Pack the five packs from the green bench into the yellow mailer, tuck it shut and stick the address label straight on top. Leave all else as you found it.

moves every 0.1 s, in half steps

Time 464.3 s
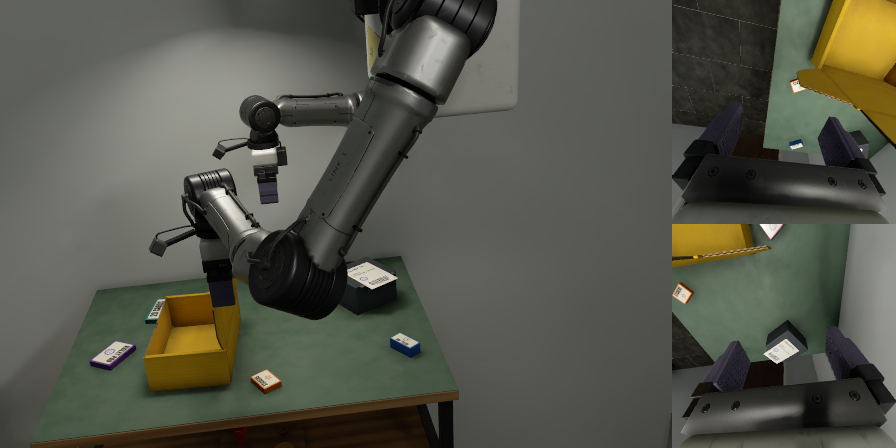C523 R453641626500600500491500600094e530600654 L440649529500600500491500600094e479607457

hold
L507488478500518500500
L519468442500546500500
L526454414500564500500
L528450408500568500500
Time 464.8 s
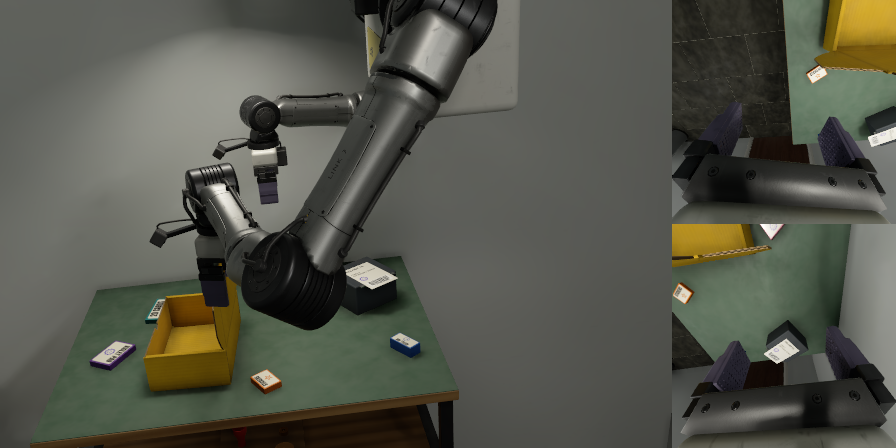C523 R453641626500600500491500600094e530600654 L444642516500600500525500597094e479603445

L529452409500570500500
L528452411500570500500
L529452409498570499500
L529452409498568499500
L523460427498556499500
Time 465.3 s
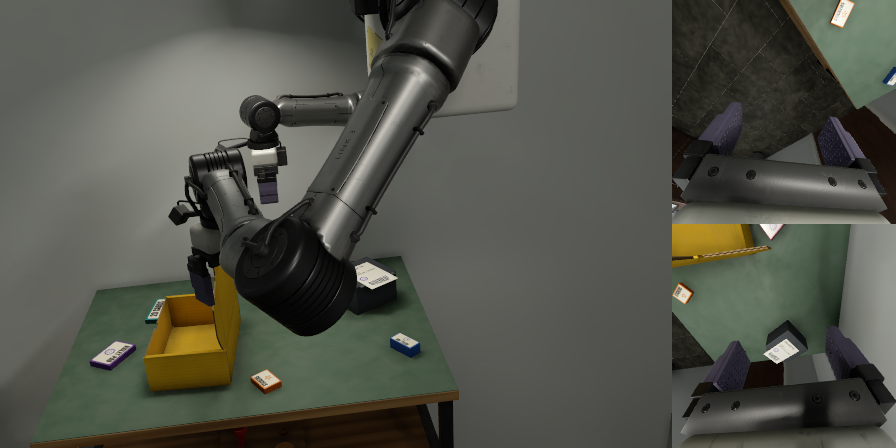C523 R453641626500600500491500600094e530600654 L451629492499600500577501564094e482588419

L515474451500536500500
L507486478501520498500
L503494492
hold
hold
L500502500
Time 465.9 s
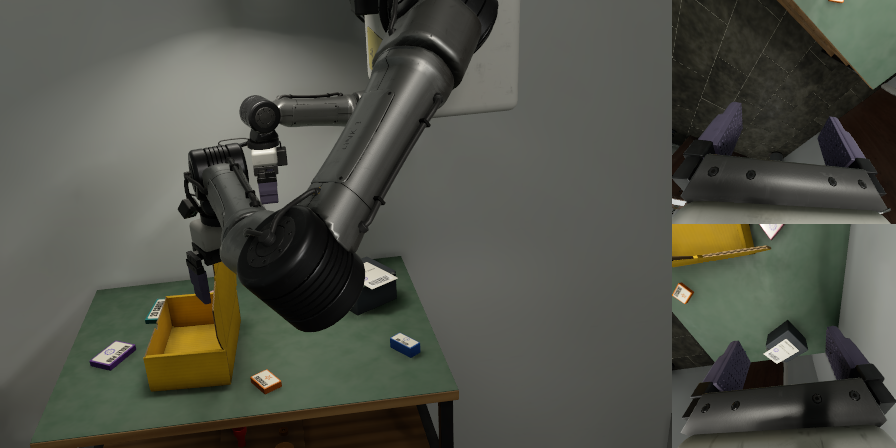C523 R453641626500600500491500600094e530600654 L453626488500600500585500553094e484582412

B500500498
B500500492
B500500485
B500500477
B500500469
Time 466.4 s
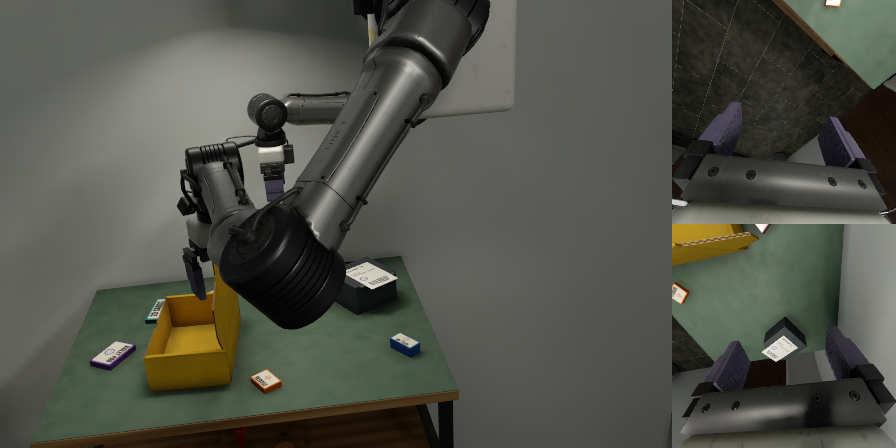C523 R458641630500600500496500600094e534600654 L450626492500600500587500549094e479582414

B500500461
B500499454
B500499448
B500499442
B500500436
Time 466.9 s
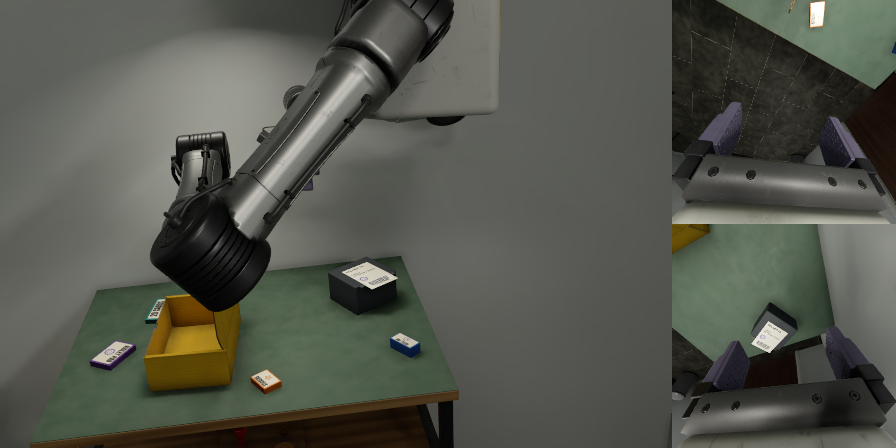C523 R477641643500600500515500599094e555600653 L444626509500600500595500532094e459582426

B500500432
B500499427
B500499423
B501499420
B501500418
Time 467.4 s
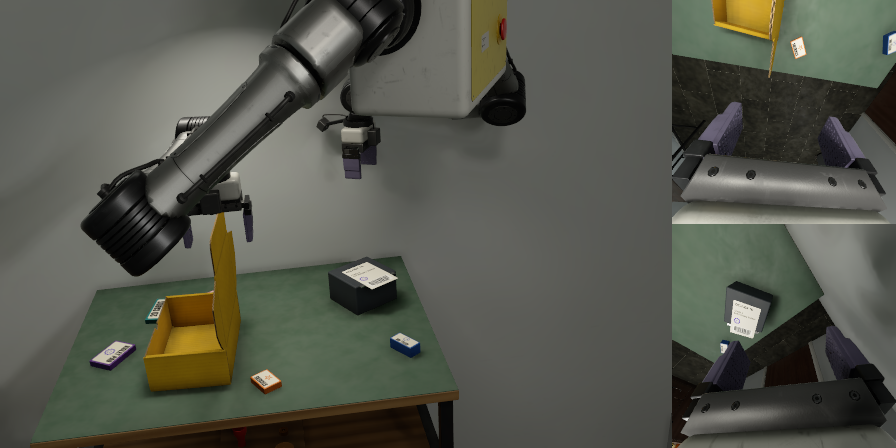C523 R509641655500600500542500591094e587600643 L440626536500600500600500504094e432582452

B500499417
B500499415
B501500414
B501500415
B500499417
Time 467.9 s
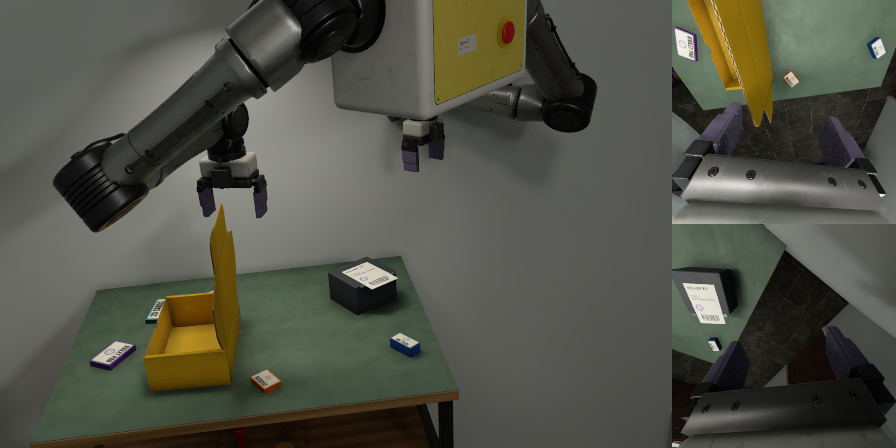C523 R548641657500600500568500573094e617600622 L444626566500600500596500473094e411582488

B500499420
B501500422
B501500425
B500499429
B500499434
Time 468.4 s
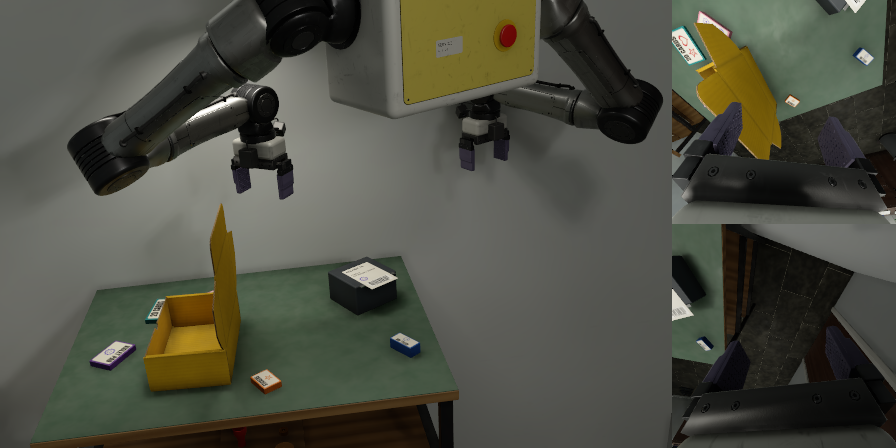C523 R581641649500600500586500551094e639600595 L457626590500600500585500447094e403582525

B501500440
B501500446
B500500452
B500500459
B500500465
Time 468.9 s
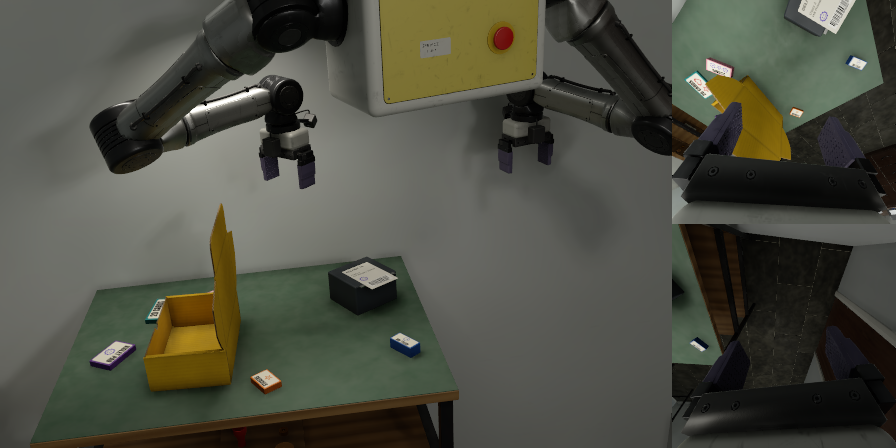C523 R601641639500600500594500535094e648600574 L468626603500600500574500433094e403582551

B500500473
B500500481
B500500489
hold
hold
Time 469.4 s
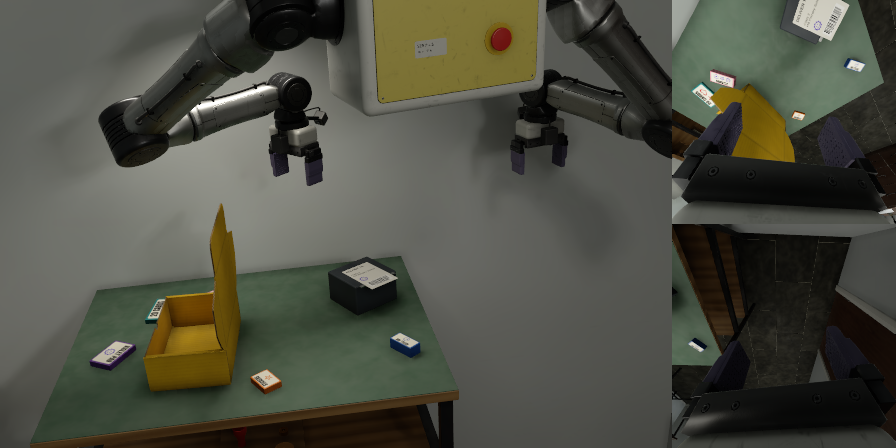C523 R606641636500600500595500530094e650600567 L471626607500600500570500429094e404582560

hold
R500504500 L500504500
R500516500e500516500 L500516500e500516500
R500532500e500534500 L500532500e500532500
R500544500e500544500 L501544498e500544500
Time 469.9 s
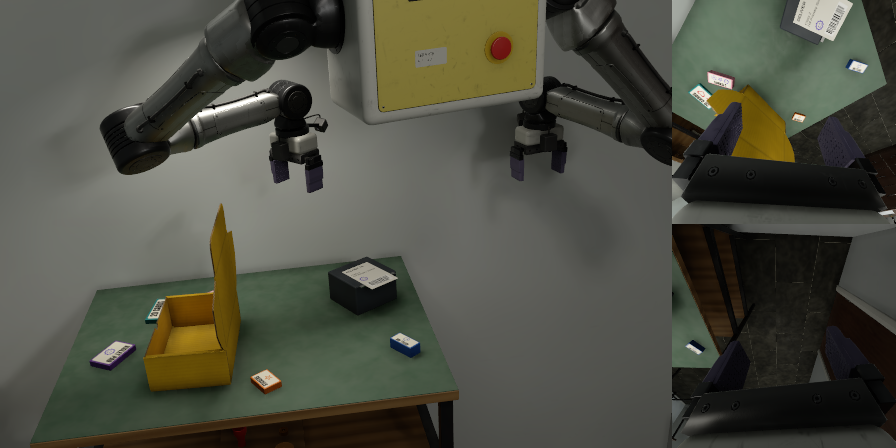C523 R606646636500600500595500530094e650604567 L471631607500600500570500429094e404586559

R500552500e498544499 L500552500e501546498
R500552500e500544497 L500552500e501546498
R500546500e501544498 L500544500e500544500
R500542500e500544500 L500542500e500544500
R500540500e500542500 L500542500e500542500
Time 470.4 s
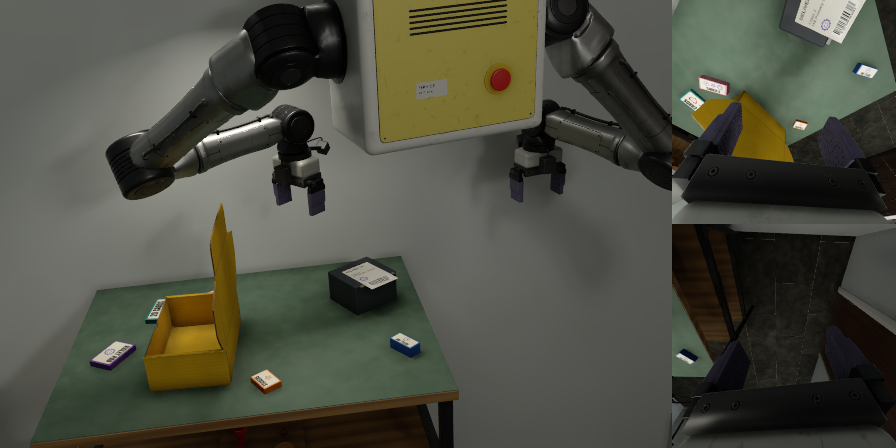C523 R606659636500600500595500530094e650616567 L471644607500600500570500429094e404598559

R500540500e500542500 L500540500e500542500
R500540500e500542500 L500540500e500542500
R500542500e500542500 L500542500e500542500
R500542500e500542500 L500542500e500542500
R500538500e502540501 L500538500e499540502
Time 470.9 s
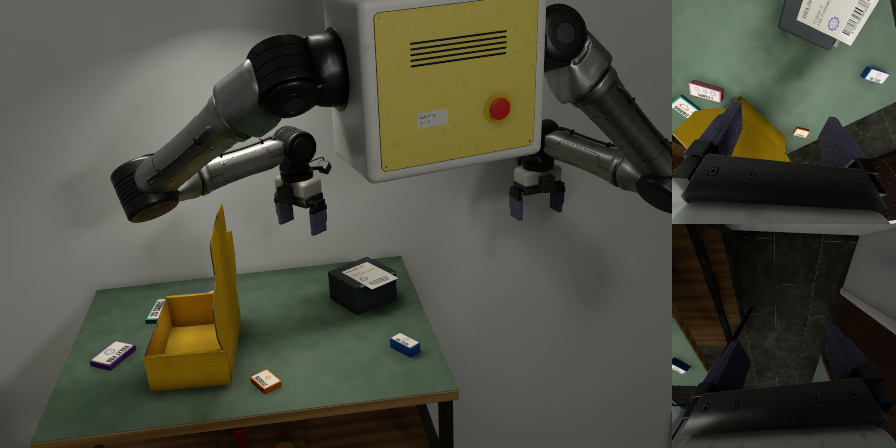C523 R606670636500600500595500530094e650627567 L471655607500600500570500429094e404609559

R500528500e503538502 L500528500e498536503
R500514500e502522501 L500514500e498522503
hold
hold
hold
hold
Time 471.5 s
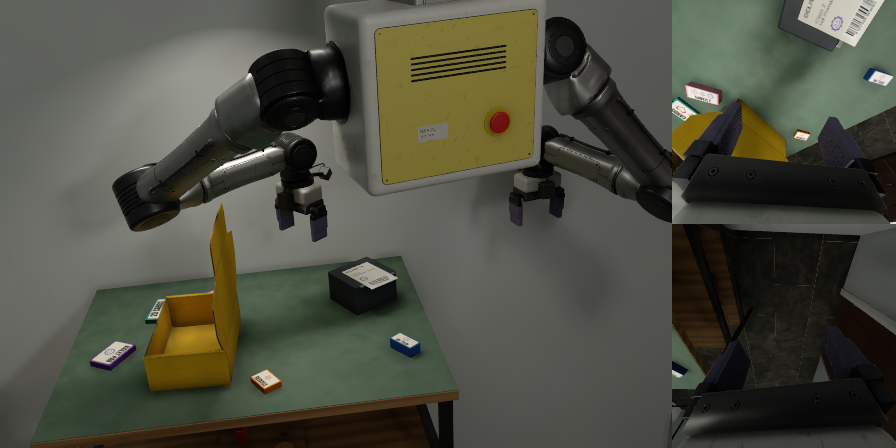C523 R606673636500600500595500530094e650632567 L471658607500600500570500429094e404614560

L459476517500492500496
L420452532500484500500
L397440540500480500500
L398442538500480500500
L401444538500480500500
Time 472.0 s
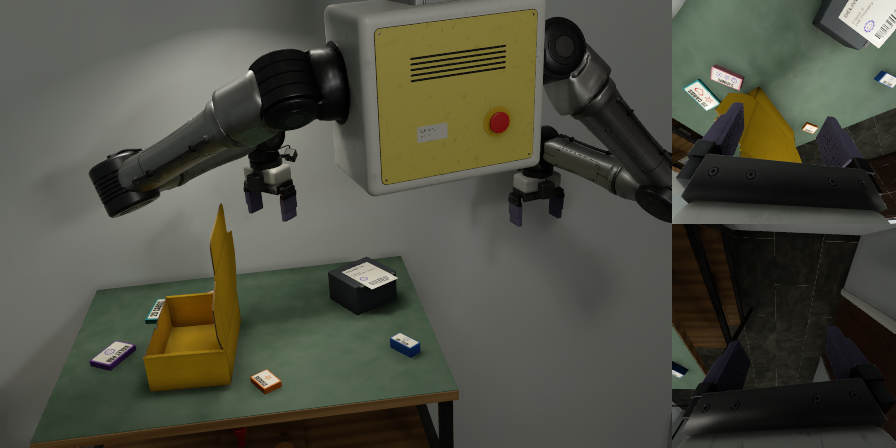C523 R606673636500600500595500530094e650632567 L452647614501600500579499439090e396604555

L398450538500480500500
L392468533499478502500
L388492525500474503500
L392526513502474501500
L400554502500476500500
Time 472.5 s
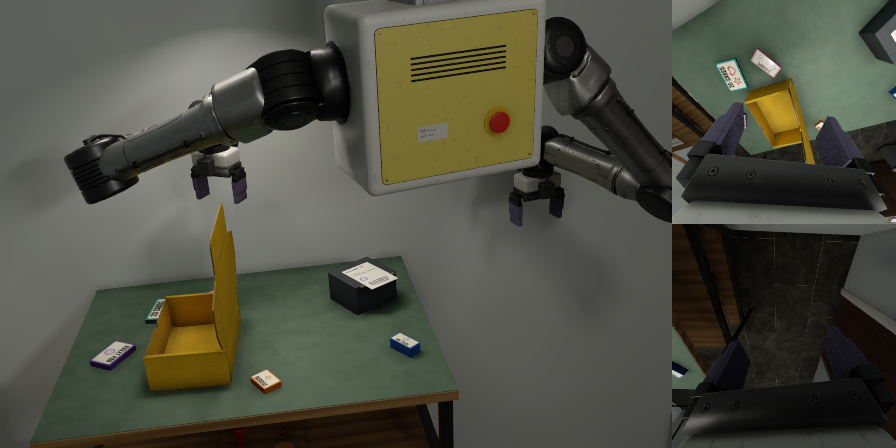C523 R606673636500600500595500530094e650632567 L424641622500600500590500457090e390595548

L412576493500478500500
L421590488502480501500
L427596484502480501500
L428598483500480503500
L429596484499480502500
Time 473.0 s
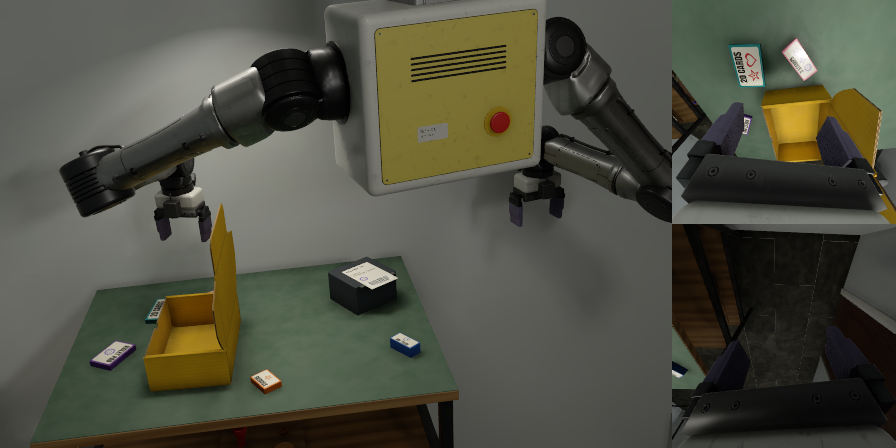C523 R606673636500600500595500530094e650632567 L402664620500600500597500475090e390599541

L428598485500480500500
L428598485502482501500e514526508
L432594483502482501500
L450568490500486500500
L470544493500492500500
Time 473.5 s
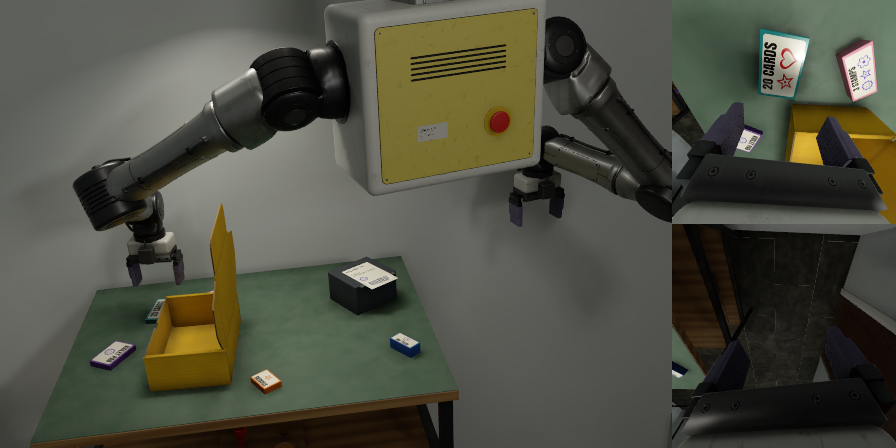C523 R606673636500600500595500530094e650632567 L384687616501600500600499492090e394606543

L488522499
L496508499500498503500
hold
L502500501500500500500
hold
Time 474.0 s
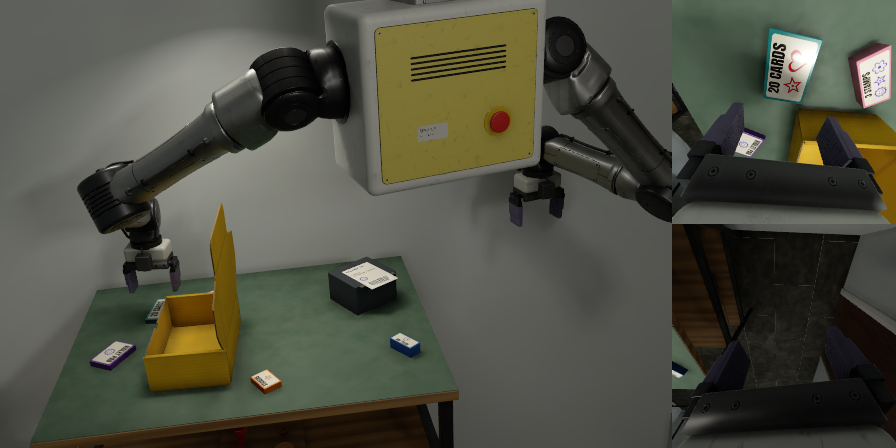C523 R606673636500600500595500530094e650632567 L382690616500600500600500494090e395607544

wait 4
L502500501
hold
hold
hold
L502536524
L503574545
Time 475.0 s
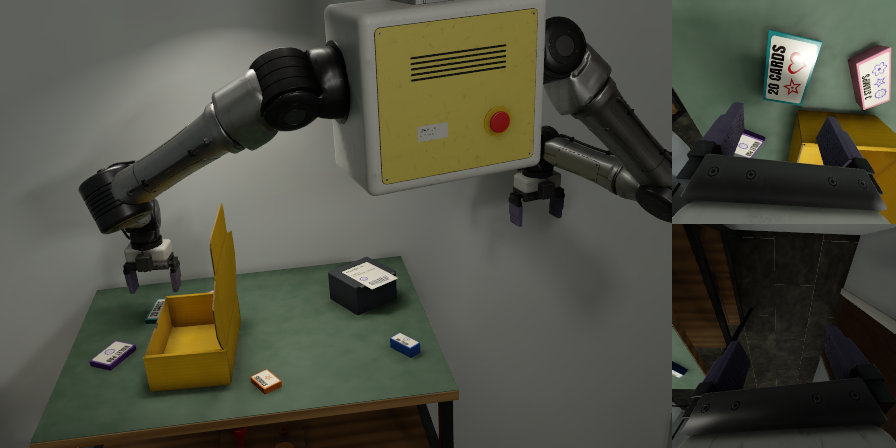C523 R606673636500600500595500530094e650632567 L382692617500600500600500494090e397609546

R503498502 L506592548
L503584530500500500476
L499558512
L498528503
L499510502
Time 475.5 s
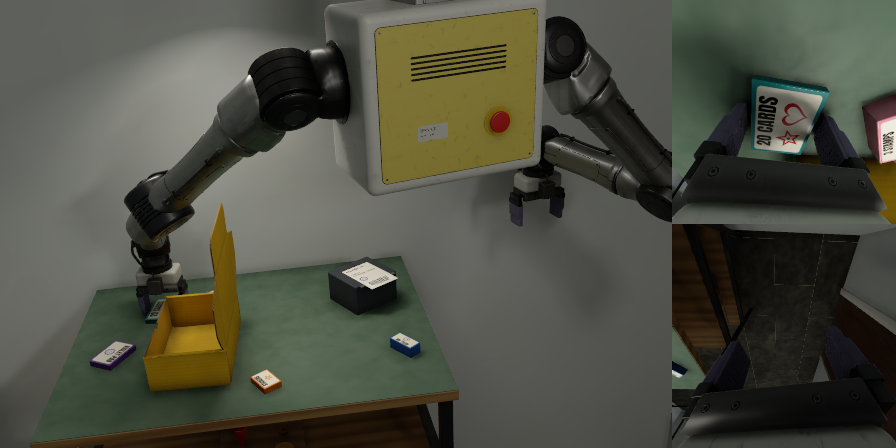C523 R606673636500600500595500530094e650632567 L383710625501600500600499493079e409619561

hold
hold
hold
hold
L493462490
L481424475
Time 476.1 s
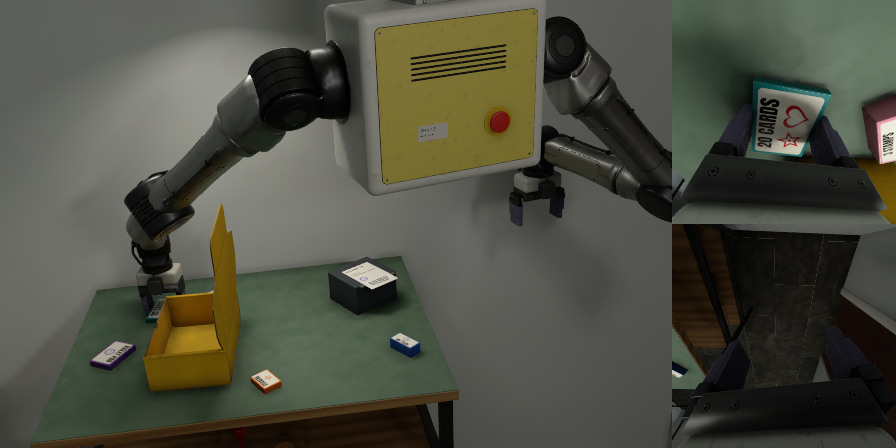C523 R606673636500600500595500530094e650632567 L383708624500600500600500493069e407618559

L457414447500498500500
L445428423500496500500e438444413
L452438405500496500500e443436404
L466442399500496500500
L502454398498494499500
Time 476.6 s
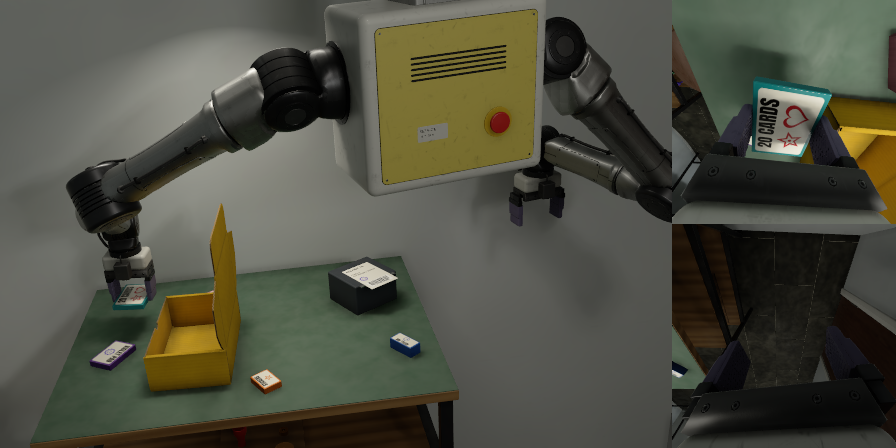C523 R606673636500600500595500530094e650632567 L372689604499600500600501496069e391603535

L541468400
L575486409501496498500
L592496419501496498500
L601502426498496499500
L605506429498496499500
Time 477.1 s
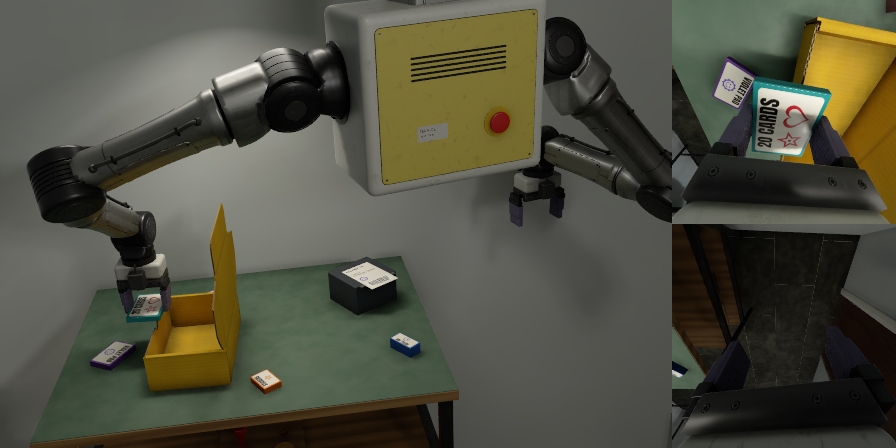C523 R606673636500600500595500530094e650632567 L390684581499600500600501500069e387589515

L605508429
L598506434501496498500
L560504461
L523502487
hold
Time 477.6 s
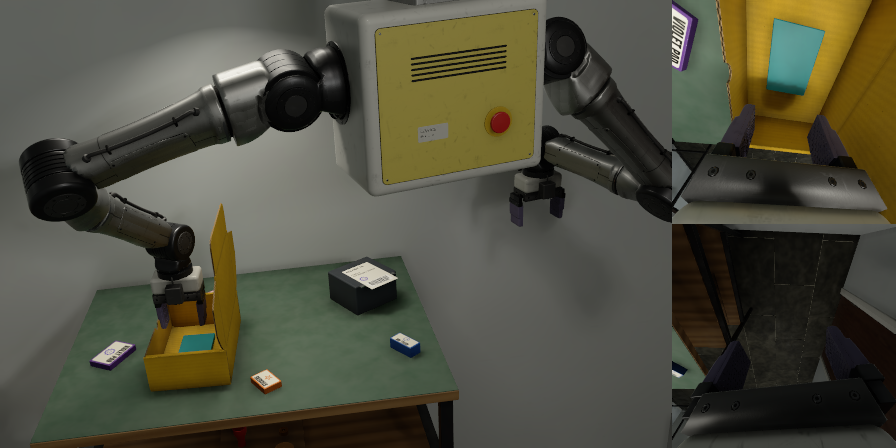C523 R606673636500600500595500530094e650632567 L409685567500600500600500503066e387586510

hold
L502502501500500500524
L504514508
L505526516500502500500
L505520514
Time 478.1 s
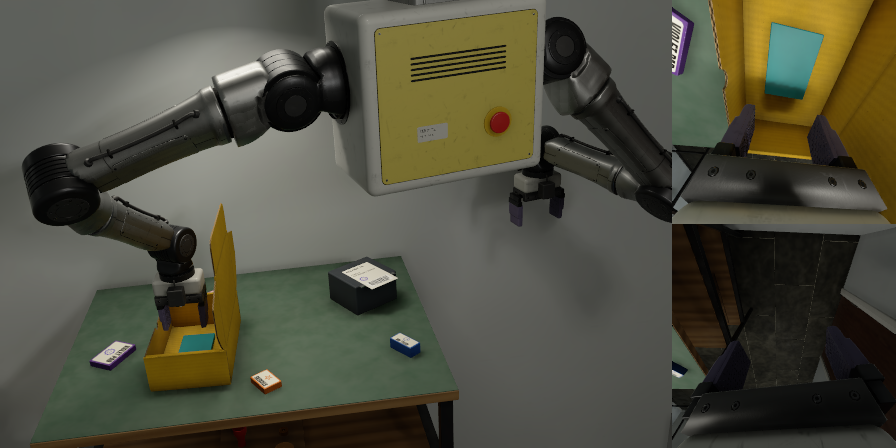C523 R606673636500600500595500530094e650632567 L409688569500600500600500502069e387589511

L502508507
hold
hold
hold
hold
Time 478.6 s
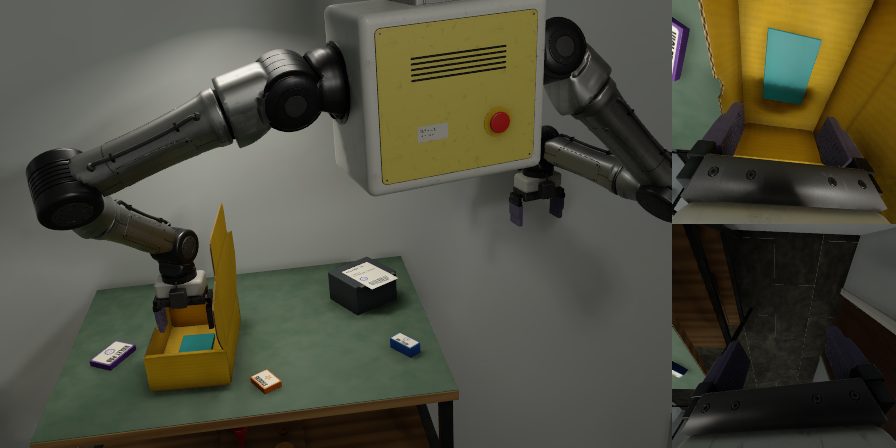C523 R606673636500600500595500530094e650632567 L410689570500600500600500502090e388590511

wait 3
L500500497
hold
L498500499
hold
hold
L499536524
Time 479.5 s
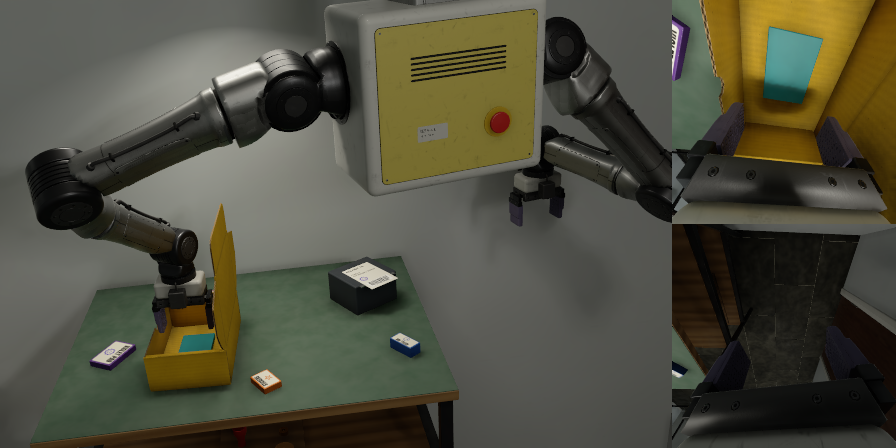C523 R606673636500600500595500530094e650632567 L409689570500600500600500502090e388590511

L498572546498500499500
L502590547
L501582531500500500476
L499556514
L499528504
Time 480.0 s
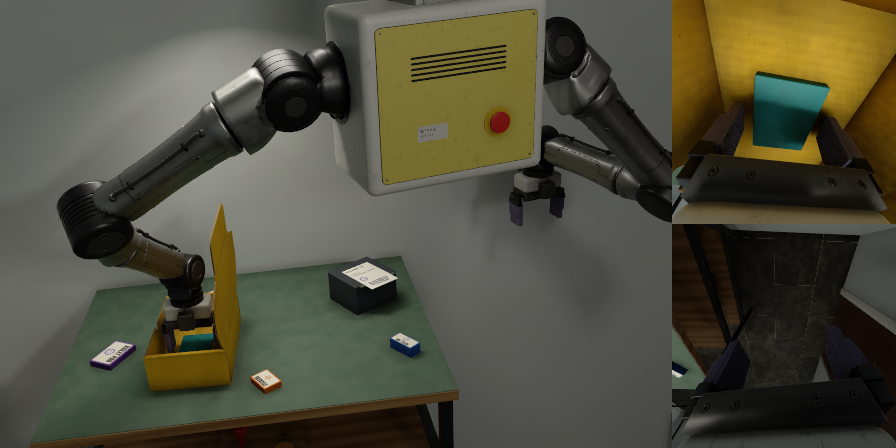C523 R606673636500600500595500530094e650632567 L409708579500600500600500502090e394608520

hold
L500502500
hold
hold
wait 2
L502458491
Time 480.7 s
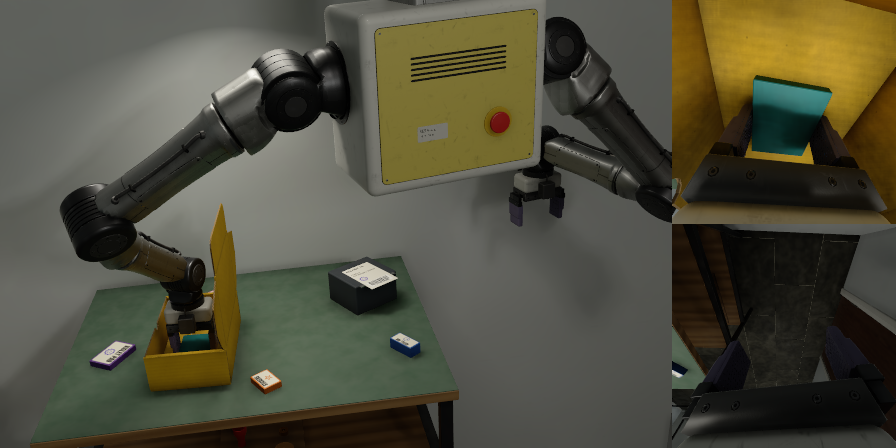C523 R606673636500600500595500530094e650632567 L409709579500600500600500502069e395609520

L504416478
L506400452
L513408437500498500500
L515432444
L511458463
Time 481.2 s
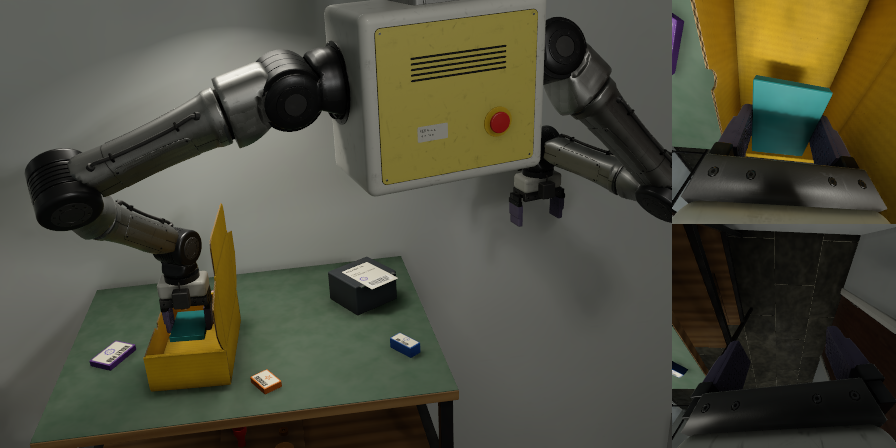C523 R606673636500600500595500530094e650632567 L412688567499600500600501502069e388589510

L505480484
hold
hold
hold
L498530499
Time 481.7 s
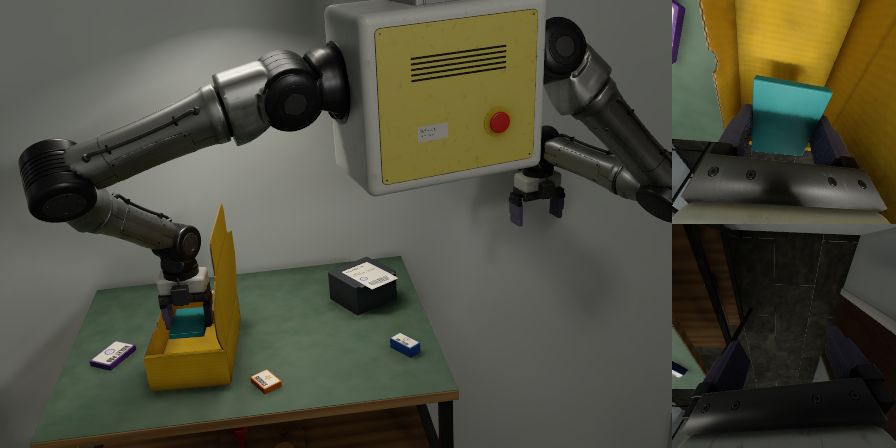C523 R606673636500600500595500530094e650632567 L412686565500600500600500503069e387586509

L500558500
L503572500
L501570498
L498570499
L500566500500500500500
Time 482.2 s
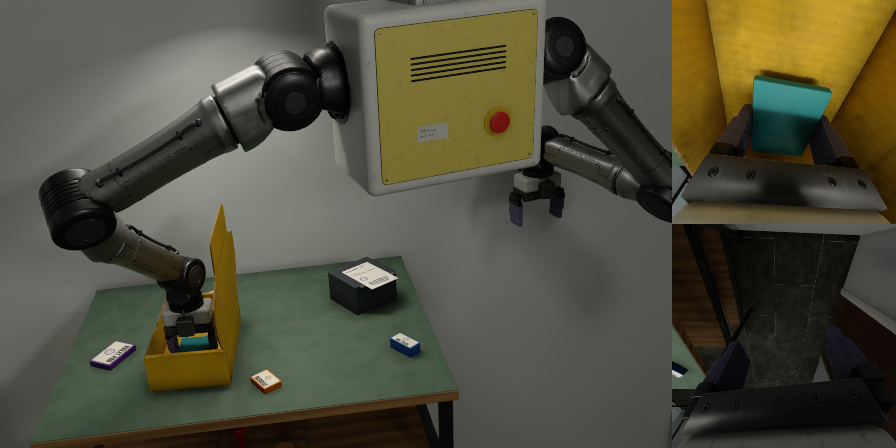C523 R606673636500600500595500530094e650632567 L412705565500600500600500503069e391599511

L502546501
L500524500500500500513
L498508499
L498504499
hold
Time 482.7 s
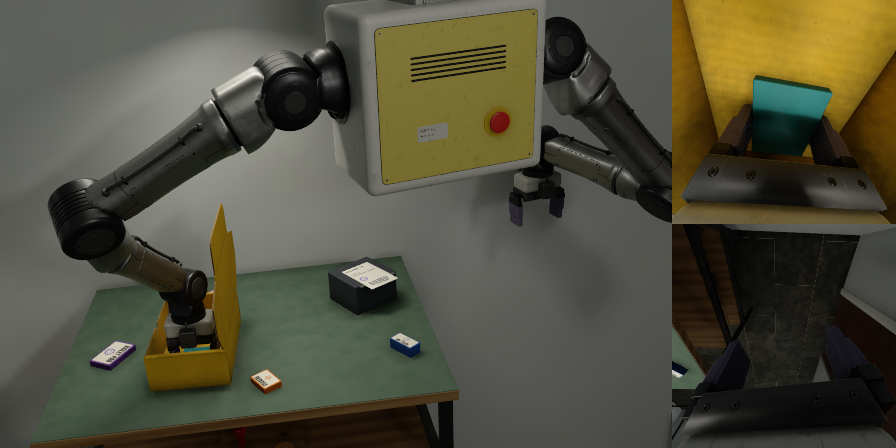C523 R606673636500600500595500530094e650632567 L412710565500600500600500503074e393604512

hold
hold
hold
hold
L500452500
L497404500500500500494
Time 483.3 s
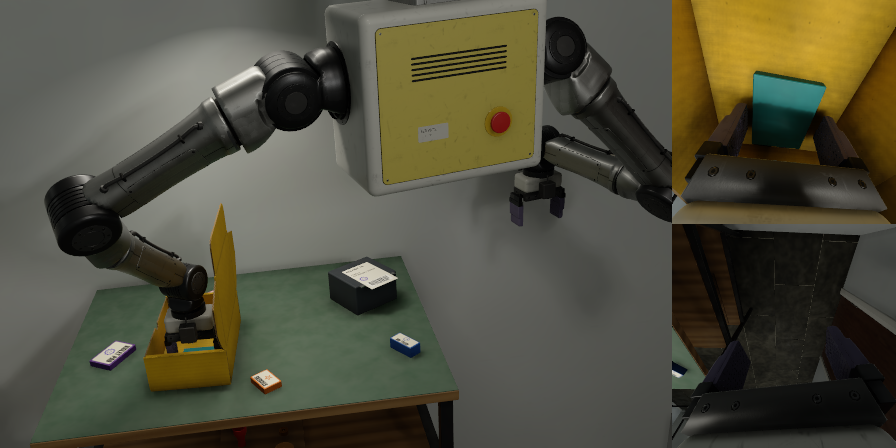C523 R606673636500600500595500530094e650632567 L413703565500600500600500503082e392602512

L486384502500502500500
L475392503500506500500
L448414506500514500500
L416438508498522499500
L394464510498526499500
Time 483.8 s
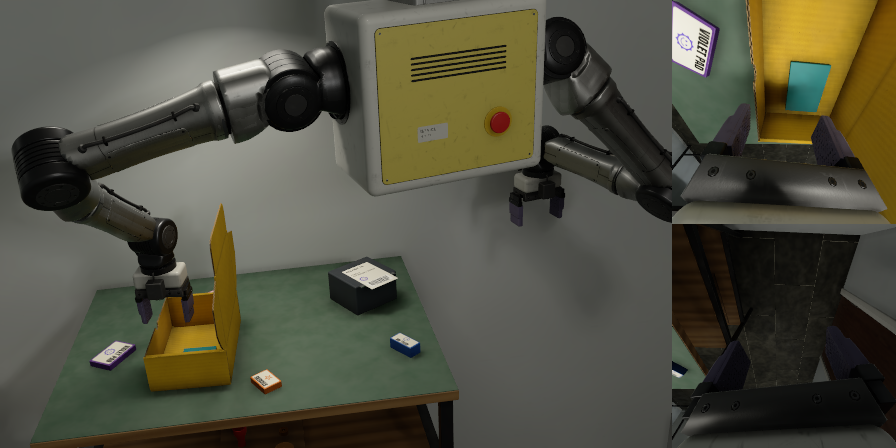C523 R606673636500600500595500530094e650632567 L399681567500600500600500490076e386581508

L389484511500528500500
L390508509502528501500
L390524509502528501500
L394536510500528500500
L400540509499526502500
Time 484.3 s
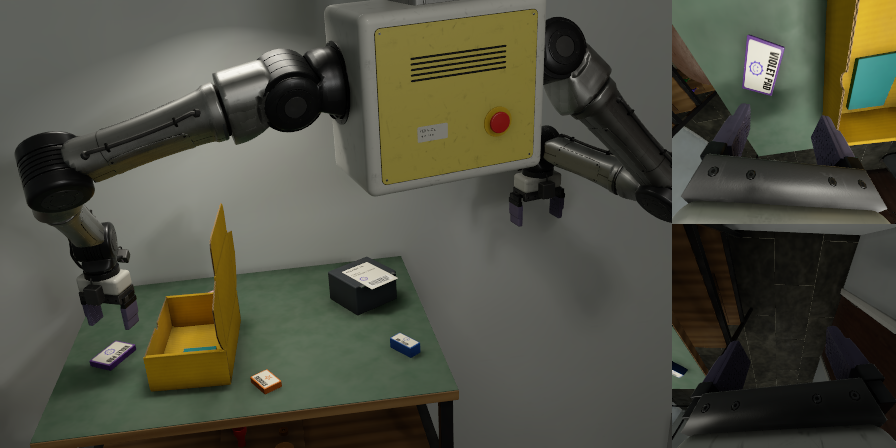C523 R606673636500600500595500530094e650632567 L370685570501600500594499466076e386583511

L424534507499520502500
L452522504499514502500e503524522
L477512500
L493504502502502501500
hold
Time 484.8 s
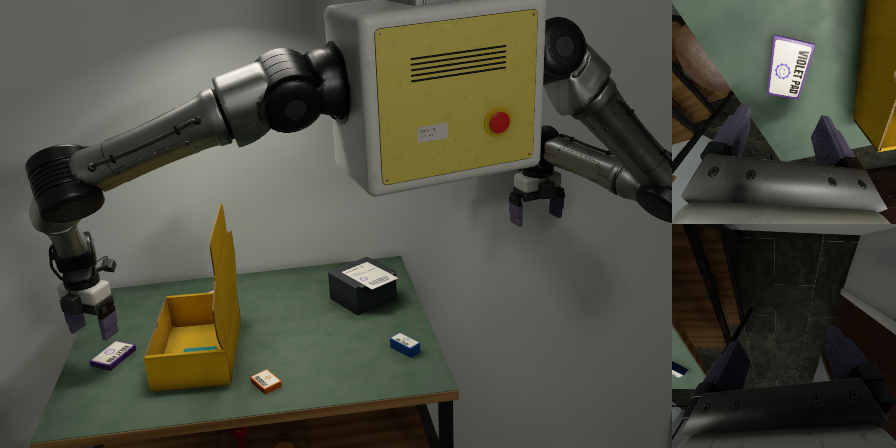C523 R606673636500600500595500530094e650632567 L361689571500600500591500458076e387589515

hold
L507538523
L514576544500502500500
L522596547
L514588531499502502476
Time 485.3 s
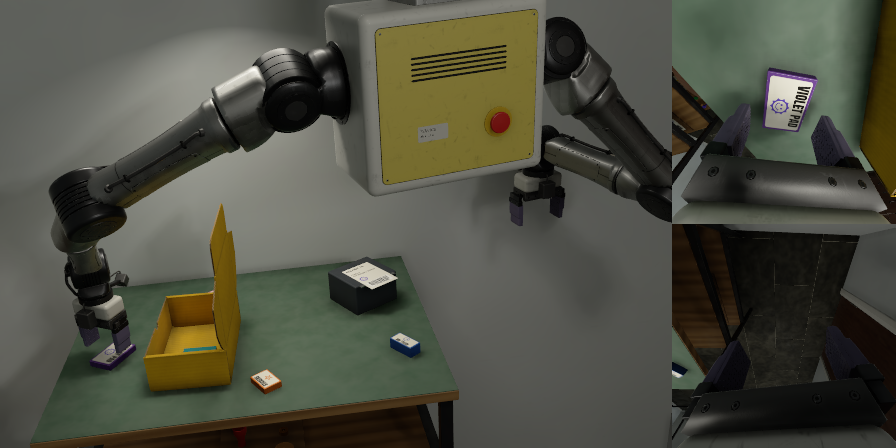C523 R606673636500600500595500530094e650632567 L364704578501600500590499457076e391601523

L505560514
L500530503
hold
hold
hold
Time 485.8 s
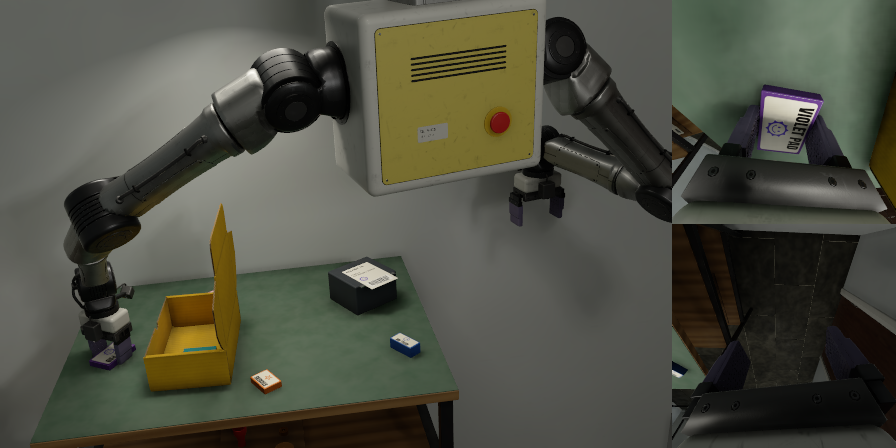C523 R606673636500600500595500530094e650632567 L364710579500600500590500457056e394609527

hold
hold
hold
L505456496500506500500
L513410490500516500500
L525390477500536500500
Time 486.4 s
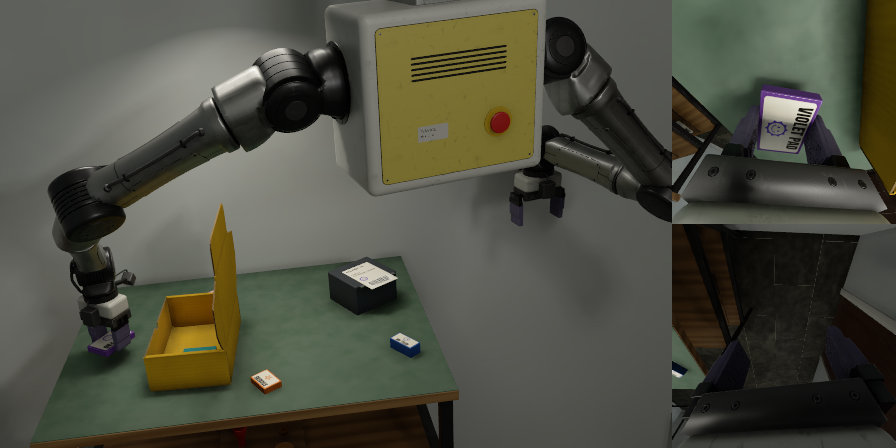C523 R606673636500600500595500530094e650632567 L366698577499600500586501449055e391601522

L548396466501554498500
L578418464500564497500
L595444464498568499500
L611474469498570499500
L623494473501568498500
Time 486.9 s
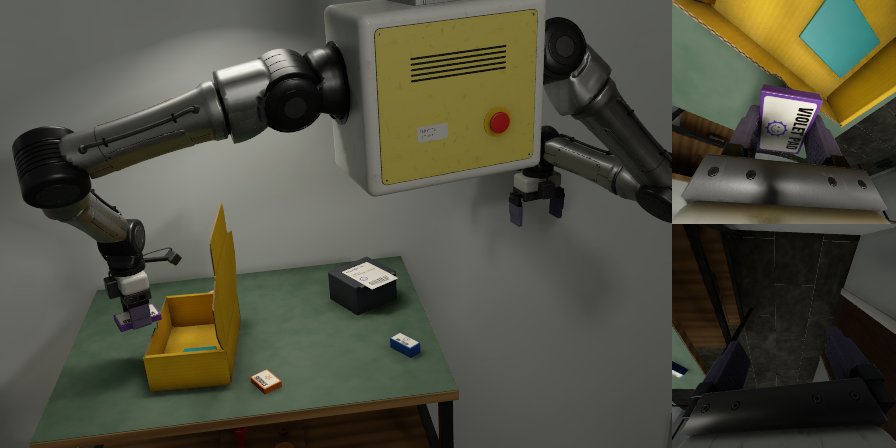C523 R606673636500600500595500530094e650632567 L388683568499600500543500410055e386581510

L629508476501566498500
L620514478501560498500
L589512485500544497500
L556506492498526499500
L525502497500512500500
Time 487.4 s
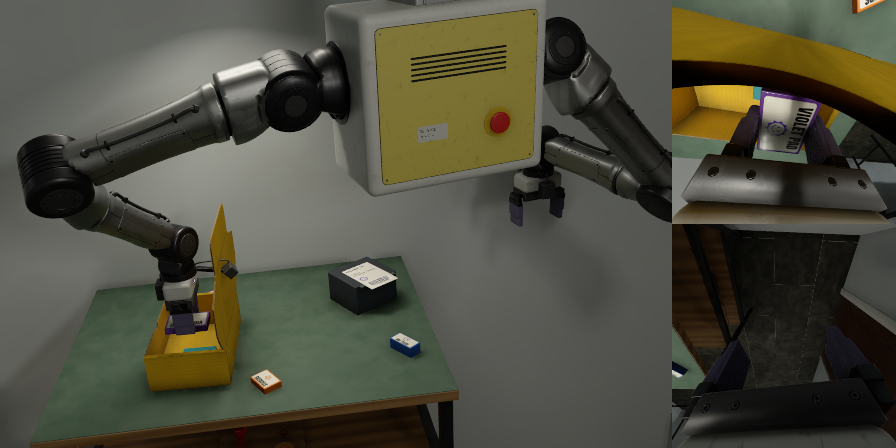C523 R606673636500600500595500530094e650632567 L412685564500600500503500400055e386584509

hold
hold
hold
hold
hold
L498538499
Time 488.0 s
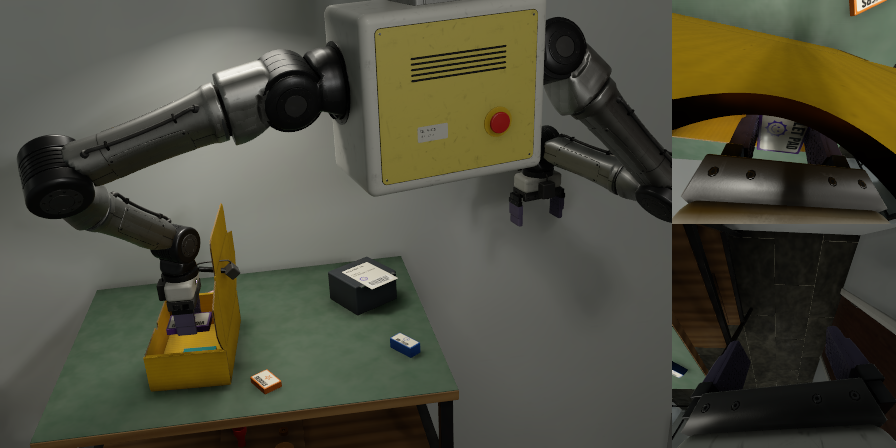C523 R606673636500600500595500530094e650632567 L412686564500600501503501400055e387584509

L498576499
L504594498498500499500e517568523
L504586498e517560523
L498558499
L498530499499500502513
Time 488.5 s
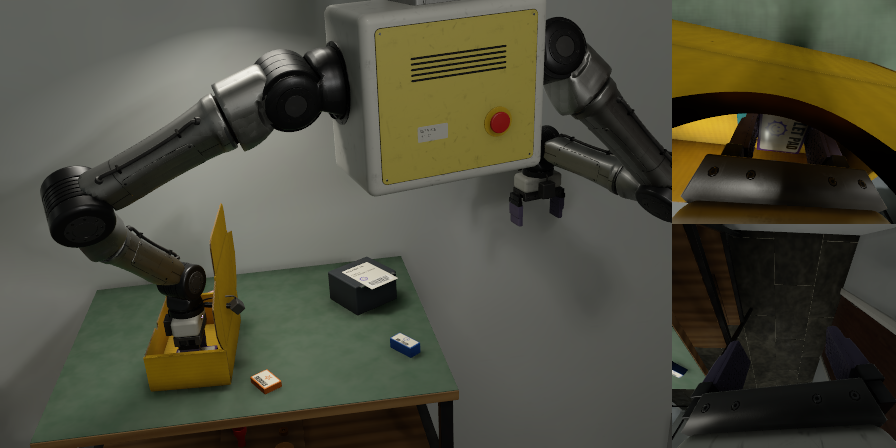C523 R606673636500600500595500530094e650632567 L412706563500600500503500400055e390598513

L498510499
hold
hold
hold
hold
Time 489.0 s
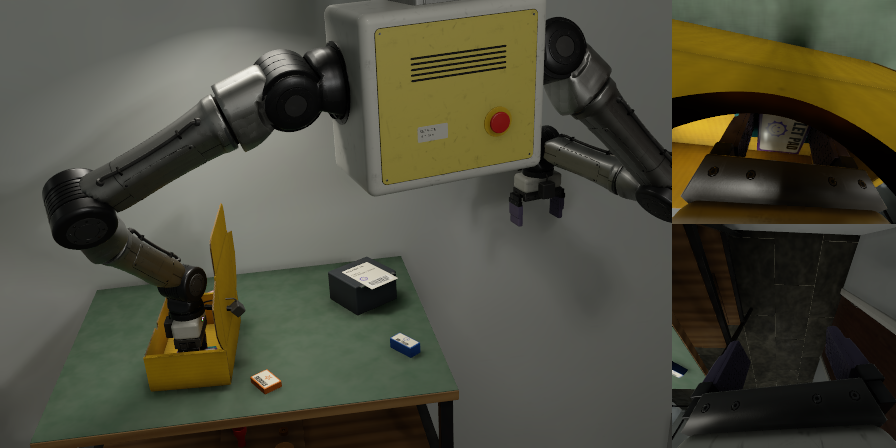C523 R606673636500600500595500530094e650632567 L412707563500600499503499400068e391600514

L500500500
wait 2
L500446500
L500396507500504500492
L494394538500516500500
L496424575501530498500
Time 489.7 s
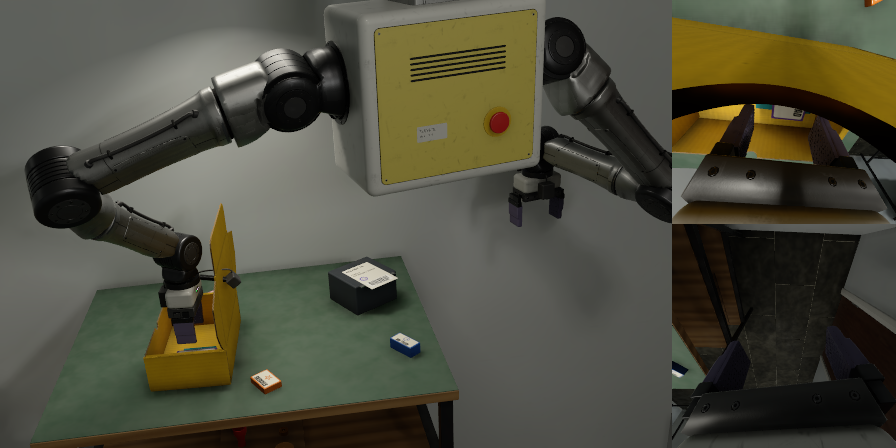C523 R606673635500600500595500530094e650632567 L411689568500600499495499400063e388590512

L500460608501542498500
L499482627500550500500
L495492632500552500500
L495494632502552501500
L493498631502552501500
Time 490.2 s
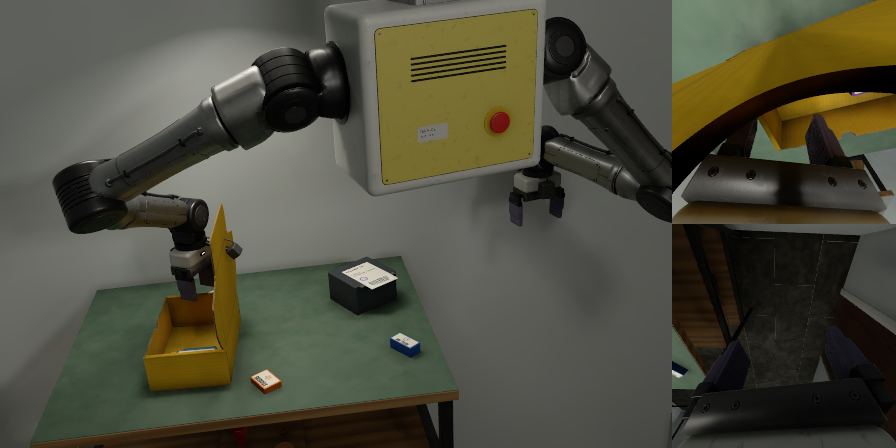C523 R606673636500600500595500530094e650632567 L411685602500600500452500412060e390601529

L493500631502554501500
L492502630501554498500
L489506623500550500500
L491508591502538501500
L493506555502524501500
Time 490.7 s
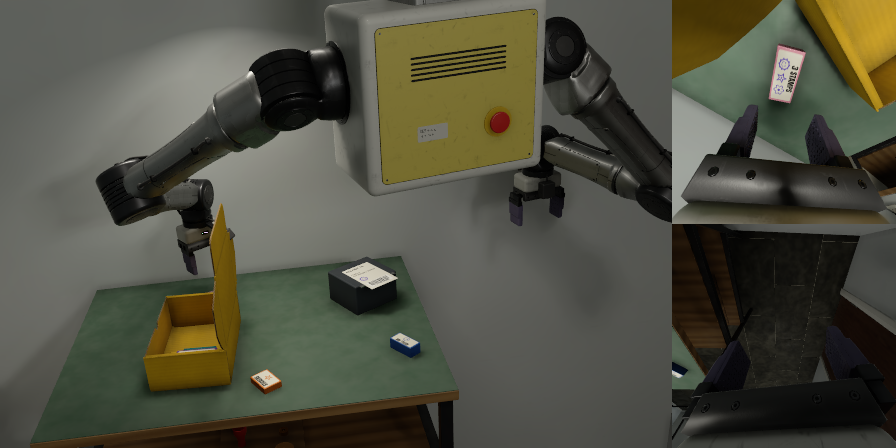C523 R606673636500600500595500530094e650632567 L410686632500600500420500440060e399609555

L496504522
hold
hold
hold
hold
L509528484
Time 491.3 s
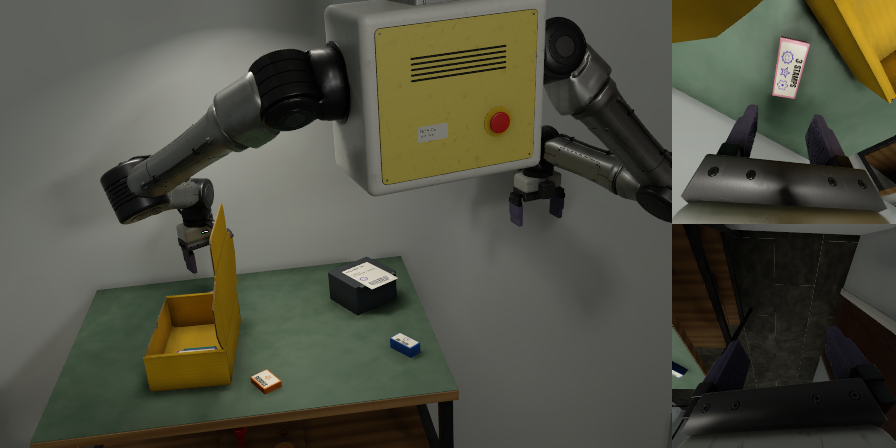C523 R606673636500600500595500530094e650632567 L409686633500600501419500442060e400609558

L520556470
L525570464
L521566469
L512564481
L506560492500498500476
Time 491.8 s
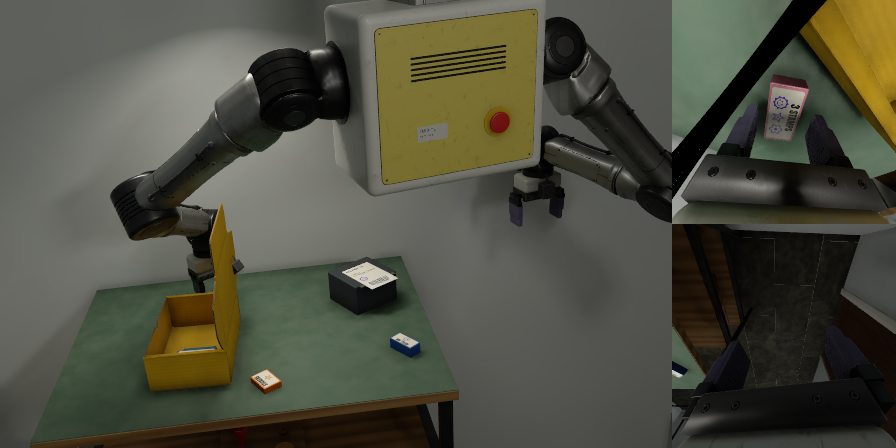C523 R606673636500600500595500530094e650632567 L414704626500600500419500441060e404616555

L504542498
L501522498500500500500
L498508499
hold
hold
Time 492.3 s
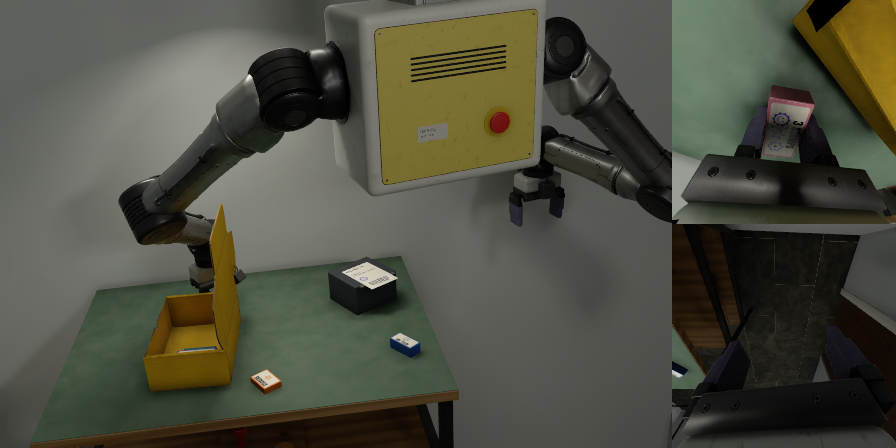C523 R606673636500600500595500530094e650632567 L414709626500600500419500441039e407619557

hold
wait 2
L497458500500496500500e478476493
L493416502500492500500
L483392502500480500500
L481392495500468500500
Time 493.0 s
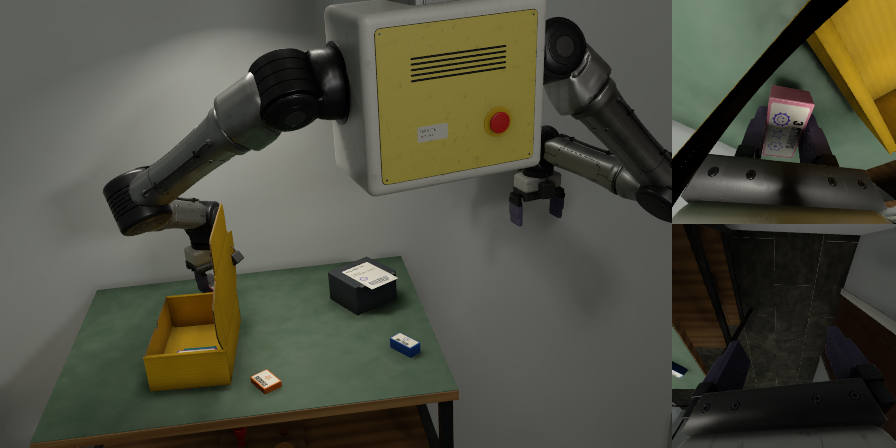C523 R606673636500600500595500530094e650632567 L413694626500600500424500435039e401612553

L485408466500458500500
L489428432498452499500
L495462401498452499500
L502488388498456499500
L506506384498460499500
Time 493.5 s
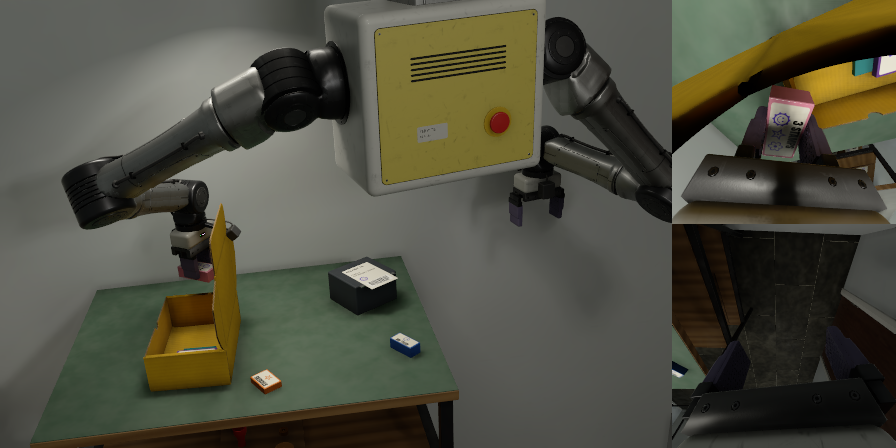C523 R606673636500600500595500530094e650632567 L410679607500600500456500410039e391601535

L506510384500462500500
L506512384500462500500
L506512386500464500500
L507512385498464499500
L507512389498466499500
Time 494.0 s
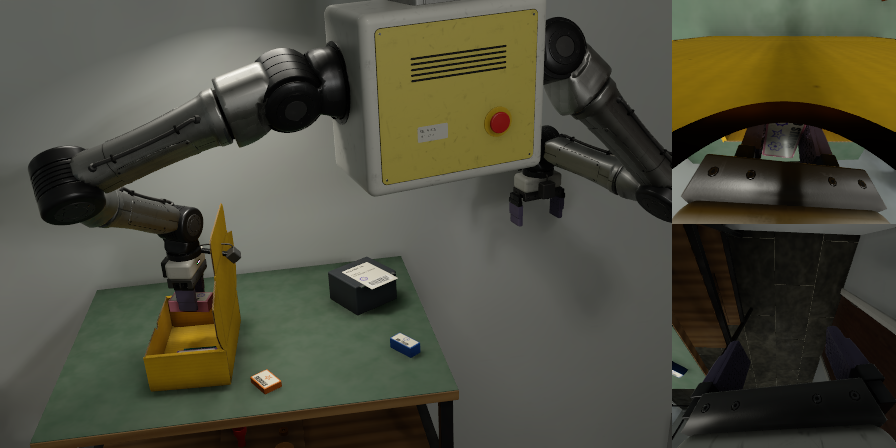C523 R606673636500600500595500530094e650632567 L412682576500600500489500401039e387589514

L504510415500474500500
L503506450500482500500
L501502478
L500500493
hold
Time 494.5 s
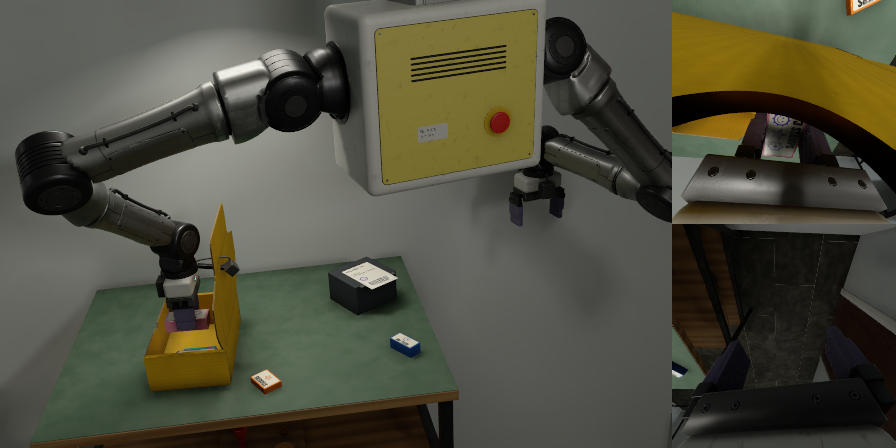C523 R606673636500600500595500530094e650632567 L412683564500600500503500400039e386583509

hold
L500532500
L500562500
L503576500501498498500
L503570500
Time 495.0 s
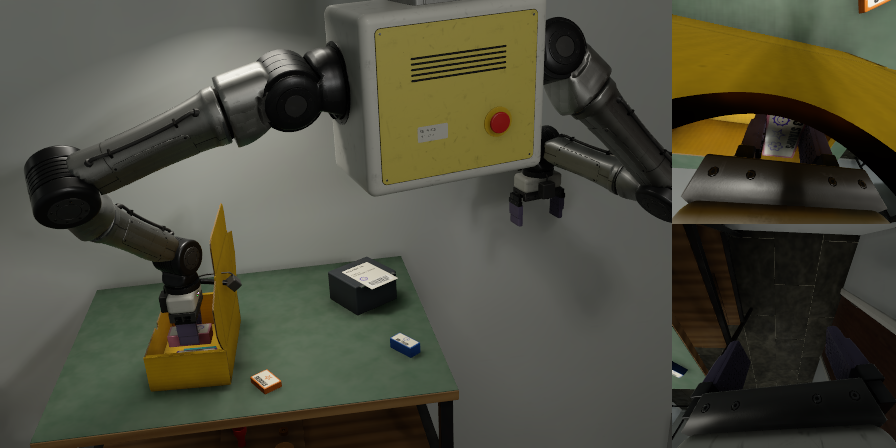C523 R606673636500600500595500530094e650632567 L413694563501600500503500400039e388590510

L501550498
L498526499500500503513
L498510499
L500502500500500500500
hold
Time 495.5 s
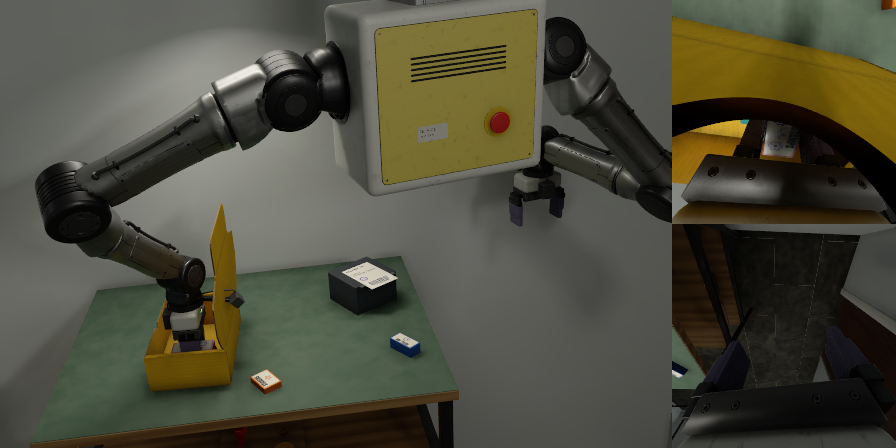C523 R606673636500600500595500530094e650632567 L413701563500600500504500400046e390596512

L499500502
hold
hold
hold
L500460500
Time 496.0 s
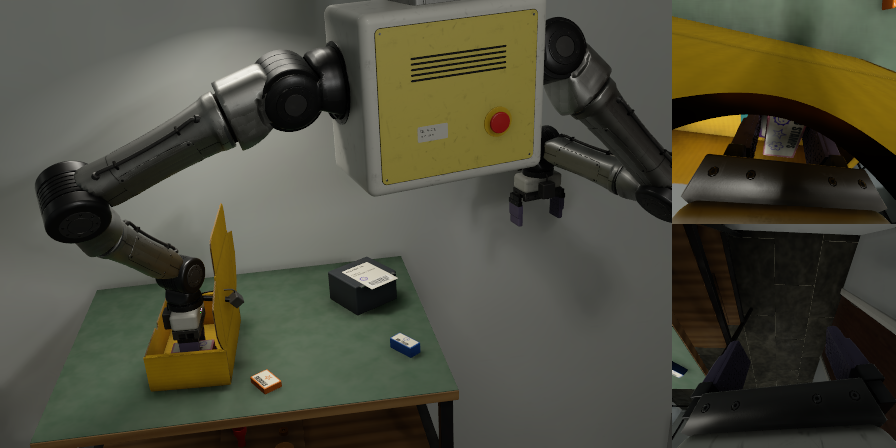C523 R606673636500600500595500530094e650632567 L413701563500600500504500400052e390596512

L498424496500500500478
L484414478
L474428458
L466444439
L461460432
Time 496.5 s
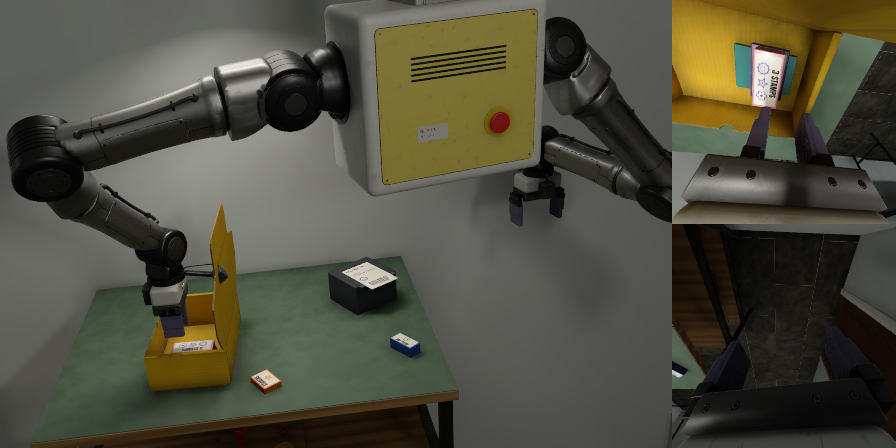C523 R606673636500600500595500530094e650632567 L407682554500600500504500400030e386576505

L465474443
L478484460
L490492480500502500500
hold
L500500500
hold
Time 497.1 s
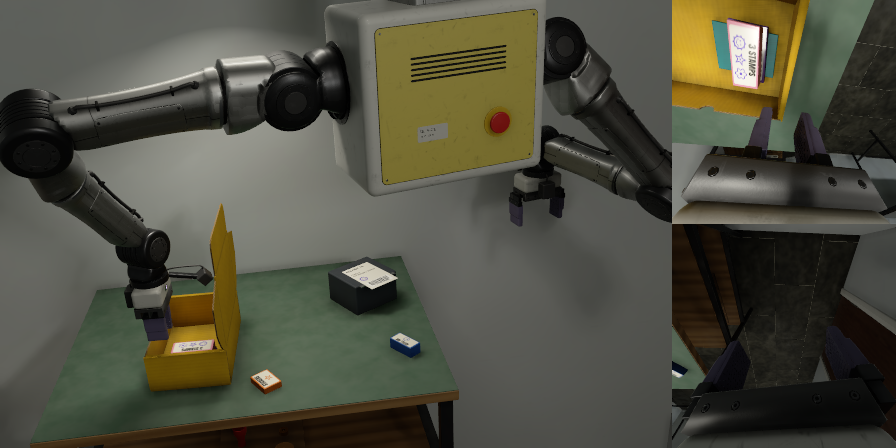C523 R606673636500600500595500530094e650632567 L402679547500600500503500400030e385565503

L499506502
L500540500
L500574500498500499500
L503580500
L500564500499500502478
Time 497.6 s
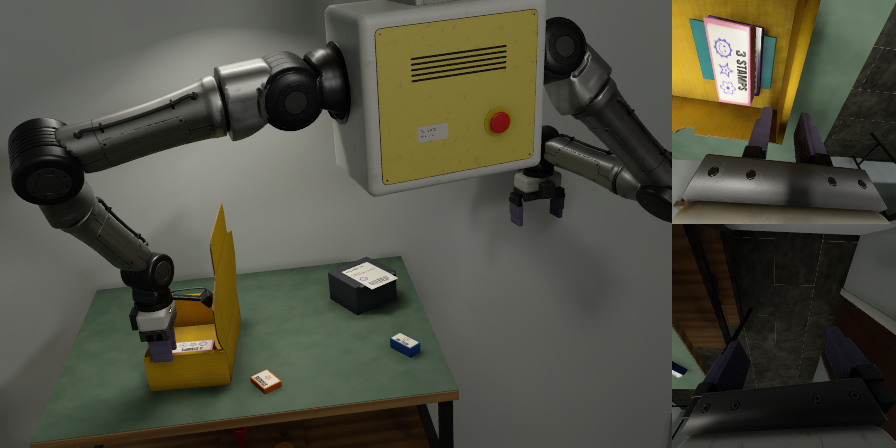C523 R606673636500600500595500530094e650632567 L402692547501600500503500400030e386576504

L498538499
L498518499
L500506500
hold
hold
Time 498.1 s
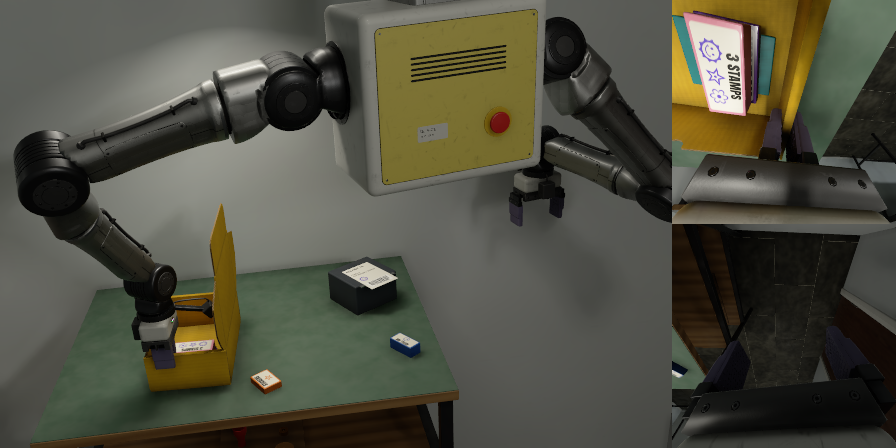C523 R606673636500600500595500530094e650632567 L402696547500600499503499400010e387582505

hold
hold
hold
L510498503501492498500
L521496506501484498500
L527498508500480500500
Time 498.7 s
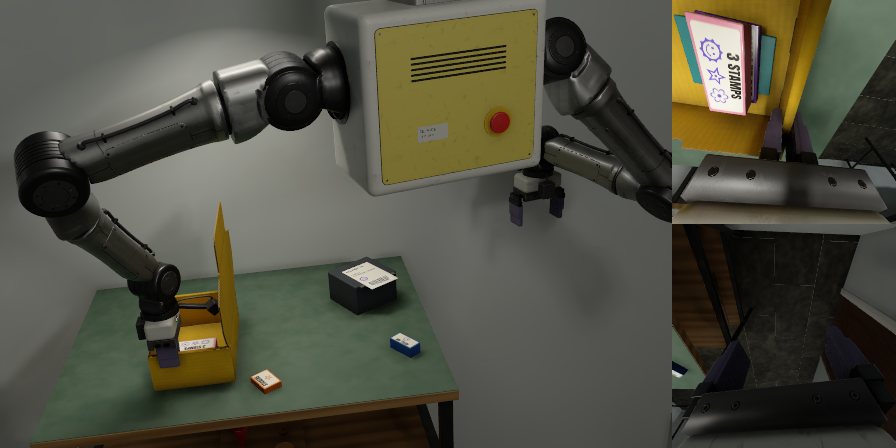C523 R606673636500600500595500530094e650632567 L405696547500600500510500401009e387582505

L531498509500478500500
L533500510501476498500
L536500512501476498500
L539498515500474500500
L542498514500472500500
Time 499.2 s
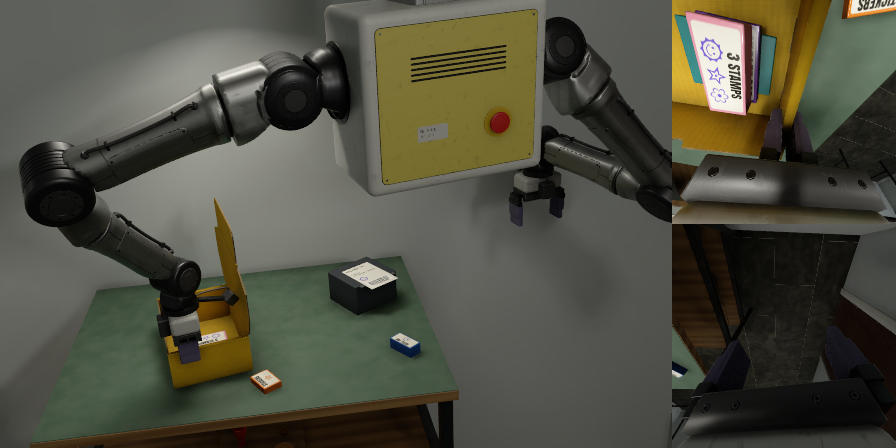C523 R606673636500600500595500530094e650632567 L414696550500600500533500406009e388586506

L543500516500470500500e503520510
L545500517501470498500
L546498522501470498500
L547498524500468500500
L551500526500466500500
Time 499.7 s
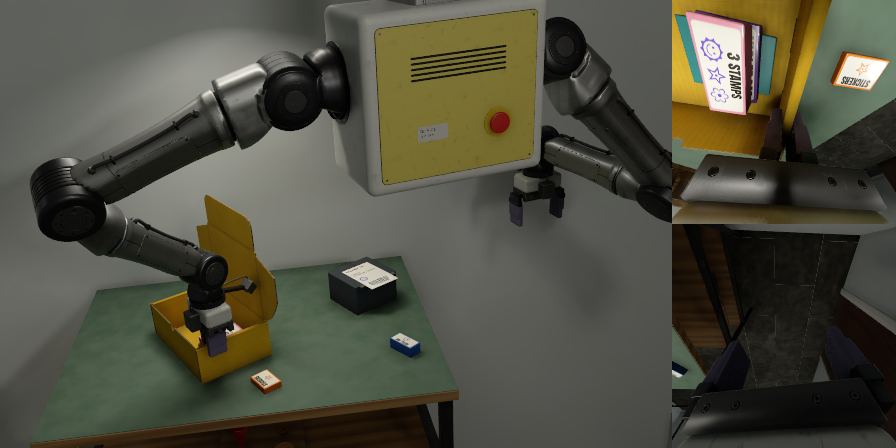C523 R606673636500600500595500530094e650632567 L427696555500600500559500419009e390593508

L552500527501466498500
L553498530501466498500
L553498530500466500500
L553500533500466500500
L553498533501466498500
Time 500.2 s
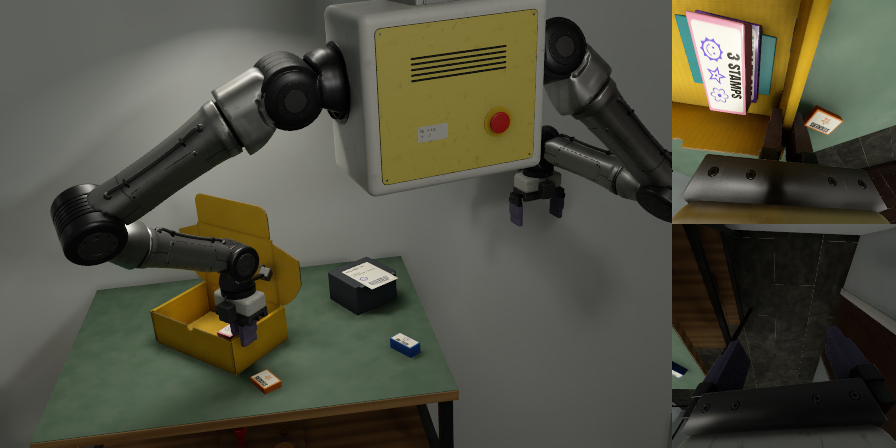C523 R606673636500600500595500530094e650632567 L441696563500600500581500442009e394605511

L553498536501466498500
L552498537501466498500
L552500537500466500500
L550500536500468500500
L550500536501468498500
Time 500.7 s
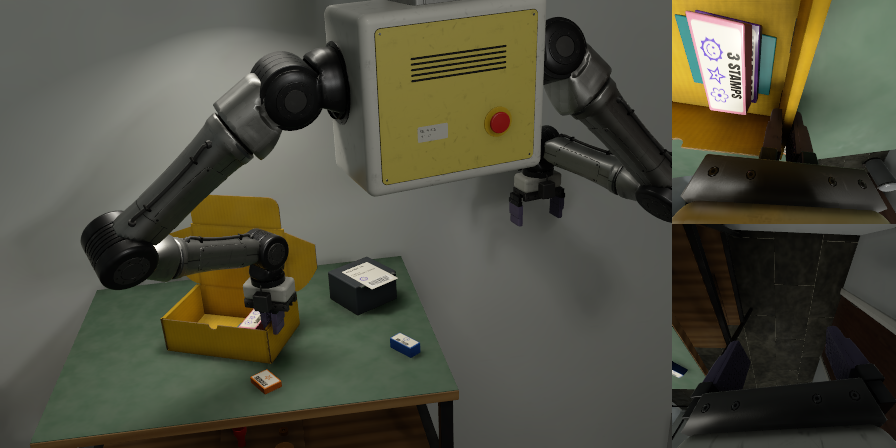C523 R606673636500600500595500530094e650632567 L455696572500600500595500470009e403619515

L548498536501468498500
L548498536500468500500
L545498537500470500500
L543500536501470498500
L541500532500472500500
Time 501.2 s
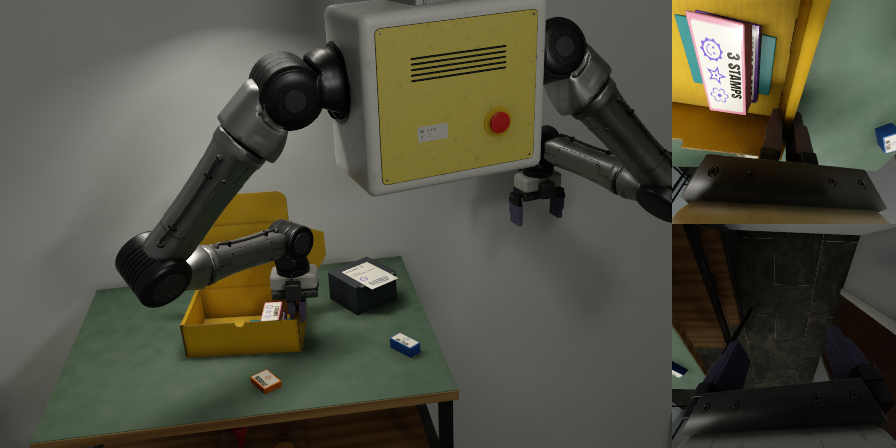C523 R606673636500600500595500530094e650632567 L467696582500600500600500499009e413632521

L543498530500474500500
L541498532500476500500
L538500529500476500500
L537500528501478498500
L535498524501480498500
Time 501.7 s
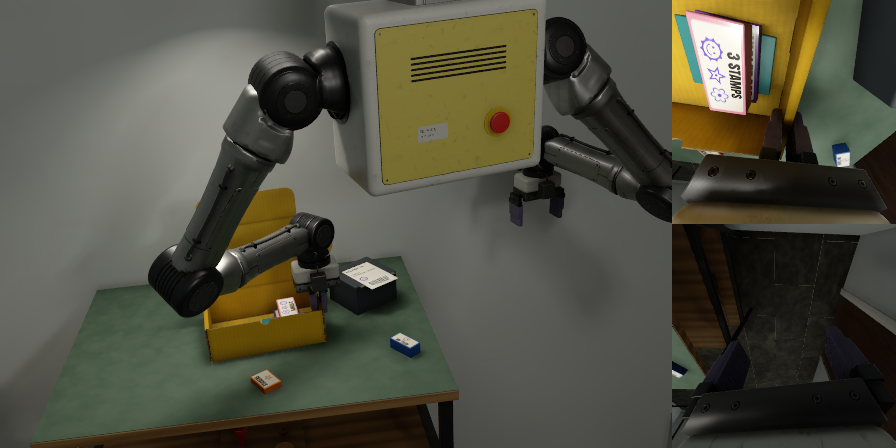C523 R606673636500600500595500530094e650632567 L478696589501600500598499521009e424641526

L531500521500482500519e530518520
L520500513500488500500
L508500506500496500500
hold
hold
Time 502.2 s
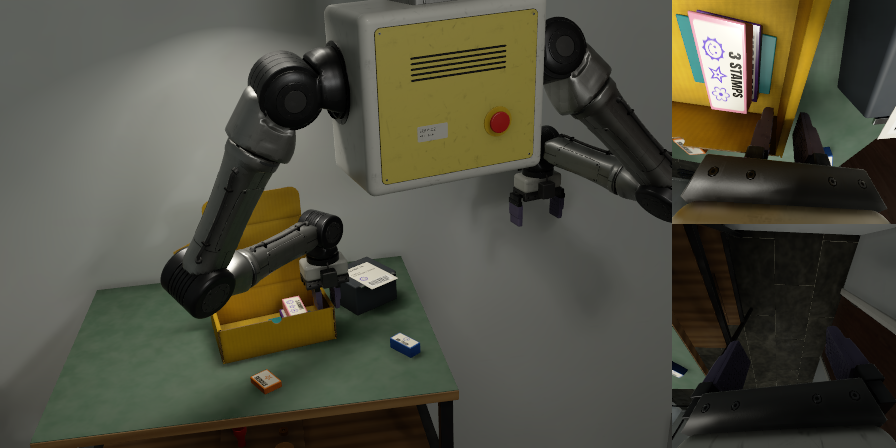C523 R606673636500600500595500530094e650632567 L481696592500600500596500528028e429643529

hold
hold
hold
L498470499
L500442500
L499428502
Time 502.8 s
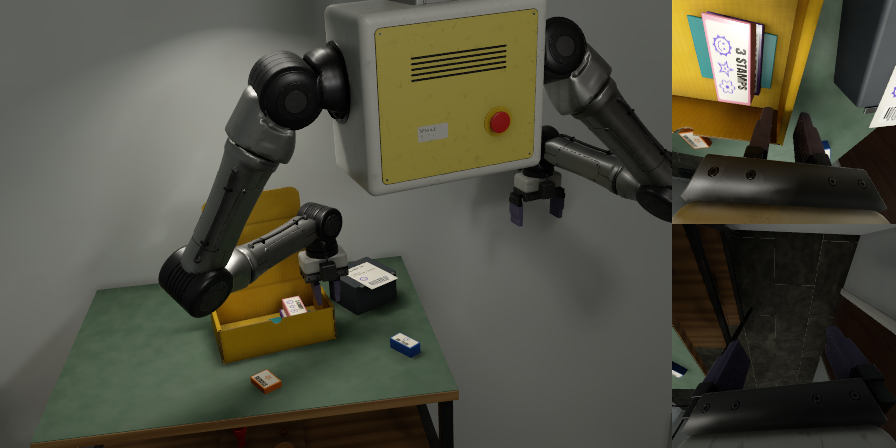C523 R606673636500600500595500530094e650632567 L481690592500600500596500528028e428643530

L500436500
L500460500
L500486500
hold
hold
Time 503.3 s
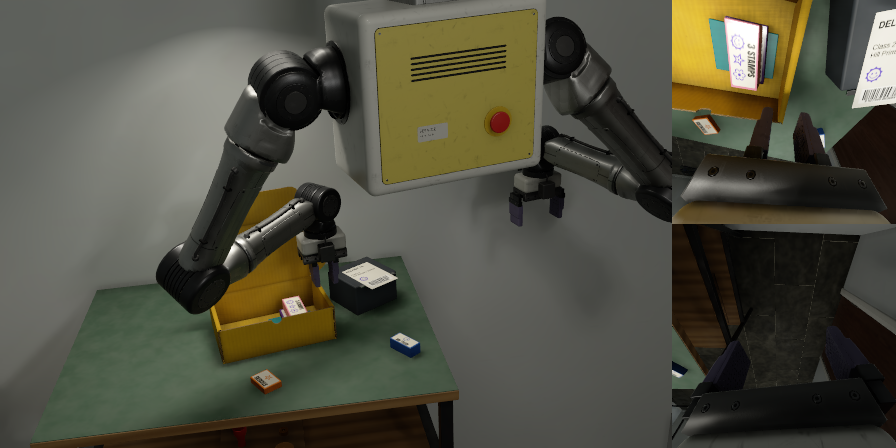C523 R606673636500600500595500530094e650632567 L481681592500600500596500528028e427642531

B496501504
B484503515
B468507529
B456511540
B452513544
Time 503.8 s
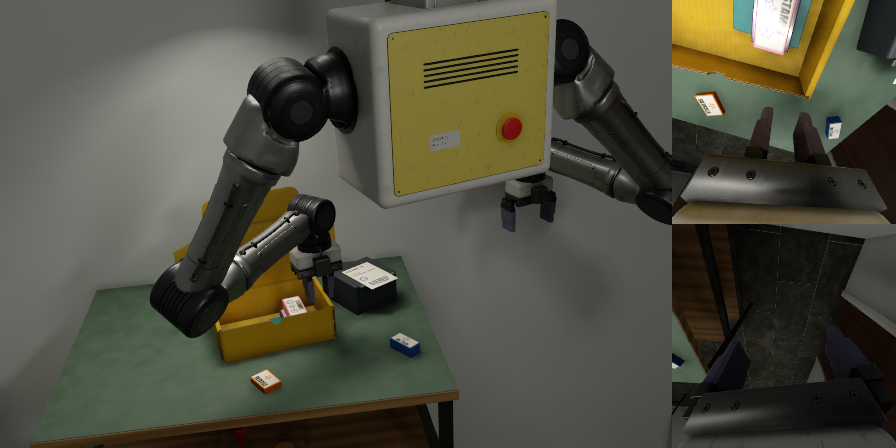C523 R598673627500600500592500539094e649632564 L478681572500600500593500536028e428642511

B458512540
B471510528
B487505513
hold
hold
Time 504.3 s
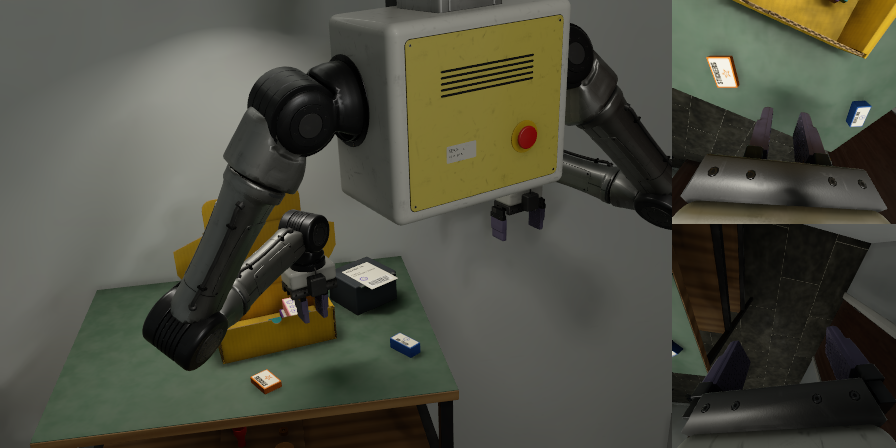C523 R592673621500600500589500545094e646632560 L476681557500600500590499543028e431642488

hold
hold
hold
hold
R449494504507480508460 L467514467500492500532
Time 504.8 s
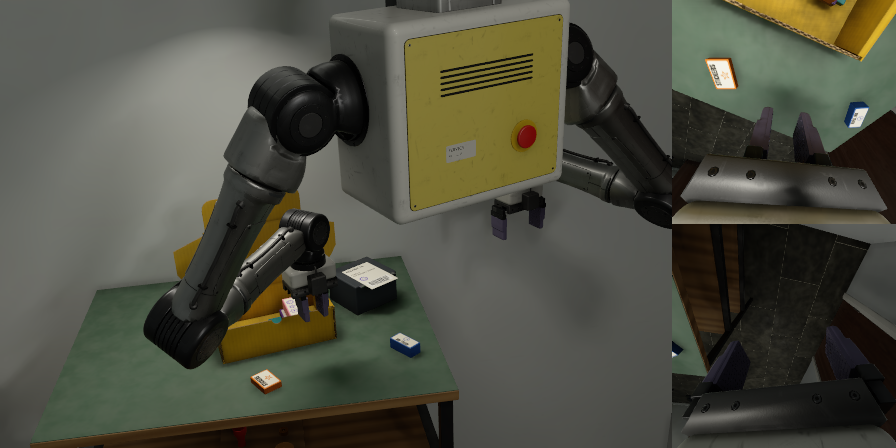C523 R591673621500600500589500546094e646632560 L475681557501600500590499543028e431642489

R395488505513458515460 L433530433500482500500
R364484504517448518460 L410536416500478500500
R368484505515448517500 L418532422500480500500
R374482510514450518460 L444524445500484500500
R376482508513450520460 L465516466500490500500
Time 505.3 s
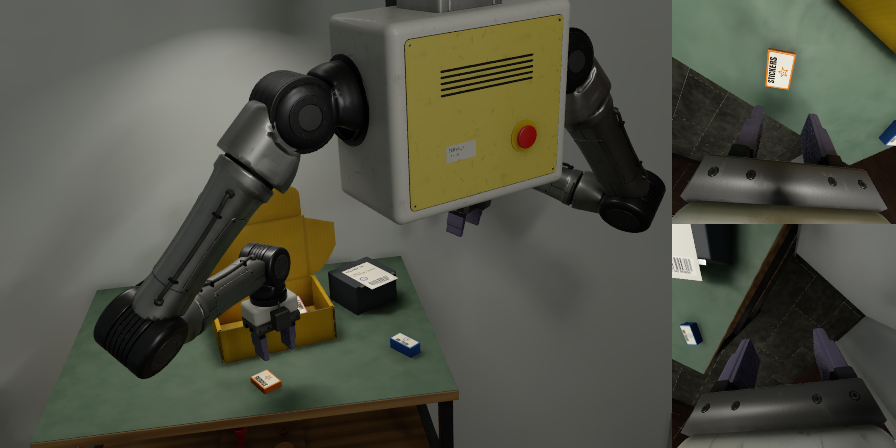C523 R557668623481598510558503581063e634638572 L456689539500600500582500558051e421630467

R370482506513450523460e428526541 L482508484
R372482506511450521468e424524540
R372482503509450522500 L500500500
R374482504505450524500
R372482503502450524500
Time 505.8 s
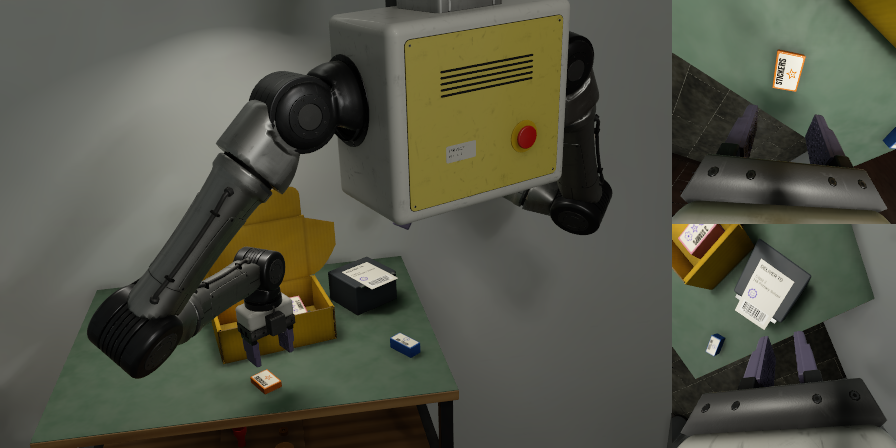C523 R523664625458591504515503599026e614643585 L455689538500600500581500558060e420628465

R373482501502450524500
R374482500502450524500
R380482499502452524500e408494535
R409486501501464518500e426494524
R444492500499478512500
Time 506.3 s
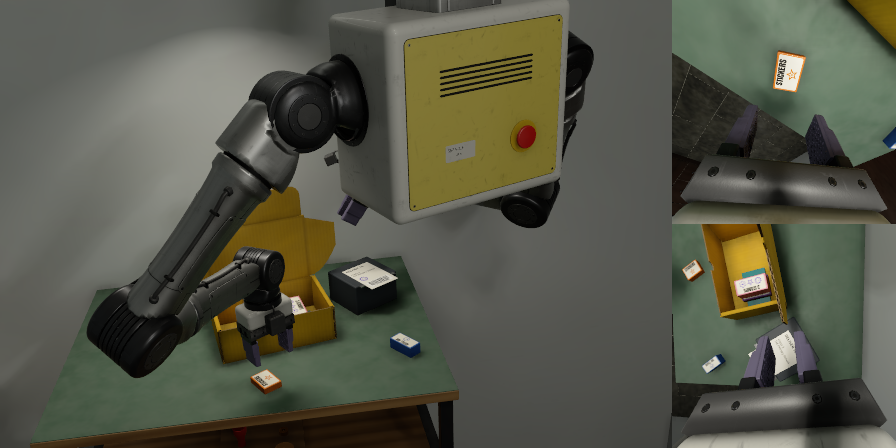C523 R494659625444582486475500597026e591642595 L455689538500600500581500558060e420628465

R477498500499490504500
hold
R502500501500500500500
hold
L498506503
L485538519
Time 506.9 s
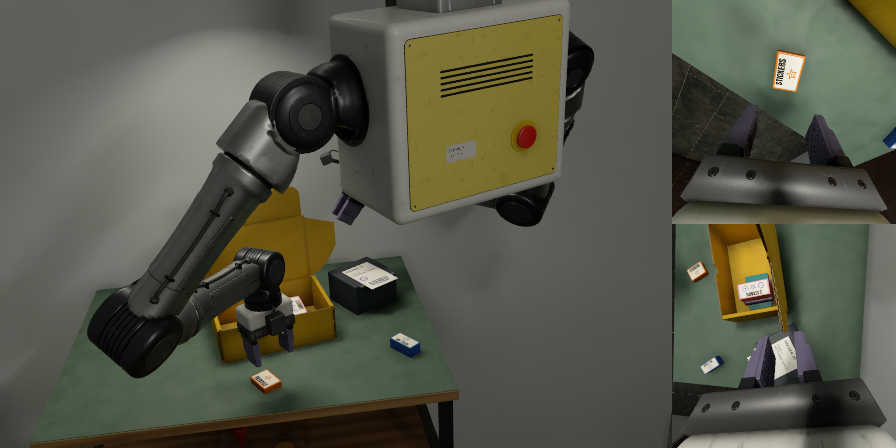C523 R492659625444581484472500596026e589641597 L455690538500600500581500558060e420628465

L475572536
L475588536500498503500
L483584525500500503476
L493558510500500500500
L497528500
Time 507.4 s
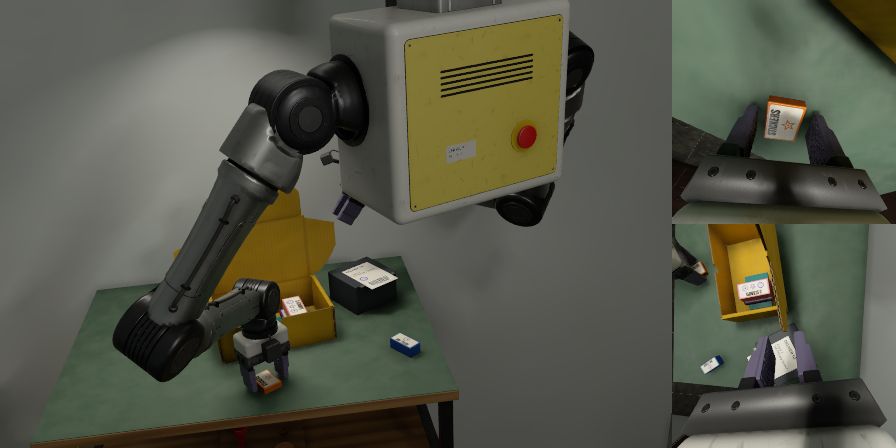C523 R492659625444581484472500596026e589641597 L450709545500600500581500559059e426635472

L498508499
hold
hold
hold
hold
hold
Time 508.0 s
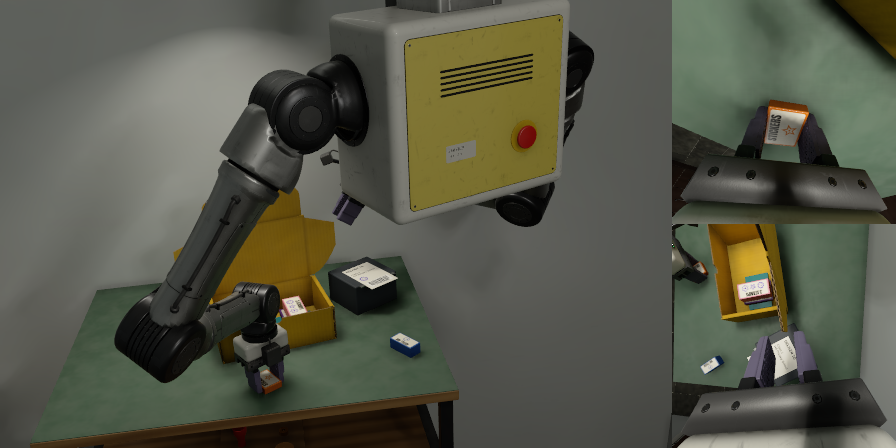C523 R492659625444581484472500596026e589641597 L450710545500600500581500559039e426636472

L497458508500510500500e476484505
L494420518500524500500e460472512
R497500500 L486414535502544501500e454470528
L485430546500558500500
L486438552500566500500
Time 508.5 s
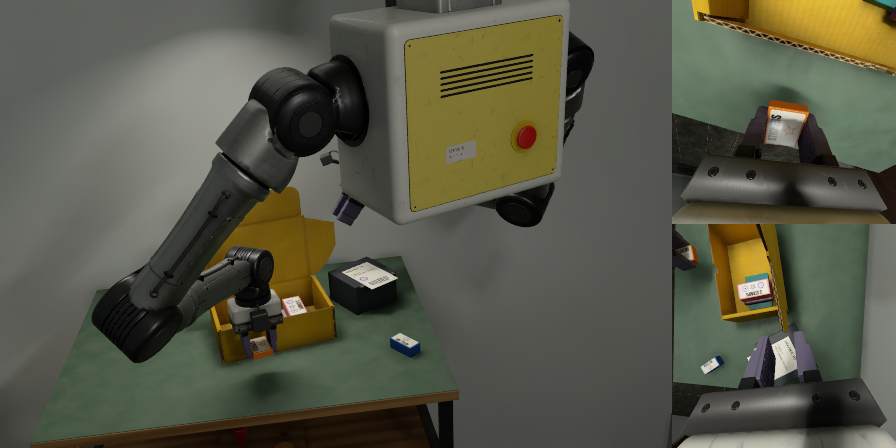C523 R492659625444581484472500596026e589642597 L448693553500600501596500527039e417630478

L483442552500568500500
L483448552499568502500
L484454553499566502500
L486464555500568500500
L483476552498568499500
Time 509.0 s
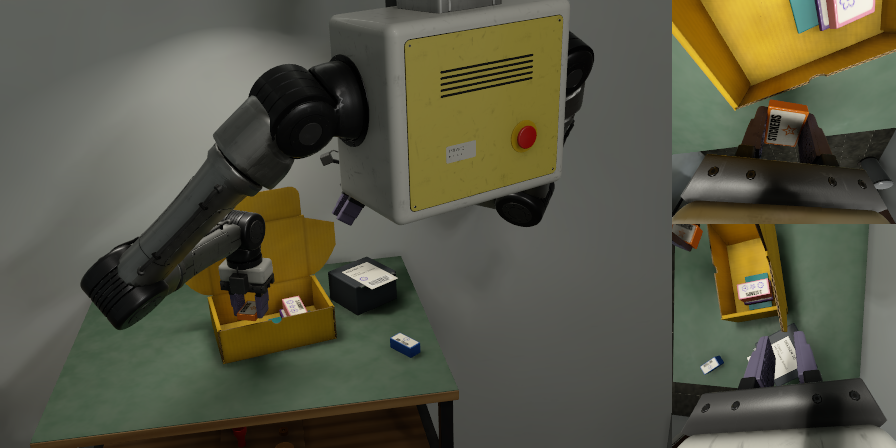C523 R492659625444581484472500596026e589642597 L443681567499600500594501465039e410624492

L482486554500568500500
L482496557500566500500
L484508558500566500500
L482516557500568500500
L482520557500568500500
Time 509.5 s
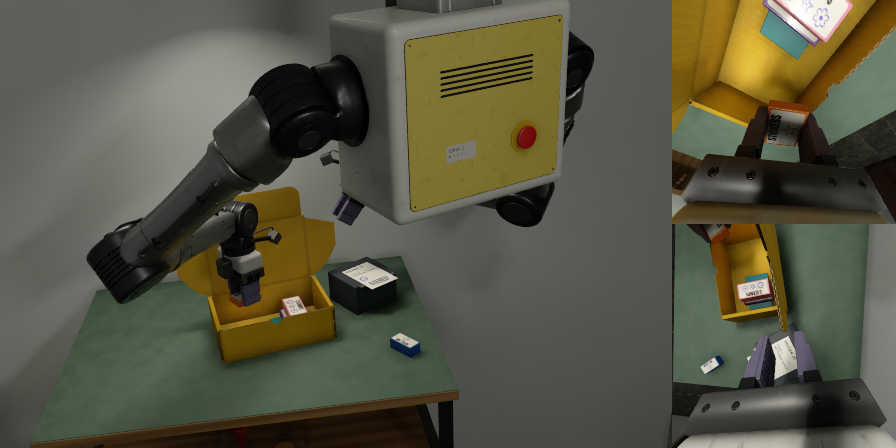C523 R492659625444581484472500596026e589642597 L439682582500600500556500417039e408621506

L483520555500564500500
L487516543500550500500
L491510526502530501500
L496504509502514501500
L499502502
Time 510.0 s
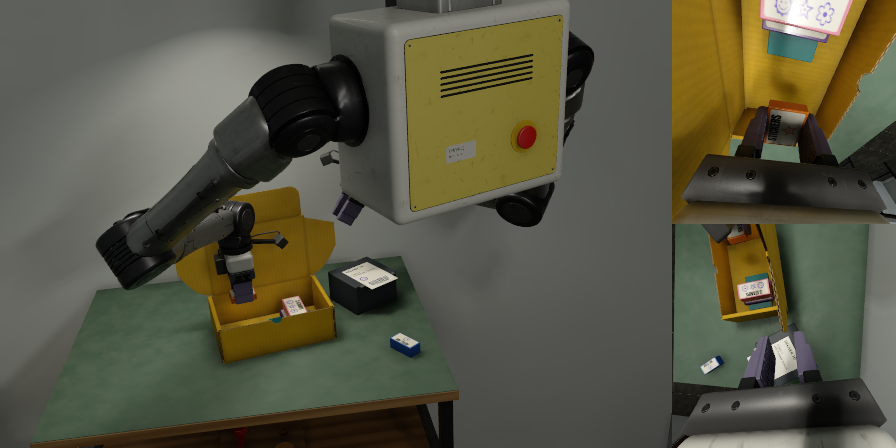C523 R492659625444581484472500596026e589641597 L436685590499600500527501404039e409620515

hold
hold
L500528500
L498558499
L502572497498500499500
L501570498
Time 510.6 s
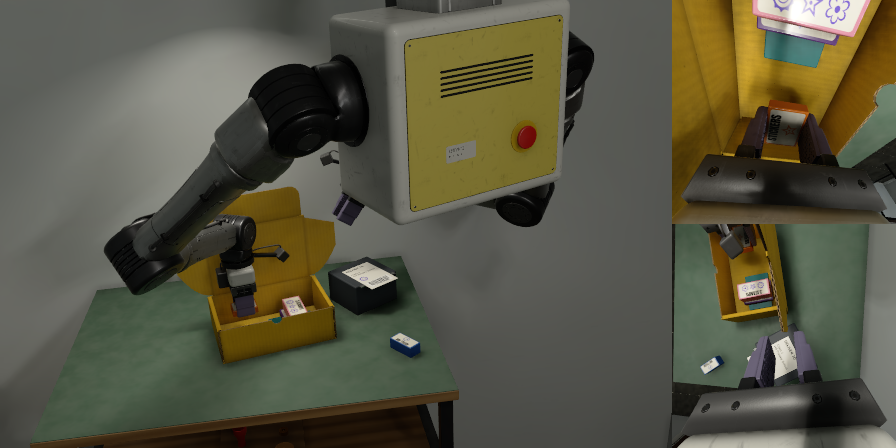C523 R492659625444581484472500596026e589641597 L437695590500600500527500404039e413624516

L498570499
L498566499
L500546500
L502524501500498500513
L498510499
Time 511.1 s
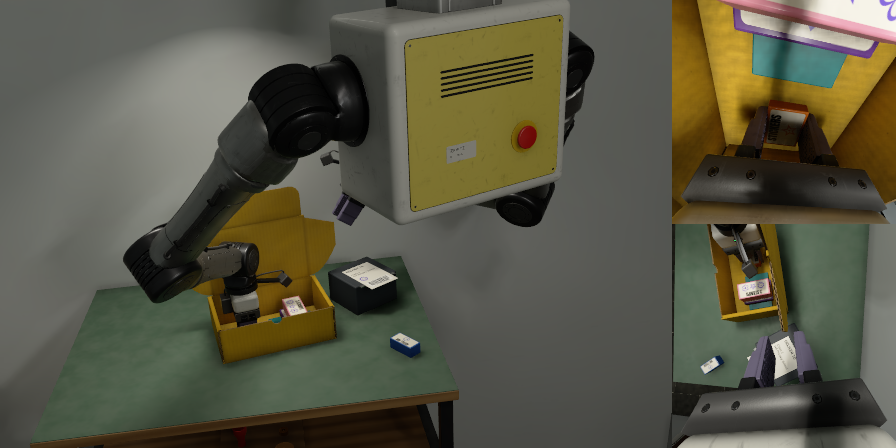C523 R492659625444581484472500596026e589641597 L436709590500600500528500404039e418629518

L498504499500500500500
hold
hold
hold
hold
hold
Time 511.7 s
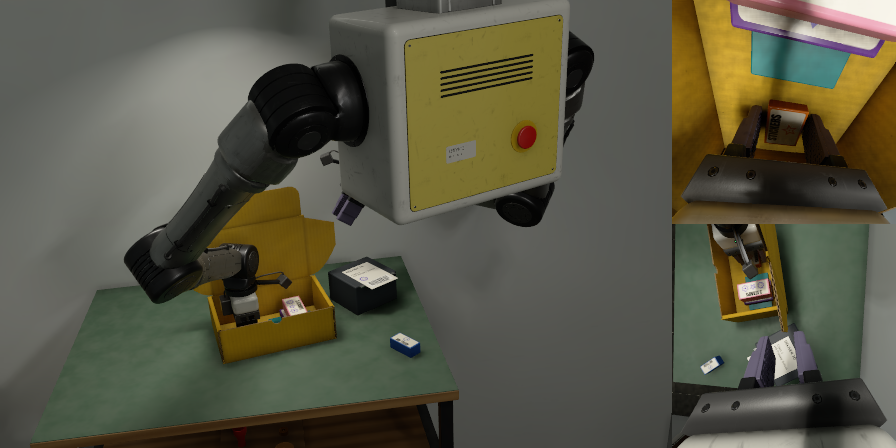C523 R492659625444581484472500596026e589641597 L436710590500600500528500404052e418629518

L500446500
L506394499500502500497
L521384496500510500500
L551404489500522500500
L590442481500538500500
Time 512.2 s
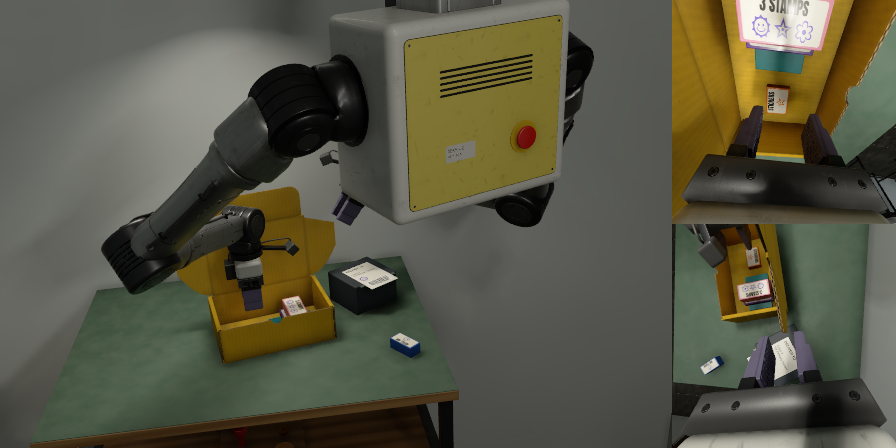C523 R492659625444581484472500596026e589641597 L444686588500600500517501401049e411622515

L615474477500550500500
L628490474498554499500e524514531
L629492476498554499500
L627492476500554500500
L627494476500554500500
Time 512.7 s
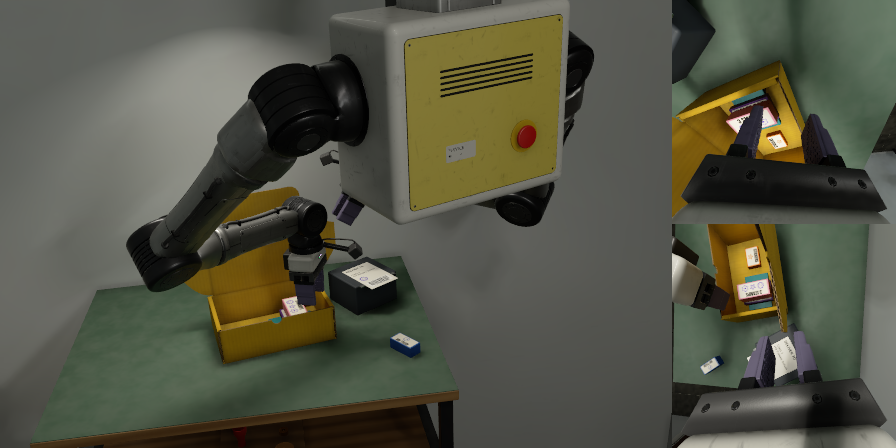C523 R492659625444581484472500596026e589641597 L477684581500600500468500405049e418626523

L628498474500554500500
L625504477500554500500
L627512479500554500500
L621516479500552500500
L591514484498540499500
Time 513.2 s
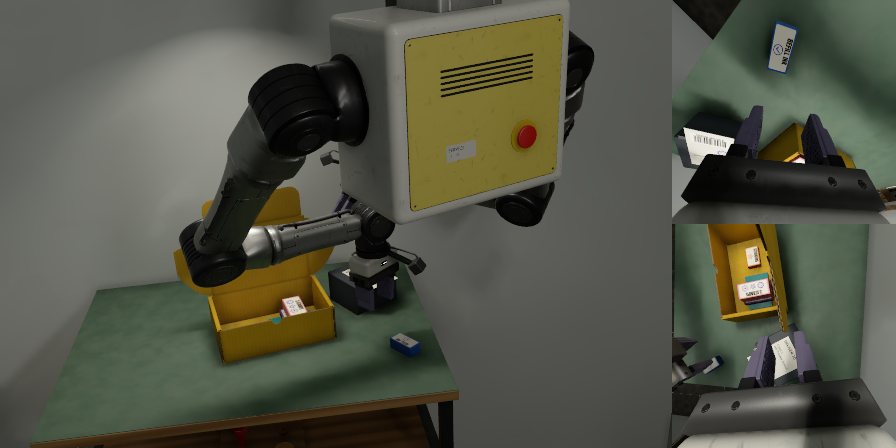C523 R492659625444581484472500596026e589641597 L510686574499600501427500432049e436633536

L553510490500524497500
L521504496
L506502499500502500500
L500500500
hold
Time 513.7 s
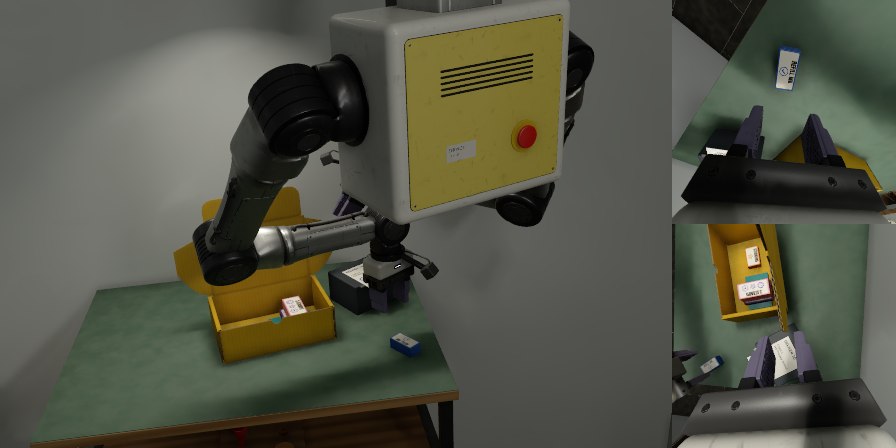C523 R492659625444581484472500596026e589641597 L515687573500600500422500437049e441634539

hold
hold
L511526488
L524552475500498500500
L530566467500496500500
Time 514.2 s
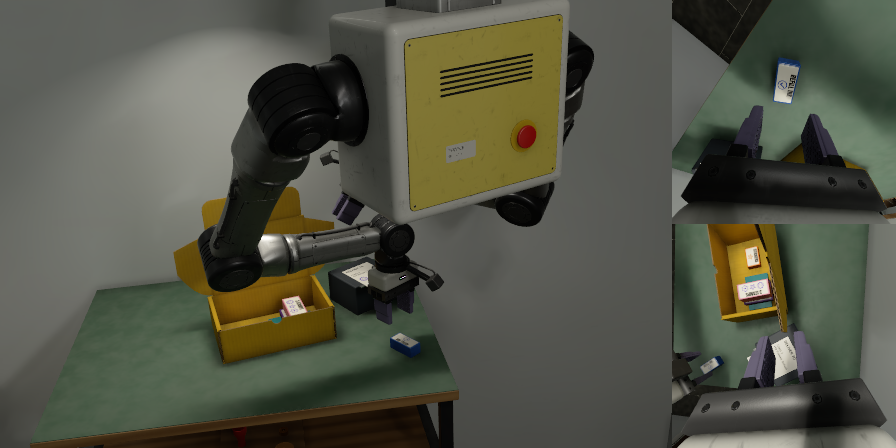C523 R492659625444581484472500596026e589641597 L517694570500600500423500436049e443636537

L526564472
L517562485500498500500
L508560493500498500477
L502542497
L500522500
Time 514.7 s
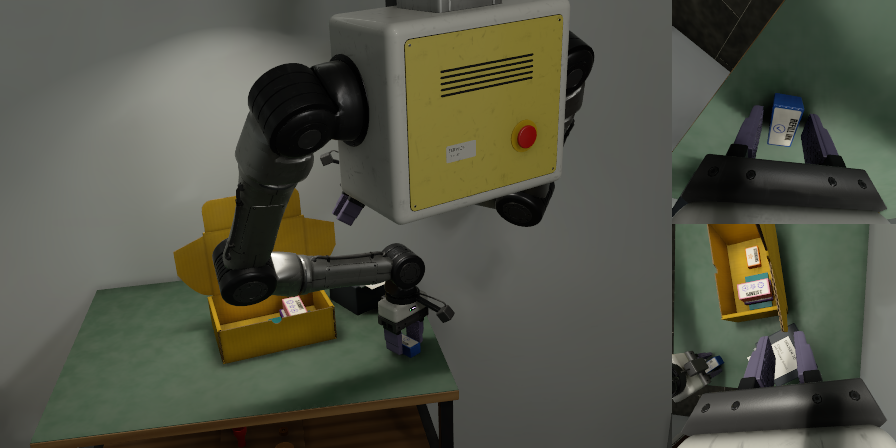C523 R492659625444581484472500596026e589641597 L521708567500600500424500435049e449641533

L500508500
hold
hold
hold
hold
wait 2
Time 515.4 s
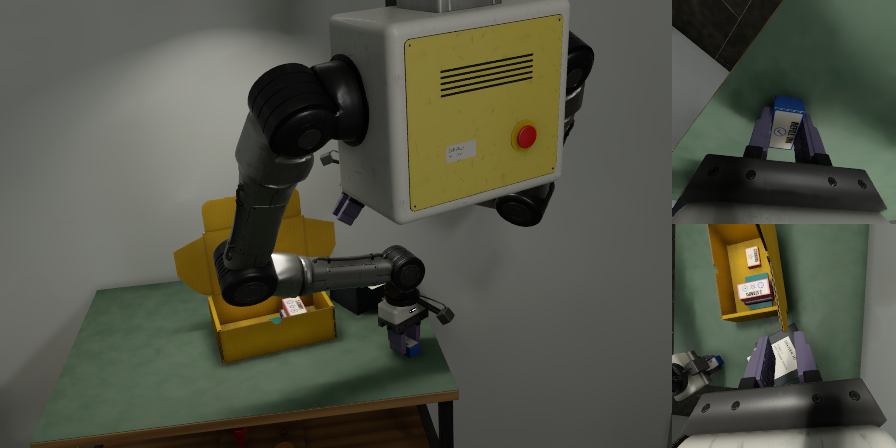C523 R492659625444581484472500596026e589641597 L521709567500600500424500435029e449641533

L484460505500494500500
L463420509500486500500
L427414517500472500500
L399432521498462499500
L385440523498456499500
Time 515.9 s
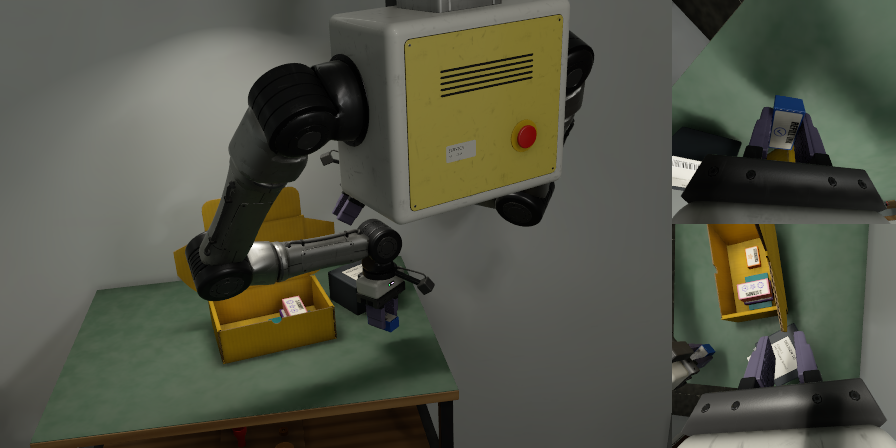C523 R492659625444581484472500596026e589641597 L507693570500600500437500422029e436636531

L382440526499454502500
L384446527499454502500
L383452529500454500500
L377462529500452500500
L377478532500452500500
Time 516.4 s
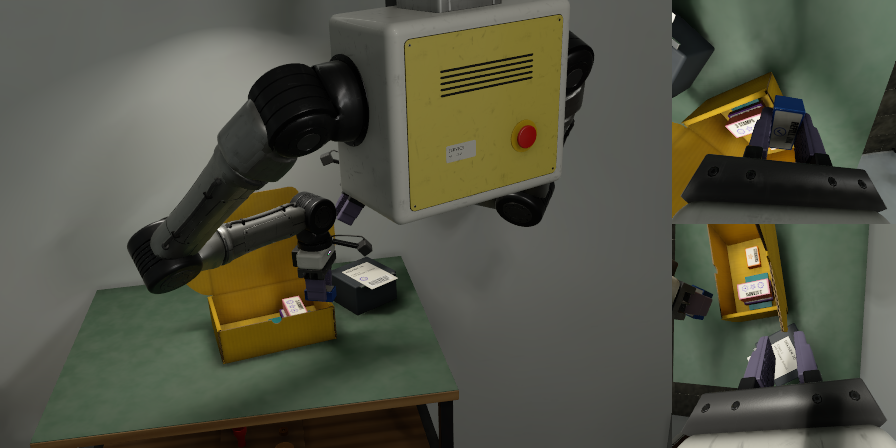C523 R492659625444581484472500596026e589641597 L476680578500600500475500403029e417626521

L375496535500452500500
L376510537499452502500
L378522538499454502500
L385528538500458500500
L413522529500468500500
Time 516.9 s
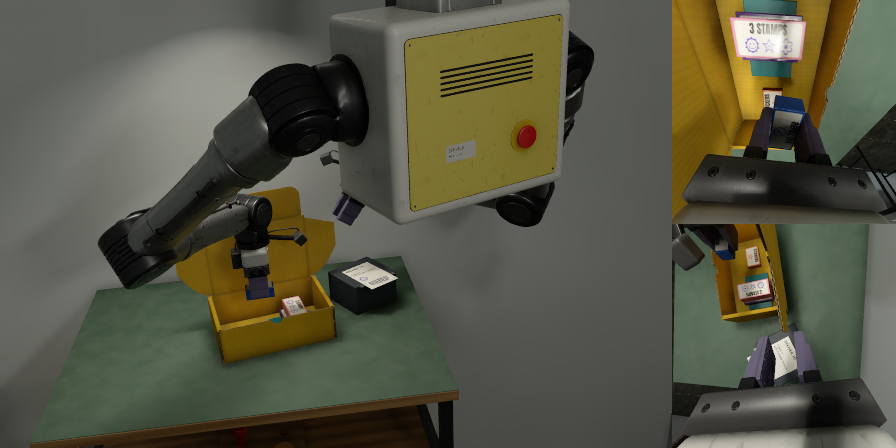C523 R492659625444581484472500596026e589641597 L443683588501600499518499402029e410620516

L448514516502480501500
L480506507502492501500
hold
hold
hold
hold
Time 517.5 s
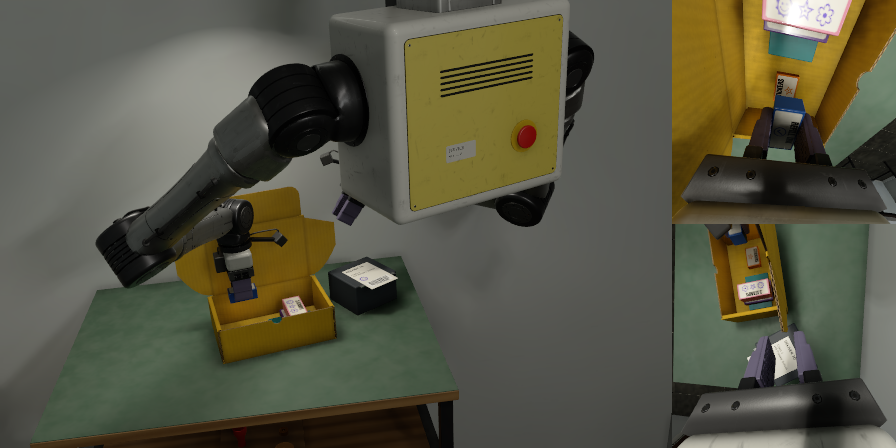C523 R492659625444581484472500596026e589641597 L436684590500600500527500404029e409620515

hold
L502500501
hold
hold
hold
L498536499500498500500
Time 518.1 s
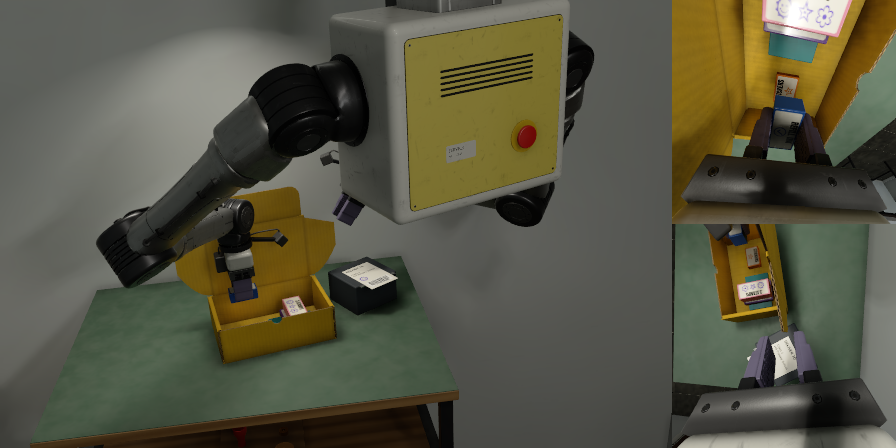C523 R492659625444581484472500596026e589641597 L436685591500600500527500404029e409620516

L500574497
L502590494
L501582496
L497556498
L498528499502500501513
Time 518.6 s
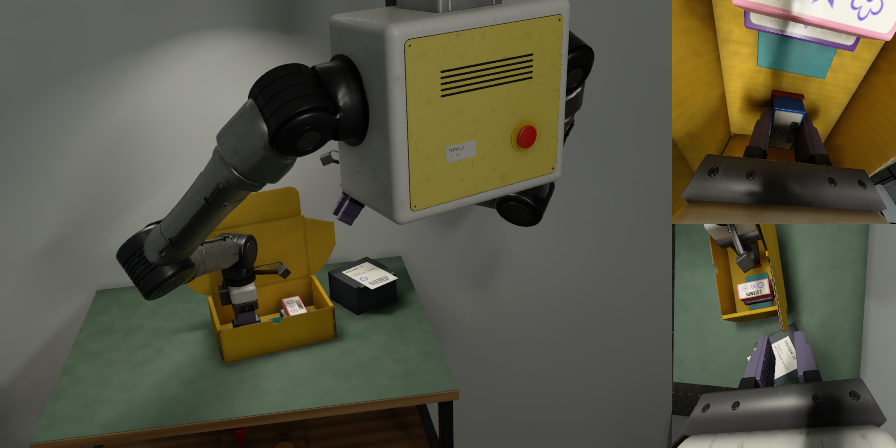C523 R492659625444581484472500596026e589641597 L436704590500600500527500404029e416626517

L500510500
hold
hold
hold
hold
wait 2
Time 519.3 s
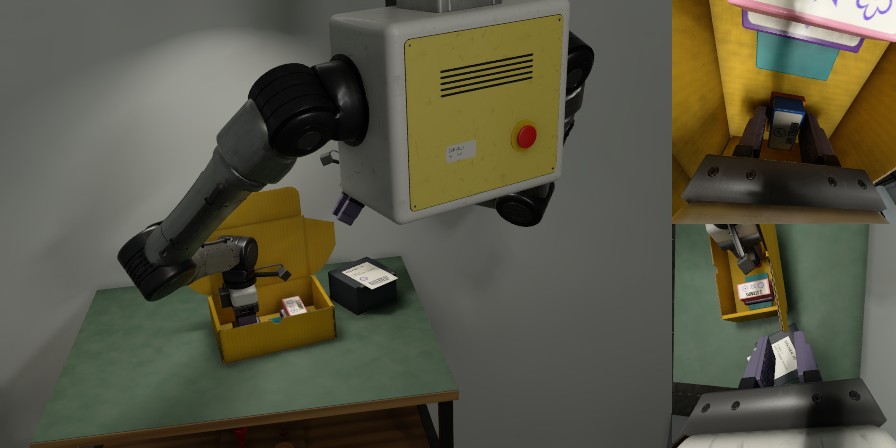C523 R492659625444581484472500596026e589641597 L436705590500600500528500404042e416627517

L499452502
L497404500500500500484
L480386497502500491500
L466394489503500482500
L447402480507500475500
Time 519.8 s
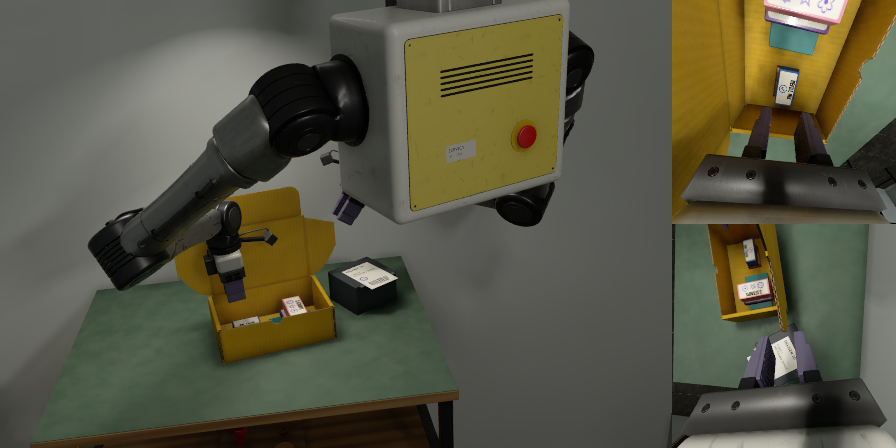C523 R492659625444581484472500596026e589641597 L432681588508600502527500404027e408619512

L435410476509500469500
L428414475510500464500
L427414477511500463500
L427416480511500463500
L425418486510500464500
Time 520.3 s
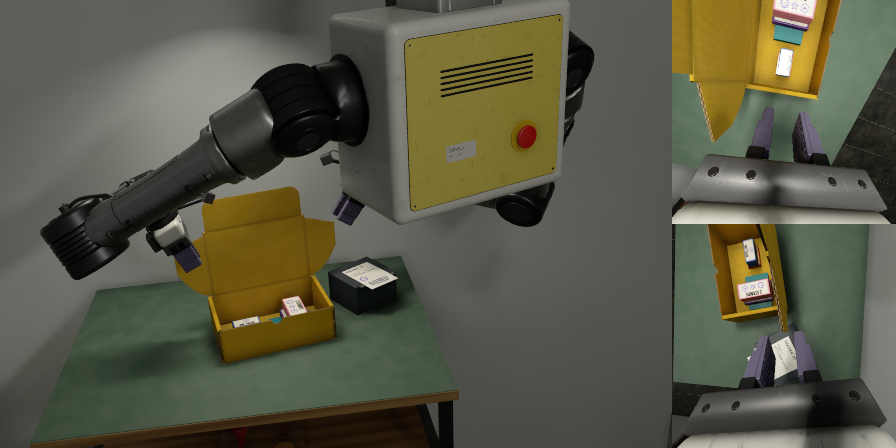C523 R492659625444581484472500596026e589641597 L413658583539591511528500404026e397605498

L422434503510500464500
L421456528508500466500
L441502558505500476500
L466542577
L486550567
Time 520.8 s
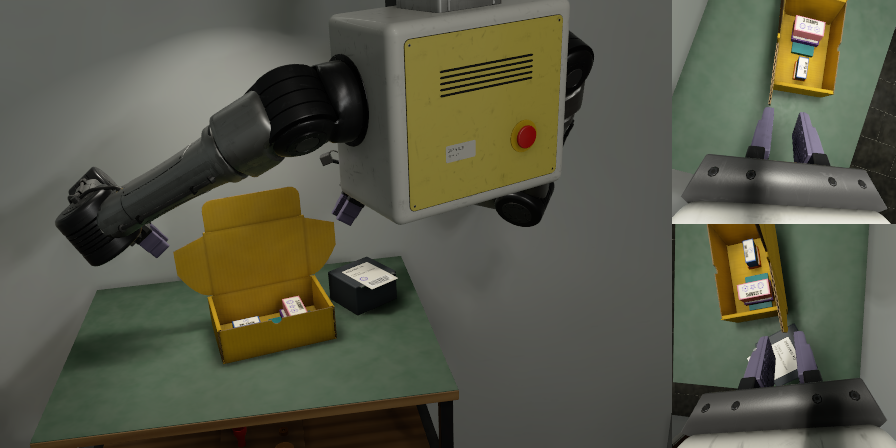C523 R492659625444581484472500596026e589641597 L397656595557580515527499404026e399606510

L493536542
L494518518
hold
hold
hold
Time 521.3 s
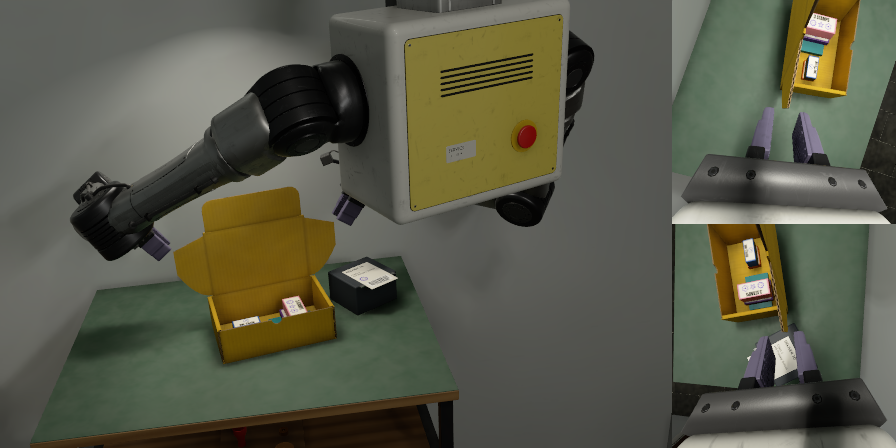C523 R492659625444581484472500596026e589641597 L396659599557581515527499404026e401607518

R482520494505502486500 L516522505496500515500
R466540489509502472500 L534542508493502530500
R461546488510502464500 L538550509490502536500
R472544494508500466474 L528544509492500534474e502502504
R484530495506500479500 L518530506496500522500
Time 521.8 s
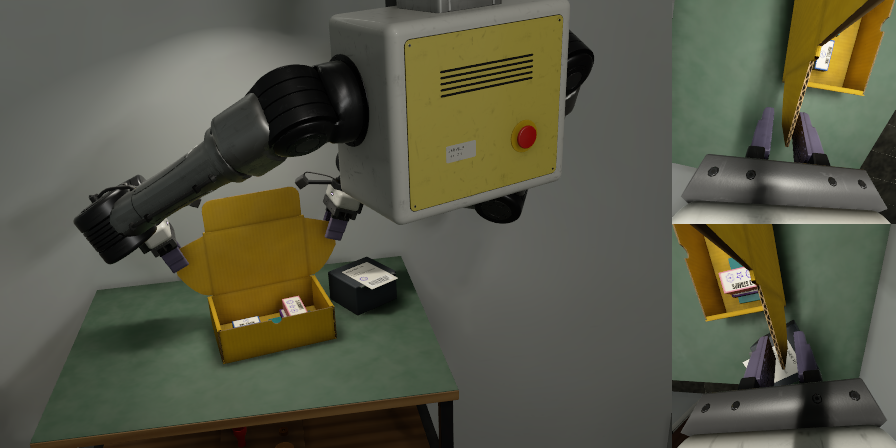C523 R485669624465593490473500596026e577640599 L404669601535593509527500404026e402609518

R492518497 L508518503
R498508499501500498500
hold
hold
hold
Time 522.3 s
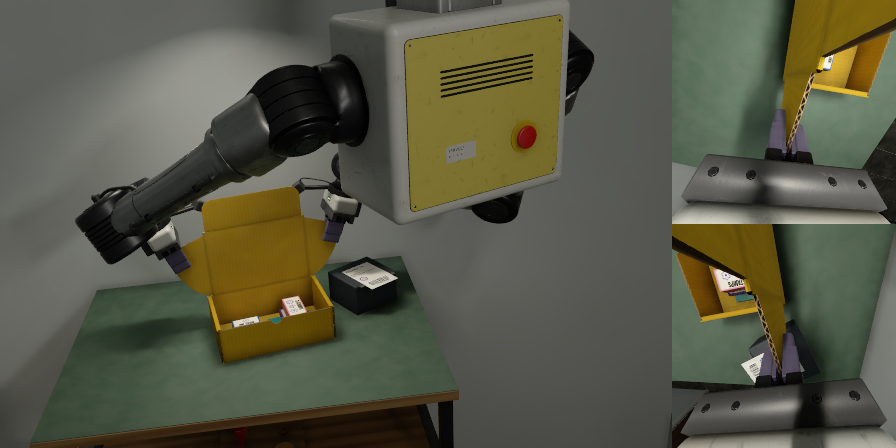C523 R484671623467594491473500596003e575640599 L404671601533594509527500404002e403609518

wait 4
L497498500
hold
hold
R500500500
hold
R501500498500504500500 L500498497500496500500
R502500491500520500500 L503498490500480500500
R503500482500536500500 L506498482500462500500
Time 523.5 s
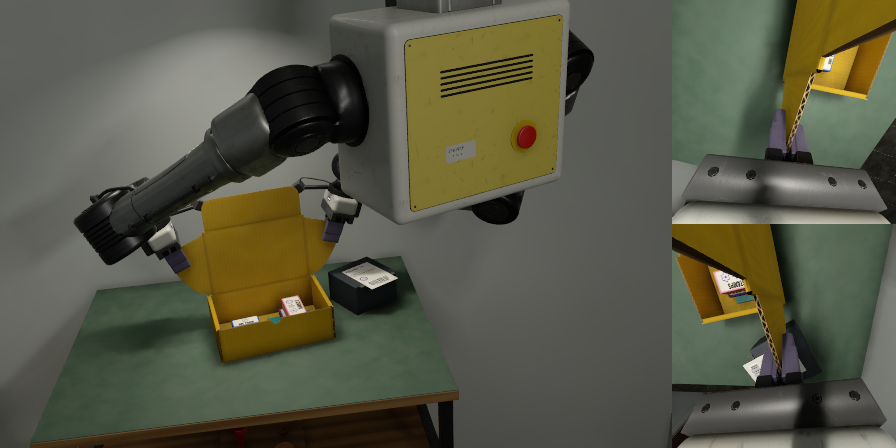C523 R484670623466594493479500598002e575640598 L404671600532594511532500405002e402609516

R503502472498550499500 L511500476498448499500
R500502470498560499500 L515500474498440499500
R496502469500566500500 L521498476500434500500
R491502468500572500500 L525498477500428500500
R485500466498574499500 L529500479500424500500
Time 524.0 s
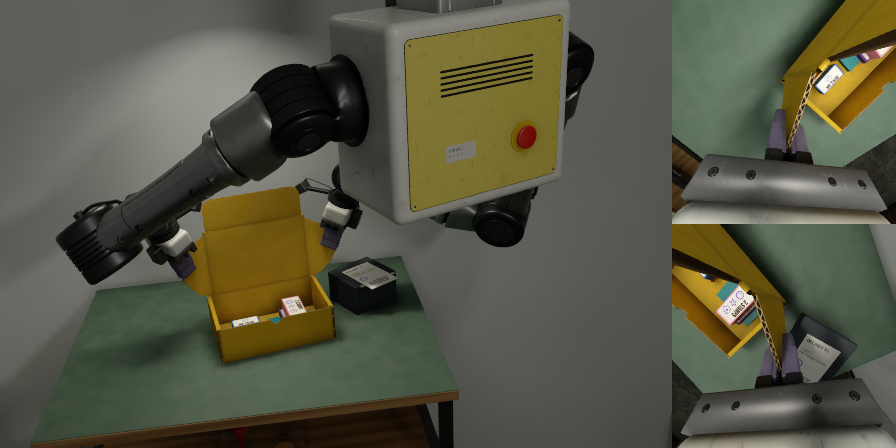C523 R484671615467594512534500594002e574648584 L409670594521594527578500437002e400610501

R481500468500576497500 L531500483500424500500
R477500470500574497500 L533500490500424500500
R477502475498572499500 L535500494498426499500
R475502481498568499500 L533500500498430499500
R474500485500560500500 L529500502500438500500
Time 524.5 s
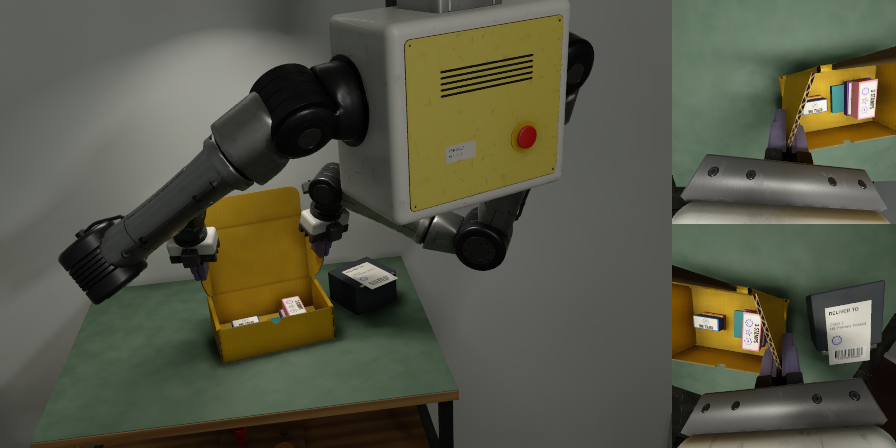C523 R478671608482594529586501552002e560650567 L417670591499594534600500501002e403616495

R483500492500536500500e470492487 L517500501500462500500
Re499494522
R499500502500504500510e509494537 L503500502498496499500
R491502498501520498507e489494514 L509500504500480500500
R486502495503534500500e471494488 L516502502503466500500
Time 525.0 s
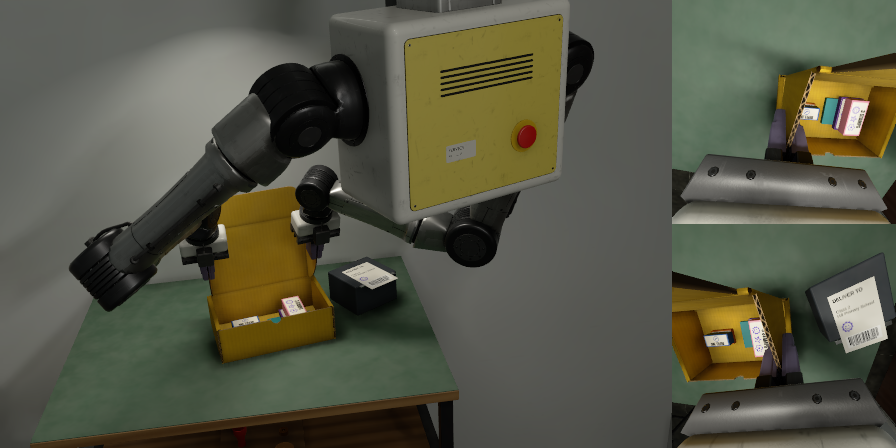C523 R475670607489594532595500532002e556649569 L420671591492594533597501523002e406619496

R491508486512526504500 L513506493513474503500
R500516480527510508500 L511514483525490507500
R508522473536500510500e538518464 L510520477534500511500
R508524473540500513500 L509524474539500512500
R505526476546500515500 L508526476539500512500
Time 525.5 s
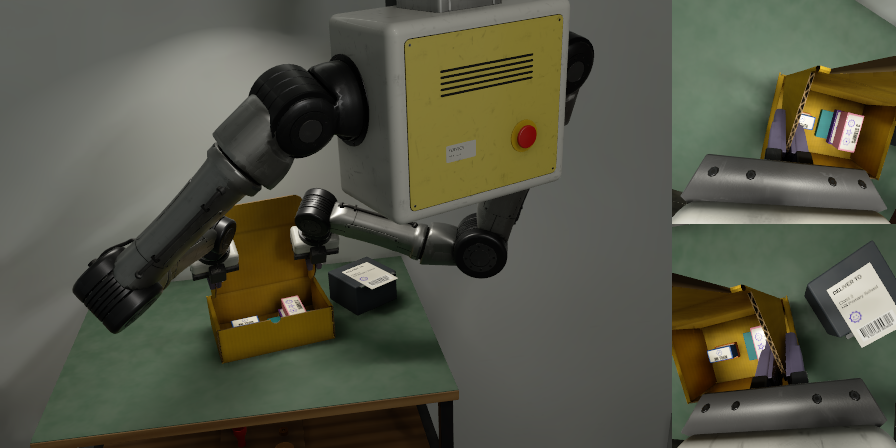C523 R475675602487583555598502521009e560651561 L423674587482583553594498535002e410623485

R505528481552500514500 L507526480539502512500
R505526484555502514500 L507526485534502511500
R503524487556502515500 L505524486528502509500
R501520488553500516500e512502501 L504518491522500507500
R502518494550500513500e501500508 L503514492518500506500
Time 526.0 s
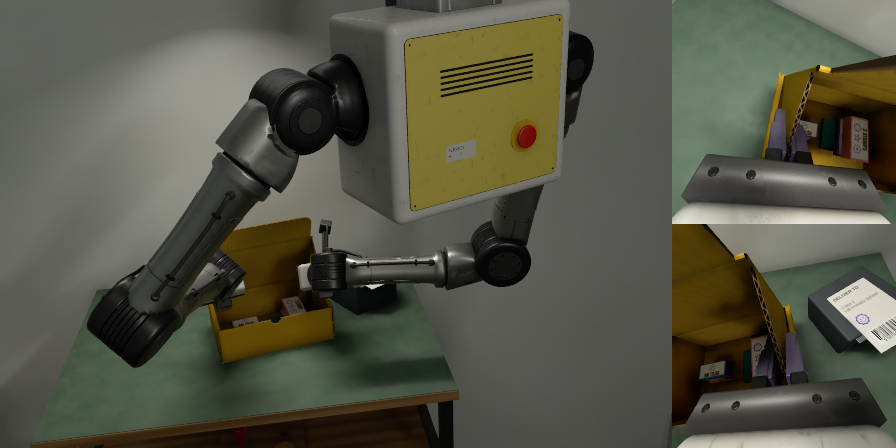C523 R476681597479544587598504521009e567654557 L424680583476563574594496534002e419629472

R501512498546502512500 L504512495514500505500
R500508497540502510491 L502510497509500504500e516510489
R500506497531500506500 Le506504495
R500502500522498504500 L500502500
hold
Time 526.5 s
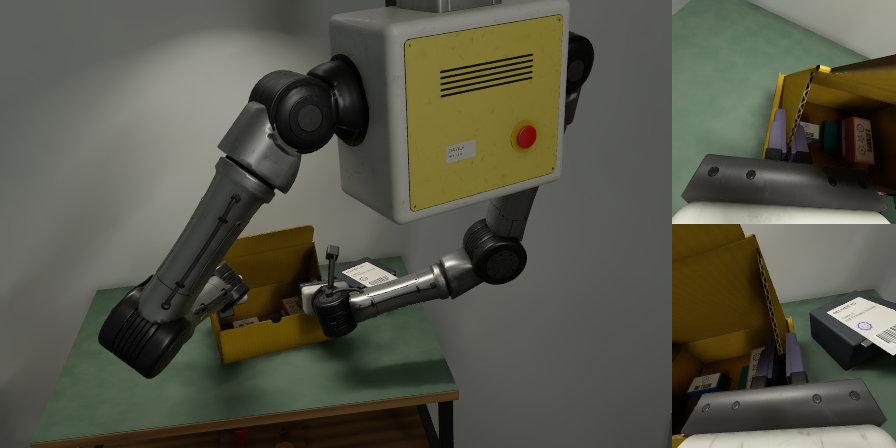C523 R476684597477512597597504523007e565653559 L424682582475557578594496533002e422632469

hold
hold
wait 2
L500500500502500501520
hold
hold
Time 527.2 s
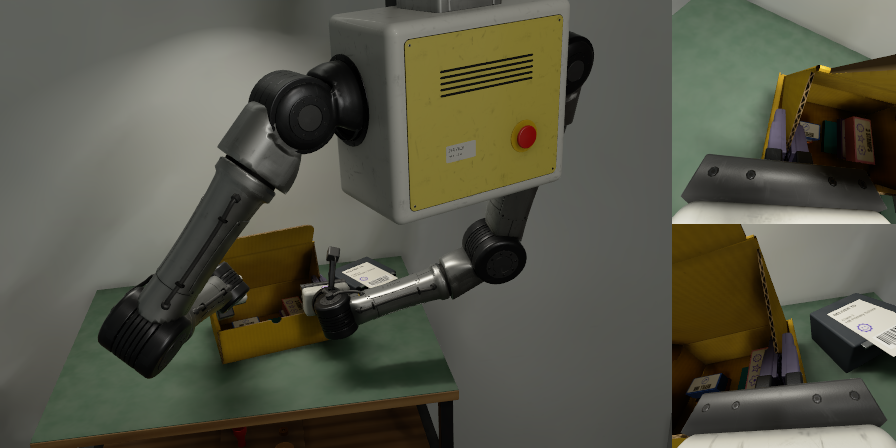C523 R476684597477511597597504523002e565653559 L424682582475557578594497533006e422631469

hold
hold
R500502500502500501500
L505490486
L514472463
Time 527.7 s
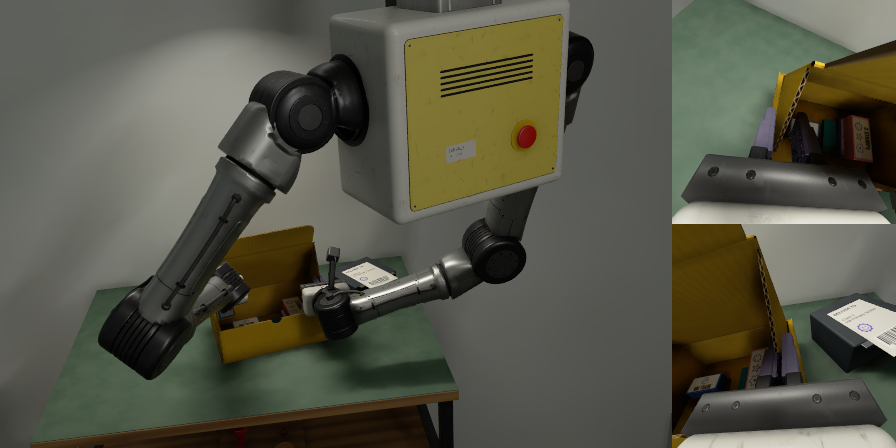C523 R476684597477511597597504523002e564653559 L425681580474556578594497533022e422631468

L518460443
L519456436
L507446438495514496540e461430445
L483430439488536493540e416374458
L473412457482550491540e390336486
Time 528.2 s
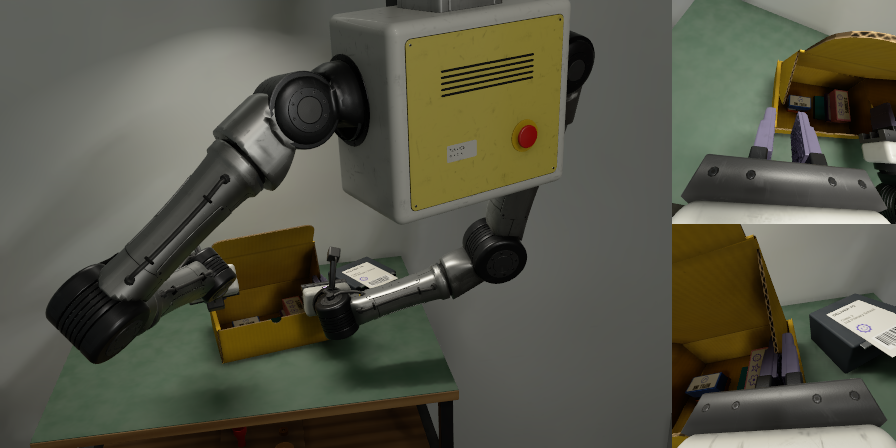C523 R477684597477510597597504523002e564653559 L426666564489562578598495518022e413614454

L492400481480552493540
L515394504482548494540
L528392519482542497540
L537390531484540498536
L548394542481544498500
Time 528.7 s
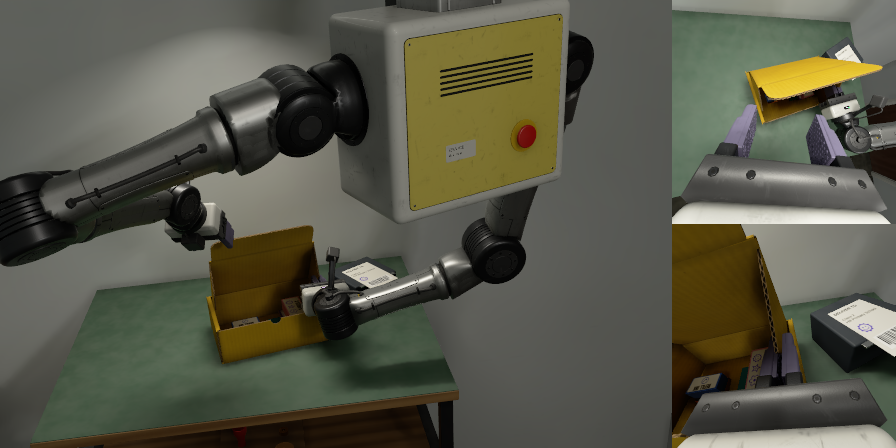C523 R476684597477510597597504523002e564653559 L432638567520574564597492479067e394583462

R502500501 L554408548478548499500
L551440552476556502500
L543480553475560503500
L534518551475562506500
L527544551476562509500
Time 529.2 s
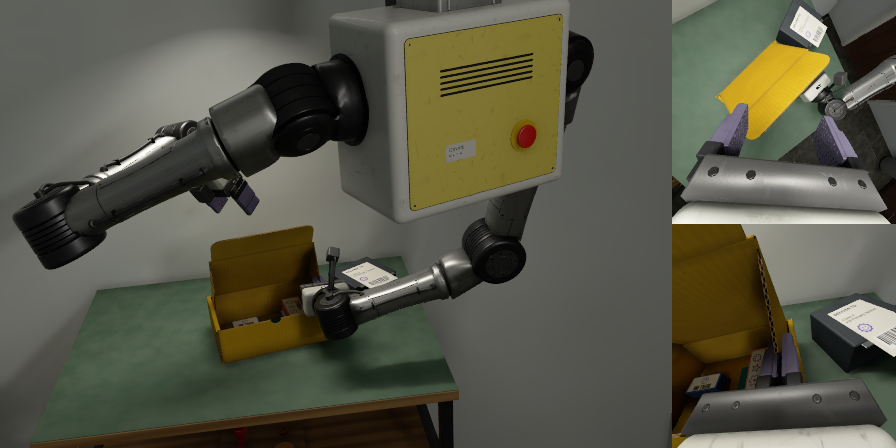C523 R476684597477511597597504523002e564653559 L443630580542586528574485435080e393596488

L522556547477562513500
L519556547478562516500
L516556548479560517500
L515552547481556518500
L510538533487542513500
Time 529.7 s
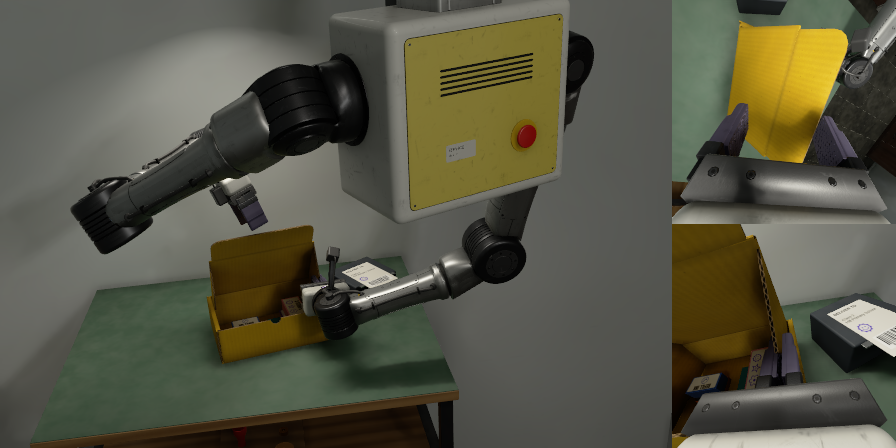C523 R476684597477511597597504523002e564653559 L448645593534593489533477408080e401605519

L505522519493524510500
L500510507496510505500
L500502503
L500502500500500500500
hold
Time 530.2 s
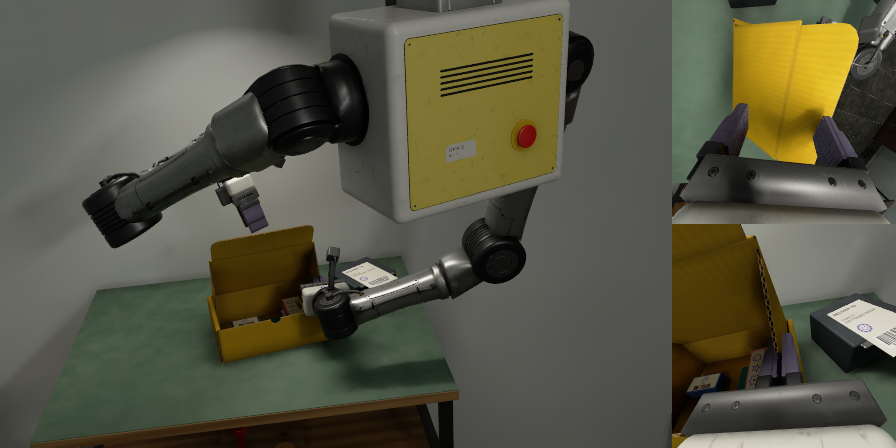C523 R476684597477511597597504523002e564653559 L448647594531594484527476407080e404606526

L501502498
L503508490
L505518481500500503500
L507526478506502509500
L508530476511504516500
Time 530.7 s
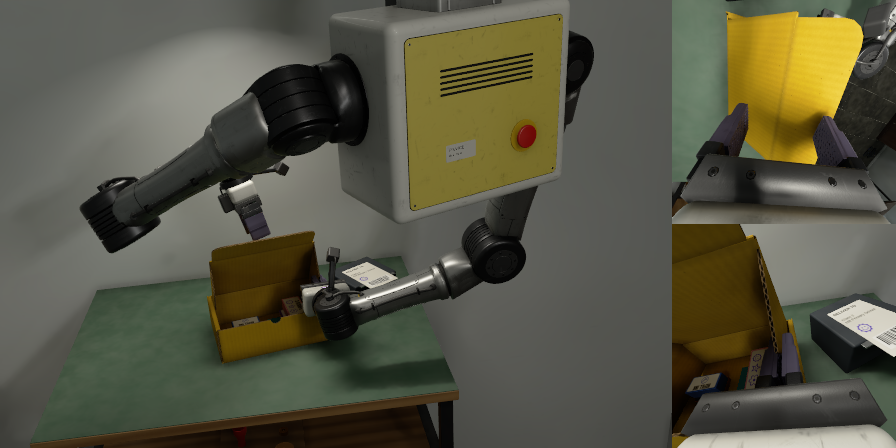C523 R476684597477510597597504523002e564653559 L449650591526595487527479406081e403607523

L508536476514502518500
L506540479515502519500
L504540488515502519500
L502540494515500519500
L500538500517500518500
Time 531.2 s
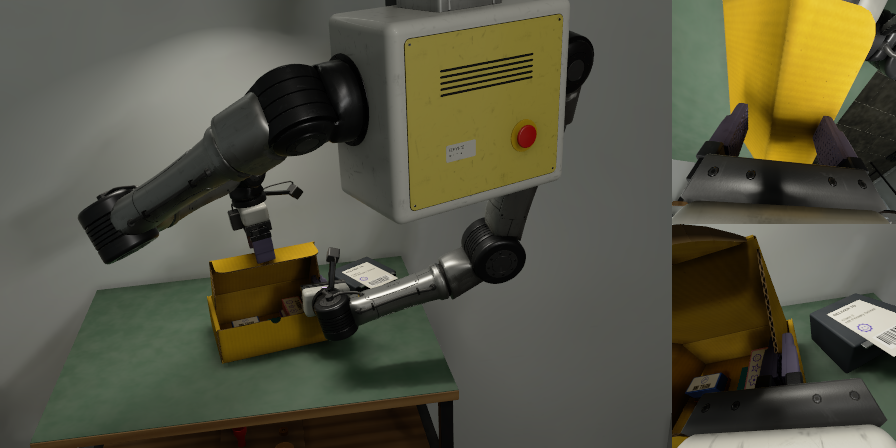C523 R476684597477510597597504523002e564653559 L450660587509600499527496404081e403610518

L499536504515500517500
L497534508513500515500
L496530512512500514500
L495526514508500509500
L495524514502498504479
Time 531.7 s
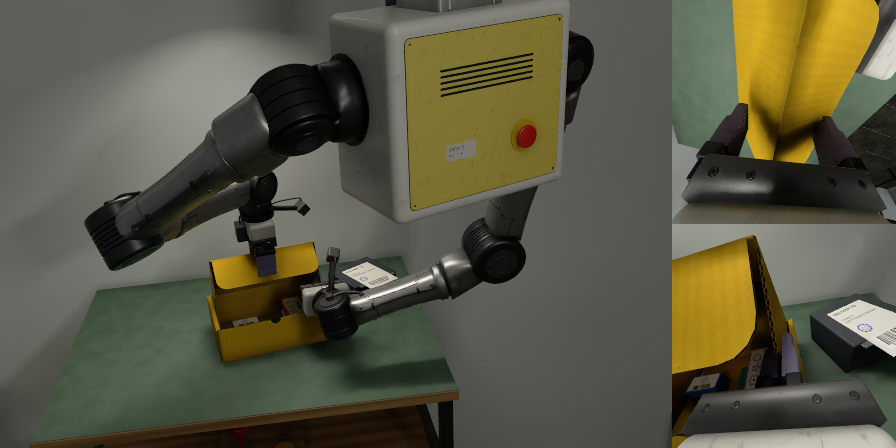C523 R476684597477510597597504523002e564653559 L450667589498600507527508404081e405613518

L497526510494498501500
L498524506491500498469
L498516509504500501500
L496510512522500507470
L496508512531500509500
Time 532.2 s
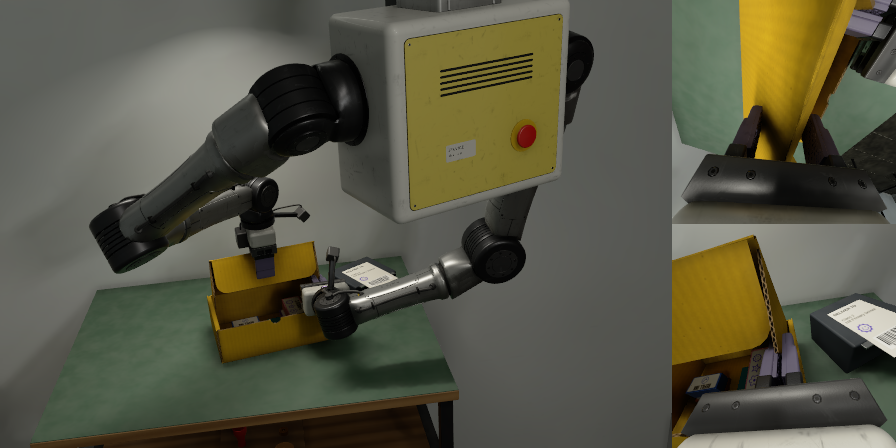C523 R476684597477511597597504523002e564653559 L449671592496599514527514405046e407615519

L497508510533500510490
L498506509530500507490
L498504509524500505490
L498502509
hold
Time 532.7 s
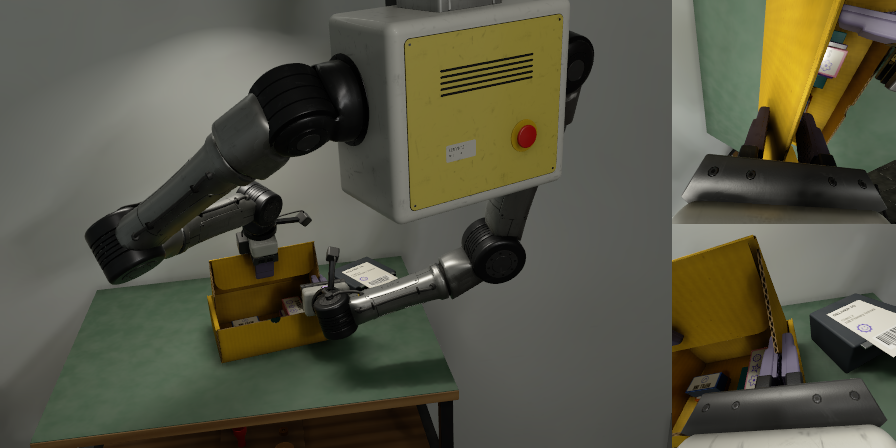C523 R476684597477511597597504522002e564653559 L448671594491594533526534410031e406616513

L499500502502500501500
hold
hold
hold
R500500500499500502520
hold
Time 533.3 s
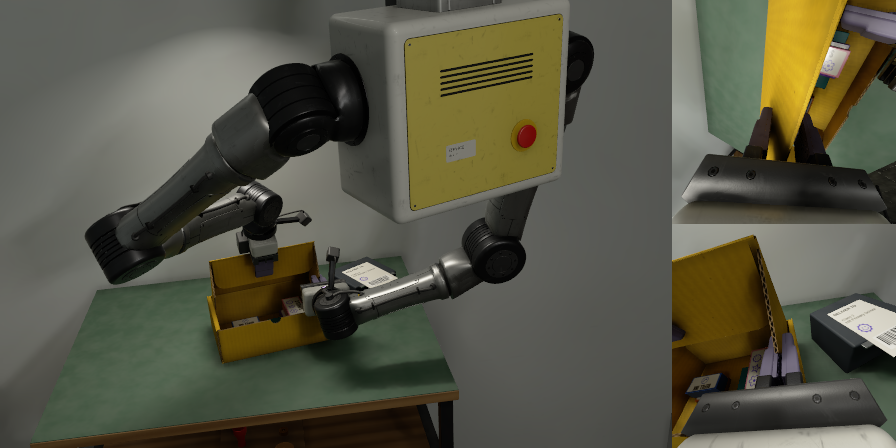C523 R476684597477511597597504523003e564653559 L448671594491594533526535410029e406616513

hold
hold
R501500498500500500500
hold
R503500492496500499500
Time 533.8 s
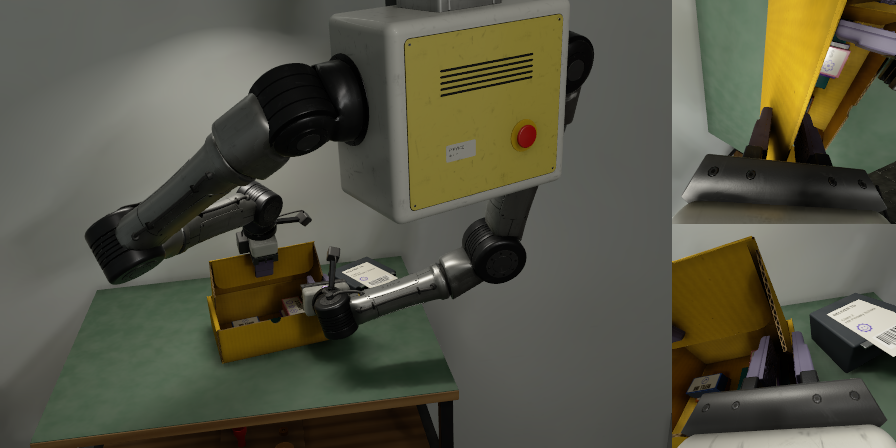C523 R477684597477511597597504523022e564653559 L448671594491594533526535410029e406616513

R507492468482500497500
R514484443469500491500
R517480428462498491500 L501502498
R523482430464496488512e536510460
R541492436478482473500e556510480
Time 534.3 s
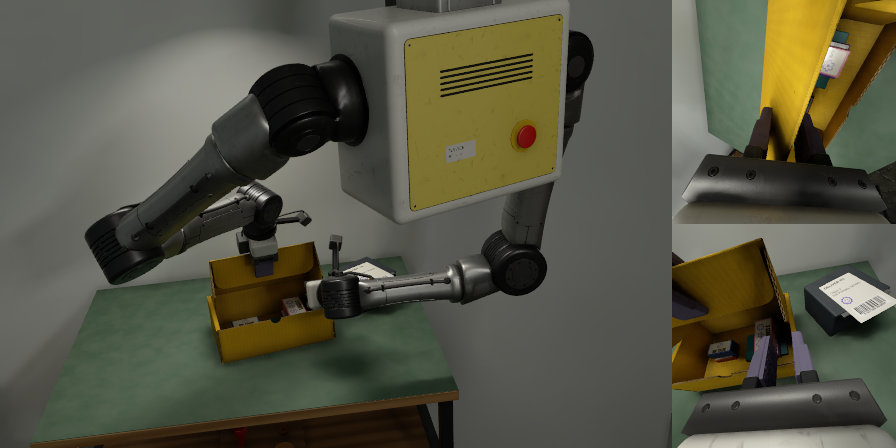C523 R481679581477539589597502525023e572655549 L448671594491594533526535410029e406617513

R562504442489468459500e575508497 L501504498502500501500
R574510443492462454500e585502504 L504512491512500504500
R572510445495460454500e580500508 L507522480525500507500
R570510448498460453500e573496513 L508532473536500510500
R570508458499460452500e565494520 L508538473540500513500
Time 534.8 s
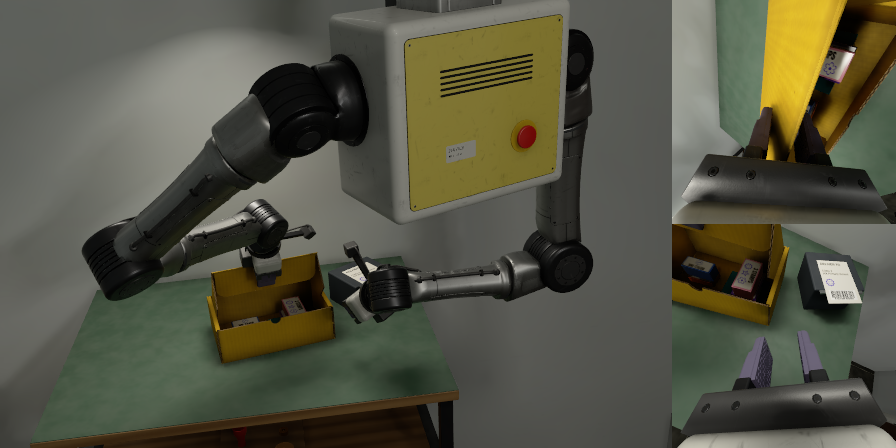C523 R499682566468557576575467557034e592656550 L449676591485584552523554419029e407619505

R565508474504462452500e557492528 L507540478543500513500
R559510492510462454500 L506538482542500512500
R550510513517460458500 L504534485537500511500
R542508534523460460500 L505530486528500509511
R532508554528460463500 L507522485504500501500
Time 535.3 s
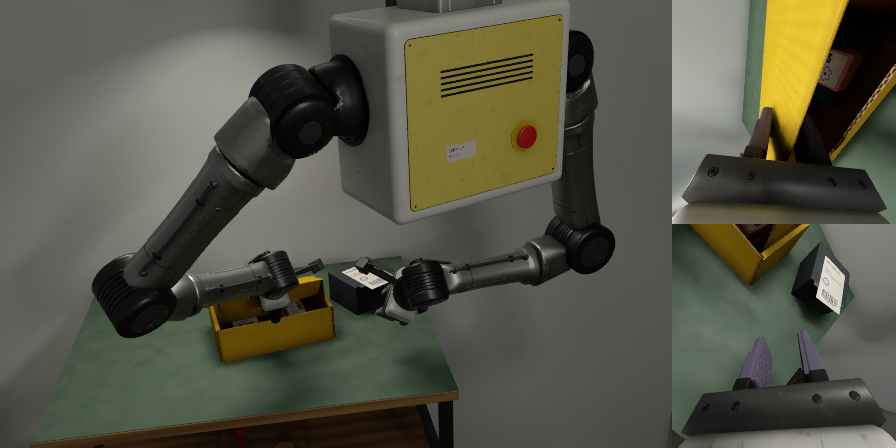C523 R513684569465561571531436570034e606652561 L450684586479563575517578440030e413628491

R525508567533460467500 L506516482482500494520
R519506580537460471500e524468587 L504508485469500491500
R515506589539460472500e522464590 L504502485467500490512
R512506593538462474500e521460584 L504500485467500490500
R511508584537464475500e520460573 L504498485469500491500
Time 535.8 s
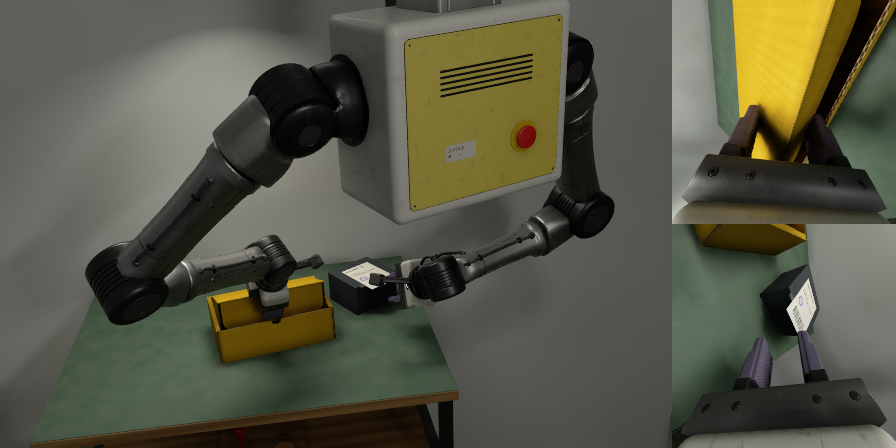C523 R518686591453547575488412547034e613644583 L452685582484582555523557421058e410624495

R510506563527472481500 L504500488479500494500
R506504538517484488500 L503502492486500495508
R502502514506492495500 L504504488478502493500
L503504487464500490509
L503506482457500487500
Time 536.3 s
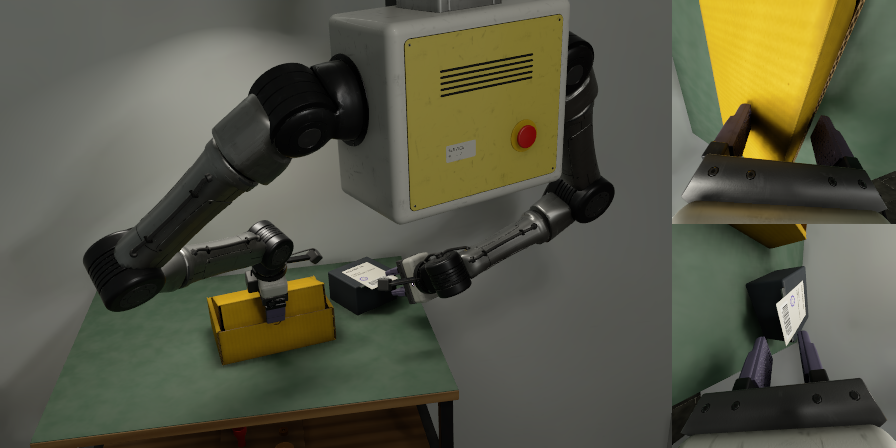C523 R519686598448542574476409535034e615639591 L452685579490593534526535410075e408622500

R501500498 L505506484453500486500
L505508486453500486500
L504510491460500487500
L503518492472500491500
L502524494484500495500
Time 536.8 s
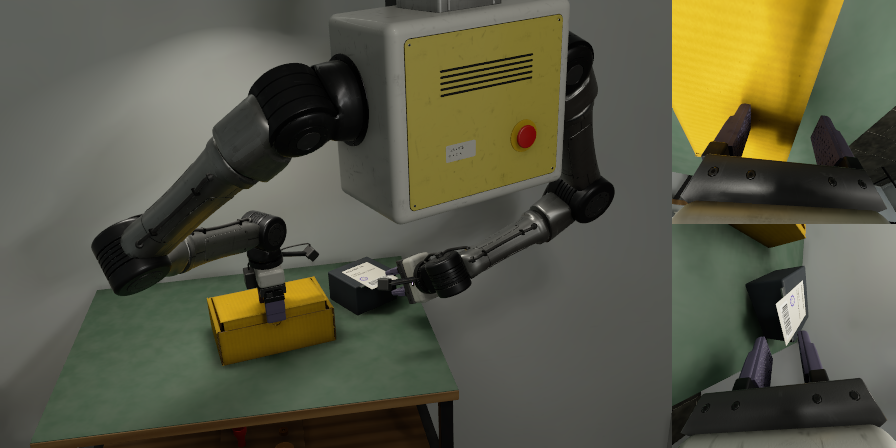C523 R519686598448543574476409535034e615639590 L453688577500600501527501404075e409620510

L502526497
L501522498
L501514498
hold
hold
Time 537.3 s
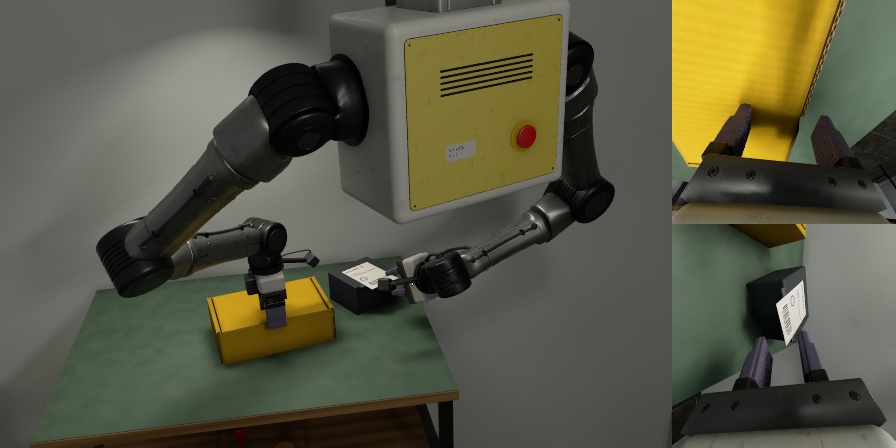C523 R519686598448543574476410535034e615639590 L453691576500600500527500404075e410622511

R487510520 L489472502500500500460
R471520541502500501500 L471442508500500500460
R462524554 L434440520500498500460
R462520549500500500466 L405460528
R476508535e477498517 L394470530500500500460
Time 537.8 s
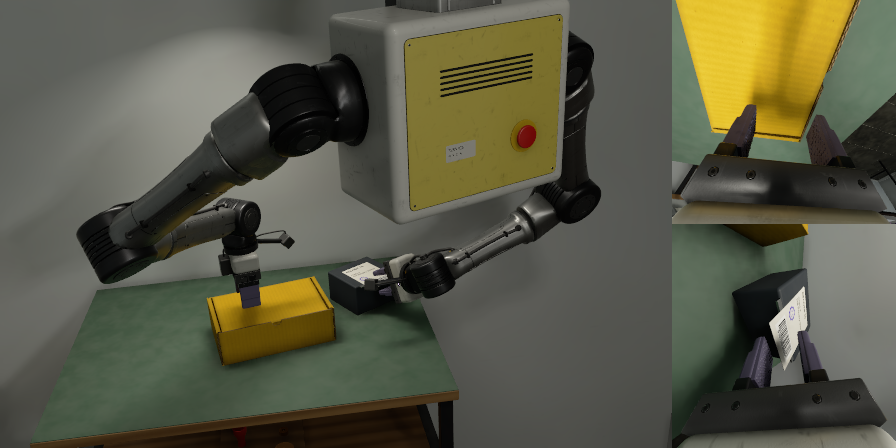C523 R512691608448542574476409535034e610640593 L438680581500600500528499404059e404615510

R487492517e488494516 L401474530502500501461
R497490508 L438484518
R500496503 L478494506
hold
hold
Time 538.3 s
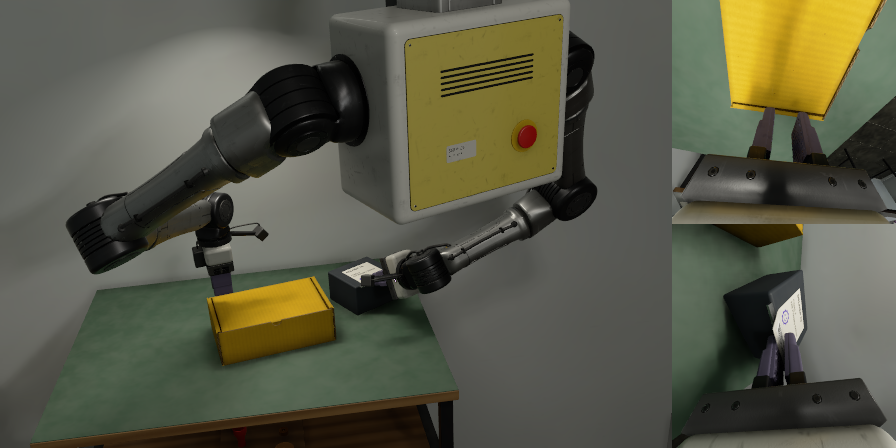C523 R511690610448542574476409535002e608639595 L427677584500600500528500404024e401610510

hold
hold
hold
hold
L502502501
hold
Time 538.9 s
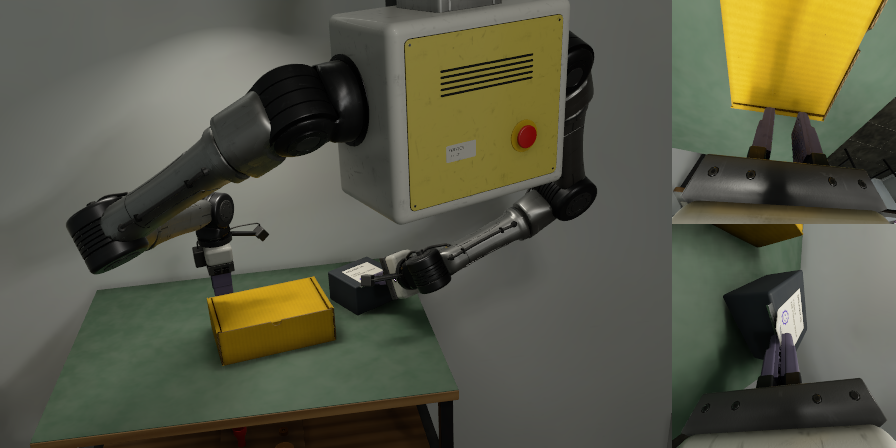C523 R511690610448542574476409535000e608639595 L428677584500600500528500404024e401610510

hold
hold
R502480497 L500500500
R505458494
R512440484
R510428480500498500500
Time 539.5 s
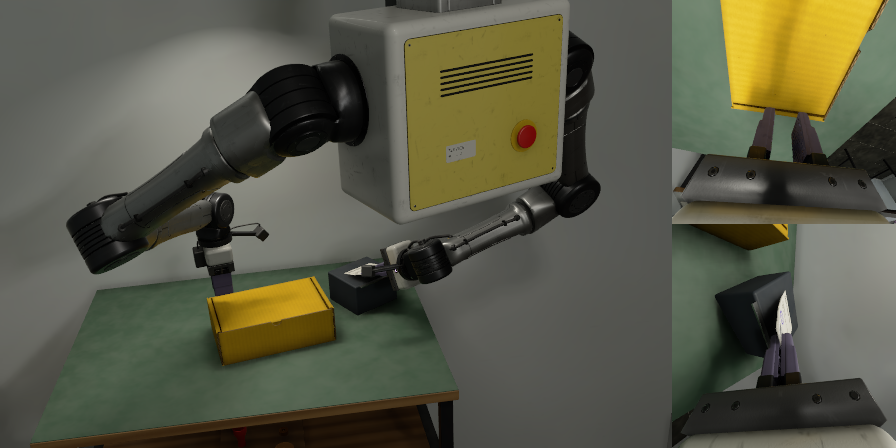C523 R512682608448542574476409535000e611637596 L428677584500600500528500404024e401610510

R488426476501486498500e507482523
R459432474500474497500e488478536
R429460474496460495500e467478543
R408486475495448494500e448478548
R399498478495442494500e436472554
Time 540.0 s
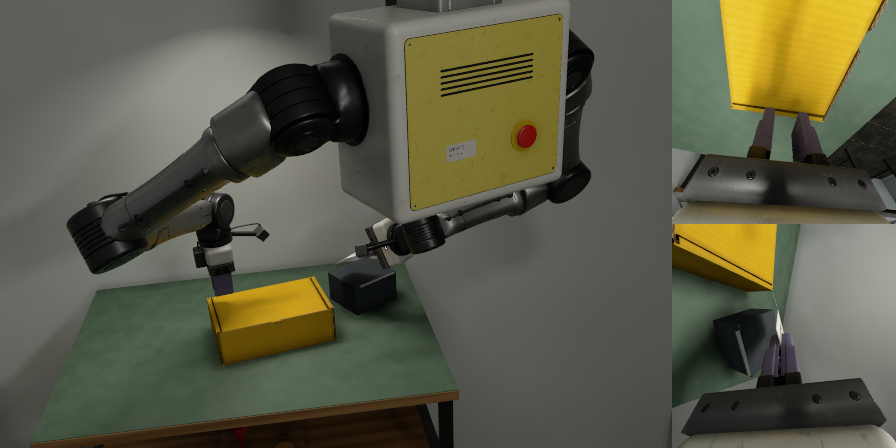C523 R500669602431546556464411528000e606632605 L428678584500600500528500404024e401610510

R396500478496442492500e426466557
R397502477496442492500e415458558
R398502475496442492500
R400500476497442490500
R401500478498442489500 L500500500
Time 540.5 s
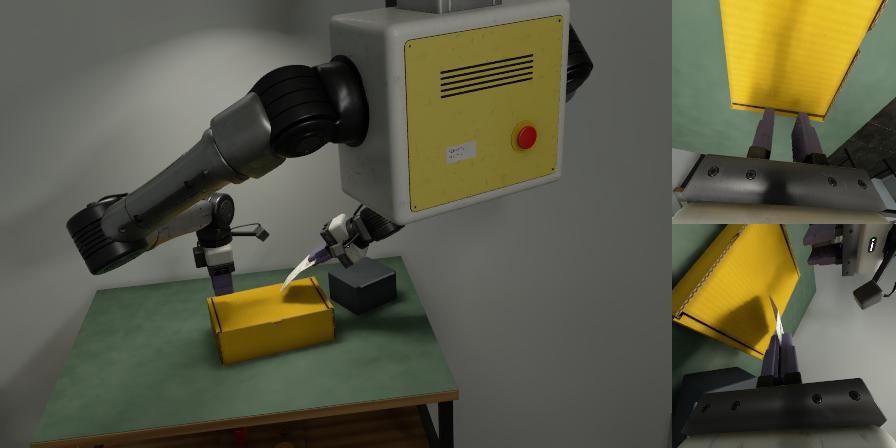C523 R472669596416553513448415507000e583620620 L428678584500600500528500404024e401610510

R401500478498442489500
R407500480499446492500
R430500487500460493500
R460500492501474496500
R485500496500488497500
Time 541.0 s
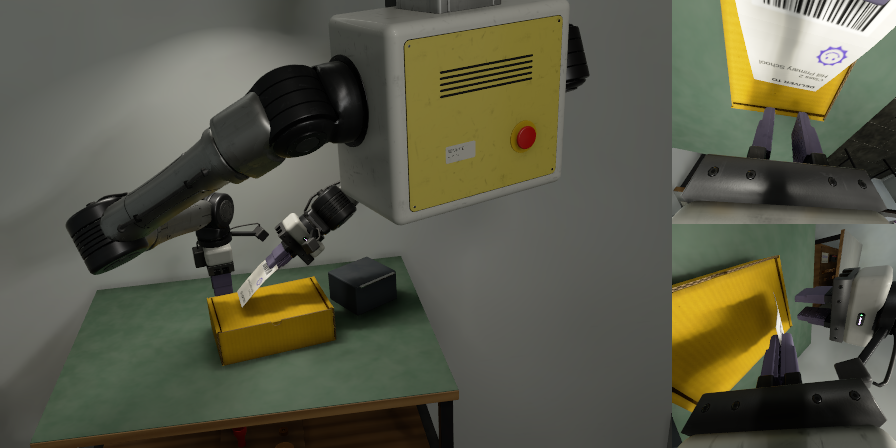C523 R452669592421558479444419484000e554600627 L427677584500600500528500404024e401610510

R496500499
hold
hold
R509522502 L500498500
R518542503 L500496500
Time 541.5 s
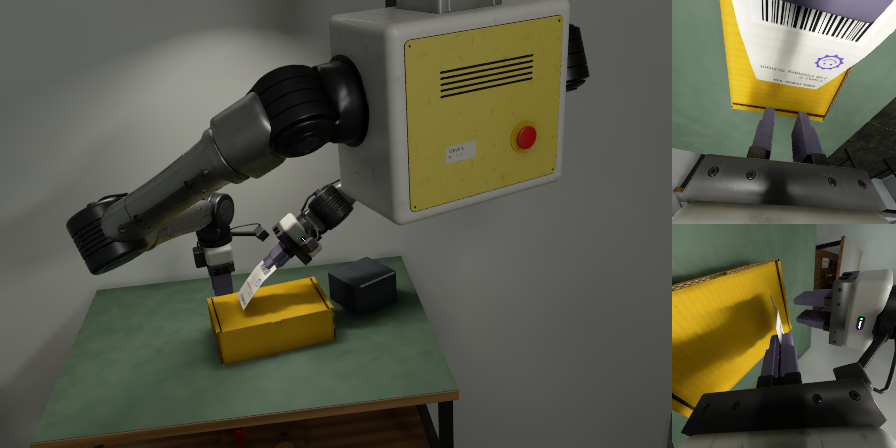C523 R452670592422559478444419483000e553600626 L428677584500600500528500404024e401610510

R529556505 L504502501497500500500
R531554509 L512510504
R526552509 L528518509500500500500
R515546504 L540526513
R506538499 L547538514e524522528
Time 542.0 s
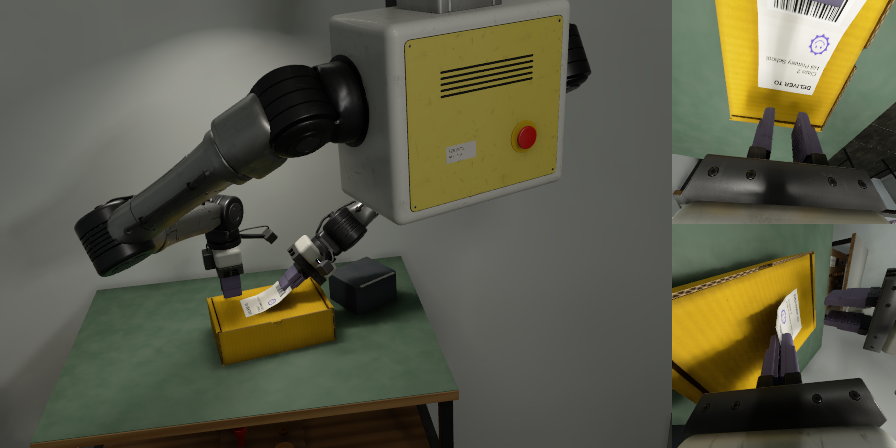C523 R458684593422559478444419484000e559611623 L433681586500600500528500404024e404613513

R503528500 L547546514
R500514500 L536548510
L519544505
L504528501
L502512501
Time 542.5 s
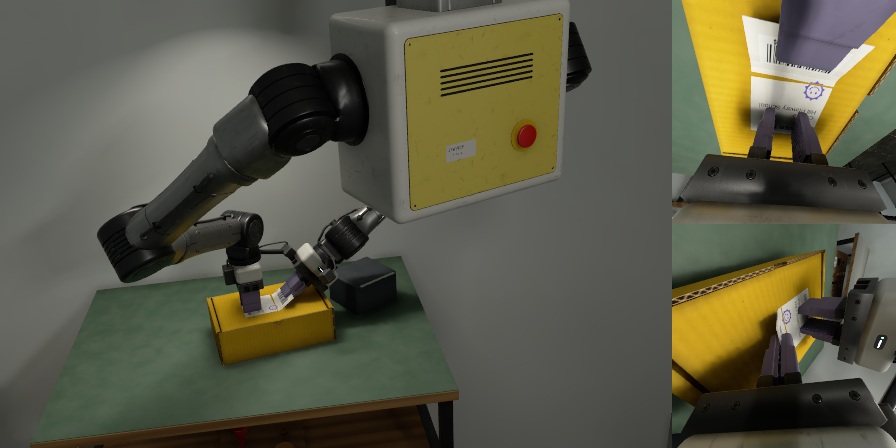C523 R458688593422558478444419483000e559613621 L440691588500600500528500404024e409618517

L501496498
R498500499497500498500 L506484499
L521482506
L536492512
L530512510
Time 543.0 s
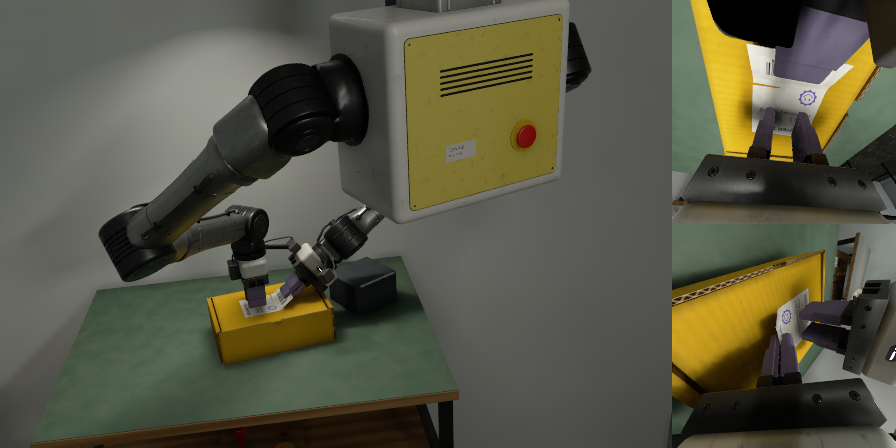C523 R458688593422559478444419483000e558613621 L444688589500600500528500404024e410619519

L515526504
L501522498
hold
hold
R500500500496502499514 L502516497
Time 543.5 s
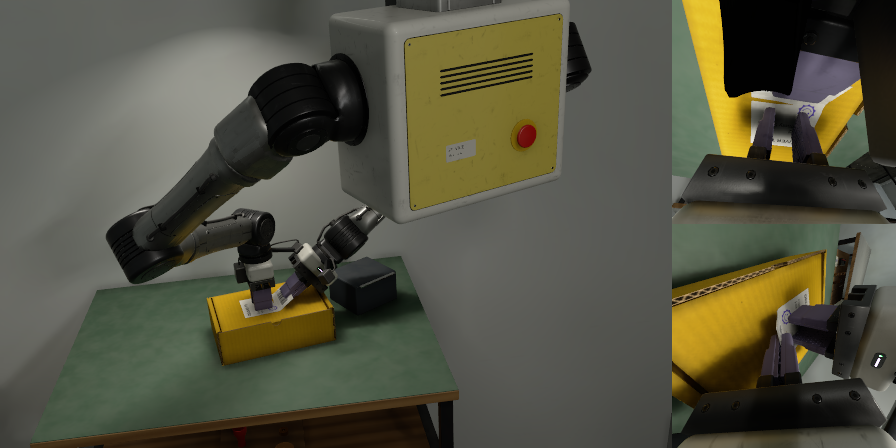C523 R458688593422559479444419482000e559613621 L446691590500600500528500404024e412620520

R502500501493502500500 L504520495
R506496502
R515490504
R534488508
R555484517498500499540 L504518495
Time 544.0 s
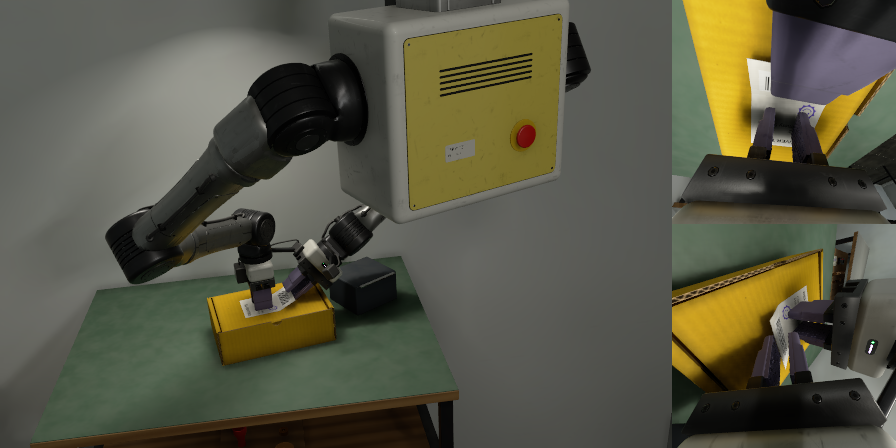C523 R462686594422559478443419485018e562612622 L446691590500600501528501404024e412621520

R568470519498500499540 L504504495
R579450522498500499537 L510490497
R582436525 L529482505
R575428524 L546480515
R570424523 L552494517
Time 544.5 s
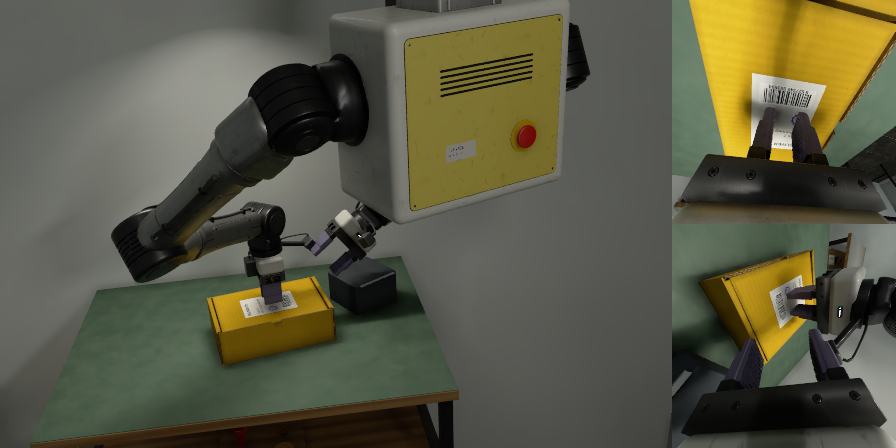C523 R482671600422559478443419486060e581600632 L453688591500600500528500404024e413621522

R565428520 L549510515
R540456510 L532526507
R513484503 L513530503
L498522499
L500520497
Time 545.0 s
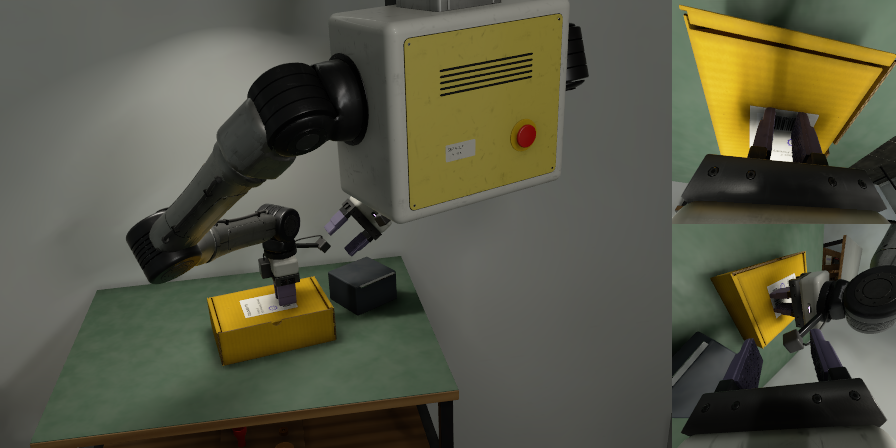C523 R489663602422559477443419486060e590591636 L459691593500600500528500404023e418624526

hold
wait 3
R502500501
R503500502
hold
hold
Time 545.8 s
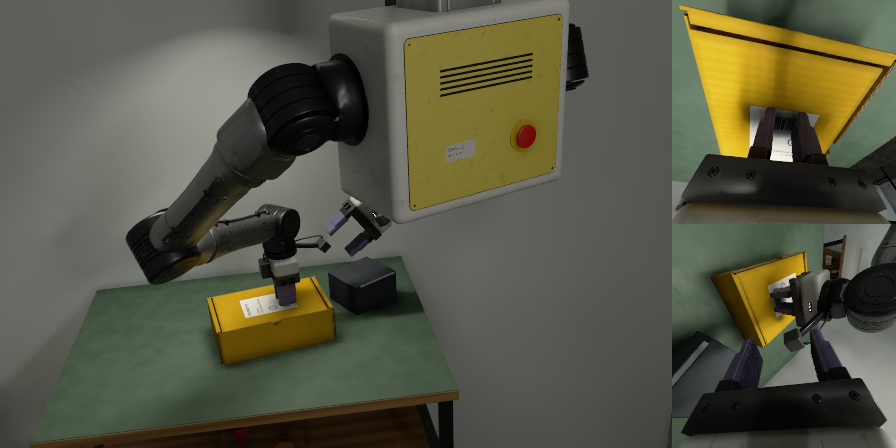C523 R490663602422559477443419486060e590591636 L459691593500600501528501404024e418624526

hold
L492478494496502499536
L479438491
L444416488500500500500
L413422476
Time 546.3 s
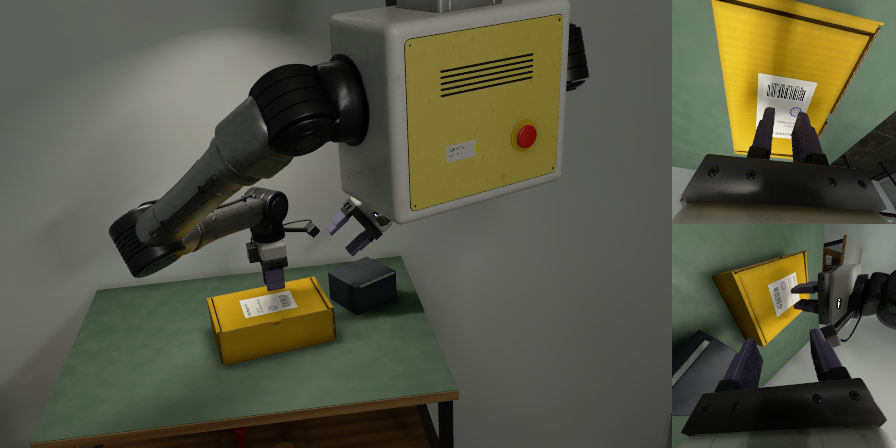C523 R490663603422559477443419486060e590591636 L451679591500600500527500404026e412619523

L396430468
L393436469498500499500
L390438469
L399442471
L436464481
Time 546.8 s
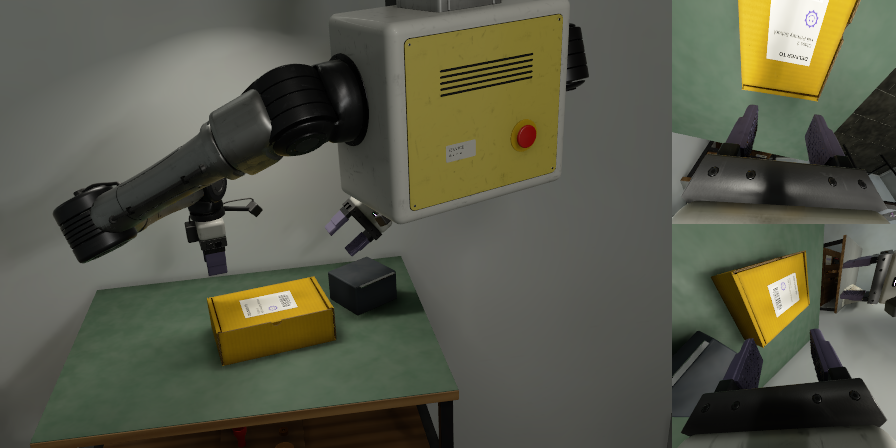C523 R490663602422559477443419486060e590591636 L424662583500600499527499404060e398604509

L478488493
hold
hold
hold
hold
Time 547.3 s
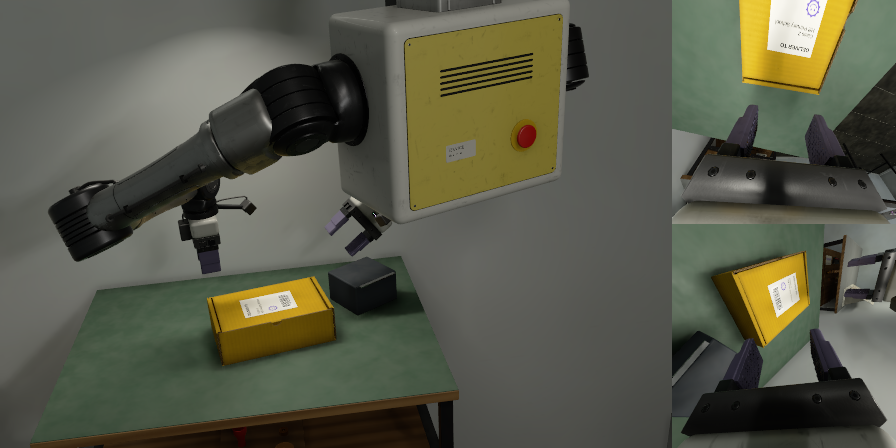C523 R490663602422559477443419486060e590591636 L423662583500600499527499404060e397603507

hold
hold
hold
hold
hold
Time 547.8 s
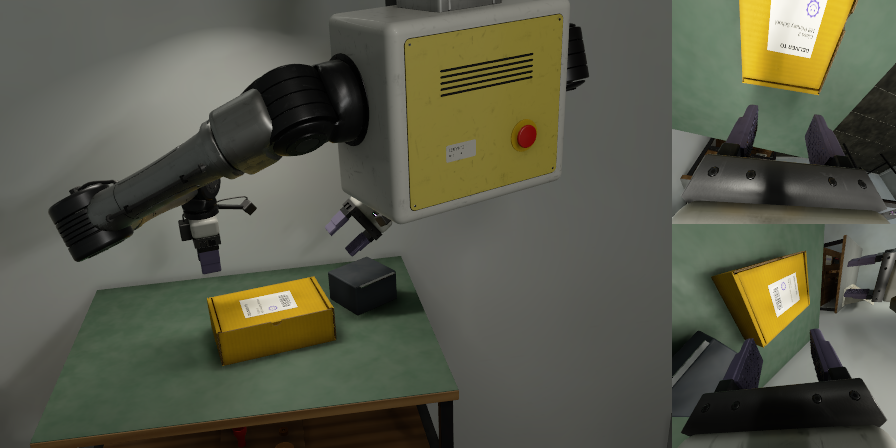C523 R490663602422559477443419486060e590591636 L423662583500600499527499404060e397603507

hold
hold
hold
hold
hold
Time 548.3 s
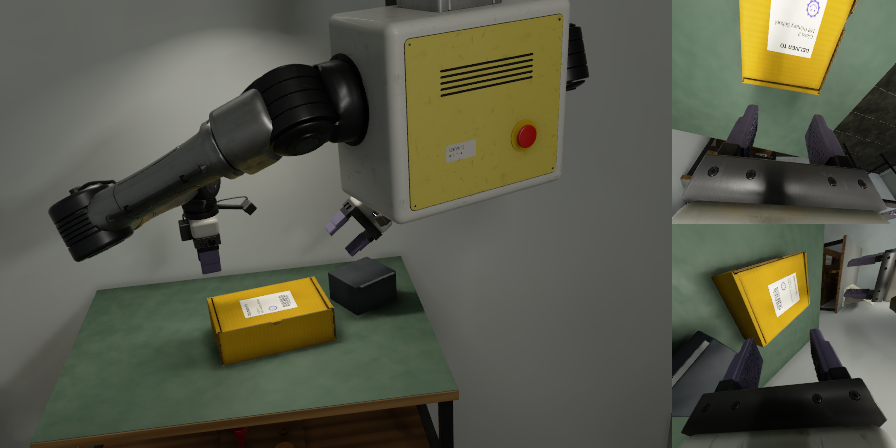C523 R490663602422559477443419486060e590591636 L423662583500600499527499404060e397603507

done
